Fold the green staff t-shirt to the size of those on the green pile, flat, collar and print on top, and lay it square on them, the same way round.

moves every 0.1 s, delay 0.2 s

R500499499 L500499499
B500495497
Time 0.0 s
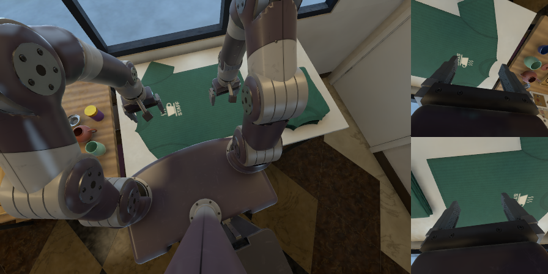C572 R520667348500600500407500464094e524544323 L445650323500600501407500464094e444537280

B502483490
B503467482
B503454475
B503448472
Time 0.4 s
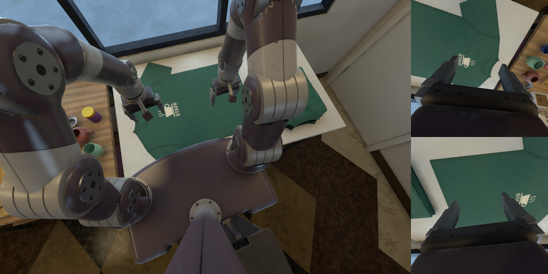C572 R521666349501600500407501465094e525544324 L446650324501600501407501464094e446537280

L505499500 B504450472
B504458476
B502472484
hold
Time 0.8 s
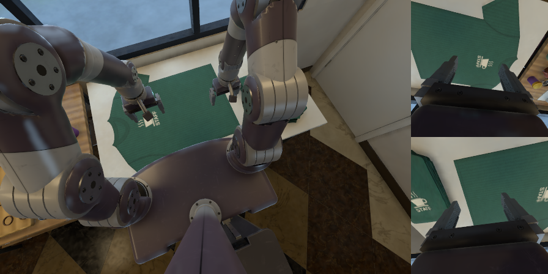C572 R519667348499600499406499465094e519544321 L444650322499600500407499464094e440537277

hold
hold
hold
hold
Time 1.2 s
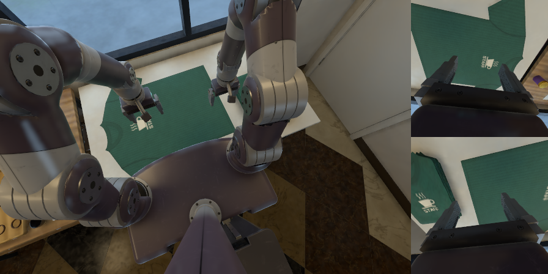C572 R519666348500600500407500464094e523544323 L444650322500600501407500464094e444537280

hold
hold
hold
hold
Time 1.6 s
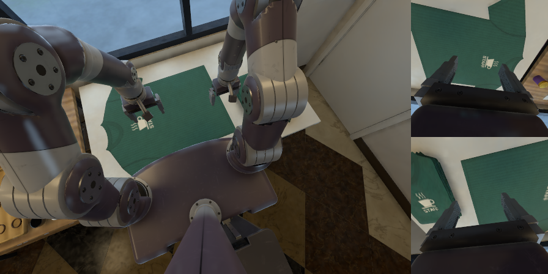C572 R520667348500600500407500465094e523544323 L445650323500600500407500464094e444537280

hold
R500500499500499500500 L499501499500501500500
R501502500500498500500 L498502498500502500500
R501504500500497500500 L496504497500503500500
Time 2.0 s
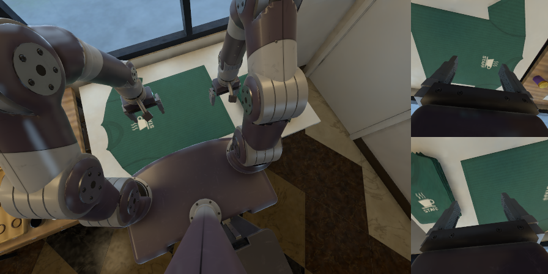C572 R520666348500600500407500464094e524544323 L445650323500600501407500464094e445537280

R501505500500496500500 L494506496500504500500
R501506500500493500500 L491510495500506500500
R502508500500492500496 L489512495500508500496
R502511500500490500500 L487514494501510500500
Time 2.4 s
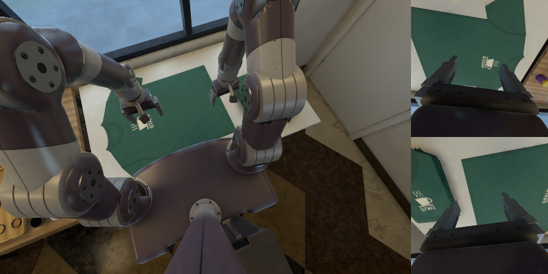C572 R520669349500600499409500458094e524546325 L442653322500600500404500471094e443538282

R503513501501489500497 L485517493501512500495
R503515501501487500500 L482520492500513500500
R503516501500486500500 L481521492500514501497
R503517502500485500500 L480522491500515501500
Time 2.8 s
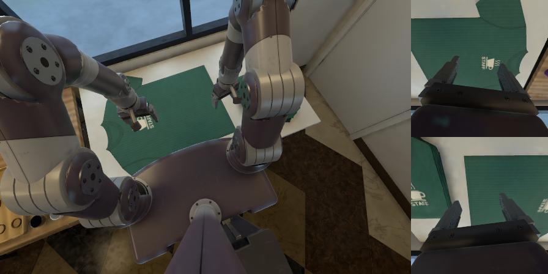C572 R521674350500600500416500445087e524549329 L437660320500600500401501485087e441541285

R504518502501484500495 L478524491500516500497
R504519502501483500500 L477526490500517500500
R504521502500482500497 L476527490501517501497
R504521503500482500500 L475528490501518501500
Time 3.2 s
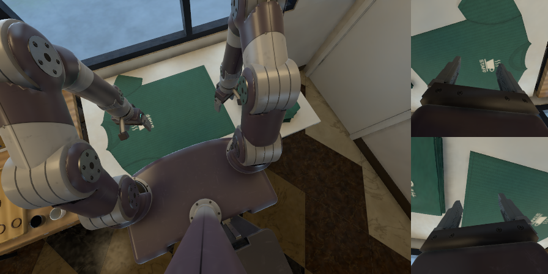C572 R523682351500600500431500427082e524556334 L427670316501600500400501508081e434546291

R504521503500482500496 L474529489500519500497
R504522503501481500500 L474529489500519500500
R505522503501481500497 L474529490501519501497
R505522502501481500500 L474529489501519501500
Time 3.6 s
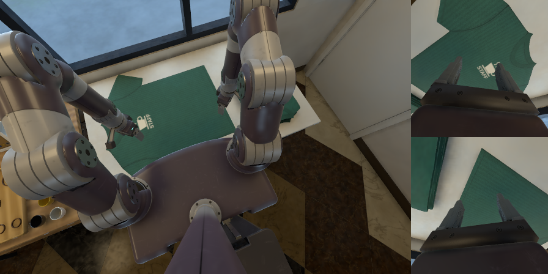C572 R524692352500600499453499411075e525564341 L417683312501600500406501535075e424556297

R505522503500481500500 L474529489500519500497
R504521503500481500500 L475529489500519500500
R504520503500482500495 L475527491501518500500
R504519503501483500500 L476526492501517500500
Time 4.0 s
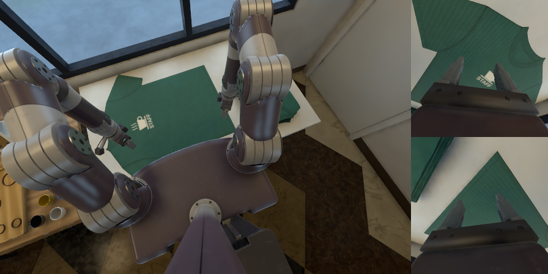C572 R527702354500600499481499402072e527574346 L406696308500600499420501560069e413567300

R504519503501483500500 L477525492501516500495
R504517503501484500500 L478522492500515500500
R503516503500486500496 L479520493500515501500
R503515502500487500500 L481519494500513501500
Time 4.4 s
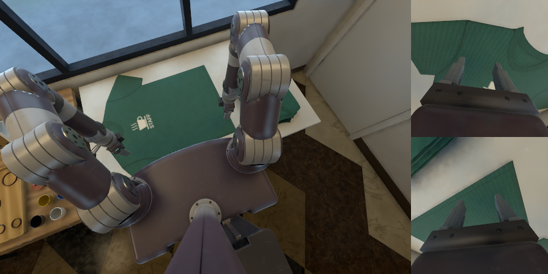C572 R528711355500600500507500400067e528583347 L397707304501600500437500578064e401579300

R503513502501488500500 L483517495500512501497
R503511502501490500500 L485515496500510501500
R502509501500491500497 L487513496500509500500
R502508500500493500500 L490510496500507500500
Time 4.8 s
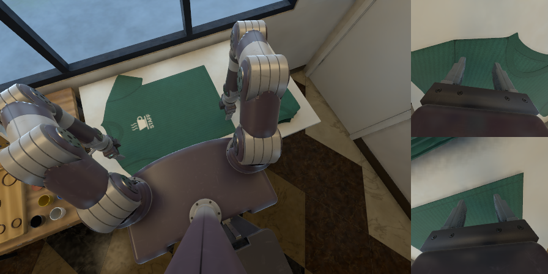C572 R529717356500600500525500403063e529590348 L389716302501600500453500588061e395588296

R502506501500495500500 L492508497500505501500
R502503501500496500500 L494505498501504501500
R501502500 L497502499
Re500504482 L499500499500501500500e514505487
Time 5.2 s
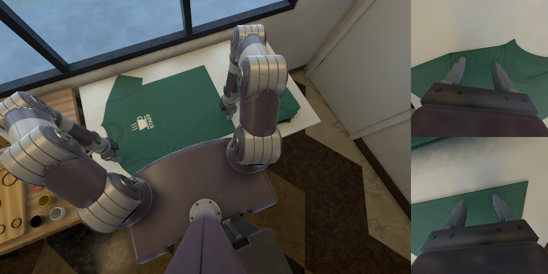C572 R530721357500600499535500406060e530594349 L385721300500600500462500593061e392593295

R500500499501500500500e500503482 Le516504486
Re501502482
Re501502487
R500499499e501502490
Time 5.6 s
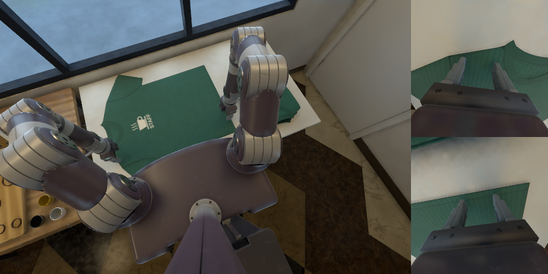C572 R530721357500600500536500407060e530595348 L384721300500600500464500593061e394595291

hold
hold
R501502499 L501502499
R501505499 L502505498
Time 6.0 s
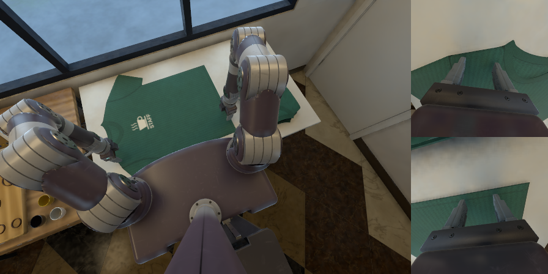C572 R530721357500600500536500407060e530594348 L384721300500600500464500593061e395595291

R500506499 L502506498
R500506499 L501505499
R500506499 L501506499
R500505499 L502506498
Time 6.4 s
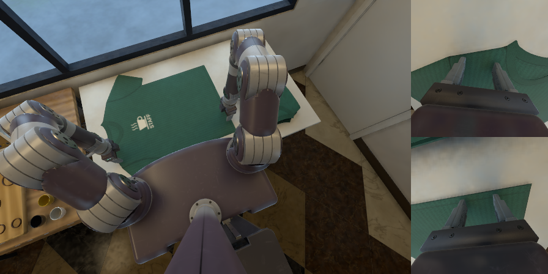C572 R530723357500600500536500407060e530596348 L384723300500600500464500593061e394597291

hold
hold
R500500499 L500499499500500500497
L500499500500500500496
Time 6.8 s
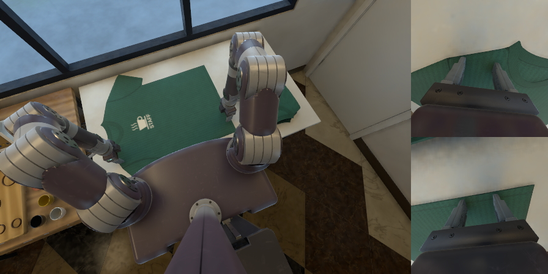C572 R530725357500600500536500407060e530599348 L385725299500600500464500593061e394599291

hold
L501499499500500500503
hold
hold
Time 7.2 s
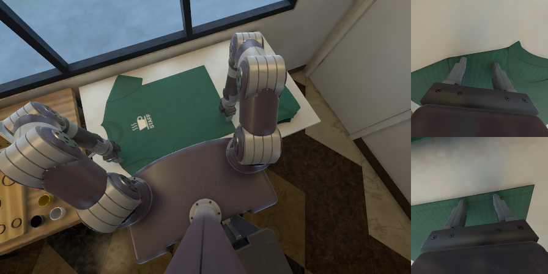C572 R530725357500600500536500407060e530599348 L385725300500600500464500593058e394599292

hold
hold
hold
R501499498
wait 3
R501502499 L501501499
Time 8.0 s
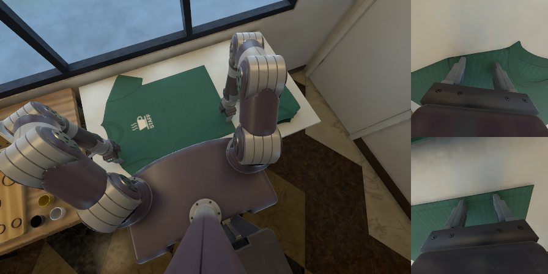C572 R530725357500600500536500407060e530598348 L385725299500600500464500593060e394599292

R501503499 L501502499
L500502499
R501503499
hold
hold
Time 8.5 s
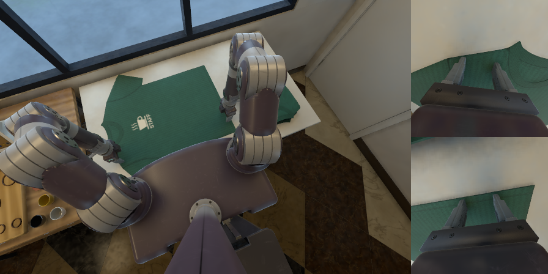C572 R530725357500600500536500407060e530599348 L385726300500600500464500593060e394599292

R500502499500500500490 L501501499500500500490
R500502499500500500490 L501501499500500500490
hold
hold
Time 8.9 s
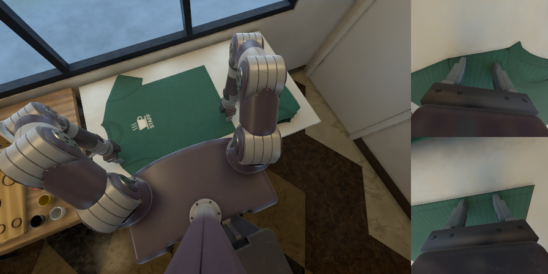C572 R530725357500600500536500407050e530599348 L385726300500600500464500593050e394599292

R501502499500500500492 L501501499500500500491
hold
hold
hold
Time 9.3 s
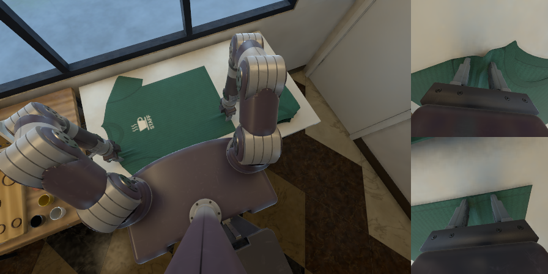C572 R530725357500600500536500407049e530599348 L385726300500600500464500593042e394599292

R500502499500500500491 L501501499499500500493
hold
hold
hold
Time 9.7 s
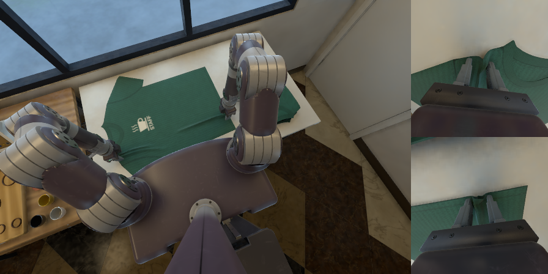C572 R530725357500600500536500407034e530599348 L385726300500600500464500593035e394599292

hold
R500502499500500501492 L501501499500500500490
L501501499500500500490
L501501499500500499503
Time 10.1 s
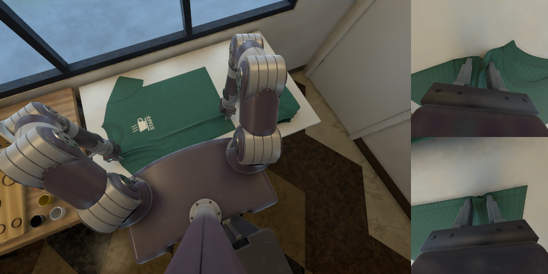C572 R530725357500600500536500407026e530599348 L385726300500600500464500593025e394599292

hold
hold
hold
R501503499500500500492 L501501499500500500490
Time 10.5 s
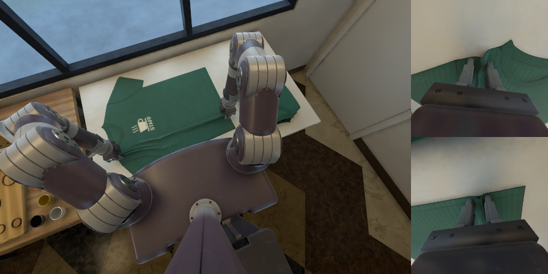C572 R530725357500600500536500407026e530599349 L385726300500600500464500593028e394599292

L501501499500500500490
L501501499500500500490
hold
L501501499500500500509
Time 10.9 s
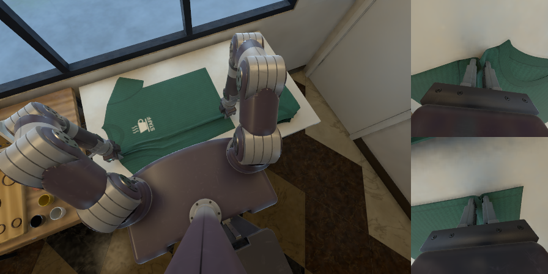C572 R530725357500600500536500407019e530599349 L385726300500600500464500593011e394599292

hold
hold
hold
R500503499500500500491 L501501499500500500490
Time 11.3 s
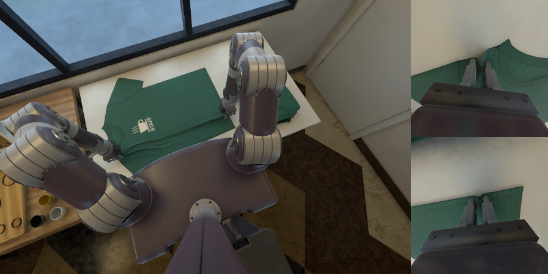C572 R530725357500600500536500407019e530599349 L385726300500600500464500593020e394599292

R500503498500500500491 L501501499500500500490
hold
hold
R501503499500500500495 L501501499500500500495
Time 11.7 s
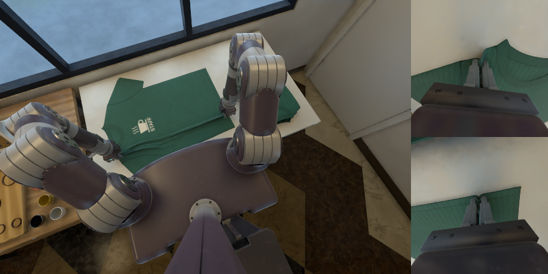C572 R530725357500600500536500407010e530599348 L385726300500600500464500593010e394599292

R501503499500500500495 L501501499500500500495
hold
hold
hold
R500503499499500500490 L501501499499500500490
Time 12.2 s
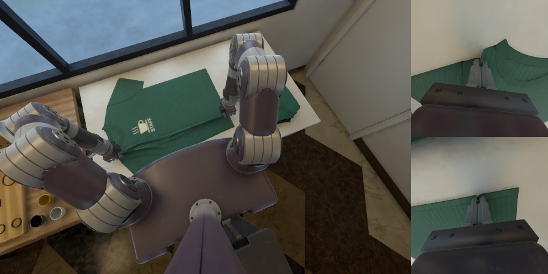C572 R530725357500600500536500407005e530599348 L385726300500600500464500593005e394599292

hold
hold
hold
hold
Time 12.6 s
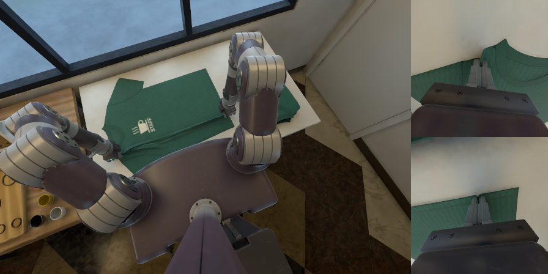C572 R530725357500600500536500407005e530599349 L385726300500600500464500593004e394599292

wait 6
Re500502509
Re500502515
Re500501521
Re500501526
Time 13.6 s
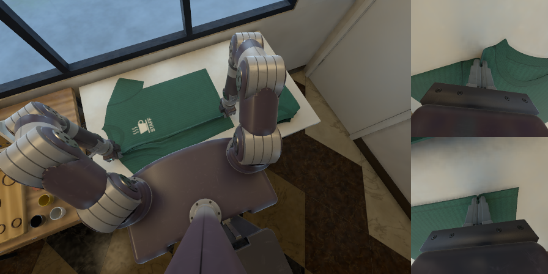C572 R530725357500600500536500407005e530599349 L385726300500600500464500593004e394599292

Re500501530
Re499501534
R500501499500500501500 L500499499
R501496499 L500494498
R501490499 L500489499
R501486499 L500485499
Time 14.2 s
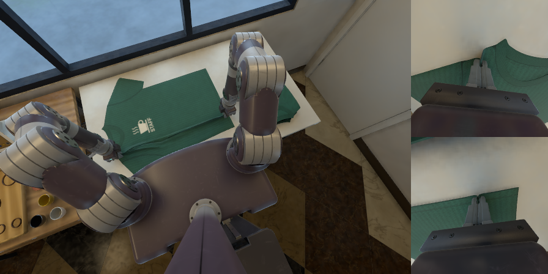C572 R530725357500600500536500407005e530599349 L385726300500600500464500593004e394599292

R500484500 L500484499
R500483500 L499482500
R499482501 L499482502
R499481501 L500481502
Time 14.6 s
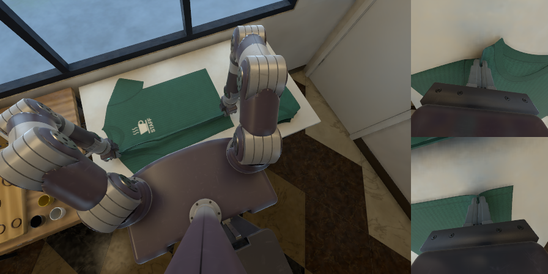C572 R530719357499600500536500407005e530592350 L385719300500600500464500593004e395592291

R500480502 L500480502
R500479502 L499478502
R499478502 L499478503
R499477503 L498477504
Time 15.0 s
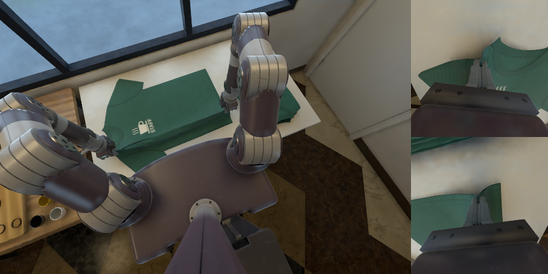C572 R530712358499600500536500407005e530585350 L384712300500600500464500593004e397586290

R499476504500500499500 L498476505
R497476506 L498475507
R496474507500500500500e497477494 L497474508
R496475508 L496474509
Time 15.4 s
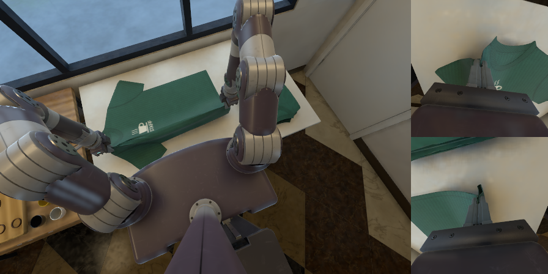C572 R529702360500600500536500407005e529576351 L384702302500600499464501593004e399578289

R496475510 L496474510
R496475511 L496475511
R495475512 L496476511
R495477512 L495477512
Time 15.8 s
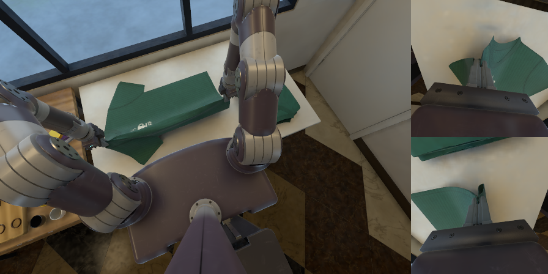C572 R527690365500600500536500407005e528564347 L382690307500600499464501593004e403568288

R495479513 L495479513
R495480514 L495481514
R494481514 L494481515501500500500
R494482515 L494482515
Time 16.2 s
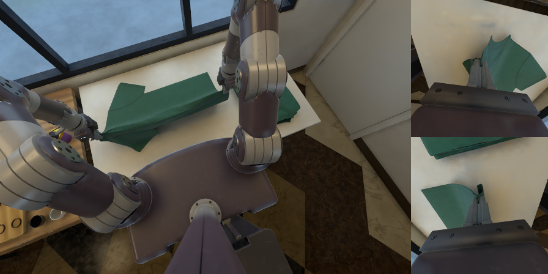C572 R525681370500600500536500407005e527559344 L380681312500600499464501593004e405564287

R494484515 L494483515
R494484516 L493484516
R494485517 L493485517
R493486517 L493486517
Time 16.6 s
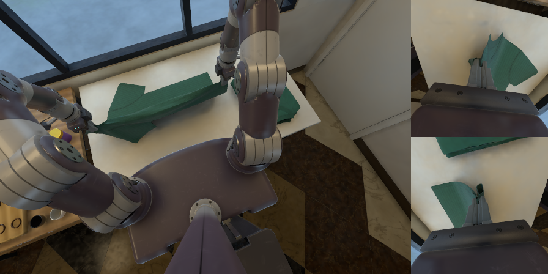C572 R522674377500600500536500407005e526556342 L377674319500600500464500593004e406561288

R493487516 L494488516
R493488516 L494488517
R494490516 L494490516
R494491516 L494490516
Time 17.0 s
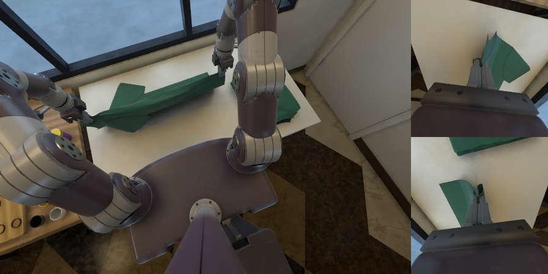C572 R519668384500600500536500407005e524556341 L374668327500600500464500593004e406561290

R494491515 L494491515
R495492513 L495492514
R495493512 L495493513
R495494511 L496494511
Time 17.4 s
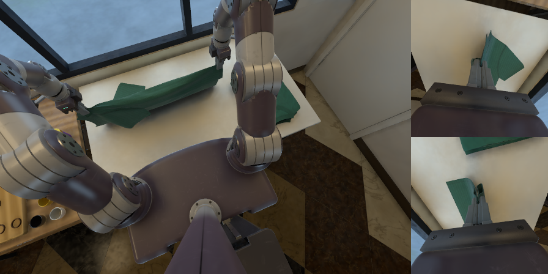C572 R517664391500600500536500407005e523558342 L371664334500600499464500593004e406562293

R497496508 L496495508
R499497504
hold
L501499499
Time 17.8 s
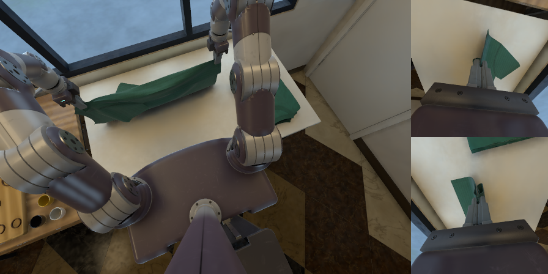C572 R515662396500600500536500407005e522560344 L369662339500600500464500593004e405564295

hold
hold
hold
hold
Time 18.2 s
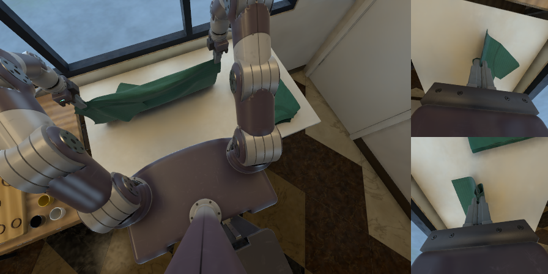C572 R515662397500600500536500407005e522560344 L369662339500600500464500593004e405564295

hold
hold
hold
hold
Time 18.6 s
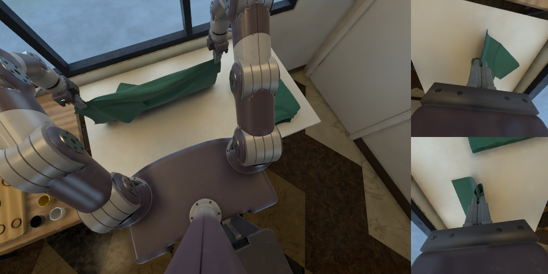C572 R515662397500600500536500407005e522560344 L369662339500600500464500593004e405564295

hold
hold
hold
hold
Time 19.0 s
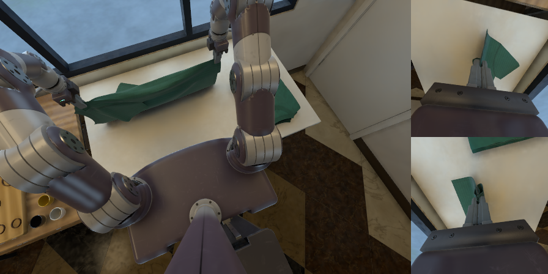C572 R515662397500600500536500407005e522560344 L369662339500600500464500593004e405564295

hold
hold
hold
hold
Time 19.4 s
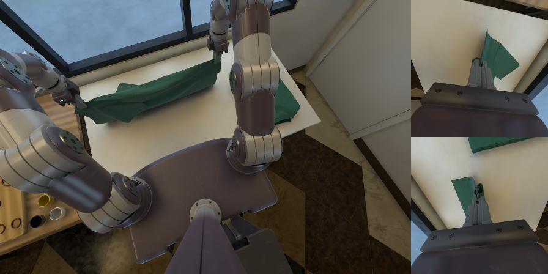C572 R515662397500600500536500407005e522560344 L369662339500600500464500593004e405564295

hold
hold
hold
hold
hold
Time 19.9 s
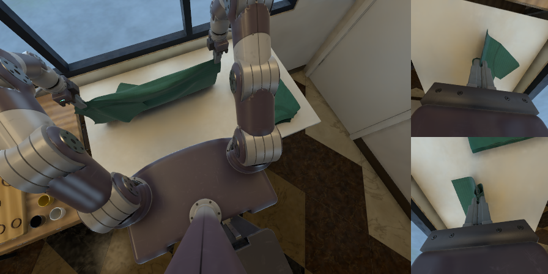C572 R515662397500600500536500407005e522560344 L369662339500600500464500593004e405564295

R502501495 L502501495
R504504492 L503503491
R505505490 L504504489
R505505489 L504505489
R505506488 L505506488
R505507487 L505507488
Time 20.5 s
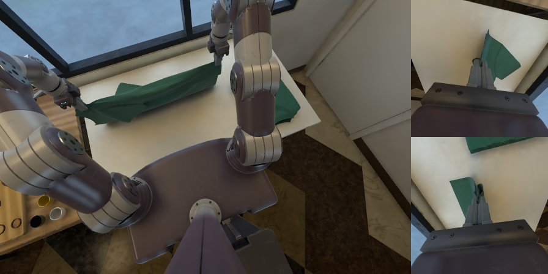C572 R516664394500600500536500407005e523559343 L370664337500600500464500593004e406563294

R505508487 L505508487
R506508486 L505508486
R506509486 L506509485
R506509485 L506509485
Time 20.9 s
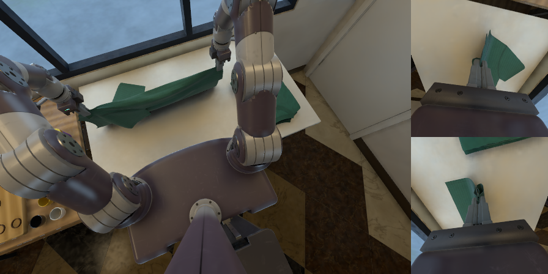C572 R517667389500600500536500407005e523558343 L372667332500600500464500593004e406563292

R507510485 L506510485
R507511485 L506511484
R506513485 L506512484
R506513484501500501500 L506513485501500501500
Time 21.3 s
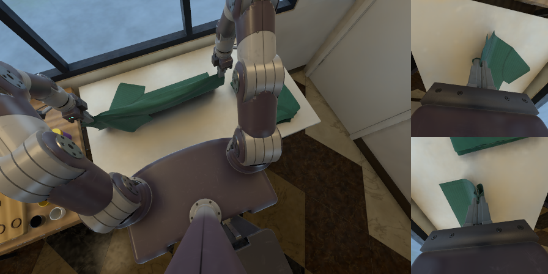C572 R520672384500600500536500407005e524558342 L374671326500600500464500593004e406562291

R507514484502500501500 L507514484502500501500
R507515484503500501500 L506515484503500501500
R507515484503500501500 L506515483504500501500
R506516484504500502500 L506516484504500502500
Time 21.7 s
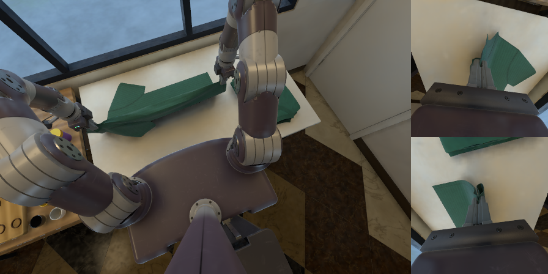C572 R522678377499600501536502407005e526559343 L377677320499600501464499593004e405563289

R505516484504500502500 L506516484504500502500
R506516485504500502500 L507517484504500502500
R507515486504500502500 L506516485504500502500
R508514485504500501500 L506514486504500502500
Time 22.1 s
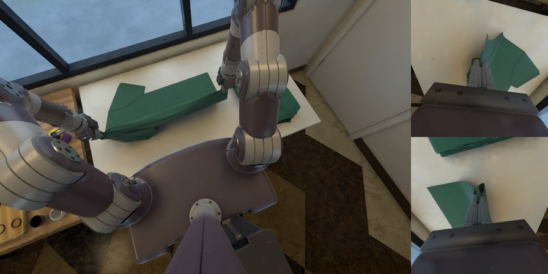C572 R524685371497600507536507407005e527561345 L379685313498600507464493593004e404565287

R507515483504500501500 L506514484504500502500
R507517481504500502500 L506516484505500502500
R507519480504500502500 L506517484505500502500
R507519481504500502500 L506517484505500502500
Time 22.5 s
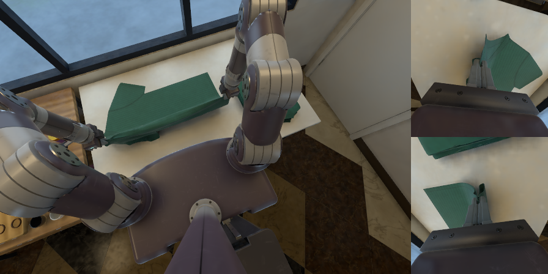C572 R527691365495599513536514408005e530568337 L382692307495599512464487592004e404570283

R506518482504500502500 L507517484505500502500
R504513487503500501500e503514481 L506514488e511517484
Re502506491 L504507493e501507496
L501502498500500500500e499501499
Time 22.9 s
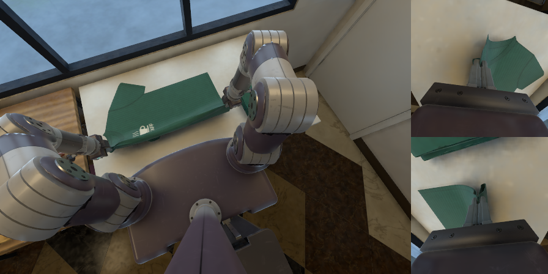C572 R530700359492598519536521409005e533578322 L384700301492598520465479591004e411580272

Le500500499
R501500499 L501499499
hold
hold
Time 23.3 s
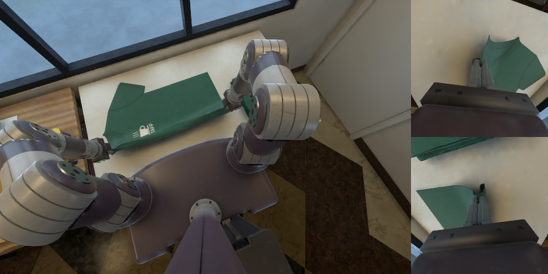C572 R530700357492598520536521409005e534579320 L385701299492598520465478591004e412581271

hold
R500499499 L500500499501500500500
hold
hold
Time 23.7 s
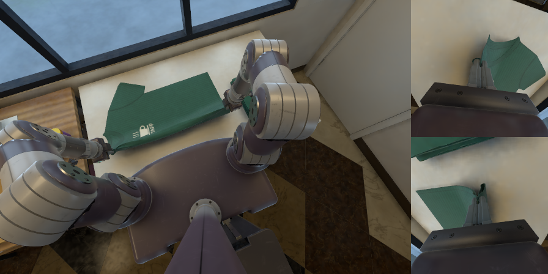C572 R530700357492598520536521409005e533580320 L385701299492598520465478591004e412581271

hold
hold
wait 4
R502499498496500498500 L501499499495500498500
R503500497490501496500 L501498498489499496500
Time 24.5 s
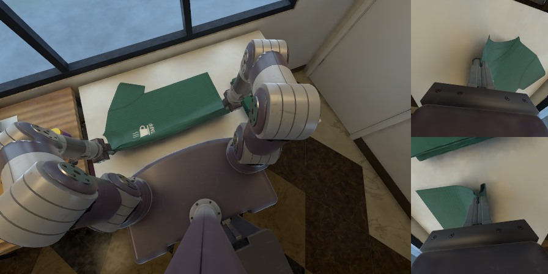C572 R530700357492598520536521409005e533580320 L385701299492598521465478591004e412581270

R502501498488501495500 L501499499487499495500
R501502499489500495500 L500501499488500496500
R501500499492500496500 L500500499492500497500
R501500498494500498500 L501499497495500498500
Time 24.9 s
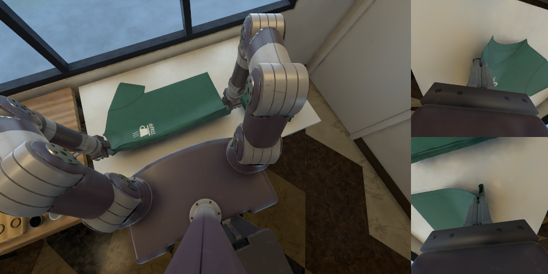C572 R531701356497600506536507407005e532576335 L385701299498600506463493593004e401576282

R501499497497500499500
L501499498499500500500
hold
hold
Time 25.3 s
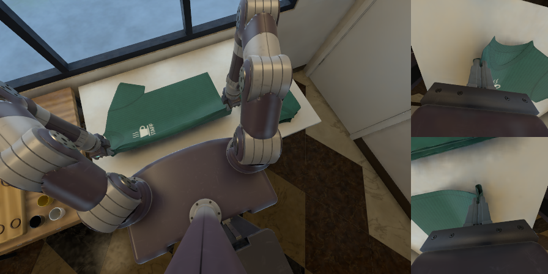C572 R531701355500600499536499407005e531574348 L385701298500600500463500593004e392574293

L500500499
R501500499
hold
hold
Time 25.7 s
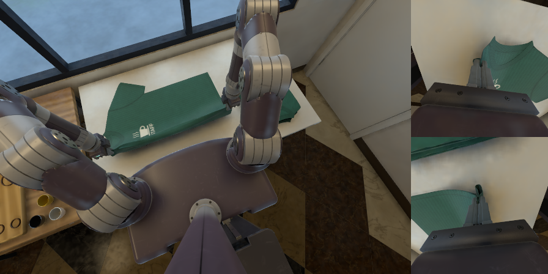C572 R531701356500600499536499407005e531574348 L385701298500600499463501593004e392574293

R501499498
hold
R503502495 L502502494
R505505490501500500500 L504504489501500501500
R506506487502500500500 L505505487502500501500e495505496
R506505486502500500500e504508477 L507506486502500501500e487505502
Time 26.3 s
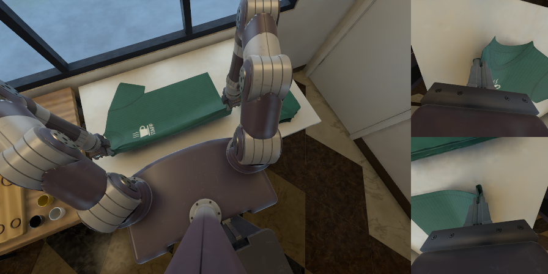C572 R532701355500600499536499407005e531575347 L385702297500600499463501593004e392574292

R505506487502500501500 L507508488503500500500
R504508487 L505508489502500501500
R505507487501500500500 L505506488
R506508487 L505507488501500501500
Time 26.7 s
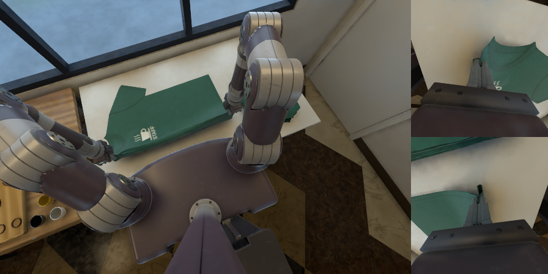C572 R533705350499600502536502407005e533579338 L388705293499600503463497593004e389578291

R506507488 L505507488
R505507488 L504507488
R504508488 L504508489
R505508488 L504508490
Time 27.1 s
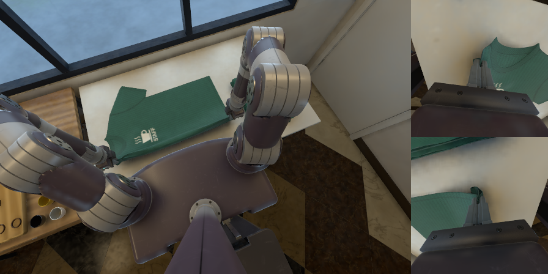C572 R535708345499600503536503407005e535582332 L389708288498600504463495593004e387581289

R505508489 L504508489
R505508489 L505508489
R505509489 L504508489
R505509489501500500500 L505508489
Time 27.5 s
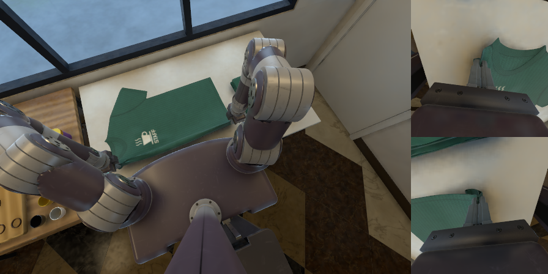C572 R537712341499600503536503407005e536586327 L391712283498600504463495593004e385586287

R504509489 L505509490
R504509489 L504509490
R505509490e512506550 L503509490
R505510490 L505509489
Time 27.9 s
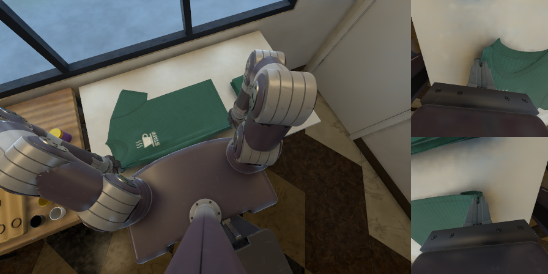C572 R539716337499600503536503407005e537590323 L393716279498600504463495593004e383590285

R497515492 L504509491
R498516490 L504511492
R503506493 L502506493
hold
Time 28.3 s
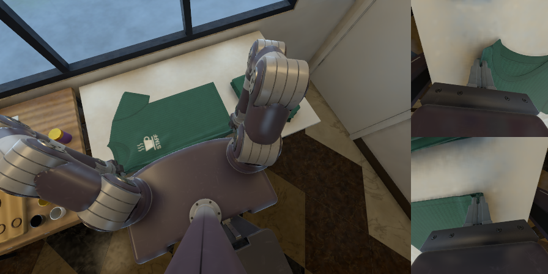C572 R540721333499600503536504407005e541594335 L394721275498600504463495593004e380596281

Re506504528
Re506503528
Re506503528
Re506503528
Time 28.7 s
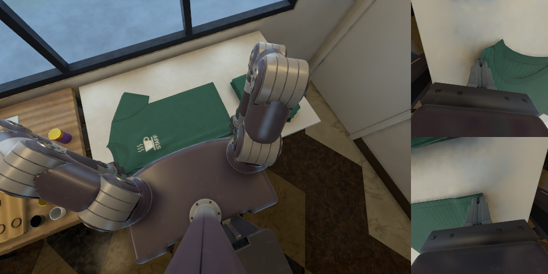C572 R541722331499600504536504407005e542596336 L395722274498600504463495593004e380598281

Re506503528
hold
Re506503528
R501499500
Re507503528
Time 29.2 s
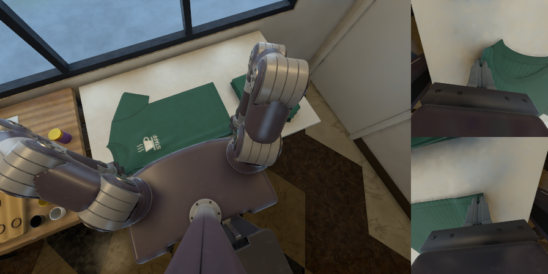C572 R541722331499600504536504407005e542596335 L395722274498600504463495593004e380598281

R501499500
Re507503527
Re507503527
Re506503527
Re506503527
Re506503527
Re506503527
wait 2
R501500498500500501518 L501499498500500500518
R502499496 L502499496500501500500
R503498493 L503498493
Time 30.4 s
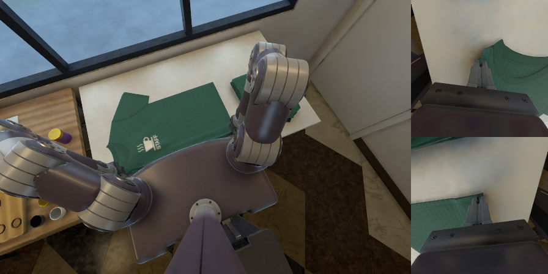C572 R541722331499600504536504407005e542595335 L395722274498600504463495593007e380598281

R504498491 L504498491
R506497488 L505497487
R507497485 L506497484
R507495483 L507495483
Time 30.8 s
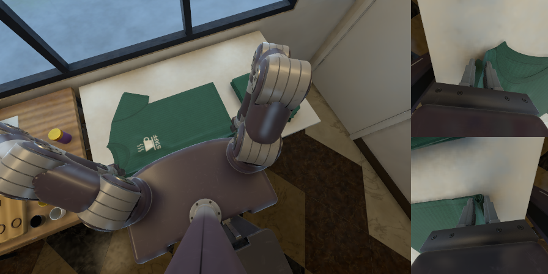C572 R542722329498600504536504407023e544595334 L396722271498600504464495593022e379598278

R507492483 L507492484
R505486487 L505485488
R503481492 L503481492
R502486496 L502486496
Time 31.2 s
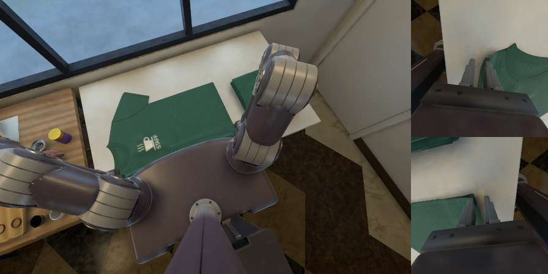C572 R544719322498600504536505407023e549594331 L399719264498600504464495593022e376597271

hold
hold
hold
hold
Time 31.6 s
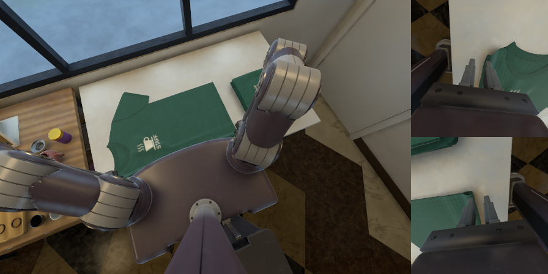C572 R545714321498600504536504407023e550588329 L399715263498600504464495593022e377592269

hold
R500500500
hold
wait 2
R498493503500500500503 L499493503500500499503
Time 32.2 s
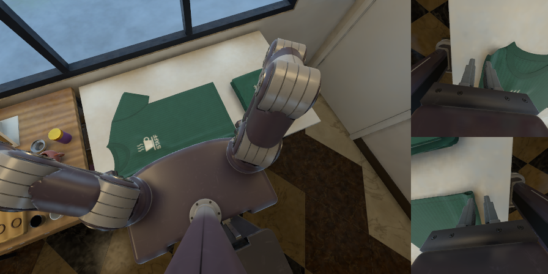C572 R545715321498600504536504407023e550589330 L399715263498600504464495593022e377592269

R497487507500500500505 L497487508500500499505
R496484511 L495484511
R495485514499500500505 L495485513500500500505
R493488516 L495488516499500500500
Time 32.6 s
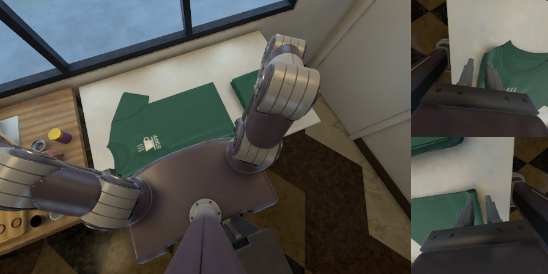C572 R544711323498600504536504407028e548586330 L398711265499600504464496593027e378589271

R492491518499500500508 L493491519499500500508
R492494522 L491494522
R491495524499500500509 L490495524500500499509
R489496526 L490496527499500499500
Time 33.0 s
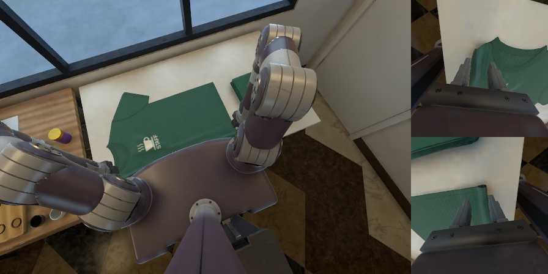C572 R541706330499600502536503407041e543580331 L395707273499600503464497593040e382582278

R488497529499500499508 L489496529499500500508
R488497531 L488497531499500500500
R487497531499500500500 L487497532
R487498532 L487498532500500499500
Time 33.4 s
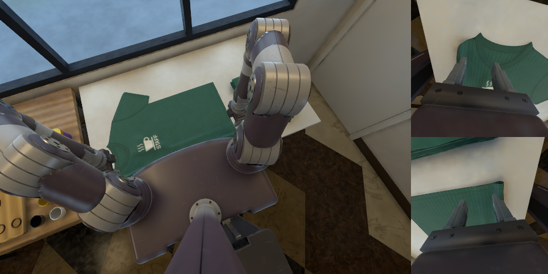C572 R536705343500600501536501407058e536578334 L391705285499600501464499593057e387578286

R488500531 L488498531
R490500524 L490499524500500500500
R493500517501500500503 L494500516500500500503
R494500513 L495500513
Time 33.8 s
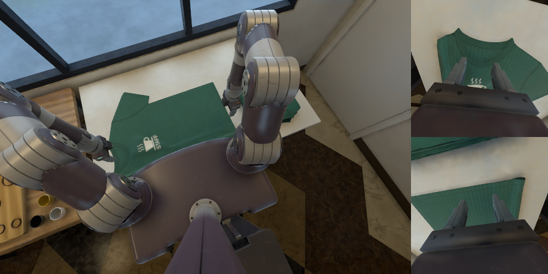C572 R531705356500600499536499407058e532579341 L385705299500600500464500593057e391578293

R494500514 L496501513
R495500513 L495501514
R496502511500500500500 L495501513
R495501511 L496501512
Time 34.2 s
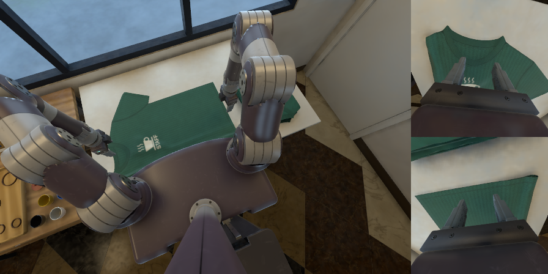C572 R528705363500600500536500407061e529580344 L383705305500600500464501593060e392579297

R495501511500500501500 L496501511
R495501511 L495501511
R495502512 L496501511
R493503518 L493504518
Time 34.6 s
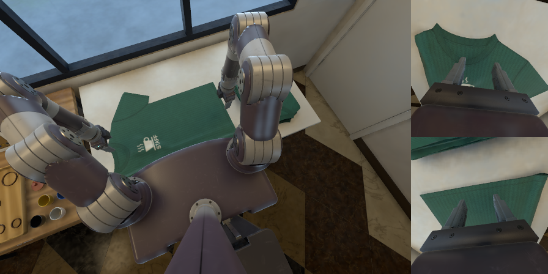C572 R526706368500600500536500407061e528582345 L381706310500600500464500593060e393580298

R490506524 L491506524
R489508526 L490508526
R491508524 L491508524
R492509520 L492509521
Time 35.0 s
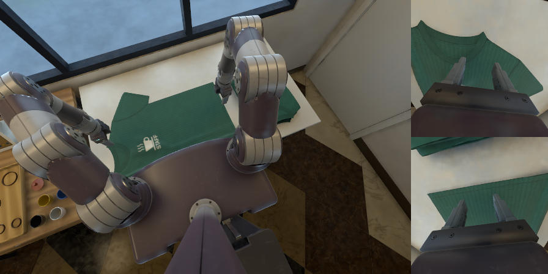C572 R523708377500600499536500407061e526587348 L377708319500600499464501593060e394584301

R493511516 L494511517
R494513513 L494513514
R495515512 L495515512
R496516510 L496516510
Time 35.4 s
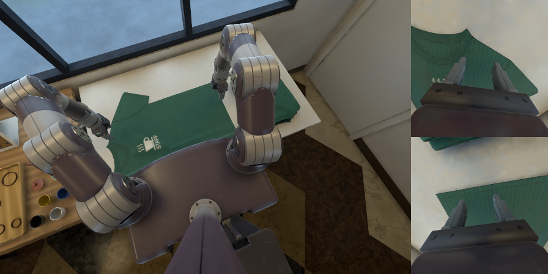C572 R519714386500600499536499407061e523596351 L373714328500600499464501593060e394594305

R497515508 L497515508
R499510505 L499510504
R500503501 L500503501
hold
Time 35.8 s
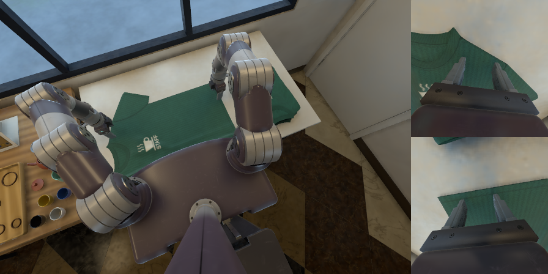C572 R518720389500600499536499407061e523603352 L372720332500600499464501593060e394600306

hold
hold
hold
R500501499 L501501500
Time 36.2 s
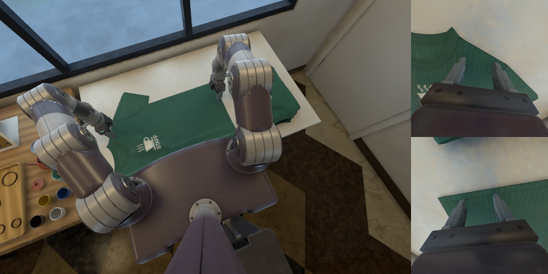C572 R518720390499600500536500407061e522604353 L372720332500600500464500593060e394602307

R501503499 L501503500
R501505500 L500505500
R501507500 L500507501
R501508500 L501508501
R501508500 L501508501
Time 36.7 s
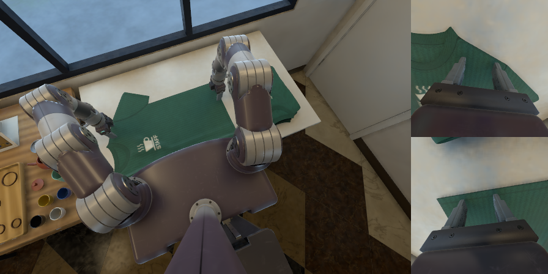C572 R518722390499600500536500407061e522606353 L372722332500600500464500593060e394603307

R501505500 L501506500
R501503499 L500504500
R501502499
hold
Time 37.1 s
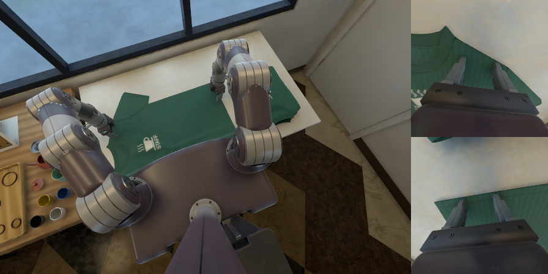C572 R518725390499600500536500407061e523609353 L372726333500600500464500593060e394607307

hold
R501502497500500500494 L501501498500500500494
R502502496500500500490 L502502496500500500490
R502503495500500500490 L502502495500500500490
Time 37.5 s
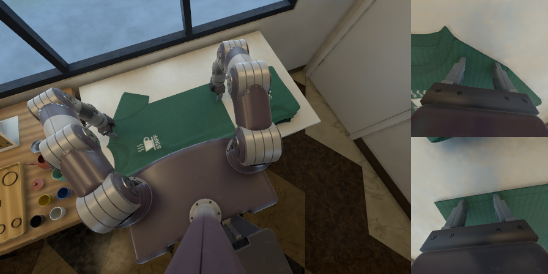C572 R518725391499600500536500407061e522609354 L372726334500600500464500593060e394607308

R502503495500500500497 L502502495500500500497
R502503495 L503502496
R502503495499500500496 L503502496500500500496
R502503495 L503502495
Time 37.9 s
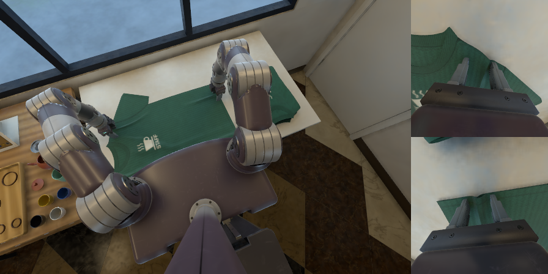C572 R518725390500600500536501407048e523609353 L372726333500600501464500593047e394607307

R502503495500500500496 L502502495499500500496
R502503494 L502502495
R502503495499500500496 L502502496500500500496
R502503494 L503502496
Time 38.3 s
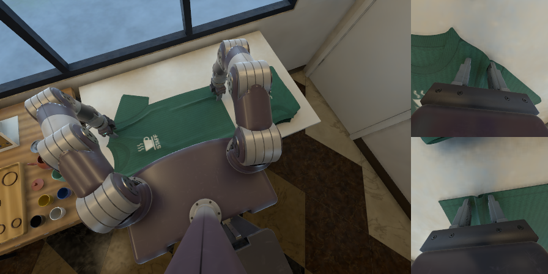C572 R519725389500600500536500407040e523608353 L373726332500600500464500593039e394606307

R502503495500500500496 L502502496500500500496
R502503494 L503502495
R502503495499500500496 L502502495500501500496
R502503495 L502502495
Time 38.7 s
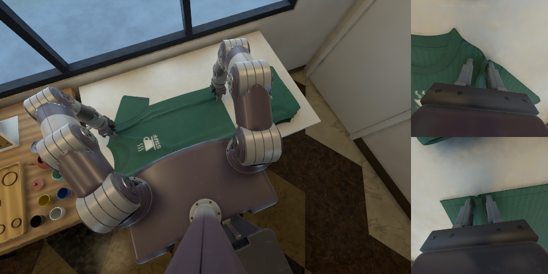C572 R519725388500600500537500407032e523608353 L373726331500600501464499593031e394606307

R502503495499501500496 L502502496499500499496
R502503494 L503502496
R502503495500500500495 L503502496500500500496
R502503494 L503502495
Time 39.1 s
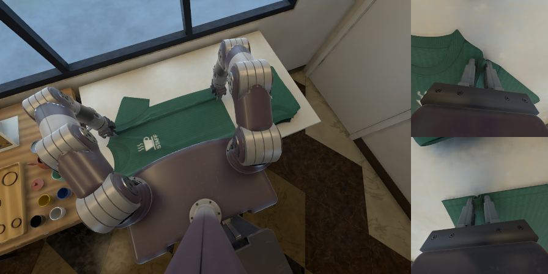C572 R520725387500600500536500407024e523607353 L373726330500600500464500593023e394605307

R502503495499500500496 L502502496500500500496
R502503494 L502502495
R502503495499500500496 L502502496499500500496
R502503494 L503502494
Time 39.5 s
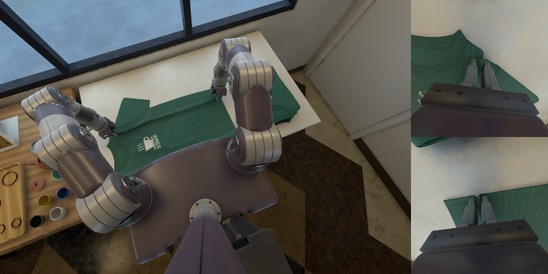C572 R520725386500600500536500407015e523607353 L374726329500600501464499593015e394605306

R502503493 L503502494
hold
R502503495499500500494 L502502496500500500494
R501503496499500500494 L502502497500500500494
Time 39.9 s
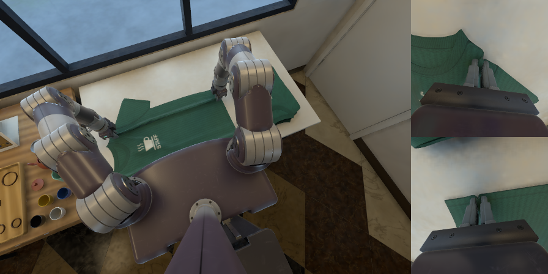C572 R520725385500600500536500407012e524606352 L374726328500600500464500593012e394604306

hold
hold
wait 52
R502498495 L502497496
R503493492 L503492493
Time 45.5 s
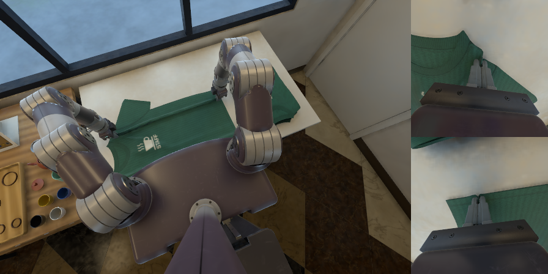C572 R521725384500600500536500407005e524606352 L374726327500600501464499593004e393604306

R503488492 L503488492
R503485491 L504485491
R504484491 L504484491
R504484490 L504483490
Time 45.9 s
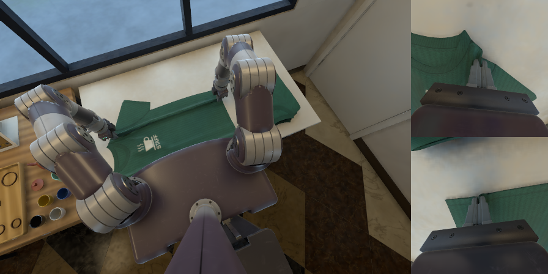C572 R521723382500600499536499407004e524603351 L376723325500600500464500593004e393601305

R504483490 L504483489
R505482489 L504482489
R506481487500500500500 L505481488
R506480487 L505480487
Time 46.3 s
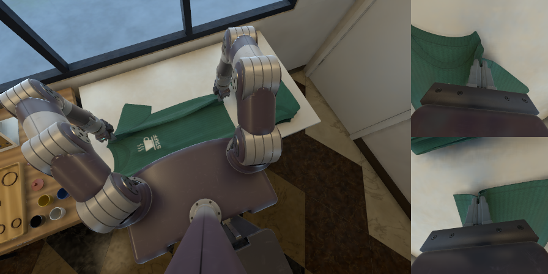C572 R523716378500600500536500407004e525595350 L377716321500600500464499593004e393593303

R506480486 L506480485
R506480485 L506480484
R507480484 L506480484
R507479483 L507479483
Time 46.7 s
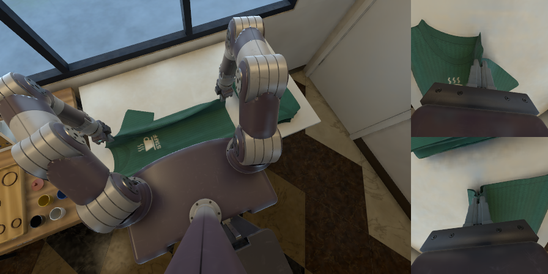C572 R525708373500600500536500407004e527586347 L379708316500600501464499593004e394583301

R507479482 L508478482
R508479481 L508479481
R508479481 L507479481
R508479481 L507479481
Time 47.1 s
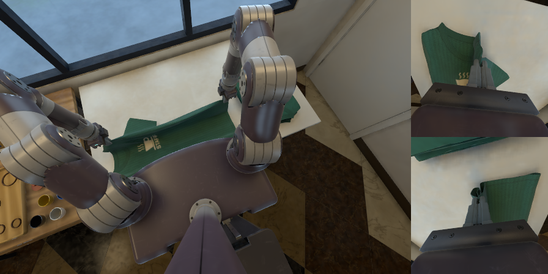C572 R528699366500600500536500407004e529576342 L382699309500600501464499593004e395574296

R508479481 L508479481
R509479481 L508479480
R509479481 L508480480
R508479480 L508480480
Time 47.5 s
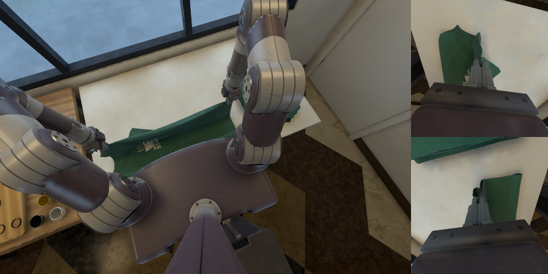C572 R531690358500600500536500407004e531566336 L385690301500600501464499593004e397564290

R508480481 L508480480
R508481481 L508481481
R508483481 L508482481
R509484481 L507483481
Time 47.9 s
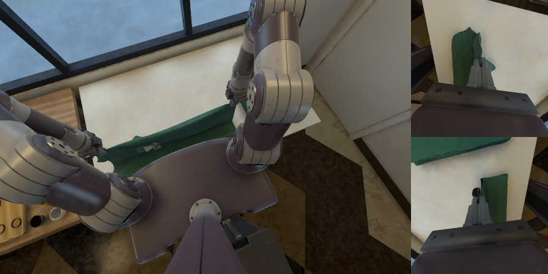C572 R534681350500600500536500407004e533558328 L388681293500600501464499593004e400556284

R508484481 L507485481
R508486482 L508486482
R508487482 L508487482
R508488483 L507488482
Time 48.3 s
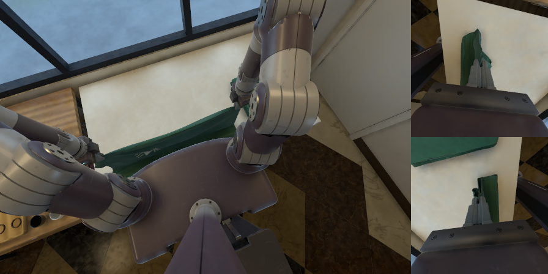C572 R537674342500600500536500407004e535551321 L391674286500600500464499593004e403549277

R507489484 L506489483
R507489484 L506489484e510491485
R506490485e503491489 L506490485e512493485
R506492486e503491494 L506492486e511494487
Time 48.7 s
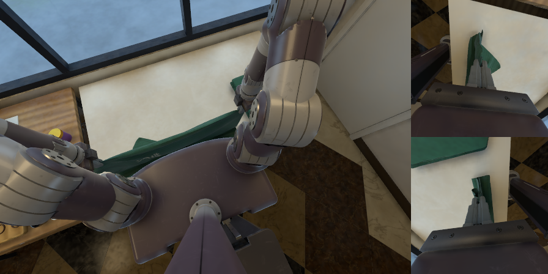C572 R540669335500600500536500407004e536546313 L394669278500600500464500593004e407544270

R506493488 L505493488e509495489
R505494490 L504494490e508496491
R503496494 L503496493e505498495
Le502499498
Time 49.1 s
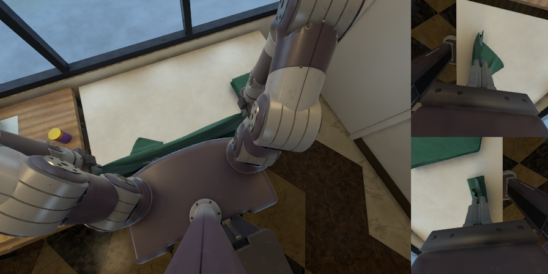C572 R542665329500600500536500407004e538541309 L396665273500600500464499593004e411540264

hold
R500500500
hold
hold
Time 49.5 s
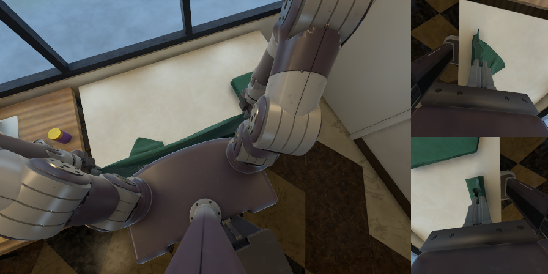C572 R542664328500600500536500407004e538540307 L397664271500600500464500593004e413539263

hold
hold
hold
hold
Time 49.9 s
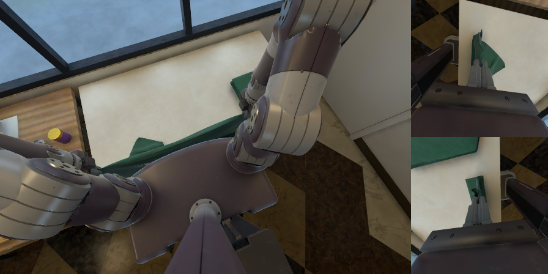C572 R542664328500600500536500407004e538540307 L397664271500600500464500593004e413539263

hold
hold
hold
hold
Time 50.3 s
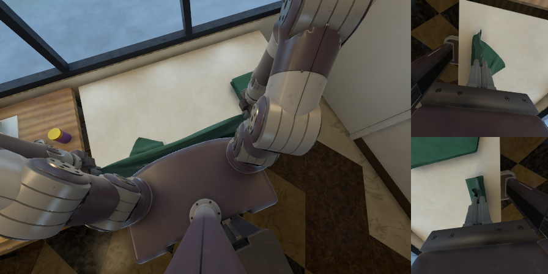C572 R542664328500600500536500407004e538540307 L397664271500600500464500593004e413539263

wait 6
R499502503 L499502503
R498504506 L497504506
R497506508 L497506508
R496507509 L497506509
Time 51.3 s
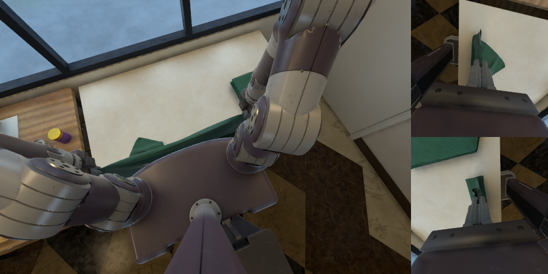C572 R542664328500600500536500407004e538541308 L396664272500600500464500593004e412540264

R496507509 L496507509
R496508509 L496508509
R497509510 L496508510
R496509510 L496509510
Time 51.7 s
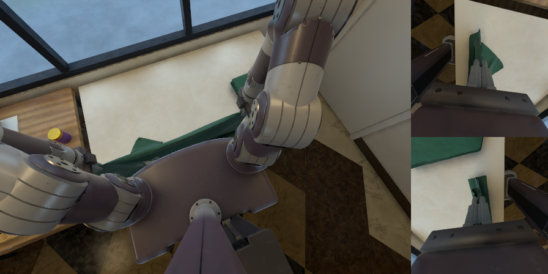C572 R541667332500600500536500407004e537543312 L395668275500600500464500593004e409542267

R496510510 L496510511
R496511511 L496511511
R496512511 L496512511
R495513511 L496513511
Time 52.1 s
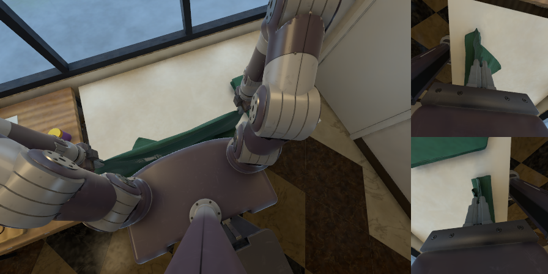C572 R539672336500600499536499407004e537547318 L393672280500600500464500593004e406546272

R495514511 L496513511
R496514511 L495514511
R496515511 L495515511
R495516512 L495515511
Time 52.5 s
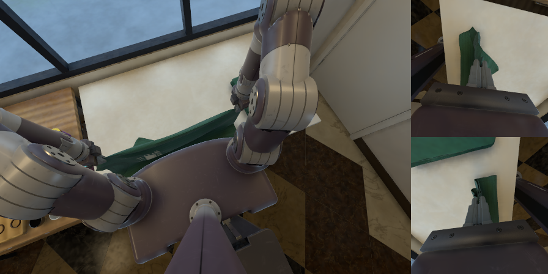C572 R537678342500600499536499407004e535553325 L391678285500600500464500593004e402552277

R495516512 L496515512
R496516511 L496516512
R496516511 L495517512
R495517512 L495517512
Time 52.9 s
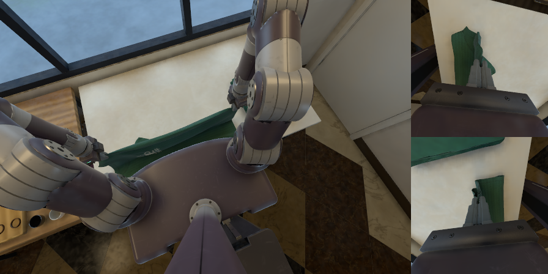C572 R535685347500600499536499407004e534560332 L389685290500600500464500593004e399559283

R495517513 L495517512
R495516513 L495516513
R495516513 L495515513
R495516513 L495515514
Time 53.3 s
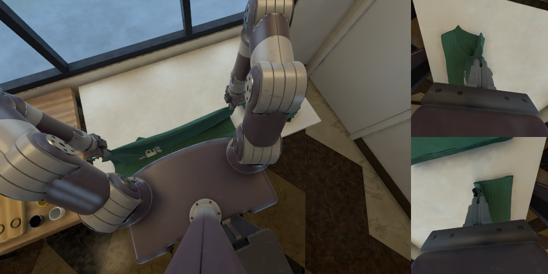C572 R533693353500600499536499407004e532569339 L387694296500600500464500593004e396568289

R494515514 L494515514
R494515514 L494515514
R494514514 L494514514
R494514514 L494514514
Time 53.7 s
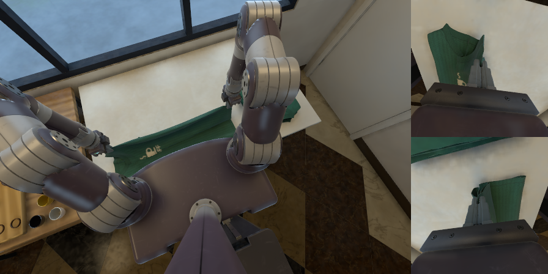C572 R531700358500600499536499407004e531575342 L385700302500600500464500593004e395574293

R495513514 L495513515
R495513514 L495513515
R494512515 L494512515
R494511514 L494511514
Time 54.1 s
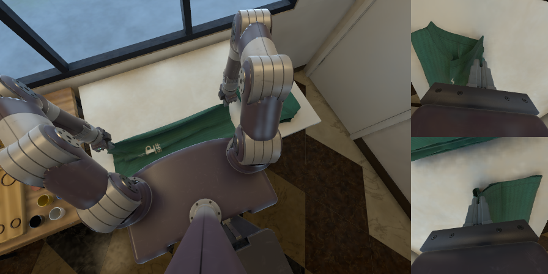C572 R528706365500600499536499407004e529582346 L382706308500600500464500593004e394581297

R495511513 L495510513
R495510513 L495510513
R495509513 L495510513
R495509513 L495509513
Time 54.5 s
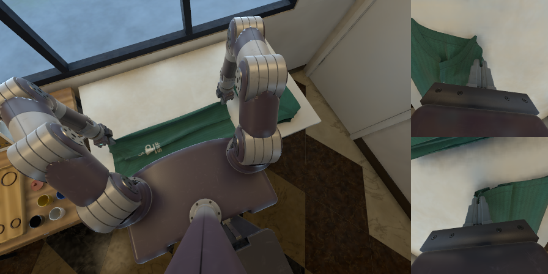C572 R526712371500600499536499407004e527589349 L380712314500600500464500593004e394587300

R495509512 L495508512
R495508511 L496507511
R496507511 L496507511
R496506511 L496506511
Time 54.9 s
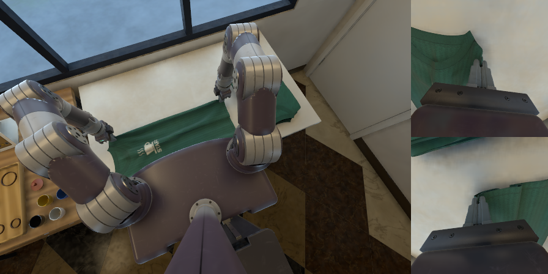C572 R523716377500600499536499407004e525594351 L377716320500600500464500593004e394593302

R496505509 L496506510
R496505509 L497505509
R497505508 L497504508
R497504507 L497503507
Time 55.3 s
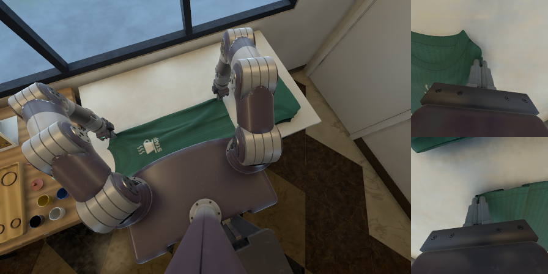C572 R521719382500600499536499407004e524599352 L376720325500600500464500593004e394598304

L498502504
R500500501
hold
hold
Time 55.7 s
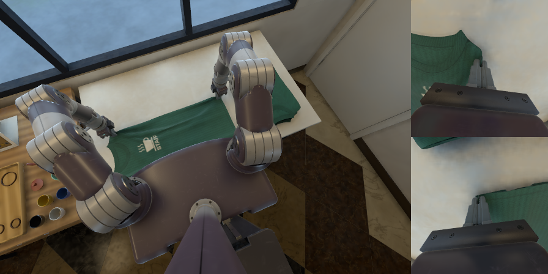C572 R520721385500600499536499407004e523602353 L374721328500600500464500593004e395601305

hold
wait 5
R500499500500500500518 L500499500500500500517
R500499501 L500499502
R498498504 L499499504
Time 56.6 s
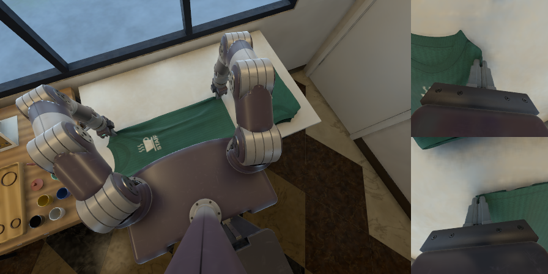C572 R520721385500600500536500407004e524602353 L374721328500600500464500593004e395601305

R497498507 L497498507
R496497511 L496497511
R495497514 L495497514
R494495515 L494495515
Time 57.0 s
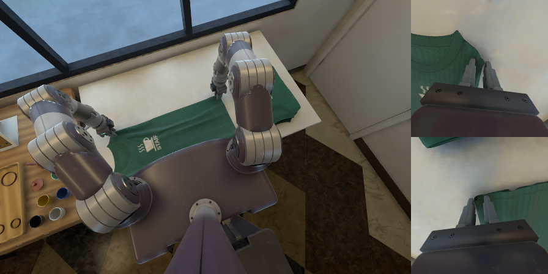C572 R519721387500600499536500407022e523603353 L373721330500600500464500593021e395602305

R494492515 L494492514
R495485511 L496485511
R497481505 L499481505
R499485502 L500485502
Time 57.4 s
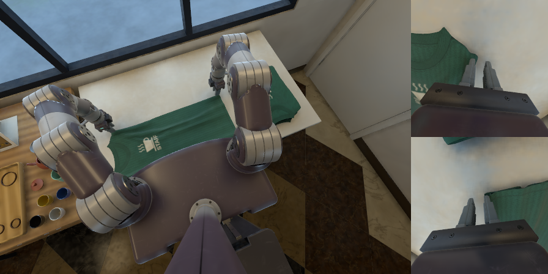C572 R517719394500600499536499407022e522605354 L371719337500600500464500593021e396603307

hold
hold
hold
R498493495500503500504 L503495500500502500503
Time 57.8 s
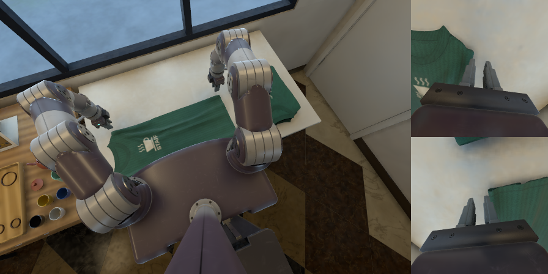C572 R516714395500600500536500407022e521601354 L370714339500600500464500593021e396599307

R495486490500506500509 L507490501500505500507
R494483487500507500500 L510487502500506500500
R493483486500508500504 L512487502500507500503
R492485486500509500500 L512487503500508500500
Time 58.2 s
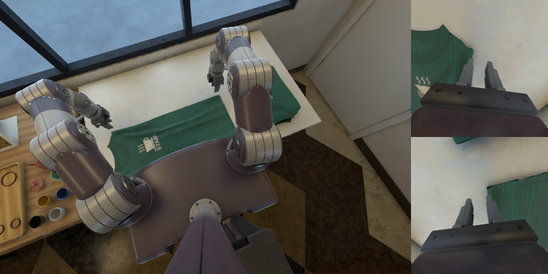C572 R515712393500600500532500405031e521597353 L372712339500600500467500594028e397597307

R491489484500509500505 L513487504500508499505
R491493481500510501500 L515489504500509499500
R490495478500510501505 L517492504500510500505
R490496475499510500500 L519495504500511500500
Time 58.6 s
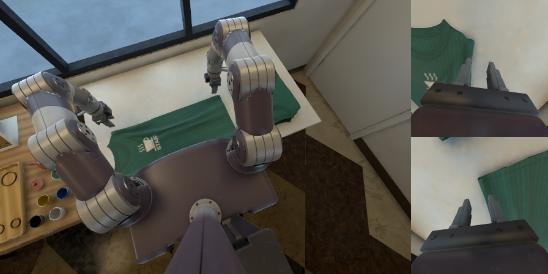C572 R511706388500600500520500402040e518590350 L377707341500600500478500597036e400592308

R490497473499511500506 L520496504500512500506
R489498471500512500500 L522496505500513500500
R489497469500512500505 L523496504500513500506
R488497466500512500500 L525497504501514499500
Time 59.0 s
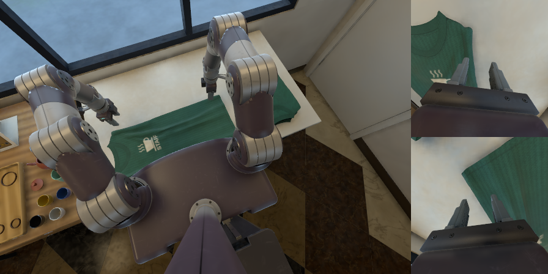C572 R507704378500600500504500400051e514585347 L384705343500600500494500600047e405589310

R488497464499512500505 L527497504501515499505
R488498463499513500500 L528497504500516500500
R487498463500513501503 L528497505500516500505
R487499463500513501500 L529498505500516500500
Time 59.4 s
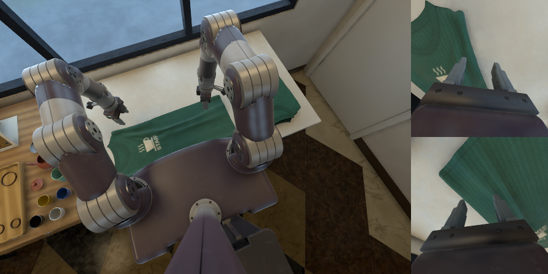C572 R501703364500600500486500401061e509580341 L395704345500600500515500599058e411586313

R487499462499514500500 L530498504500517500500
R486499463499515500500 L529498504500517499500
R484499464500515500500 L529499504500517499500
R484500465500515500500 L528500504500517500500
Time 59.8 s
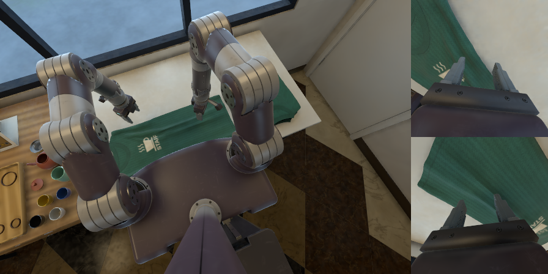C572 R495703348500600500466500406064e502577335 L407703347500600500539500592063e420584316

R483500466500516500500 L528501504500517500500
R482501466499517501500 L528502503500517499500
R481502466499517501500 L528503502501517499500
R481503467499517501500 L527505502501517500500
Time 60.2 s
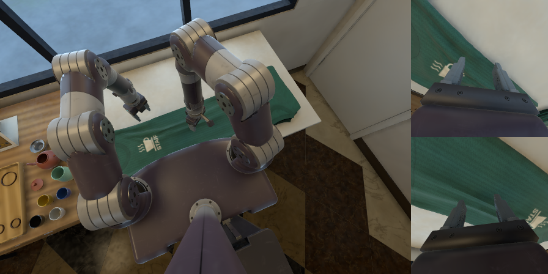C572 R489703333500600501445501416064e493576327 L419703350500600499561501579063e428584318

R482504470499516500500 L525506503500516500500
R482505472499516500500 L523507504500515499500
R482506473499515501500 L522507505500513499500
R483507474499513501500 L520508504500511500500
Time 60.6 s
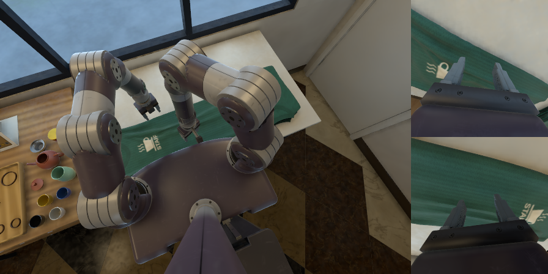C572 R481705320500600501426501432064e487578314 L431706351500600500579500561063e435586320

R486506477499512501500 L518507504501510500500
R487507480500510501500 L515508504501508500500
R487508482500509501500 L513509504500506500500
R488511485499508500500 L512510504500505500500
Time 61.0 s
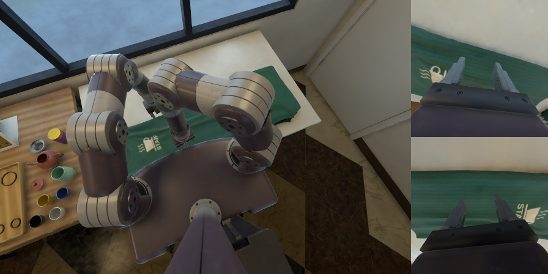C572 R474708309500600501413500451064e480582303 L440710354500600500589500545063e443591321

R490513487499507500500 L511511504500505499500
R492514489499505501500 L509511504501504499500
R493513491500504501500 L508509503501503500500
R496508494500503500500 L505505500
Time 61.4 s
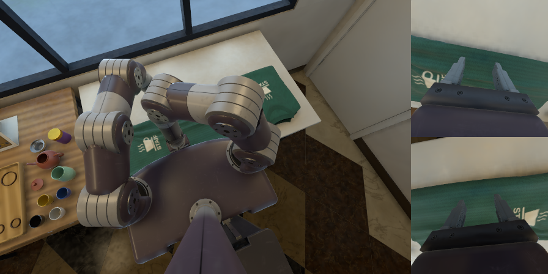C572 R470713303501600501408501460064e477586300 L444714355500600499592500539063e445595322

L502501499
hold
hold
R501501499 L501501500
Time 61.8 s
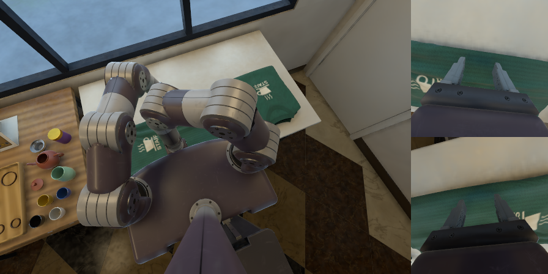C572 R468717301500600500407500464064e475590298 L446717356500600500593500536063e446598323

R501503499 L501502500
R501505498 L501505499
R501507498 L500508498
R501510498 L500510498
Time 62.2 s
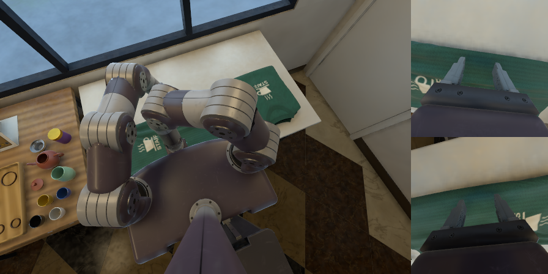C572 R468718301500600500407500464064e475591297 L447718356500600500593500536063e447599323

R501511497 L500510499
R501510497 L501510499
R501509498 L501509498
R501506498 L501506499
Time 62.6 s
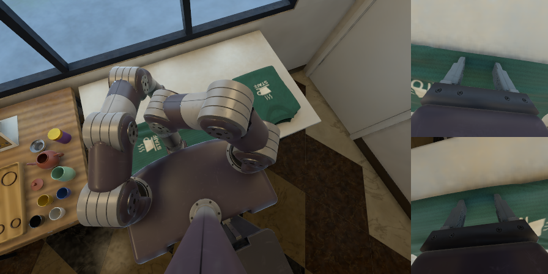C572 R468722300500600500407500464064e476595297 L446722356500600500593500536063e446602323

R501503498 L501504499
R501502499
R501502499
hold
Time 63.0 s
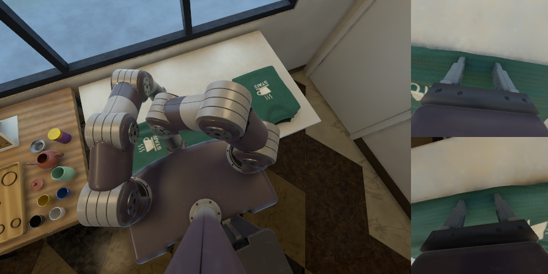C572 R468724300500600501407500464064e476598297 L447725356500600500593500536063e446605323

hold
R501502499500500500490 L500502499500500500491
R501503499500500500490 L500502499500500500490
R501503499500500500492 L501502499500500500490
L501502499500500500494
hold
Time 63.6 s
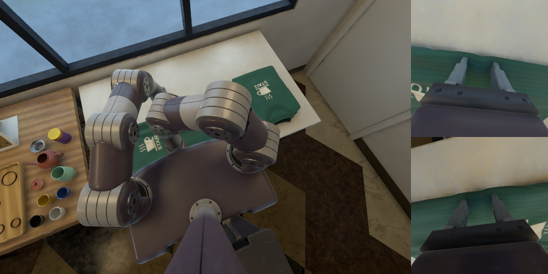C572 R468724300500600501407500464055e476598297 L446725356500600500593500536054e446605324

hold
hold
R501503499500500500492 L500502499500500500490
L500502499500500500490
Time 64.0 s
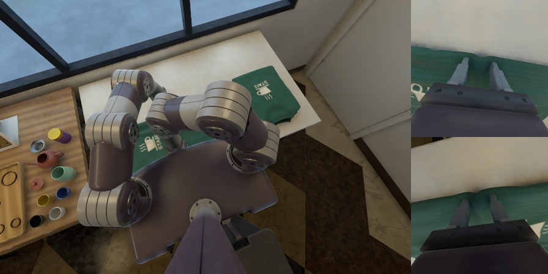C572 R468724300500600501407500464048e476598297 L447725356500600500593500536048e446605324

R502503499500500500490 L500502499500500500493
R502503500500500500490
hold
R501503499500500500503
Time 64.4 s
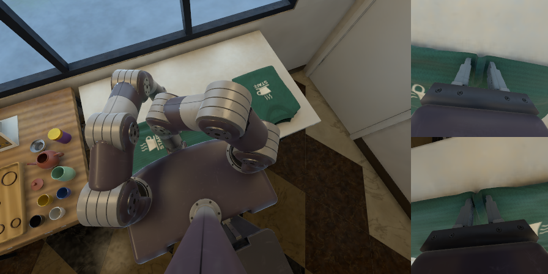C572 R468724300500600501407500464031e476598297 L446725356500600500593500536032e446606324

R501503499500500500493 L500502499500500500490
R501503500500500500490 L500502498500500500490
hold
hold
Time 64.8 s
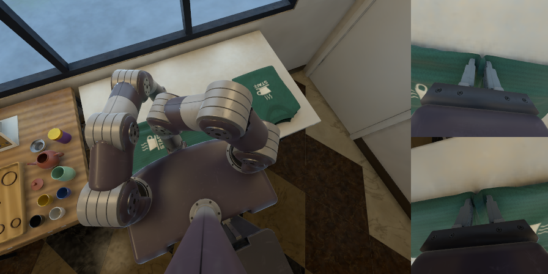C572 R468724300500600500407500464029e476598297 L447725356500600500593500536023e446606324

R501503500500500500490 L500502499500500500493
R501503500500500500490
hold
hold
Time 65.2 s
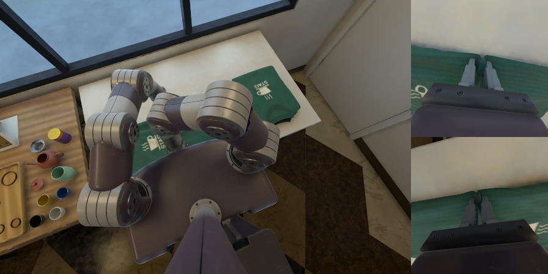C572 R468724300500600500407500464015e476598297 L446725356500600500593500536016e446605324

R501503499500500500493 L500502499500500500492
R501503499500500500493 L500502499500500500492
R501503499500500500494
R500503500500500500495
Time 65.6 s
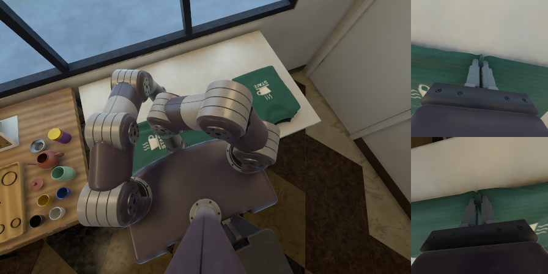C572 R468724300500600500407500464013e476598297 L446725356501600500593499536009e446605324

hold
hold
hold
hold
hold
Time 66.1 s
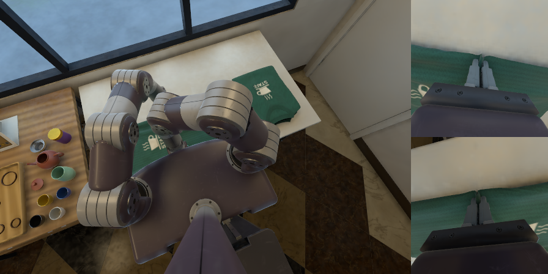C572 R468724300500600500407500464008e476598297 L446725356501600500593500536009e446605324

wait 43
R500501499e500501499 L500501498e501501500
R500496499e500497499 L500496498e501496500
R500489500e500490499 L500489499e501489500
R500481499e500481500 L501480499e501481500
R501475499e499475500 L501474499e501475500
R501474499e499475500 L501474499e500476500
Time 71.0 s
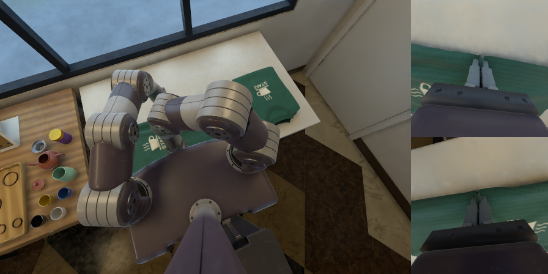C572 R468725300500600500407500464008e477598296 L447725355501600500593500536008e446606323

R500477499e499477500 L500477499e500478500
R500477499e499477500 L500476500e500478500
R501478500e499479500 L500478499e500479500
R501477500e500478500 L501477499e500478500
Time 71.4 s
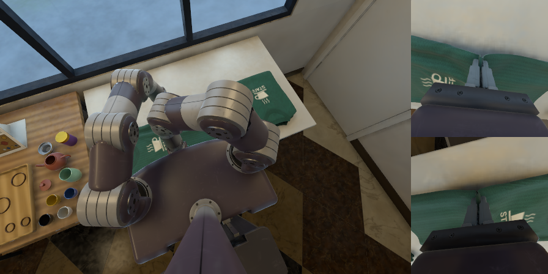C572 R468724300500600500407500464008e476596296 L447724356501600500593500536008e446604323

R501478499e499478500 L501478498e500479500
R500478499e499478500 L501477500e500479500
R501479499e499480500 L500479499e500481501
R501480499e499480500 L500480499e500481501
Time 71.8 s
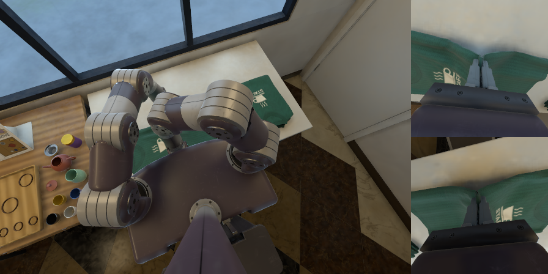C572 R468724300500600500407500464008e477597296 L447724355501600500593499536008e447605323

R500481499e499481500 L500481499e500482500
R500485499e499485501 L501484500e501486500
R501491499e499491501 L501490500e501492501
Le500498500
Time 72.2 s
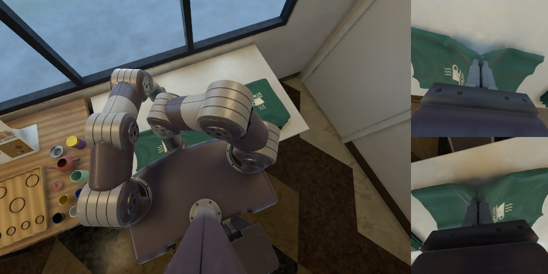C572 R468724300500600500407500464008e477598296 L447725355501600500593500536008e446605323

Re499499500 L500499499e501500500
hold
hold
hold
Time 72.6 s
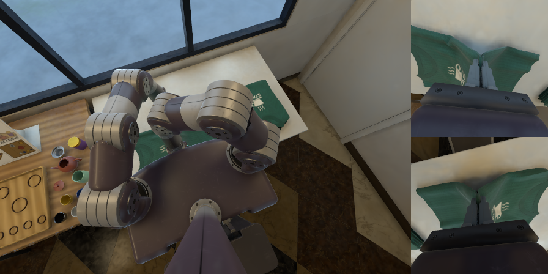C572 R468724300500600500407500464008e477598296 L447725355501600500593500536008e446605323

hold
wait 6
R500496502501499500500 L499495502500500501500
R500492505 L498490504
R500489506500499500500 L497487505500499500500
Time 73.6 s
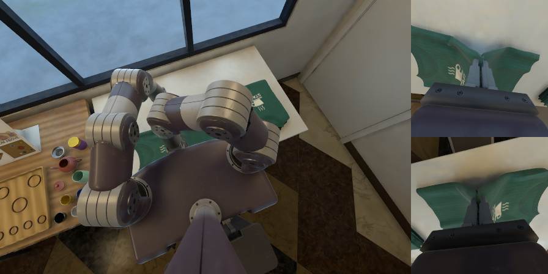C572 R468724300500600500407500464008e477598296 L447724355500600500593500536008e446605323

R500488505500499500500 L497487504
R500487505500499500500 L497487504500499500500
R500486505500498499500 L497486504500498500500
R500486505 L497486504
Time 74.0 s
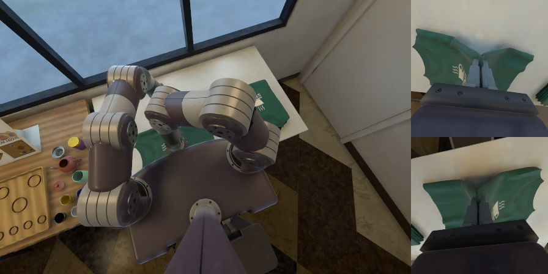C572 R468720302500600500407500462008e476594298 L445720358500600500593500537008e446602323

R500486506501498500500 L496485504500498500500
R500485506501498500500 L496484505500498501500
R501484506500498500500 L497484504500498501500
R501484506500498500500 L496483505500498500500
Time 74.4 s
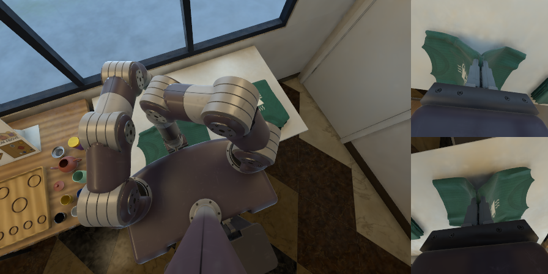C572 R467714305500600501408500460008e476588301 L443714360500600500592500540008e445597323

R501484506500497500500 L496483504500497500500
R501483506500497499500 L496482504500497500500
R501483506500497499500 L495482503500497500500
R502483506501497500500 L495482502500497500500
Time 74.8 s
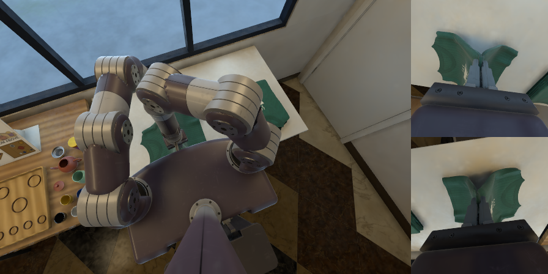C572 R467707308500600500410500456008e476581303 L442707362500600500590500543008e443593322

R503483506501496500500 L495482502500497500500
R503482505500496500500 L496481501500496500500
R504482504500496500500 L496482500499496500500
R504482504500495500500 L496481500500496500500
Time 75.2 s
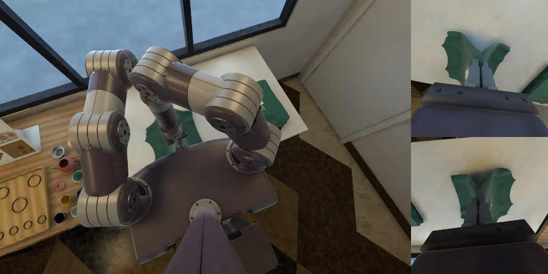C572 R468699311500600500412500452008e476574306 L439699364500600500588500547008e442587321

R504482504500495499500 L496481499500496500500
R505482503500495499500 L496480498500495500500
R505482503501495500500 L496480498500495500500
R505481503501495500500 L496480497499494500500
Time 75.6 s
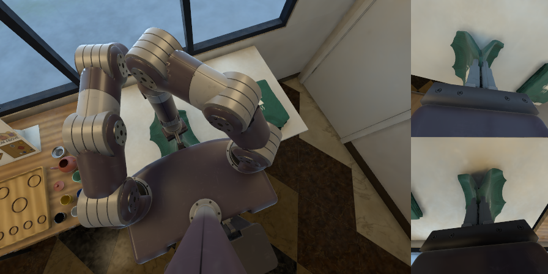C572 R469691313500600500416500446008e477566308 L437692364500600500585500553008e441581319

R506480504500494500500 L496479496499494500500
R507481504500493500500 L496480496500494500500
R507482504500493500500 L496481496500494500500
R508483505500493499500 L495481496500493500500
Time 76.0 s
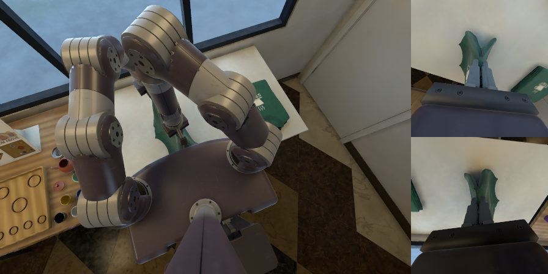C572 R471683315500600500420500440008e479557310 L435683363500600500580500560008e440574317

R509482506501492499500e514485500 L495480495500492501500e497486493
R507481507501492499500 L495481494500492501500
R511480507501491499500 L496483493499492500500
R510479508501490500500 L496481494500491500500
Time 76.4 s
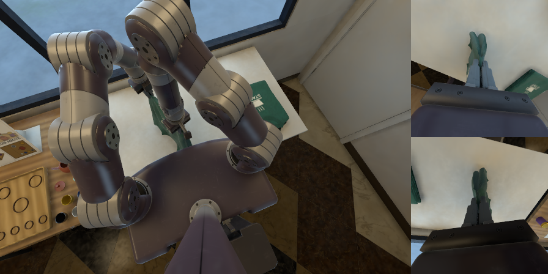C572 R473677317499600499427499432008e482551311 L433676361499600500573500568008e438568314

R509484507500490500500 L496485492499491500500
R509486508500490499500 L496486492499491500500
R510487508500490499500 L497487492500490500500
R511487509501489500500 L499488490500489500500
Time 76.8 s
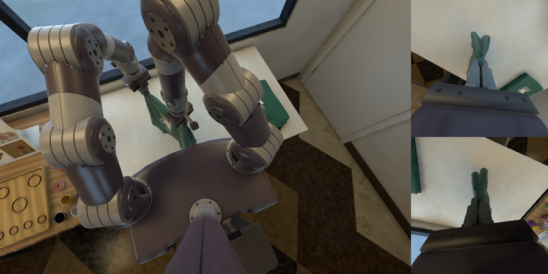C572 R477669321499600500437500423008e491544310 L430669359500600500564500577008e437563310

R513487509501488500500e519493499 L501487488500488500500
R516488510500487500500 L504487487500488500500
R517489510500487500500 L505488486499488500500
R517490510500487500500 L506489487499488500500
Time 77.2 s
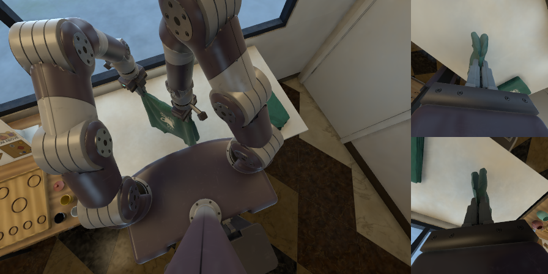C572 R482663325500600500451500413008e498540309 L430663355500600500550500587008e437557306

R517491511501488499500 L507491486500487500500
R516492510501488499500 L508493486500488500500
R515494509500488500500 L508494485499489500500
R515496508500489500500 L509495485499489500500
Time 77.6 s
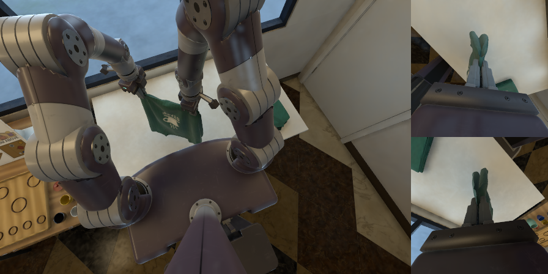C572 R489659330500600500467500406008e505537310 L433659349500600500533500595008e438552301

R514497507501490499500 L509497486500490500500
R513497505501490499500 L509498486500490500500
R512498504500490500500 L509498485500491500500
R512498504500491500500 L510498485500491500500
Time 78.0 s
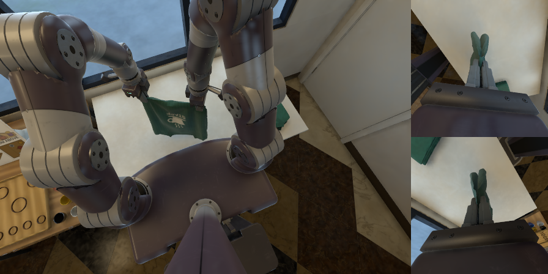C572 R495657334500600500483500402008e510536311 L436657344500600500517500598008e440548297

R512498503500491500500 L511498485500491500500
R512498502500491500500 L511498484499492500500
R512498501500491500500 L511498484499492500500
R511498500501492499500 L511498483500492500500
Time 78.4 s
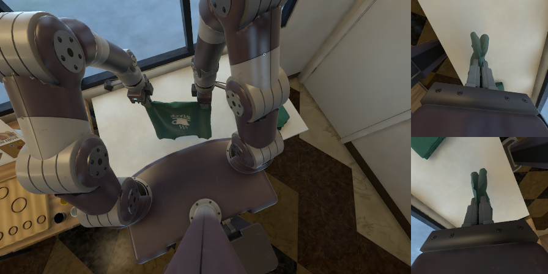C572 R500657336499600500496500400008e513535312 L440657338500600500504500600008e442546294

R511499500501492499500 L512498484500492500500
R511499499500492500500 L512498484500493500500
R511498499500493500500 L512499483499493500500
R511498498500493500500 L512499484500493500500e506493495
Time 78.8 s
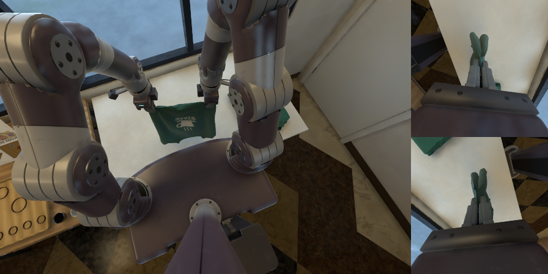C572 R505657336500600500508500400008e516535312 L445656332499600500492500600008e445543290

R510499497500493500500 L512499484500494499500
R510499497500494500500 L512499484500494499500
R510499497500494500500 L512499484500494500500
R509498496501494500500 L512498485500495500500
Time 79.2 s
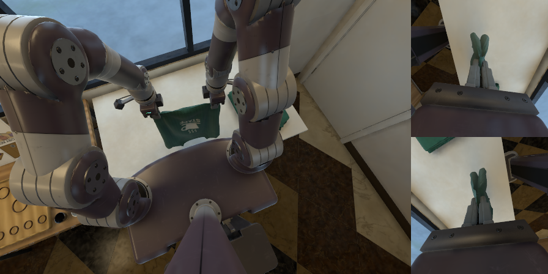C572 R509658336499600500518500402008e518535313 L450658325500600500482500598008e447542287

R509499495501495499500 L512499485499495500500
R509499495500495499500 L511499485499495500500
R508499496500495500500 L511499486500495500500
R508499496500496500500 L510499487500496499500
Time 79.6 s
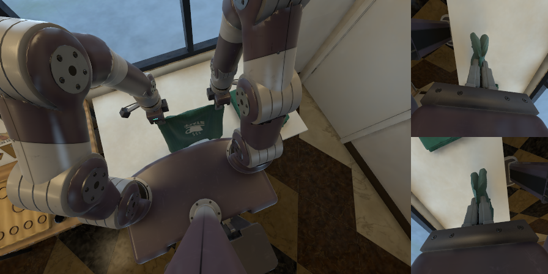C572 R514657334500600500526500403008e520534312 L456657319499600499474501597008e450540284

R508499495500496500500 L510499487500496499500
R507499495500496500500 L509499488500496500500
R507498495500496500500 L509499488500497500500
R507498495500496500500 L509499489500497500500
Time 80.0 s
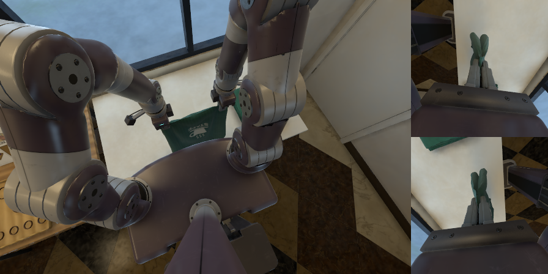C572 R517657333500600500531500405008e522534311 L460657314500600500468500595008e452539281

R506499495500496500500 L508499489500497500500
R504500497 L505500492
hold
R500499499 L500499499
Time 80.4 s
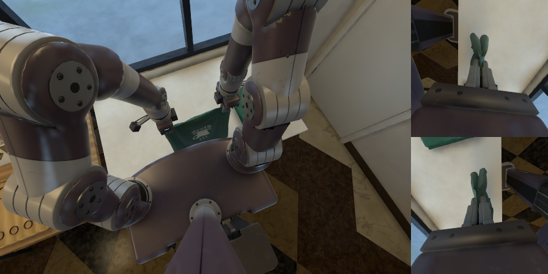C572 R520657331499600500536500407008e524534310 L464657310499600500464500593008e454538279

hold
hold
hold
hold
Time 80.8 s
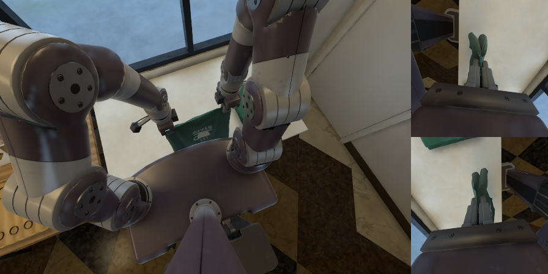C572 R520657331499600500536500407008e525534310 L464657310500600500464500593008e454538278

hold
hold
hold
hold
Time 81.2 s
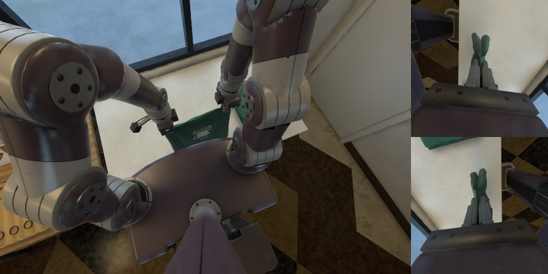C572 R520657331499600500536500407008e525534310 L464657310500600500464500593008e454538278

hold
hold
hold
hold
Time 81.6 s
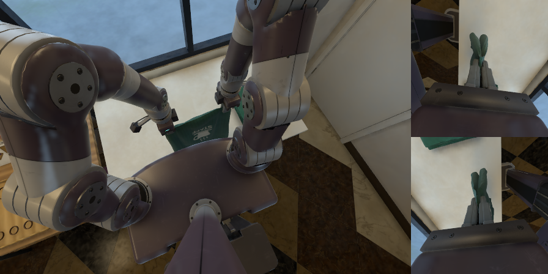C572 R520657331499600500536500407008e525534310 L464657310500600500464500593008e454538278

hold
hold
hold
hold
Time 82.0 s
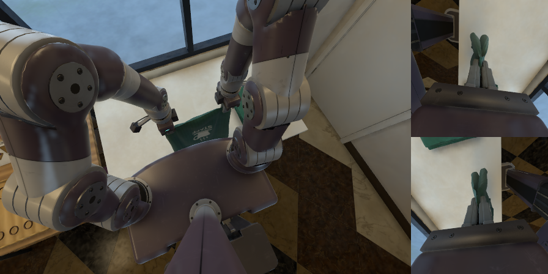C572 R520657331499600500536500407008e525534310 L464657310500600500464500593008e454538278

hold
hold
B499497500
B497491500
B494483500
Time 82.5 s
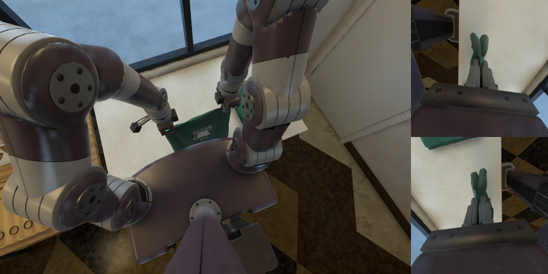C572 R520657331499600500536500407008e525534310 L464657310500600500464500593008e454538278

B491474500
B488466500
B486460500
B484453500
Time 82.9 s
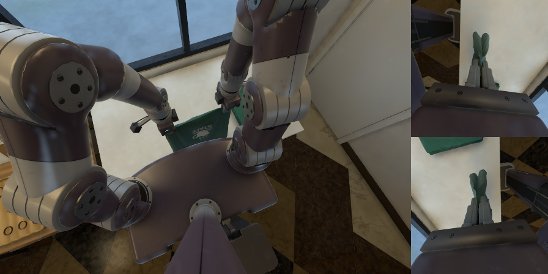C572 R521657331500600500536500407008e525534310 L465657310500600500464500593008e455538278

B482447501
B480442501
B479439500
B478435500
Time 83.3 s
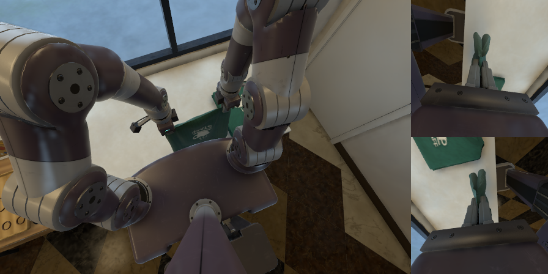C572 R520657331500600500536500407008e522534310 L464657310500600500464500593008e452538278

B477433501
B477434501
B477434500
B477435500
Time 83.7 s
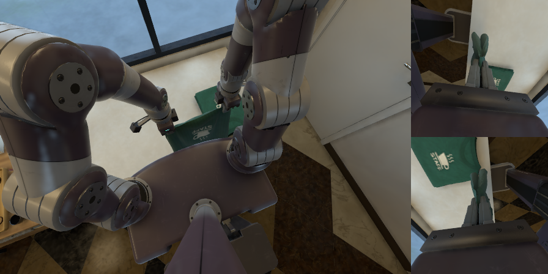C572 R520657331499600500536500407008e521534310 L464657310500600500464500593008e450538278

B478436500
B479439501
B480444501
B482450500
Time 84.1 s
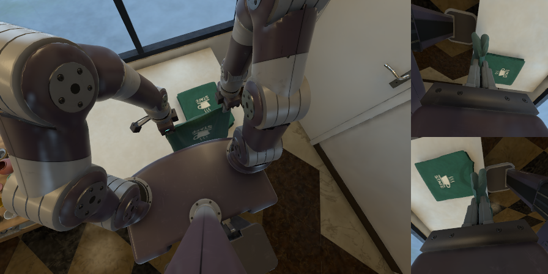C572 R520657331499600500536500407008e521534310 L464657310500600500464500593008e451538278

B485455500
B487462500
B489469500
B492476500
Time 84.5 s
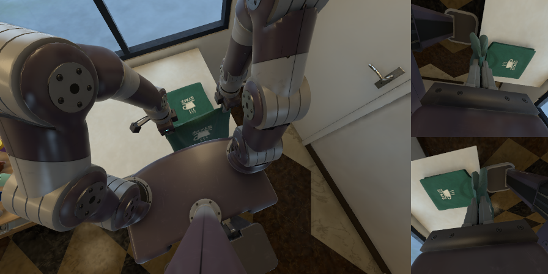C572 R519657331499600500536500407008e521534310 L463657310499600500464500593008e450538278

B495484500
hold
hold
hold
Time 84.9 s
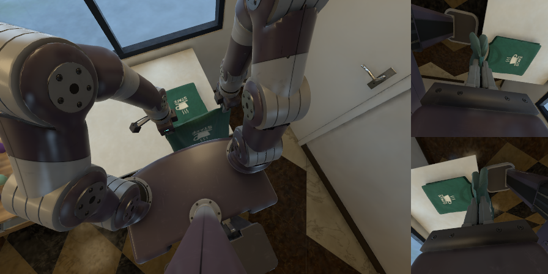C572 R519657331499600500536500407008e522534310 L463657309499600500464500593008e452538278

hold
hold
hold
hold
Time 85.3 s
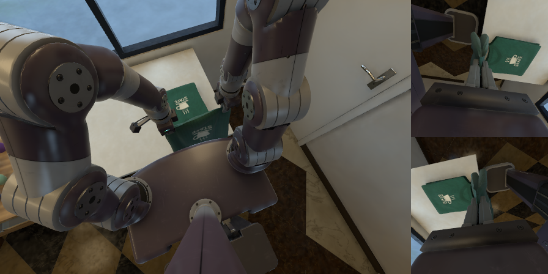C572 R520657331500600500536500407008e526534310 L464657310500600500464500593008e455538278

hold
hold
hold
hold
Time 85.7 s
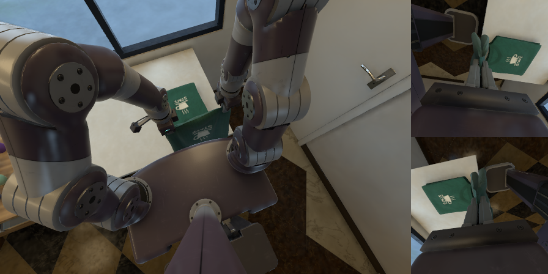C572 R520657331499600500536500407008e524534310 L464657310500600500464500593008e454538278

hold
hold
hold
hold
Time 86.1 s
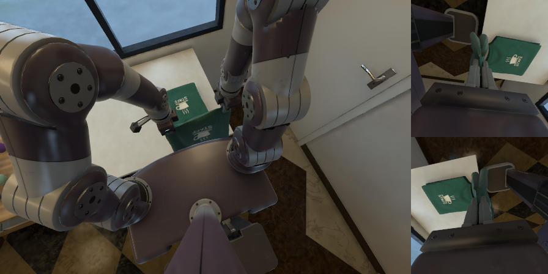C572 R520657331500600500536500407008e525534310 L464657310500600500464500593008e454538278

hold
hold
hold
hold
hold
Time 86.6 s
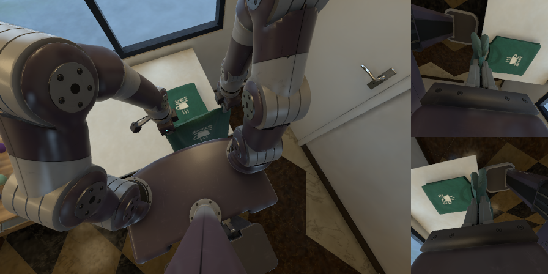C572 R520657331499600500536500407008e525534310 L464657310500600500464500593008e454538278

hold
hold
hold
L500500499
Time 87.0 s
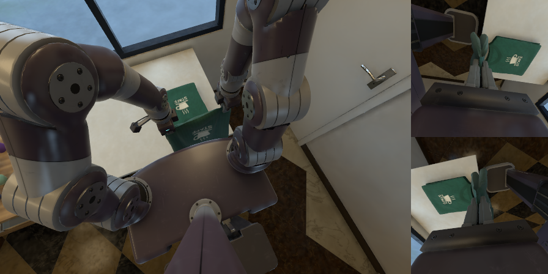C572 R520657331499600500536500407008e525534310 L464657310500600500464500593008e454538278

R500504499e500504500 L500504499e500504500
R500511499e500512500 L500511499e500512500
R500519499e500519501 L499519499e500519500
R499524499e499523504 L499524499e501523503
R499525499e499524505 L500525499e501523503
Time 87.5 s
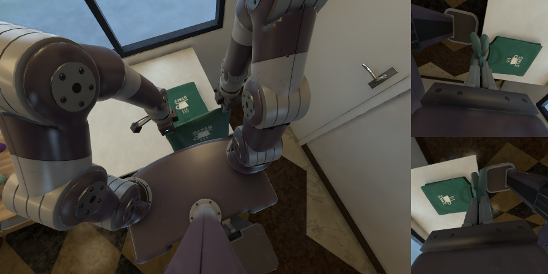C572 R520658331499600500536500407008e525533311 L464658310500600500464500593008e454537279

R500522499e500522502 L500522499e501522501
R500520499e500521499 L500520499e500521499
R500519498e500520498 L500519499e500521499
R500519498e500520499 L500519499e500521499
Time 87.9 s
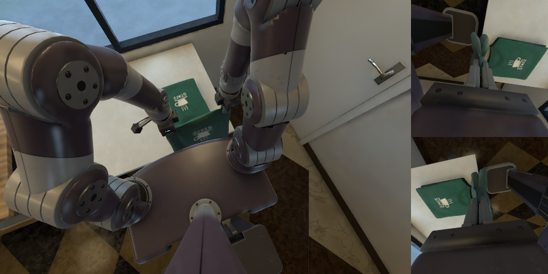C572 R520659331499600500536500407008e524534312 L464659309500600500464500593008e455538280

R499516499e501518496 L499516499e499518497
R499510499e502513492 L499510499e498513494
hold
R500499498
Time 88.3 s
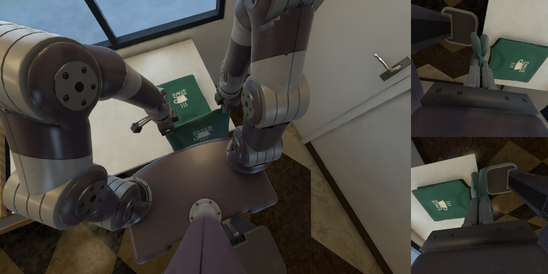C572 R520658331499600500536500407008e524533312 L464658310500600500464500593008e455538279

hold
hold
L500500499
hold
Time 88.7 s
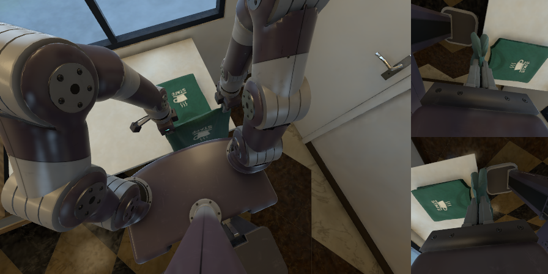C572 R520657331499600500536500407008e525534310 L464657310500600500464500593008e454538278

hold
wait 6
B503500500
B513501500
B527502499
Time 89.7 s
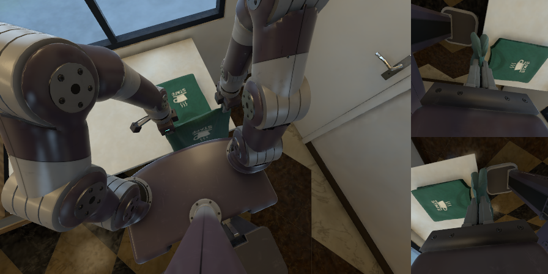C572 R520657331499600500536500407008e525534310 L464657310500600500464500593008e454538278

B540503499
B550504499
B554504500
B554504500
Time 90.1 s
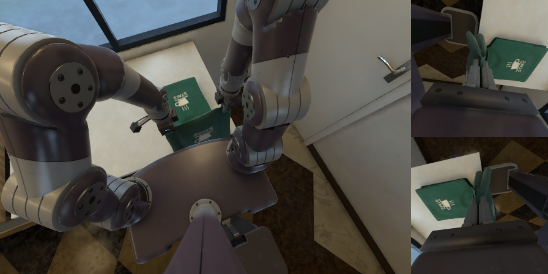C571 R519657333499600501536501407008e523534314 L463657311499600500464499593008e453538282

B549504499
B539503499
B525502500
B511501500
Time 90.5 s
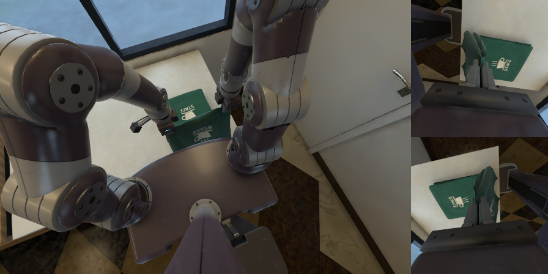C572 R520658331500600499536500407008e525534309 L464658309500600499464501593008e455538277

hold
hold
hold
hold
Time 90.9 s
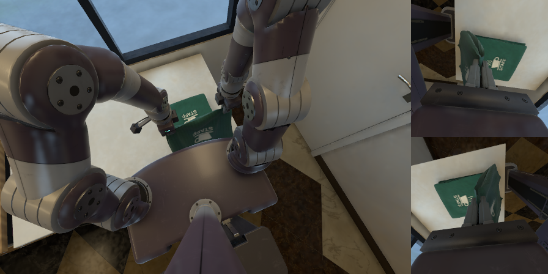C572 R521657330500600500536500407008e525533308 L464657308500600500464500593008e455538276

hold
hold
hold
hold
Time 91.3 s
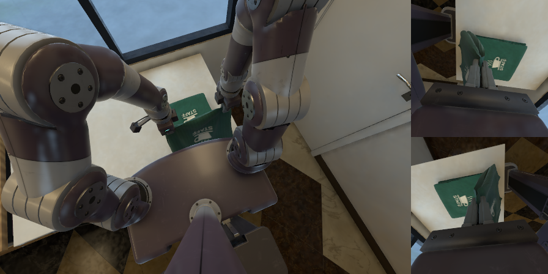C572 R520657331499600500536500407008e525534310 L464657310500600500464500593008e454538278

hold
hold
hold
hold
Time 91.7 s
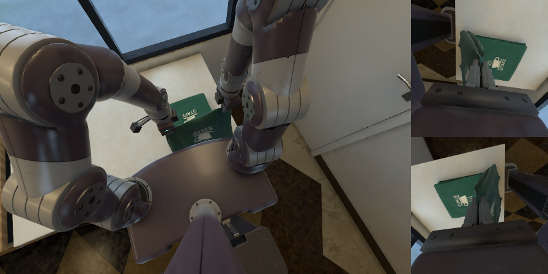C572 R520657331499600500536500407008e525534310 L464657310500600500464500593008e454538279

hold
hold
R498501501 L498502501
R496504504 L496504504501499500500
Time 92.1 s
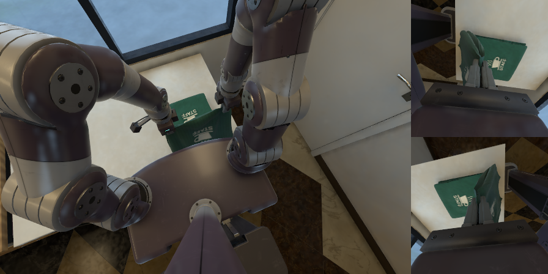C572 R520657331499600500536500407008e525534310 L464657310500600500464500593008e454538278

R495506507 L495506506
R494506508 L495506507
R494507507e495507508 L494507507
R494507507 L494508507
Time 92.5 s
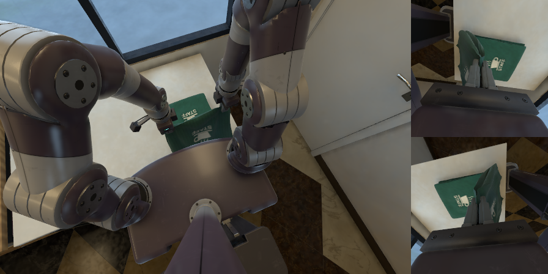C572 R519659333500600500536500407008e523535313 L463659311500600500464500593008e454540281

R494508507 L494508508
R493508508501500500500 L494508508
R493510509 L494510509
R493510510 L493510510
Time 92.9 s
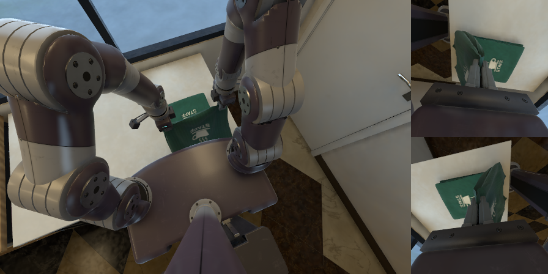C572 R516662337500600500536500407008e521538318 L460662315500600500464500593008e453542285

R493511510 L493511511
R493511510 L494511510
R494511510 L494511510
R494512511 L494512511
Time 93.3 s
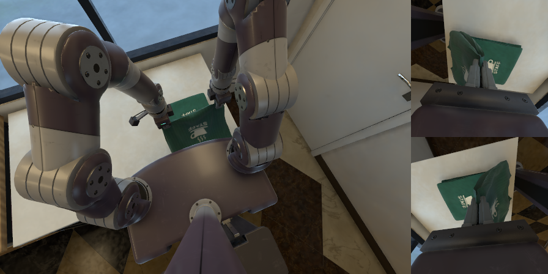C572 R514667341500600500536500407008e518542324 L458667320500600500464500593008e453546291

R494513511 L494513511
R494513512 L494513512
R494513512 L494514513
R494514512 L494514513
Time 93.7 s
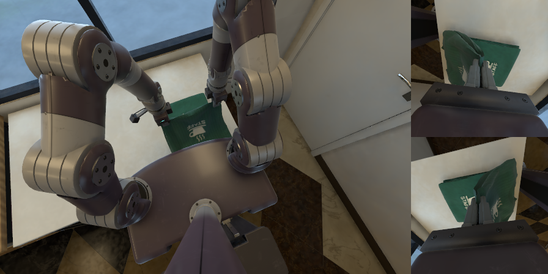C572 R511673346500600500536500407008e516548330 L455673325500600500464500593008e452551297

R494514512 L494514512
R494515513 L494515512
R494515513 L495515512
R494515513 L495515513
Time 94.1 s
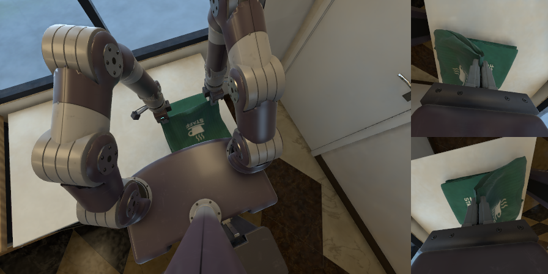C572 R509679352500600500536500407008e514554335 L453679331500600500464500593008e450557303

R493515513 L494515513
R493515513 L494515513
R494514513 L494515513
R494514512 L494515513
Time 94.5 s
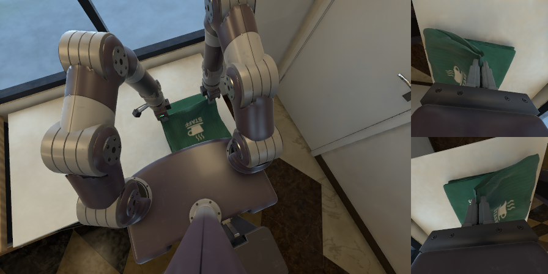C572 R506686358500600500536500407008e511561341 L450686336500600500464500593008e449565308

R494514512 L494514513
R494514512 L495514513
R495514513 L495514512
R495514512 L495513512
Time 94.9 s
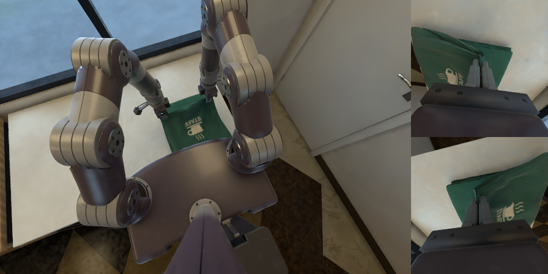C572 R504693364500600500536500407008e510569345 L448693342500600500464500593008e448572313

R495513512 L495513513
R495512512 L495513512
R495512512 L496512511
R495512511 L496512511
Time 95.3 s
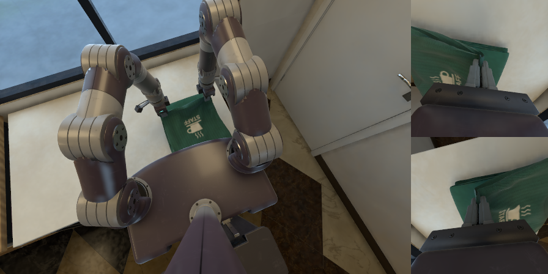C572 R502699370500600500536500407008e509576348 L446699348500600500464500593008e446579317

R496511511 L496511511
R497510510 L496510511
R497510509 L497510510
R496509510 L497510510
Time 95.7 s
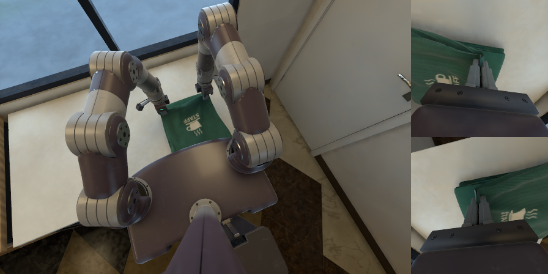C572 R500705375500600500536500407008e508582351 L444705353500600500464500593008e445586319

R497509509 L497509509
R497508508 L497508508
R497507507 L498508507
R498507507 L498507507
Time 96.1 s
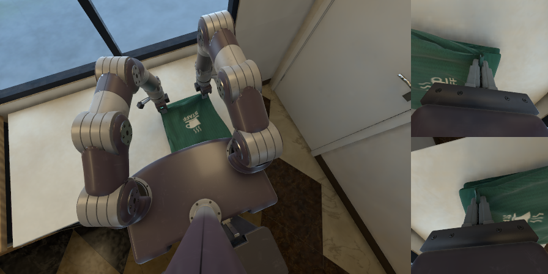C572 R499710379500600500536500407008e507588352 L443710358500600500464500593008e444592321

R498507506 L498506507
R498505506 L498505505
R498502503 L499503502
L499500501
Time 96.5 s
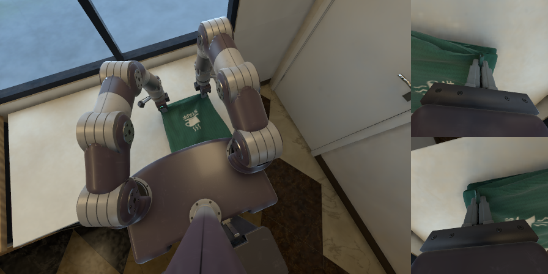C572 R498713383500600500536500407008e507593353 L442713361500600500464500593008e444597322

R500499499
hold
hold
hold
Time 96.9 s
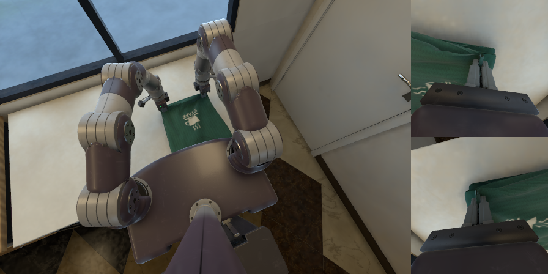C572 R498714384500600500536500407008e507594353 L442714362499600500464500593008e443599322

R499499499
L499499499
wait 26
R499500500 L499501500
R498501502 L499502502
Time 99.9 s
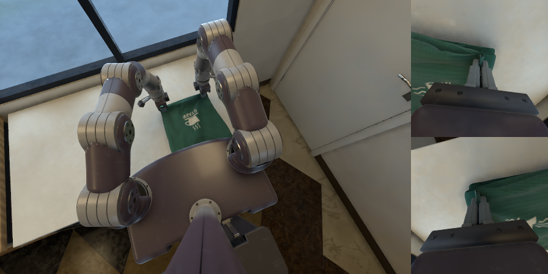C572 R498714384500600500536500407008e507594354 L442714362499600500464500593008e443599322

R498503503 L499503504
R498504504 L498504505
R498504505 L498504504
R498504505 L498504505
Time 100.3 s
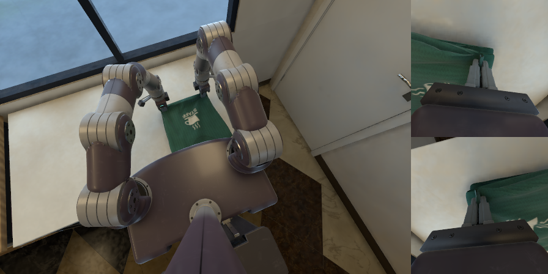C572 R497715385500600500536500407008e507596354 L441715364499600500464500593008e443600323

R498504506 L498504506
R498504506 L498504505
R498503505 L498503504
R499503504 L498503504
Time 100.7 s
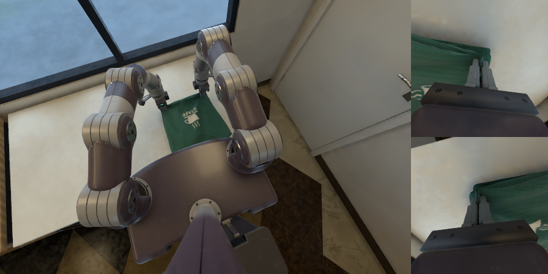C572 R496717388500600500536500407008e507599354 L441717366500600500464500593009e443604324

L499502503
hold
hold
hold
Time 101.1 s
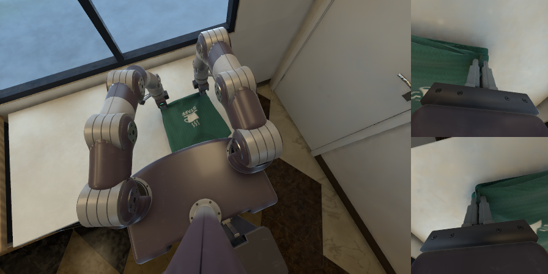C572 R496718390500600500536500407008e507601355 L440718368500600500464500593009e442607324

hold
hold
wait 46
R500499499 L500497498
R500496499500500500518 L501495497500500500517
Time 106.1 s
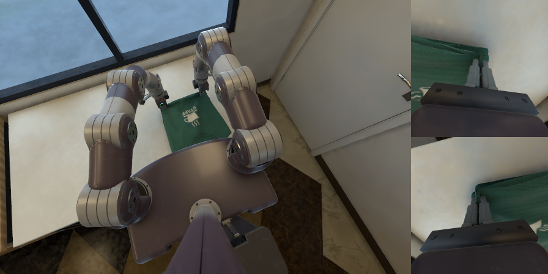C572 R496718390500600500536500407008e507601355 L440718368500600500464500593009e442607324

R500497499 L501496498
R500498499 L500497500
hold
hold
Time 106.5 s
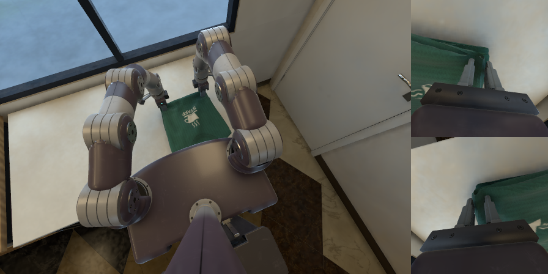C572 R496717389500600500536500407026e507600354 L440717367500600500464500593026e442605323

R499498501 L498498502
R497497506 L497497506
R496496510 L496497509
R495495511 L495496510
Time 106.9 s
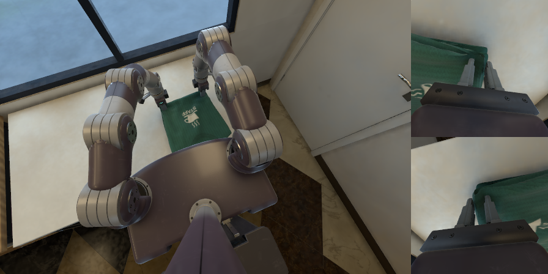C572 R496716390500600500536500407026e507600354 L440716369500600500464500593026e442605324

R494494511501500500500 L495494512
R495492510 L495492510
R498488507 L495488506
R502483504500500500504 L495484501500500500504
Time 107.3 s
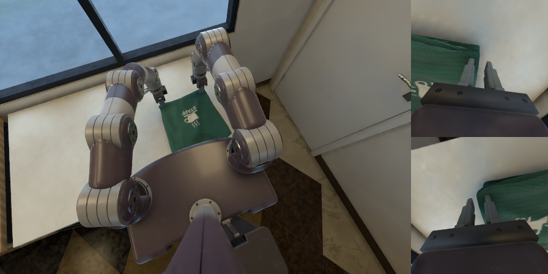C572 R494714396500600500536500407026e507602354 L438714374500600500464500593026e441608324

R507481502 L493482495
R513482500500500500510 L490482491500500500510
R519484498 L486484485
R525487496500500500510 L484486479500500500510
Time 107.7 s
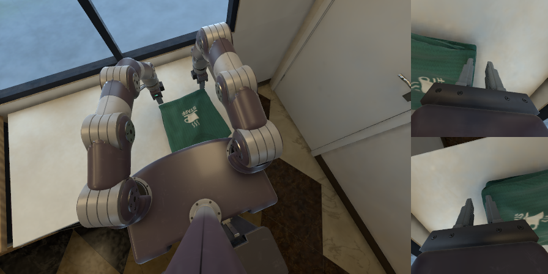C572 R496708397500600500536500407040e508598354 L435708374500600500464500593040e440603324

R530490493 L482490473
R533493489500500500505 L483493469500500500505
R533495487 L484496467
R531497487500500499500 L486498468
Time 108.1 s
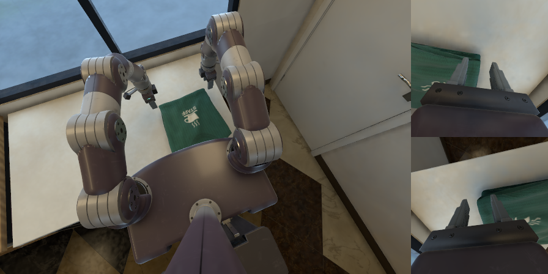C572 R507703395499600500536501407055e514590355 L428704365500600500464499593055e435592321

R524499489 L489499475
R517500491 L492499482
R509499495 L496500490
R503499498 L499500496
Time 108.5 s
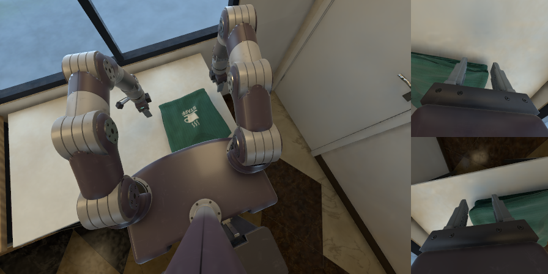C572 R518703391500600500536501407055e522585355 L423703354500600501464499593055e430585318

hold
hold
hold
L497499501501501501500
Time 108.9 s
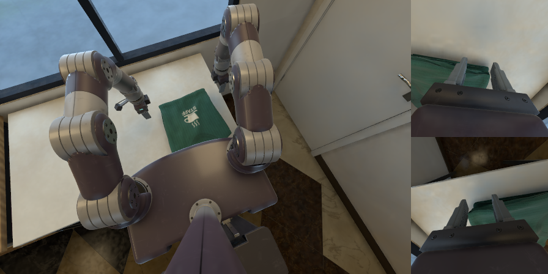C572 R520703390500600500536500407055e523585355 L422703352500600500464500593055e430585317

L490500506504503503500
L481502515508506506500
L474502524513510508500
L471500533517515509500
L473496540521519509500
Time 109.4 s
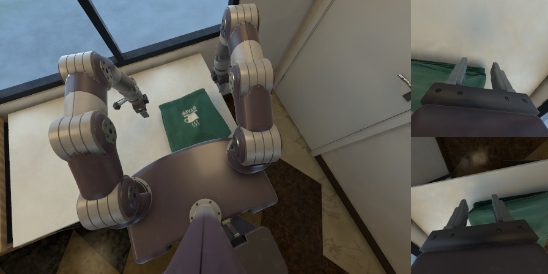C572 R520703390500600500536500407055e523585355 L418703355496600506468493595055e429586317

L479492544525522508500
L490488545527526505500e484508501
Re500501501 L504485541526530501500e484512496
Re500501502 L520483532525533496500e484513494
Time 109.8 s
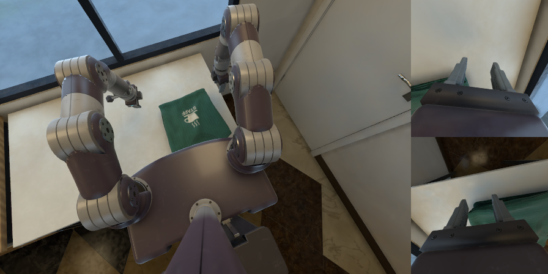C572 R520703390500600500536500407055e523585355 L408702372490592537496463593055e424588317

L533481517523535492500e483512495
L539479500519537489500e480510494
Re500502501 L537474485516538487500e478508491
L532471471514538487500e476505489
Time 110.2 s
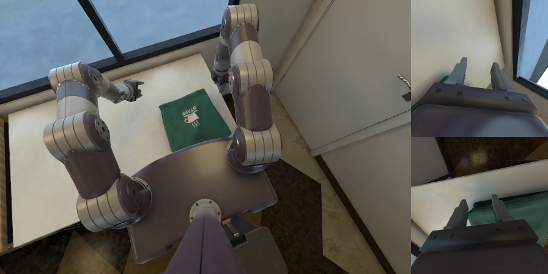C572 R520703390500600500536500407055e523585355 L415697385518574565531433567055e417593316

L525472460510535487500e478503490
L519477454506531488500e481504491
L514480455503526489500e484504492
L509484462501520490500e488505494
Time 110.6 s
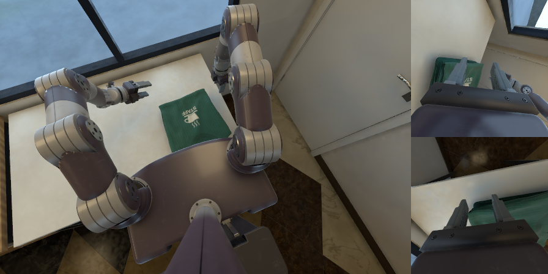C572 R520703390500600500536500407055e523585355 L428686375563554556544416532055e409594312

L505488471500515493500e491504496
L502493483500509496500e495504498
L501497493
hold
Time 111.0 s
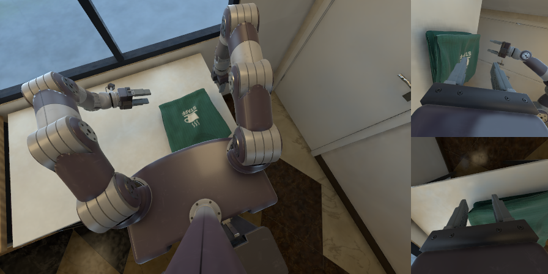C572 R520703390500600500536500407055e523585355 L432678359583544535540410517055e404594309

hold
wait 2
R500499500
R502500504502499500500
R505501514507497499500
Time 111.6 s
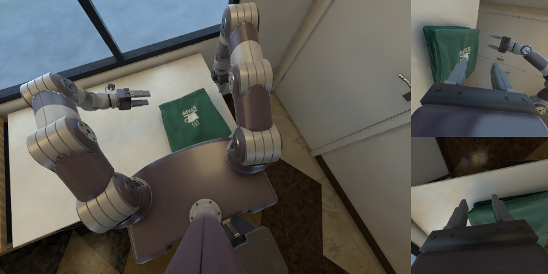C572 R520703390500600500536500407055e523584355 L432678358584543533540409516055e403594309

R508501528513494498500
R508500541518490497500
R506498552524487498500
R499492561529483501500
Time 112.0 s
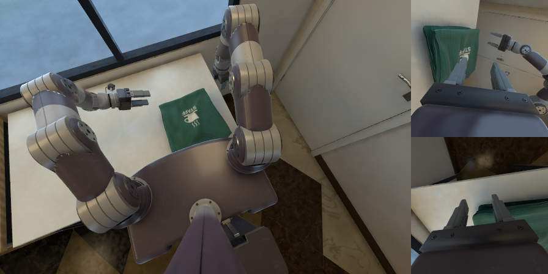C572 R522703397501599510541509409055e524586356 L432678358584542533540409516055e403594309

R489485565532479504500
R476477562533474507500
R464470551532470511500
R455465533529467515500
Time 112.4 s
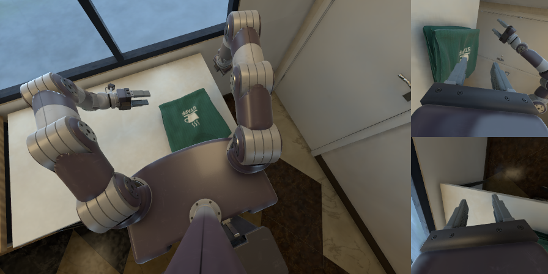C572 R522701421494588547560540431055e527591357 L432678358584543533540409516055e403594308

R453463512524464518500
R458464492517463519500
R468471473509463518500
R479478458501463515500
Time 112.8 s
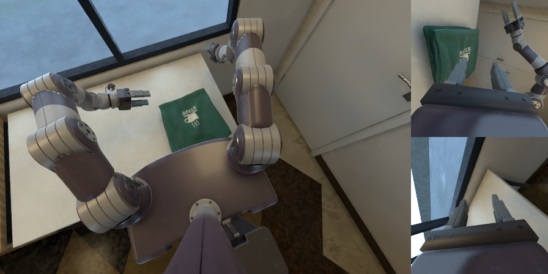C572 R504687437453559565569571486055e532597358 L432678358584543533540409516055e403594308

R492485446495463511500
R505492440490465507500
R515497438487467504500
R522500442485471500500
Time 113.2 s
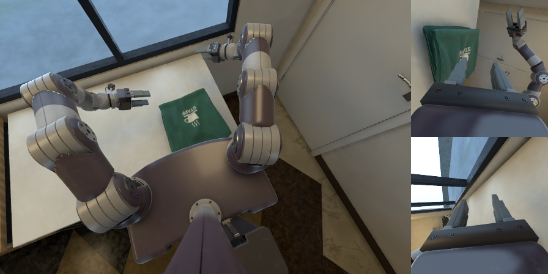C572 R494678422415542532549584521055e540601358 L432678358584542533540409516055e403594308

R526501447484475497500
R526500457486480496500
R523499466488485496500e506516493 Le500501502
R516499477491490497500
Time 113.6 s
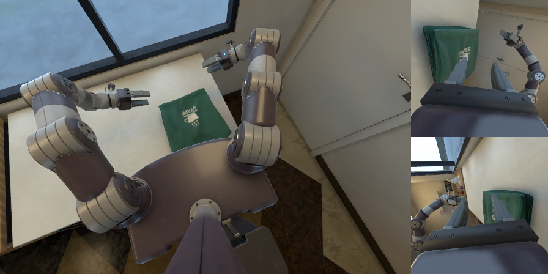C572 R502678398410542487539590521055e546604358 L432678358584543533540409516055e403594308

R509499486495494498500
R503499494
hold
hold
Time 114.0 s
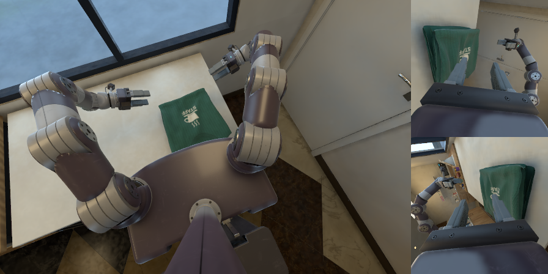C572 R509677388415542468539591515055e548608356 L432677358584543533540409516055e403593309

hold
hold
hold
R500498498
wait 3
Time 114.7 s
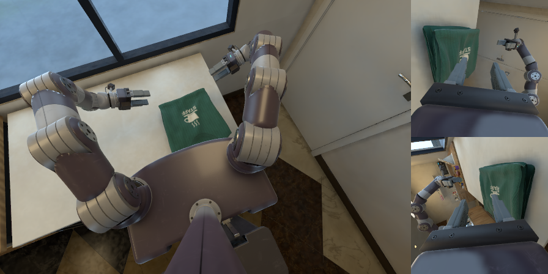C572 R510677388416542467539591515055e548608356 L432677358584543533540409516055e403593309

R499500498 L500500499
R499504498e499507500 L500504499e500507500
R500511499e500514500 L500511499e500514500
R500518499e500521500 L500518499e500521500
R500524499e500526500 L500524499e500526500
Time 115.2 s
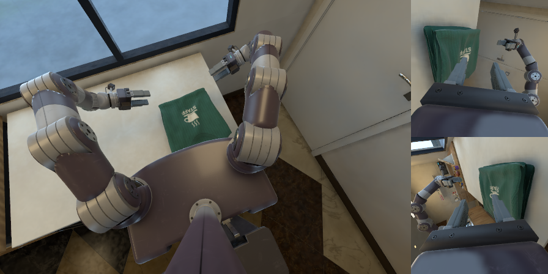C572 R509677388416542467539591515055e548607356 L432678358584543533540409516055e403593309

R500528499e500530500 L500528499e500530500
R500527498e500530500 L500528499e499530501
R500523498e500525500 L500523498e499525501
R500519499e500522500 L500519498e500522500
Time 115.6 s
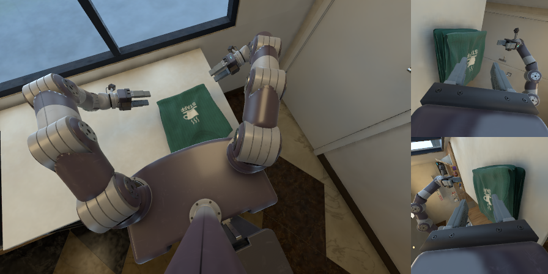C572 R510679388416542467539591515055e548608356 L432679358584542533539409516055e403594309

R499519499e499523500 L500519498e500522500
R499519499e499523500 L500520499e500523501
R500519499e500521500 L499519499e500521501
R500519498e500521500 L500519499e500521500
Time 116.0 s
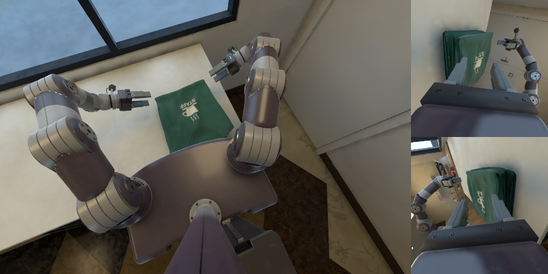C572 R509679388416542467539591515055e548610356 L432679358584542533539409516055e403596309

R500516498e500519500 L500516499e500519500
R500512499e500515500 L500512499e501516500
R500505499e500508501 L500505499e501509499
hold
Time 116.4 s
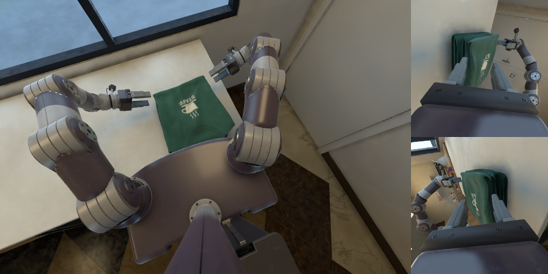C572 R510679388416542467539591515055e548609356 L432679358584542533539409516055e403595309

hold
hold
hold
R498500499 L500501500
R497501499500500501497 L501502501501500499497
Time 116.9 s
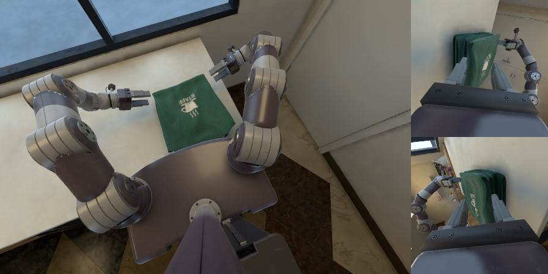C572 R510678388416542467539591515055e548608356 L432678358584542533540409516055e403595308

R496502499499500502500 L503503502501500498500
R494503500499500503495 L504505503501500497495
R493504500499500503500 L505506504502500497500
R492505500499500503500 L505507504502500497500
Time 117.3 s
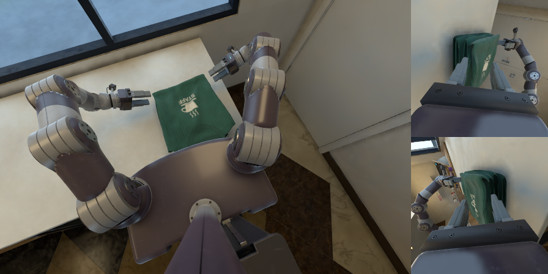C572 R509679388415541467538591515052e547610356 L433679359585541533538409515052e403597309

R493504500499501503500 L505506504501500497500
R494503500499501503497 L504505503501500497497
R495502499 L503503502501499498500
R496502499500500501500 L502502502501499499500
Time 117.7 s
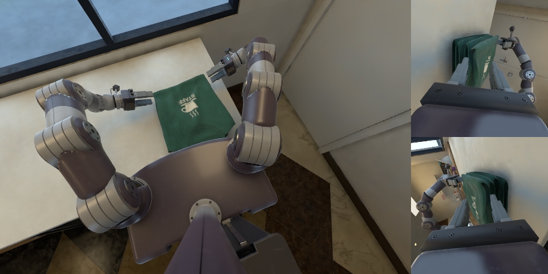C572 R506681388413537466534593513049e546616356 L435682361587537533534407513048e404602310

R498500499
hold
hold
hold
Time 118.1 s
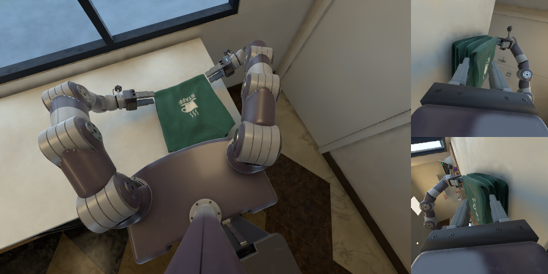C572 R504682389412535466532594513046e545619356 L436684362587534534532406512045e405605311

R498499498 L502499499
R496499497 L504499500
R495499497 L505499500
R495499497 L505498500
R495499497500500500500 L505498500
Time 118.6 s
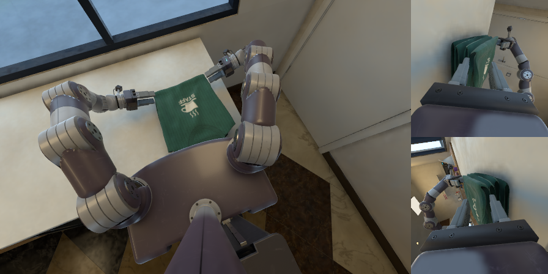C572 R503682388412535466532594512046e545618356 L437683362587534534532406512045e405605311

R496499497 L504499500
R496499497 L504499500
R495498497 L505499501
R495498497 L505498501
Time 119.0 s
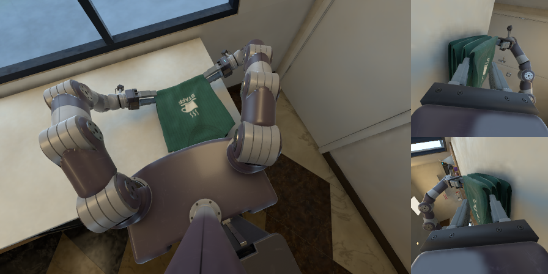C572 R501682388412534466532594512046e544617356 L439683363587535534532406512045e406604311

R495499497 L505499500
L504499499
R499499498
hold
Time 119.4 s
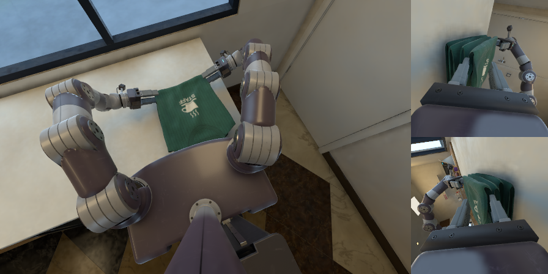C572 R499682387412534466532594512046e543616356 L441683363587535534532406512045e408604312

hold
R503498500 L497499498
R505498501 L494498497500500499500
R505497501499500502500 L494495496501500498500
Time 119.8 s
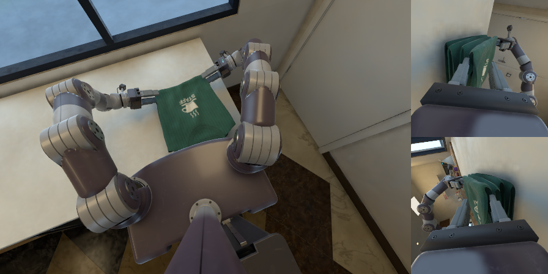C572 R499682387412534466532594512046e543615356 L441683363587535534532406512045e408603312

R504496500499500503500 L495493497502500496500
R503496499499500503500 L497495498
hold
hold
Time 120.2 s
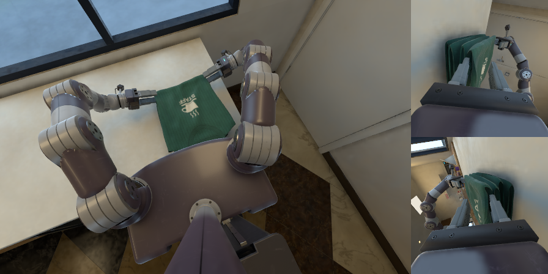C572 R501681388412532466530595511046e544618356 L439681362588532535530405511045e406604311

hold
R498499498 L502499500
R496499497 L503499500
R496499497 L504499500
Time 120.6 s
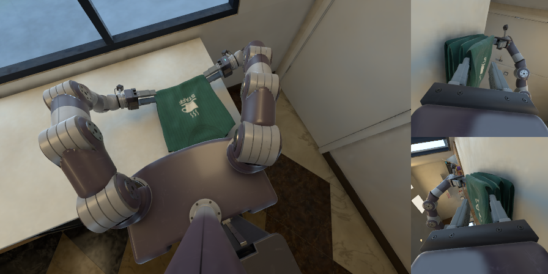C572 R501681388411531466529595511046e544618356 L439681362589531535529405511045e406604311

R496498497 L504499500
R496498497 L504499501
R495499497 L504499501
R495499497 L504499500
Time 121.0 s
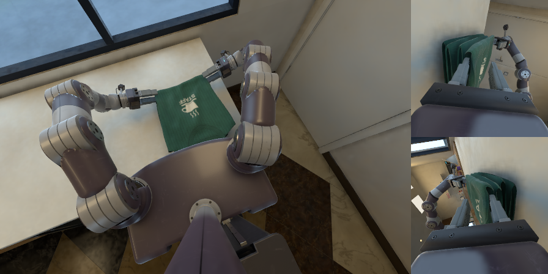C572 R500681387411531466529595511046e544617356 L441681363589531535529405511045e407604312

R496499497 L504499500
hold
hold
R499499499
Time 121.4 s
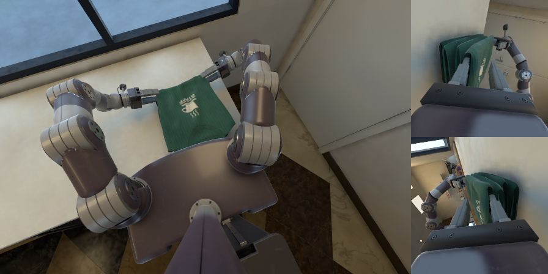C572 R498681386411531466529595511046e543616356 L442681364589531535529405511045e408604312

hold
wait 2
R501498494 L502499495
R503498490500500501500 L504498491500500499500
R503498488 L505498489
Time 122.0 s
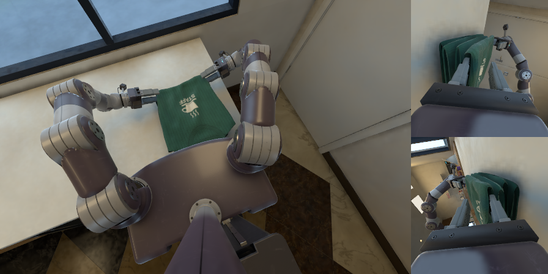C572 R498681386411531466529595511046e542616356 L442681364589531535529405511045e408604312

R503498488499500501500 L504498490501500499500
R503498489 L504498490
R503499489500500501500 L504498490501501499500
R503499489500500501500 L505499489500501498500
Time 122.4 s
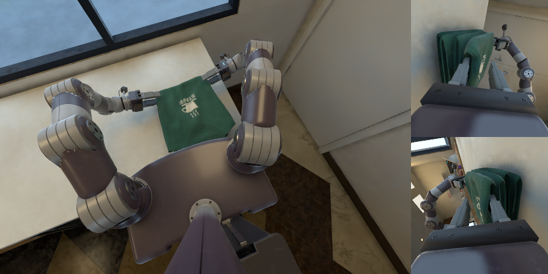C572 R499680382411529466527596510046e544613356 L444681360589529535527404510045e408602312

R503499488 L505499489
R503498489499499501500 L505498490500500499500
R503498488 L505498490501500499500
R503498489500500501500 L504498489
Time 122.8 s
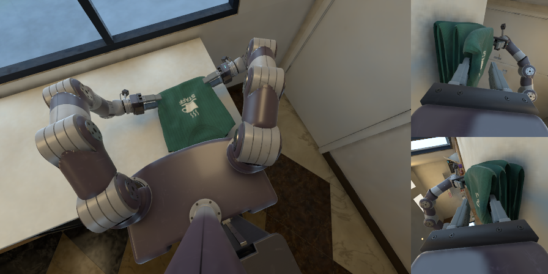C572 R500680378410528466526596510046e545610355 L446680356590528535526404510045e408602311

R503498490500500501500 L504498490500500499500
R502499493 L502498494500500499500
hold
L500500498
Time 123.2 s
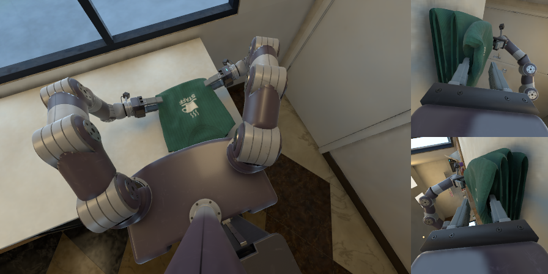C572 R502680374410526465525596509046e546609355 L448680352590526535524404510045e408600310

hold
hold
R500499498 L500499499
hold
hold
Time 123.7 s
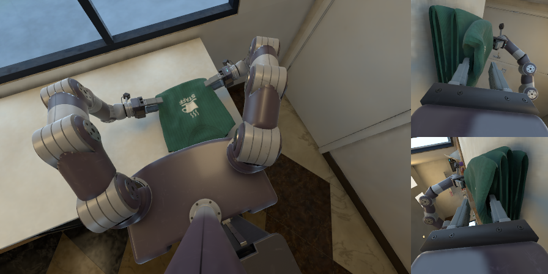C572 R502680373410526465525596509046e546609355 L448680352590526535524403510045e408600310

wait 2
R501497501500500501500 L498497499501500499500
R502495502499500502500 L496495499501500498500
R502493502499500503500 L495493500501500497500
R502492502498500504500 L496492500502500496500
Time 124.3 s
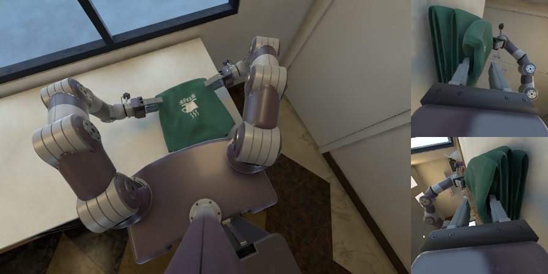C572 R502680374410526465524597509046e547609355 L448680352590525535524403509045e408601310

R501492501498500505500 L497491500502500496500
R500492500499500505500 L498492500502500496500
R500494500 L499494499
hold
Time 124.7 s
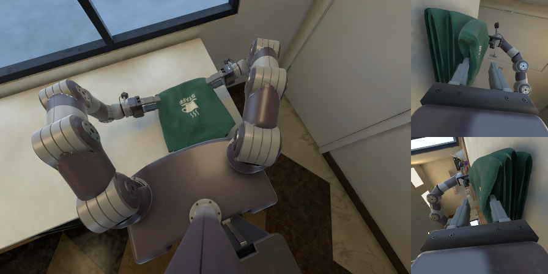C572 R503677375408519464518598507046e548611355 L446676352591519536518402507045e406601309

L500499499500500499500
hold
hold
hold
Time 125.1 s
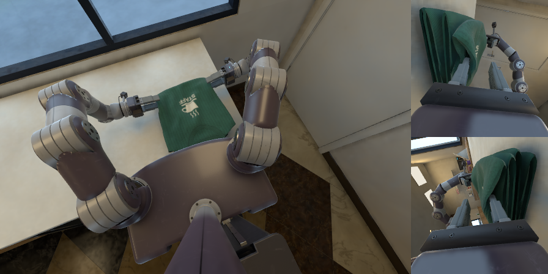C572 R503676375408518465516598507046e548611355 L446676352592517536516402506045e406602309

R497499501499500500500 L501499502
R493499503499500501500 L502499506501500499500
R492499504 L502499508
R492499504500500501500 L501500508501500499500
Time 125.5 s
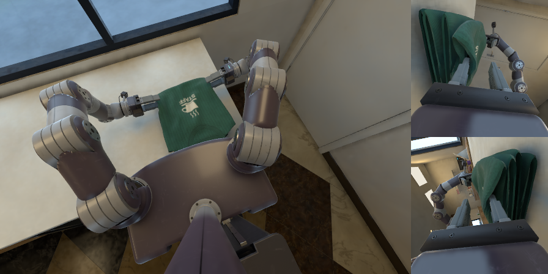C572 R502676376408517464516599506046e547612355 L446676353592517536516401506045e406602310

R492499504500500502500 L501500507501500498500
R492499504 L501499507
R492499504499500501500 L501498508
R493499504499500501500 L502499507500500499500
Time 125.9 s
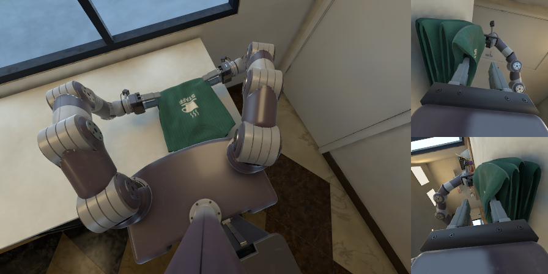C572 R499676378408515464514599506046e545614356 L447676357592514536513401505045e407605311

R493499504500501502500 L502500507501500498500
R493499504 L501499507
R495499502500500501500 L500499504
hold
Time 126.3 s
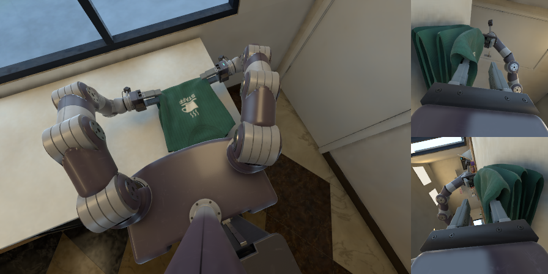C572 R496676381407513464512599505046e543617356 L448676361593512536512401504045e409607312

hold
hold
hold
R496500497 L504500501
R492501496 L508501502
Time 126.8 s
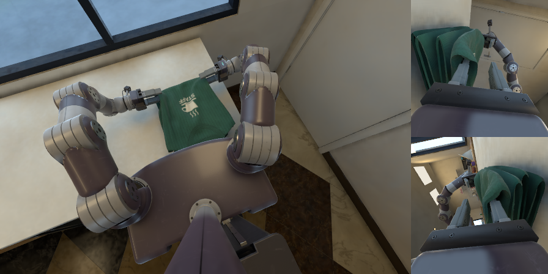C572 R495676381407512464511599505046e542619356 L448676361593512536512401504045e409608312

R490501495 L509502502
R491501495 L509502502
R491501495 L509502503
R491501495 L509502503
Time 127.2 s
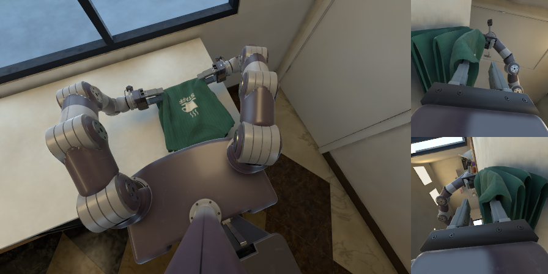C572 R492677380407512464511599505046e541618356 L451677362593512536512401504045e411608313

R494500497 L505501501
hold
L500499499
hold
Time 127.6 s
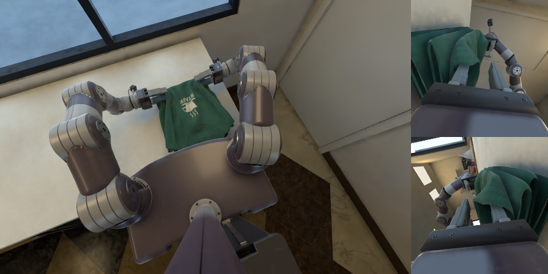C572 R489677379407512464511599505046e539618356 L454678364593512536512401504045e413609314

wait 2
R501499499 L499499498
R502499500 L497498498500500499500
R504498501 L494498497
R506497502499500501500 L491498496
R509497502 L489497495501500499500
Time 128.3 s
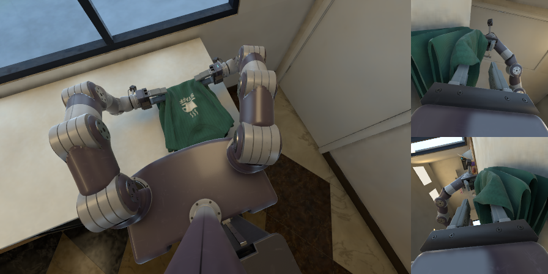C572 R489677379407512464511599505046e539618356 L453677364593512536511401504045e413609314

R510497502 L488496494
R510497503500500501500 L487496494501500499500
R509497503 L487496494500500499500
R508497503500500501500 L488497495500500499500
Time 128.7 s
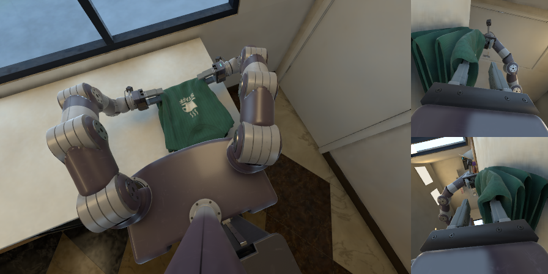C572 R493677381407511464510599504046e541619356 L449677362593511536510401504045e410609313

R507497502499500501500 L490497496501500499500
R505498501 L493498497
R503498501 L495498497
R502498500
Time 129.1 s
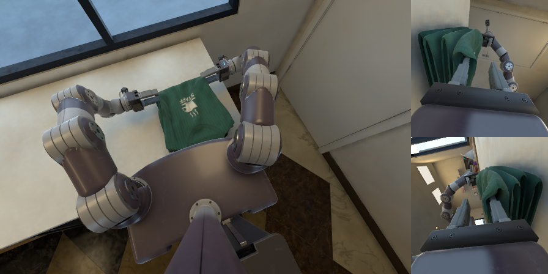C572 R497676382407509464509600503046e543622355 L444676360593509536509400503045e406610311

hold
hold
hold
R500500498 L503500500
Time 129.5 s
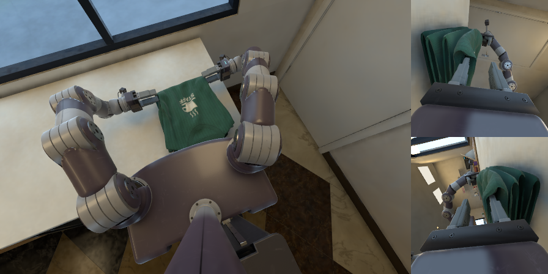C572 R498675383407509464509600503046e544623355 L443675360593509536508400503045e405610310

R500501499 L507502500499500501500
R501501499501500500500 L508502499
R501500499501500499500 L508501499500500501500
R500500499 L508502499500500501500
R500500499 L507502499499500502491
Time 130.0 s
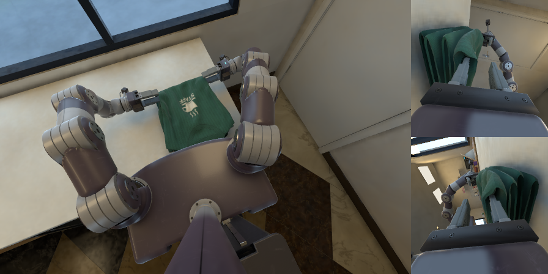C572 R498676383407509464509600503046e544623355 L445676360593510536509401504045e407609311

R500500499501500499500 L504503499
R501500499 L501504499500500500483
R501501499 L499504499
R500501499500500499500 L499504499500500500491
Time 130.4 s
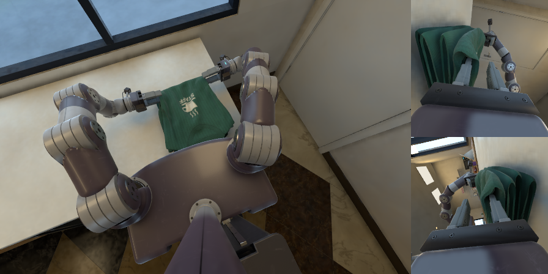C572 R498677383407511464510599504046e544623355 L448677360592512536512401505036e409609312

R500500499 L499504499
R500500499 L499505499500500500491
R501501499501500499500 L499505498
L499505498500500500497
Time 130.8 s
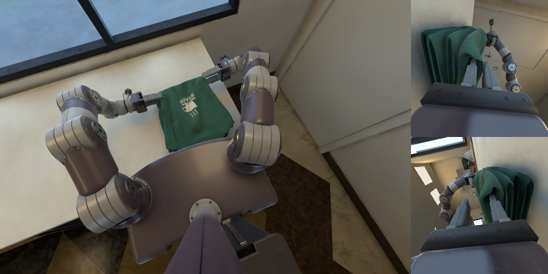C572 R499677383408512464511599504046e544623355 L447680360593512536511401505018e408611312

R501500499
R501500499500500499500 L500500499500500500505
R501500500 L498500499
L495501498
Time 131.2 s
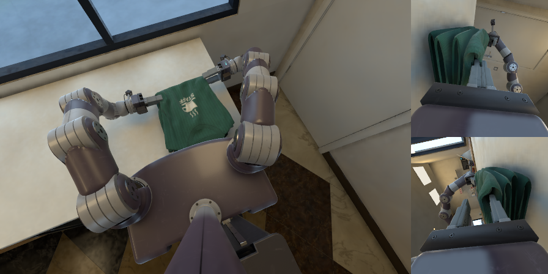C572 R499678383408513464512599505046e544624355 L447682360593512536511401505003e408614312

R501500499 L493501497
R501500499 L493501497
R502499499 L493502497
R502499499 L494502498
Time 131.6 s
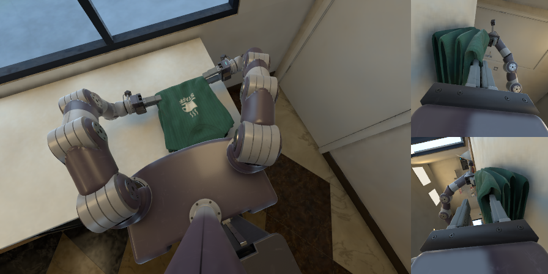C572 R500678384408514464513599505046e545624355 L445682360593512536511401505007e407614311

L494501498
R501499499 L493501497
R502499500 L493502497
L494502497
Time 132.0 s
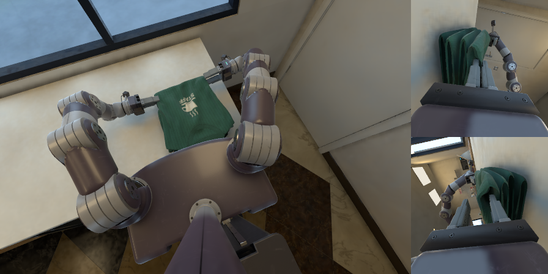C572 R500679384408514464513599505046e545625355 L443683359593512536511401505007e406616310

hold
R500499498
hold
hold
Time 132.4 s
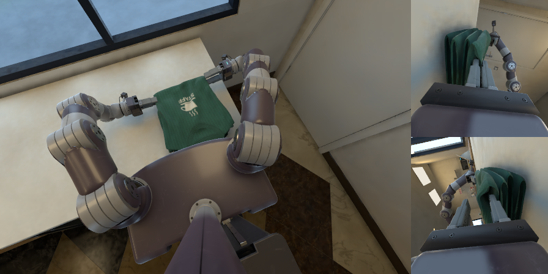C572 R501679384408514464513599505046e545626355 L440685358593512536511401505007e404617309

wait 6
L499499499
hold
hold
hold
hold
R497498497
R495497495
R494497495
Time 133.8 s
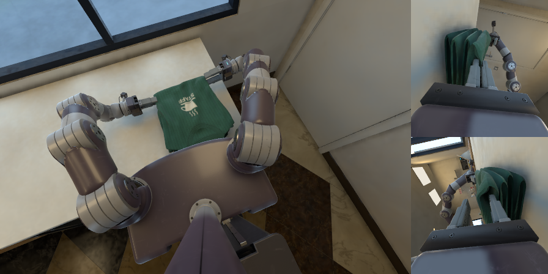C572 R501679384408514464513599505046e545626355 L440684359593512536511401505007e404617309

R494497495500500501500
R494497495
R495498494500500501491
R497499496
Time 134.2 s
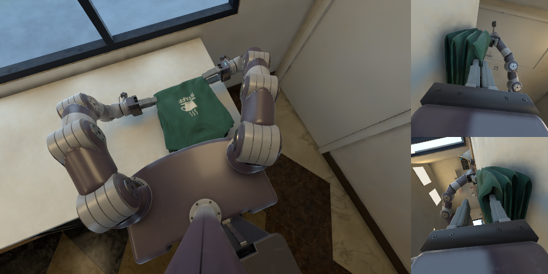C572 R498678383408513464512599505046e544623355 L440684359593512536511401505007e404617309

R499502498500500500491
R500504499
R501504499500500500491
R501504499
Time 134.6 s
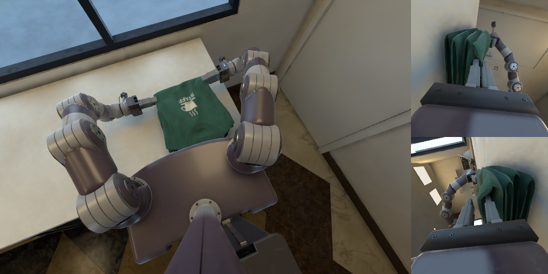C572 R497679382408512464511599504028e544622355 L440684359593512536511401505007e404617309

R500504499500500500491
R500505499
R500505499500500500497
R501502499
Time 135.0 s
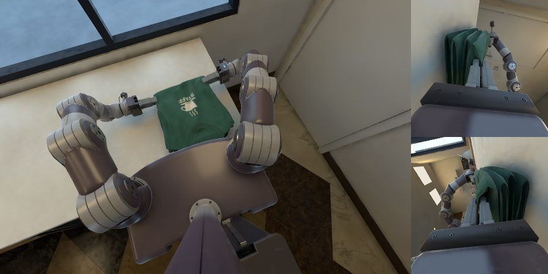C572 R498681382408512464511599504009e544625355 L440684359593512536511401505007e404617309

R501500499500501500503
R502500500
R504501500
R505501501
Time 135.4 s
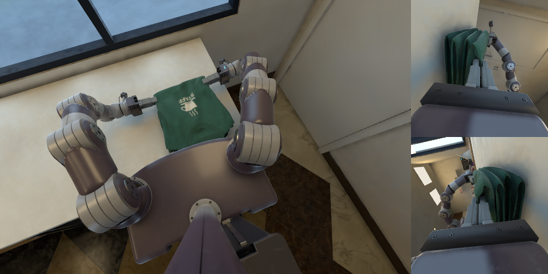C572 R498683382407512464511599504007e544628354 L440684359593512536511401505007e404617309

R505502501
R504502500
R504501500
R505501501
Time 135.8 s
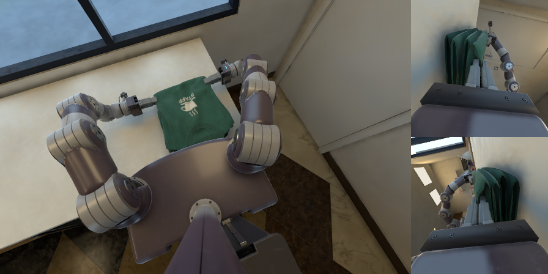C572 R500684383407512464511599504007e545630353 L440684359593512536511401505007e404617309

R505501501
R505501501
R505501500
hold
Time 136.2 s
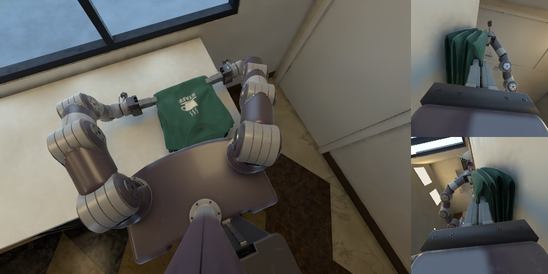C572 R502685384407512464511599504007e546634352 L440684359593512536511401505007e404617309

hold
hold
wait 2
R500497499501500498514 L501496499501500500513
R499495499502500496500 L501494499
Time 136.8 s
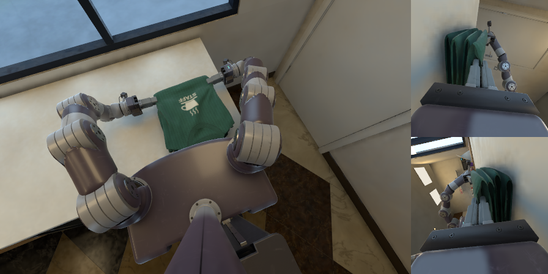C572 R503685384407512464511599504007e546636352 L440684359593512536511401505007e404617309

R500497498502500495500
R501500498502499495500 L498499498
R506500500502499495500 L493500496
R511499501502500495500 L488499494
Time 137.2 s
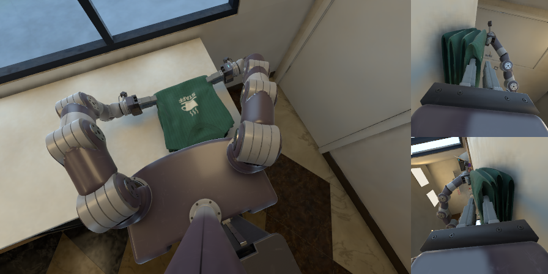C572 R503684384408516465515599506020e546630354 L440683359593512536511401504020e404616310

R515498500502500496500 L486499492499500501500
R517497499502500496500 L485499491
R517498498502500496500 L485499491
R517498496501500497500 L487499490500500501497
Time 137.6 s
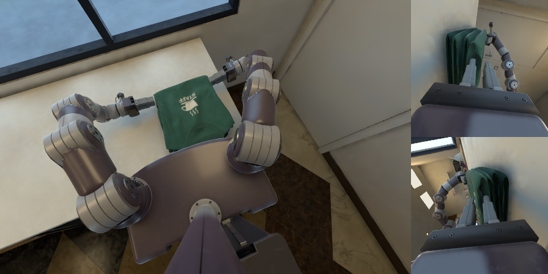C572 R507684384409523465521597508021e549626354 L436683357593513536512401505020e402616308

R518499492 L490500486500500502497
R519499489500500499495 L494500481500500502497
R519500485 L498501474499500501500
R520500481500499500497 L501501470499500501497
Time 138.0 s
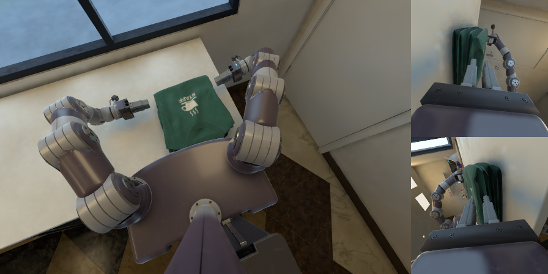C572 R515684383410527466525596509021e553623353 L431683352592514536513401505017e398615305

R519500479 L504501470499501502500
R517501477 L507501471
R514501476 L509501472
R512501475500500500496 L509502473500500501497
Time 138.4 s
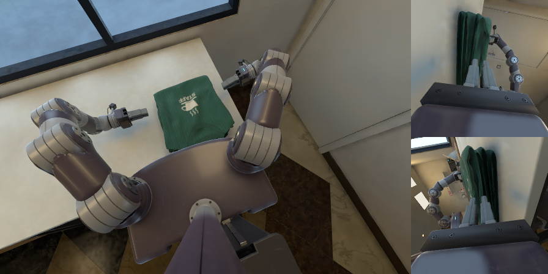C572 R523684376410527465526596510013e559619352 L431684341592517536516401506011e394610301

R511501476 L509502474
R511501475500499501500 L510502474499501501500
R511502476 L510502474499501501500
R511502477499500501500 L509502475
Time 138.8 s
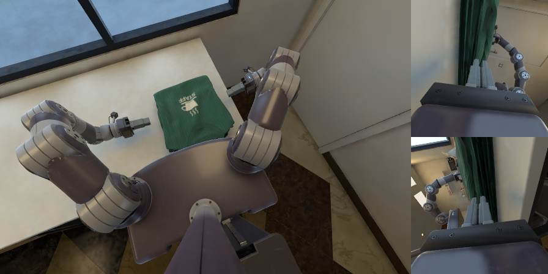C572 R529685366410527466525596509007e564614349 L434685330591518537517402506006e393608297

R510502476499500501500 L509502475500500501500
R509502477499499502503 L508502476500501501494
R509502479499499502503 L508502478
R508501480499499501491 L508502480
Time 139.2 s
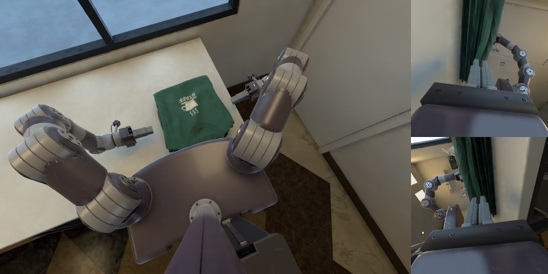C572 R533686356409525466524597509007e569612346 L438686320591520536518402507006e391606293

R508501481500500501500 L507501481
R507501483500500501500 L506501482499500501500
R506502485499499501500 L505501484e492501496
R504501487499499501500 L505501487
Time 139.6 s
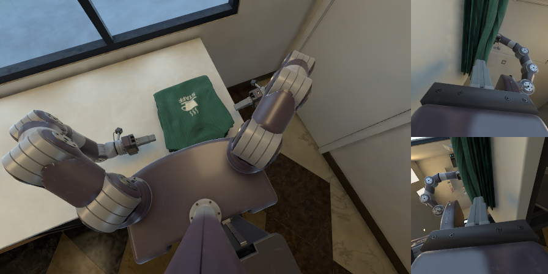C572 R536687348409522465521597508000e573613343 L442687311591520536519402507000e389607290

R502500492500500501500 L503501493
hold
L500499498
hold
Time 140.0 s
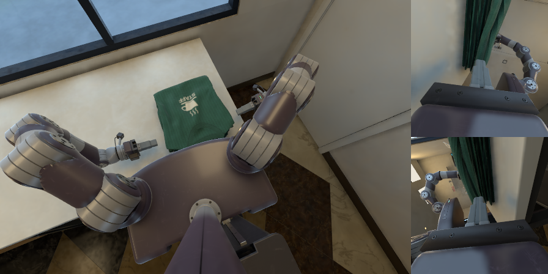C572 R538688343409521465519598507000e575614341 L444688306591521536519402508000e387607288

hold
hold
R500500500
hold
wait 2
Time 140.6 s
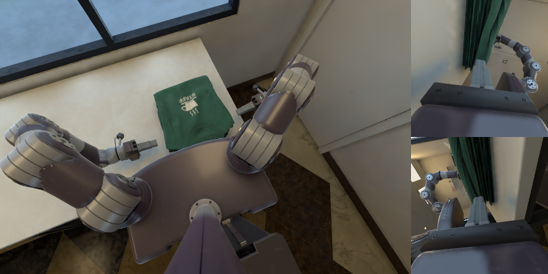C572 R538688343409521465519598507000e575614341 L444688306591521536519402508000e387607288

R499499499 L501500500
R498499498 L502500500
R495499497 L504499500
R492499496 L506499501
R490499494 L509499503
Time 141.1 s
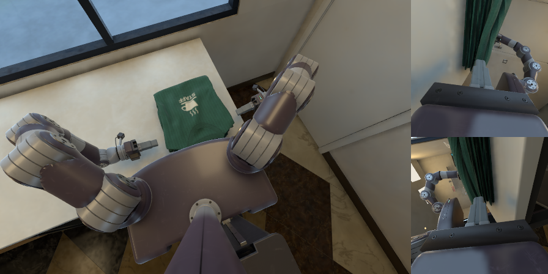C572 R538688343409521465519598507000e575614341 L444688306591521536519402508000e387607288

R489499493 L511499503
R487498493 L513499503
R486498493 L514499504
R485499493 L514499504
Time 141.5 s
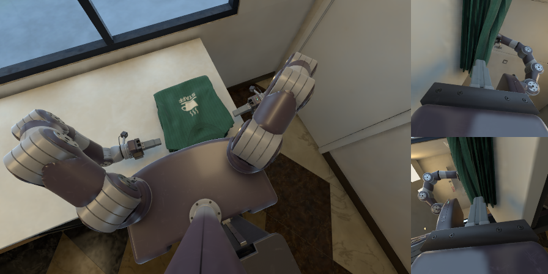C572 R533688341409521465519598507000e573612341 L448688308591521536519402508000e390607291

R484499492 L514499504
R484498492 L514499504
R485498493 L514499504
R487499493 L513499504
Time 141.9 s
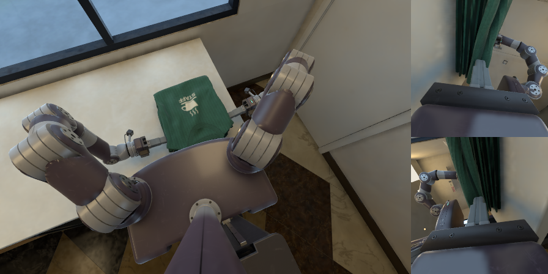C572 R526688338409521465519598507000e570610342 L455688310591521536519402508000e395607295

R488499494 L511499503
R488499493 L510499502
R486500492 L512500503
R486501493 L511502503
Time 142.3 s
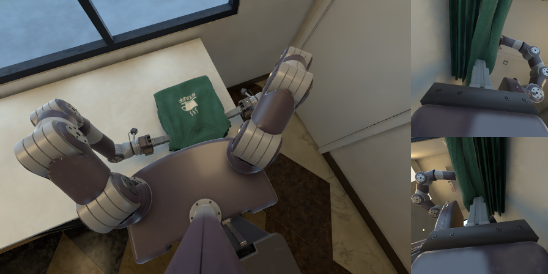C572 R523687337409522465520598508000e568609343 L459687312591521536520402508000e399607299

R489500494 L505502501
hold
hold
hold
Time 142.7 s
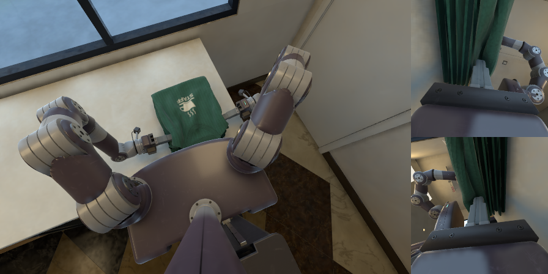C572 R519687335409521465520598508000e566608344 L462687313591520536519402508000e401607301

hold
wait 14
R499499499 L499499499
R501497500 L498496498
R502497500 L497496498
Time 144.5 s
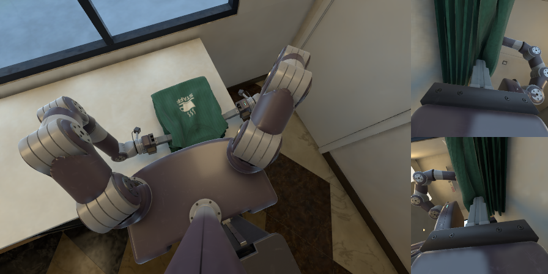C572 R519687335409521465519598508000e566608344 L462687313591520536519402508000e402607301

R504498500 L496498497
R506499501 L493499496
R508499503 L489499494
R511498504 L485499493
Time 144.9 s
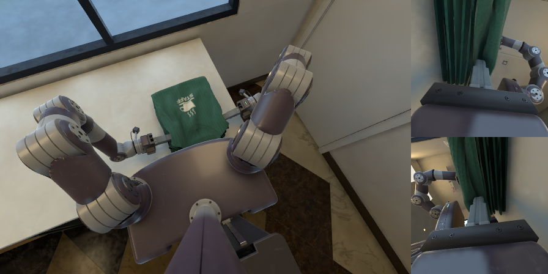C572 R521686335409521465519598507000e567607343 L461686312591521536519402508000e401606300

R512498504 L483499493
R513498505 L482498492
R514498505 L481498492
R514498504 L481499492
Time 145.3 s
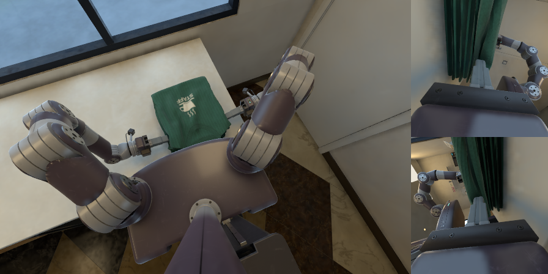C572 R525686337409521465519598507000e569608343 L455686310591521536519402508000e396605296

R513498504 L483499492
R512498504 L485499493
R510499503 L488499494
R506499502 L492499496
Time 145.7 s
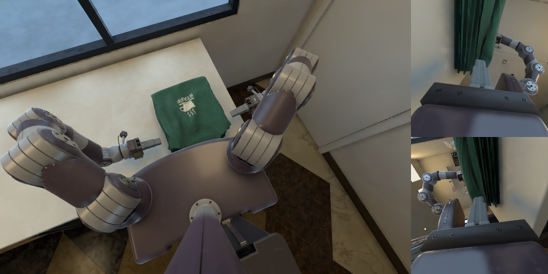C572 R531685340409521465519598507000e572609342 L447685307591521536519402508000e389605290

R504499501 L495499498
L497499498
hold
hold
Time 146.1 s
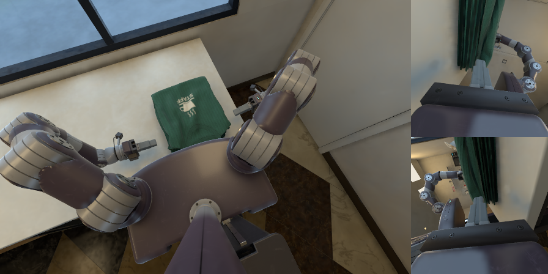C572 R534685341409521465519598507000e574610341 L444685306591521536519402508000e387604287

hold
L502496500
R500499498 L505492502
R500499497 L508489502
R500499497 L508487502
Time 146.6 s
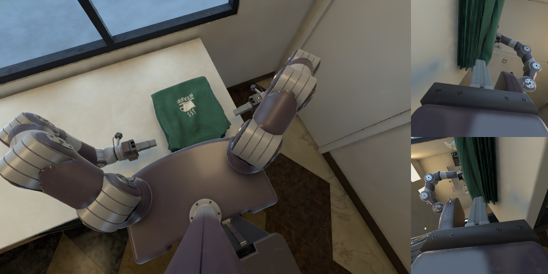C572 R534685341409521465519598507000e574610341 L444684306591521536519402508000e387604287

R500499496 L509487503
R500499495 L511488504
R500499495 L512489505
R499500494 L514490506
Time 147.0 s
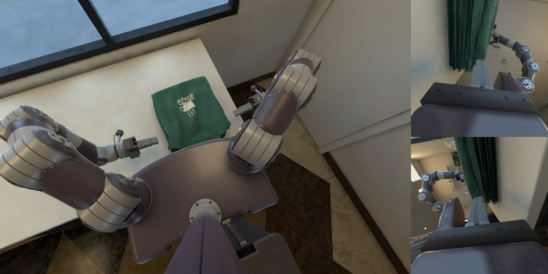C572 R534685340409521465519598507000e574609341 L447679307591521536520402508000e390599290

R499500494 L516492506
R500499494 L517493507
R500498494 L518494508
R500499493 L519495508
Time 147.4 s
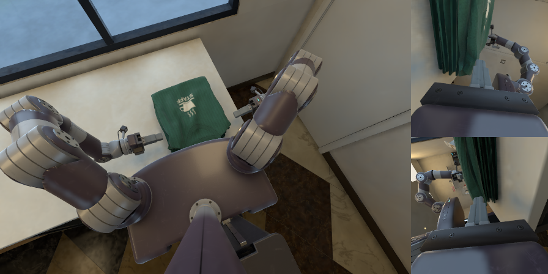C572 R534685338409521465519598507000e574609340 L453675310591521536520402508000e395595294

R500499493 L518499507
R500499494 L516503507
R499499495 L512507506
R499499495 L509511504
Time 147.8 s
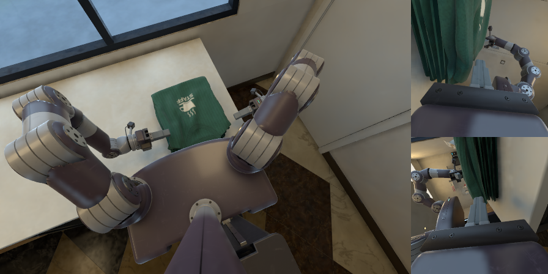C572 R534685335409520465519598507000e575608339 L461674314591521535520402508000e403594300

R499499495 L505513501
R500499496 L502513500
R500499497 L500512499
R499499498 L500510499
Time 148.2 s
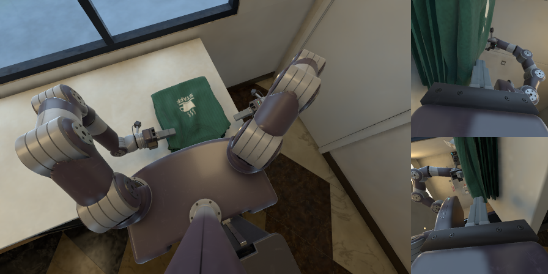C572 R534685334409521465519598507000e575608339 L466678316591521536519402508000e407598303

R498499498 L499506499
R496499497
R493499496
R491499495
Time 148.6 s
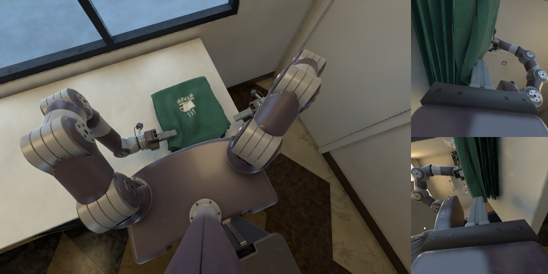C572 R534685333409521465519598507000e575607339 L466683316591521536519402508000e407603304

R488499495
R486499494
R485499493
R485499493
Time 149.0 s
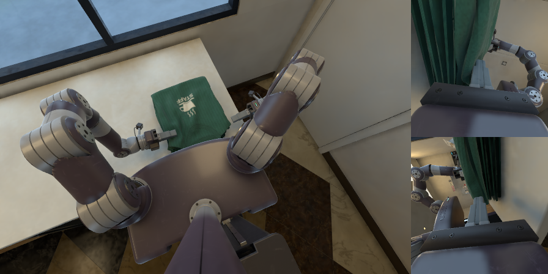C572 R530685332409521465519598507000e574607339 L466683316591521536519402508000e407603304

R485499493
R485499493
R487499494 L500500499
R490499495
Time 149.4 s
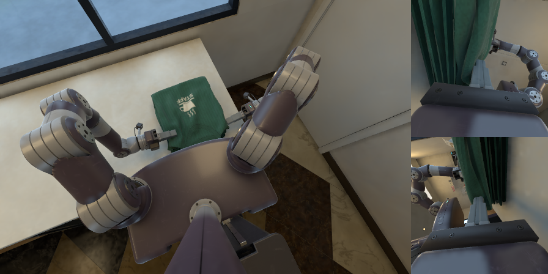C572 R524685329409521465519598507000e571606340 L466683316591521536519402508000e407603304

R493499495
R495500497
R497500498
hold
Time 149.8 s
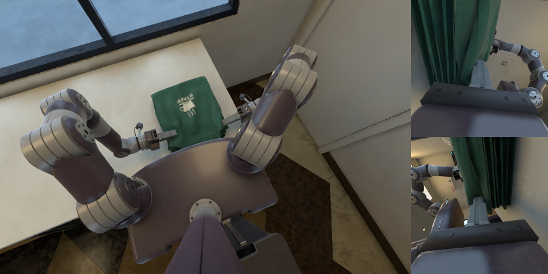C572 R519685328409521465519598507000e568605341 L466683316591521536519402508000e407603304

hold
R505499501
R510499503
R513499505
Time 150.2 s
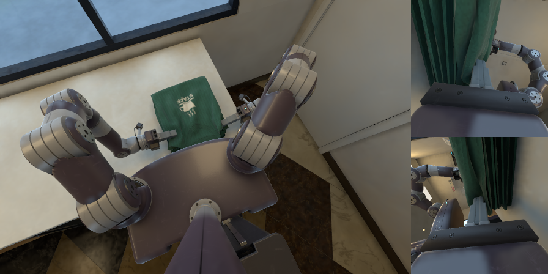C572 R519685327409521465519598507000e568605341 L466683316591521536519402508000e407603304

R513498506
R512497506
R510496506
R507493505
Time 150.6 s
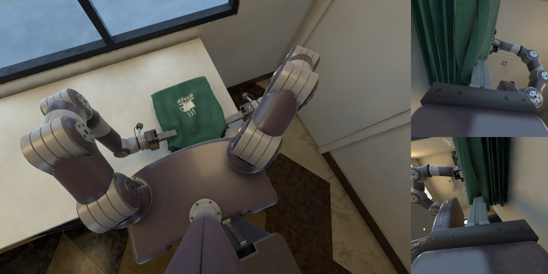C572 R524685330409521465519598507000e571605340 L466683316591521536519402508000e407603304

R504491505
R502485506
R499480507
R495482505
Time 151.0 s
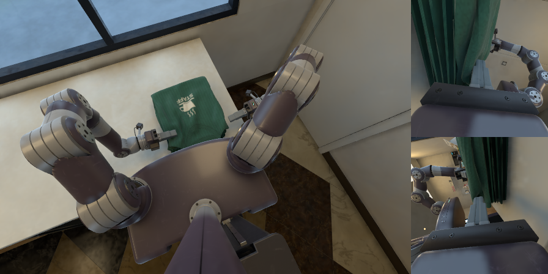C572 R527682332409521465519598507000e572604340 L466683316591521536519402508000e407603304

R492488503
R486491501
R479493499
R477495497
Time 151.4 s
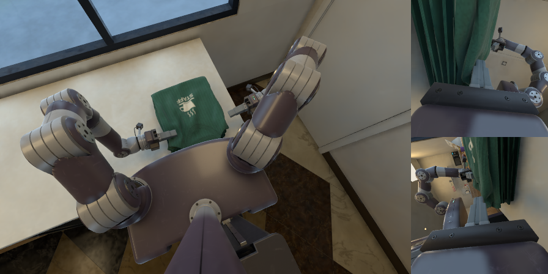C572 R526676335409521465519598507000e570597341 L466683316591521536519402508000e407603304

R478497496
R480501496
R482506496
R487509496
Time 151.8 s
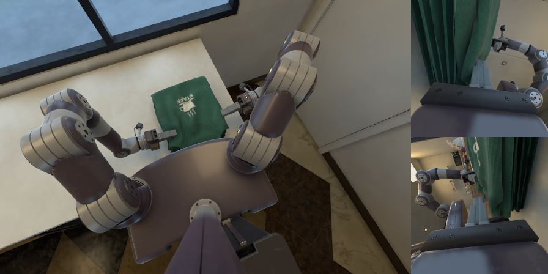C572 R517674335409521465519598507000e564595343 L466683316591521536519402508000e407603304

R491510497
R495511498
R498511499
R499511499
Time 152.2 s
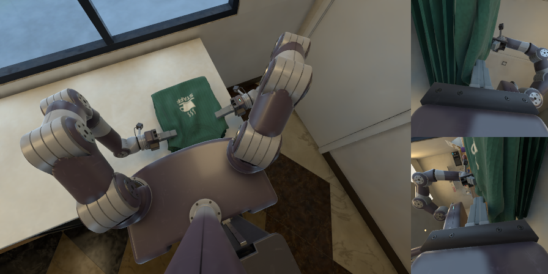C572 R511678333409521465519598507000e560598345 L466683316591521536519402508000e407603304

R500510499
R500506499
hold
hold
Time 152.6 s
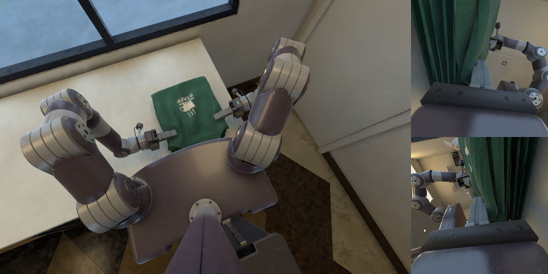C572 R510683333409520465519598507000e560603345 L466683316591521536519402508000e407603304

hold
R500493499 L499493499
R500487499 L499487499
R500484499 L499483498
R501484499500500500510 L499483498501500500510
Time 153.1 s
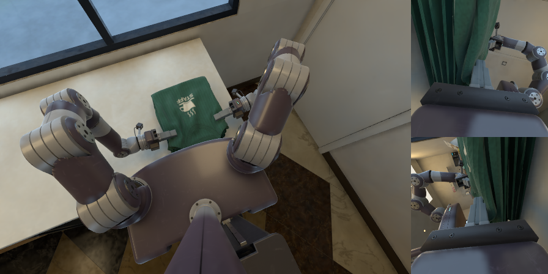C572 R511682333409521465519598507000e560602345 L466682316591521536519402508000e407602304

R502484500500500500506 L496483499501500500506
R504485503 L493484499500500500514
R509485508500500500510 L485485499
R514485513501499499521 L478485499500501500512
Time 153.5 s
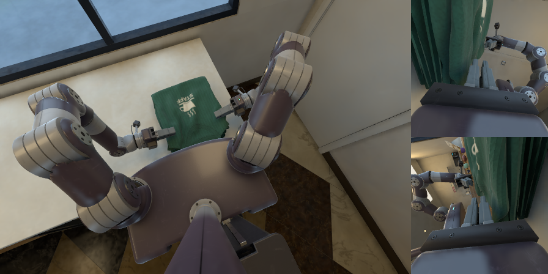C572 R511676334409521465520598507002e560596344 L465675316591521536520402507003e407595302

R516487515 L475487499500501501500
R516490516500500499509 L475491500499500501508
R515492515500500499500 L476494501
R514494515501500499507 L477494501500500501508
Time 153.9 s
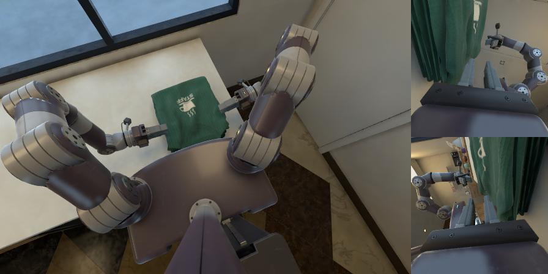C572 R517670339409522465521597508023e562591344 L457669316591522536521403508025e402588298

R512495514501500499500 L479495500
R511495514500500499507 L480495500500500501505
R510495512500500499500 L481496500
R509496511501500499504 L483496500499500501504
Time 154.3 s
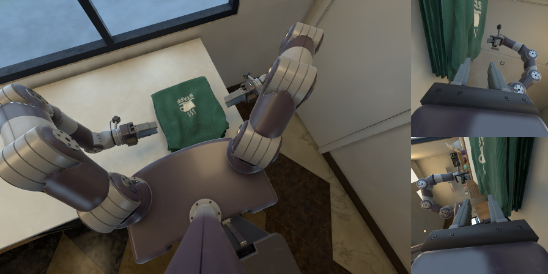C572 R523667346410524465522597509039e564590344 L447667316590524536522403509041e396584293

R508497510 L486497500
R507496508 L488497500
R504498504 L493498500
hold
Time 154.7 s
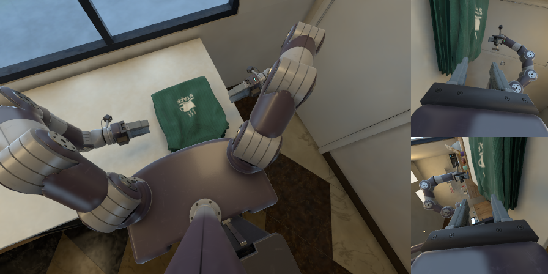C572 R527666351410525465524597509050e565590344 L439665317590525535524403510050e393582291

R500499499
hold
L500499499500500501503
R499497500500500499500 L499497499
R499494502501500498506 L497495500500500501504
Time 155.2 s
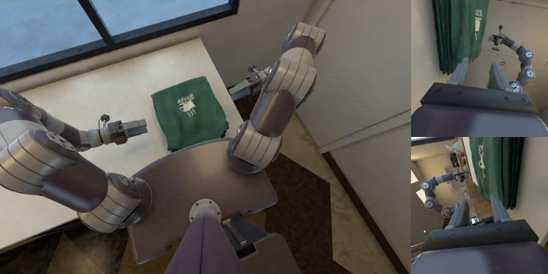C572 R528666352410525465524597509050e566590344 L438665317590525535523403510050e393582290

R500490504501500498500 L495491502500500502500
R500487506501501497508 L493487504499500503507
R500482509502501496500 L491482505498500504500
R499479511503500495508 L489479506498500505509
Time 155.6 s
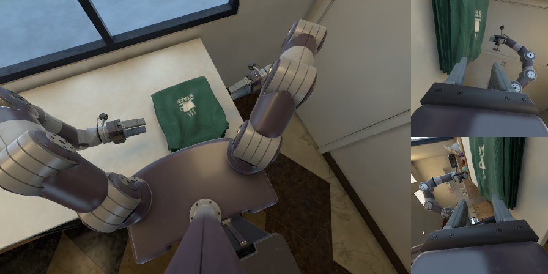C572 R528663353411528465526596510056e565588344 L437663318589528535526404510056e393579289

R499476512503500494500 L487476507498500506500
R499475513502500494508 L487475508498500505508
R500474513502500494500 L486474508498500506500
R500474513503500494507 L486475508498501506507
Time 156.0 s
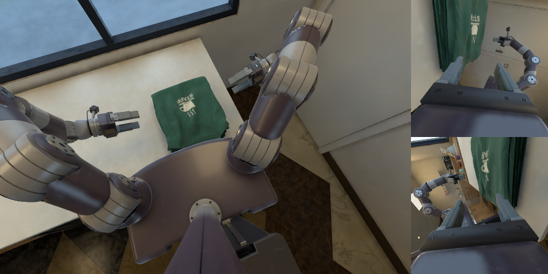C572 R528655358413535466533593513072e562578342 L432655321587535534533406513072e397569287

R500476512503500495500 L488476507498501505500
R499477512502500495505 L488478507498500505505
R499481510502500496500 L490481505498500504500
R500484507502500497500 L492484504499500503500
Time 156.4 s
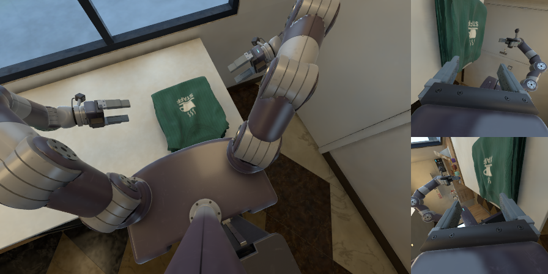C572 R528645364416544468541590516087e558569340 L426644325584544532541410516087e402558284

R500488504501500498500 L494489503500500502500
R500493502 L497493501500500501500
R500497501500500499500 L498496500500500501500
hold
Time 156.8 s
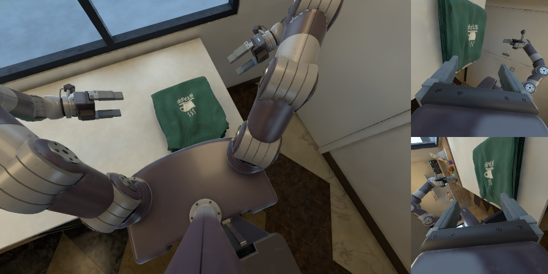C572 R528638368419549469546587518092e556564339 L423638327581549532546413518092e405553282

hold
hold
hold
hold
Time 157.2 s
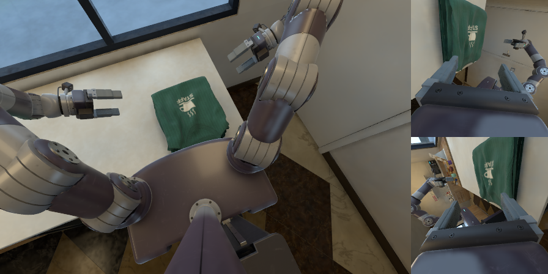C572 R528638369419550469547586518092e555564338 L422637327581550532547413518092e405552281

hold
hold
hold
hold
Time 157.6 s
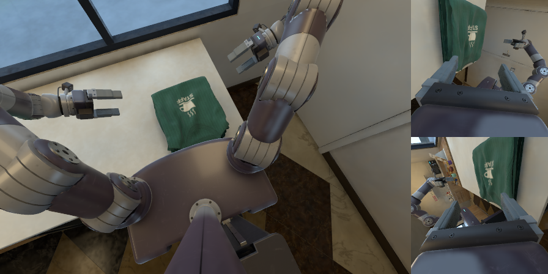C572 R528638369419550469547587518092e555564339 L422637327581550532547413518092e405552281

hold
hold
hold
hold
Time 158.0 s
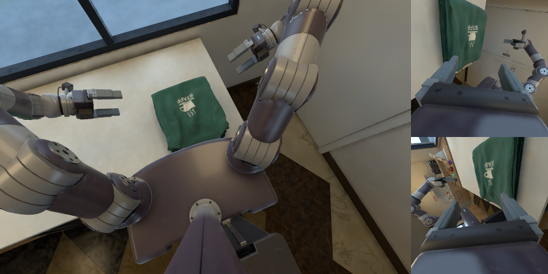C572 R528638368419550469547587518092e556564339 L422637327581550532547413518092e405552281

done
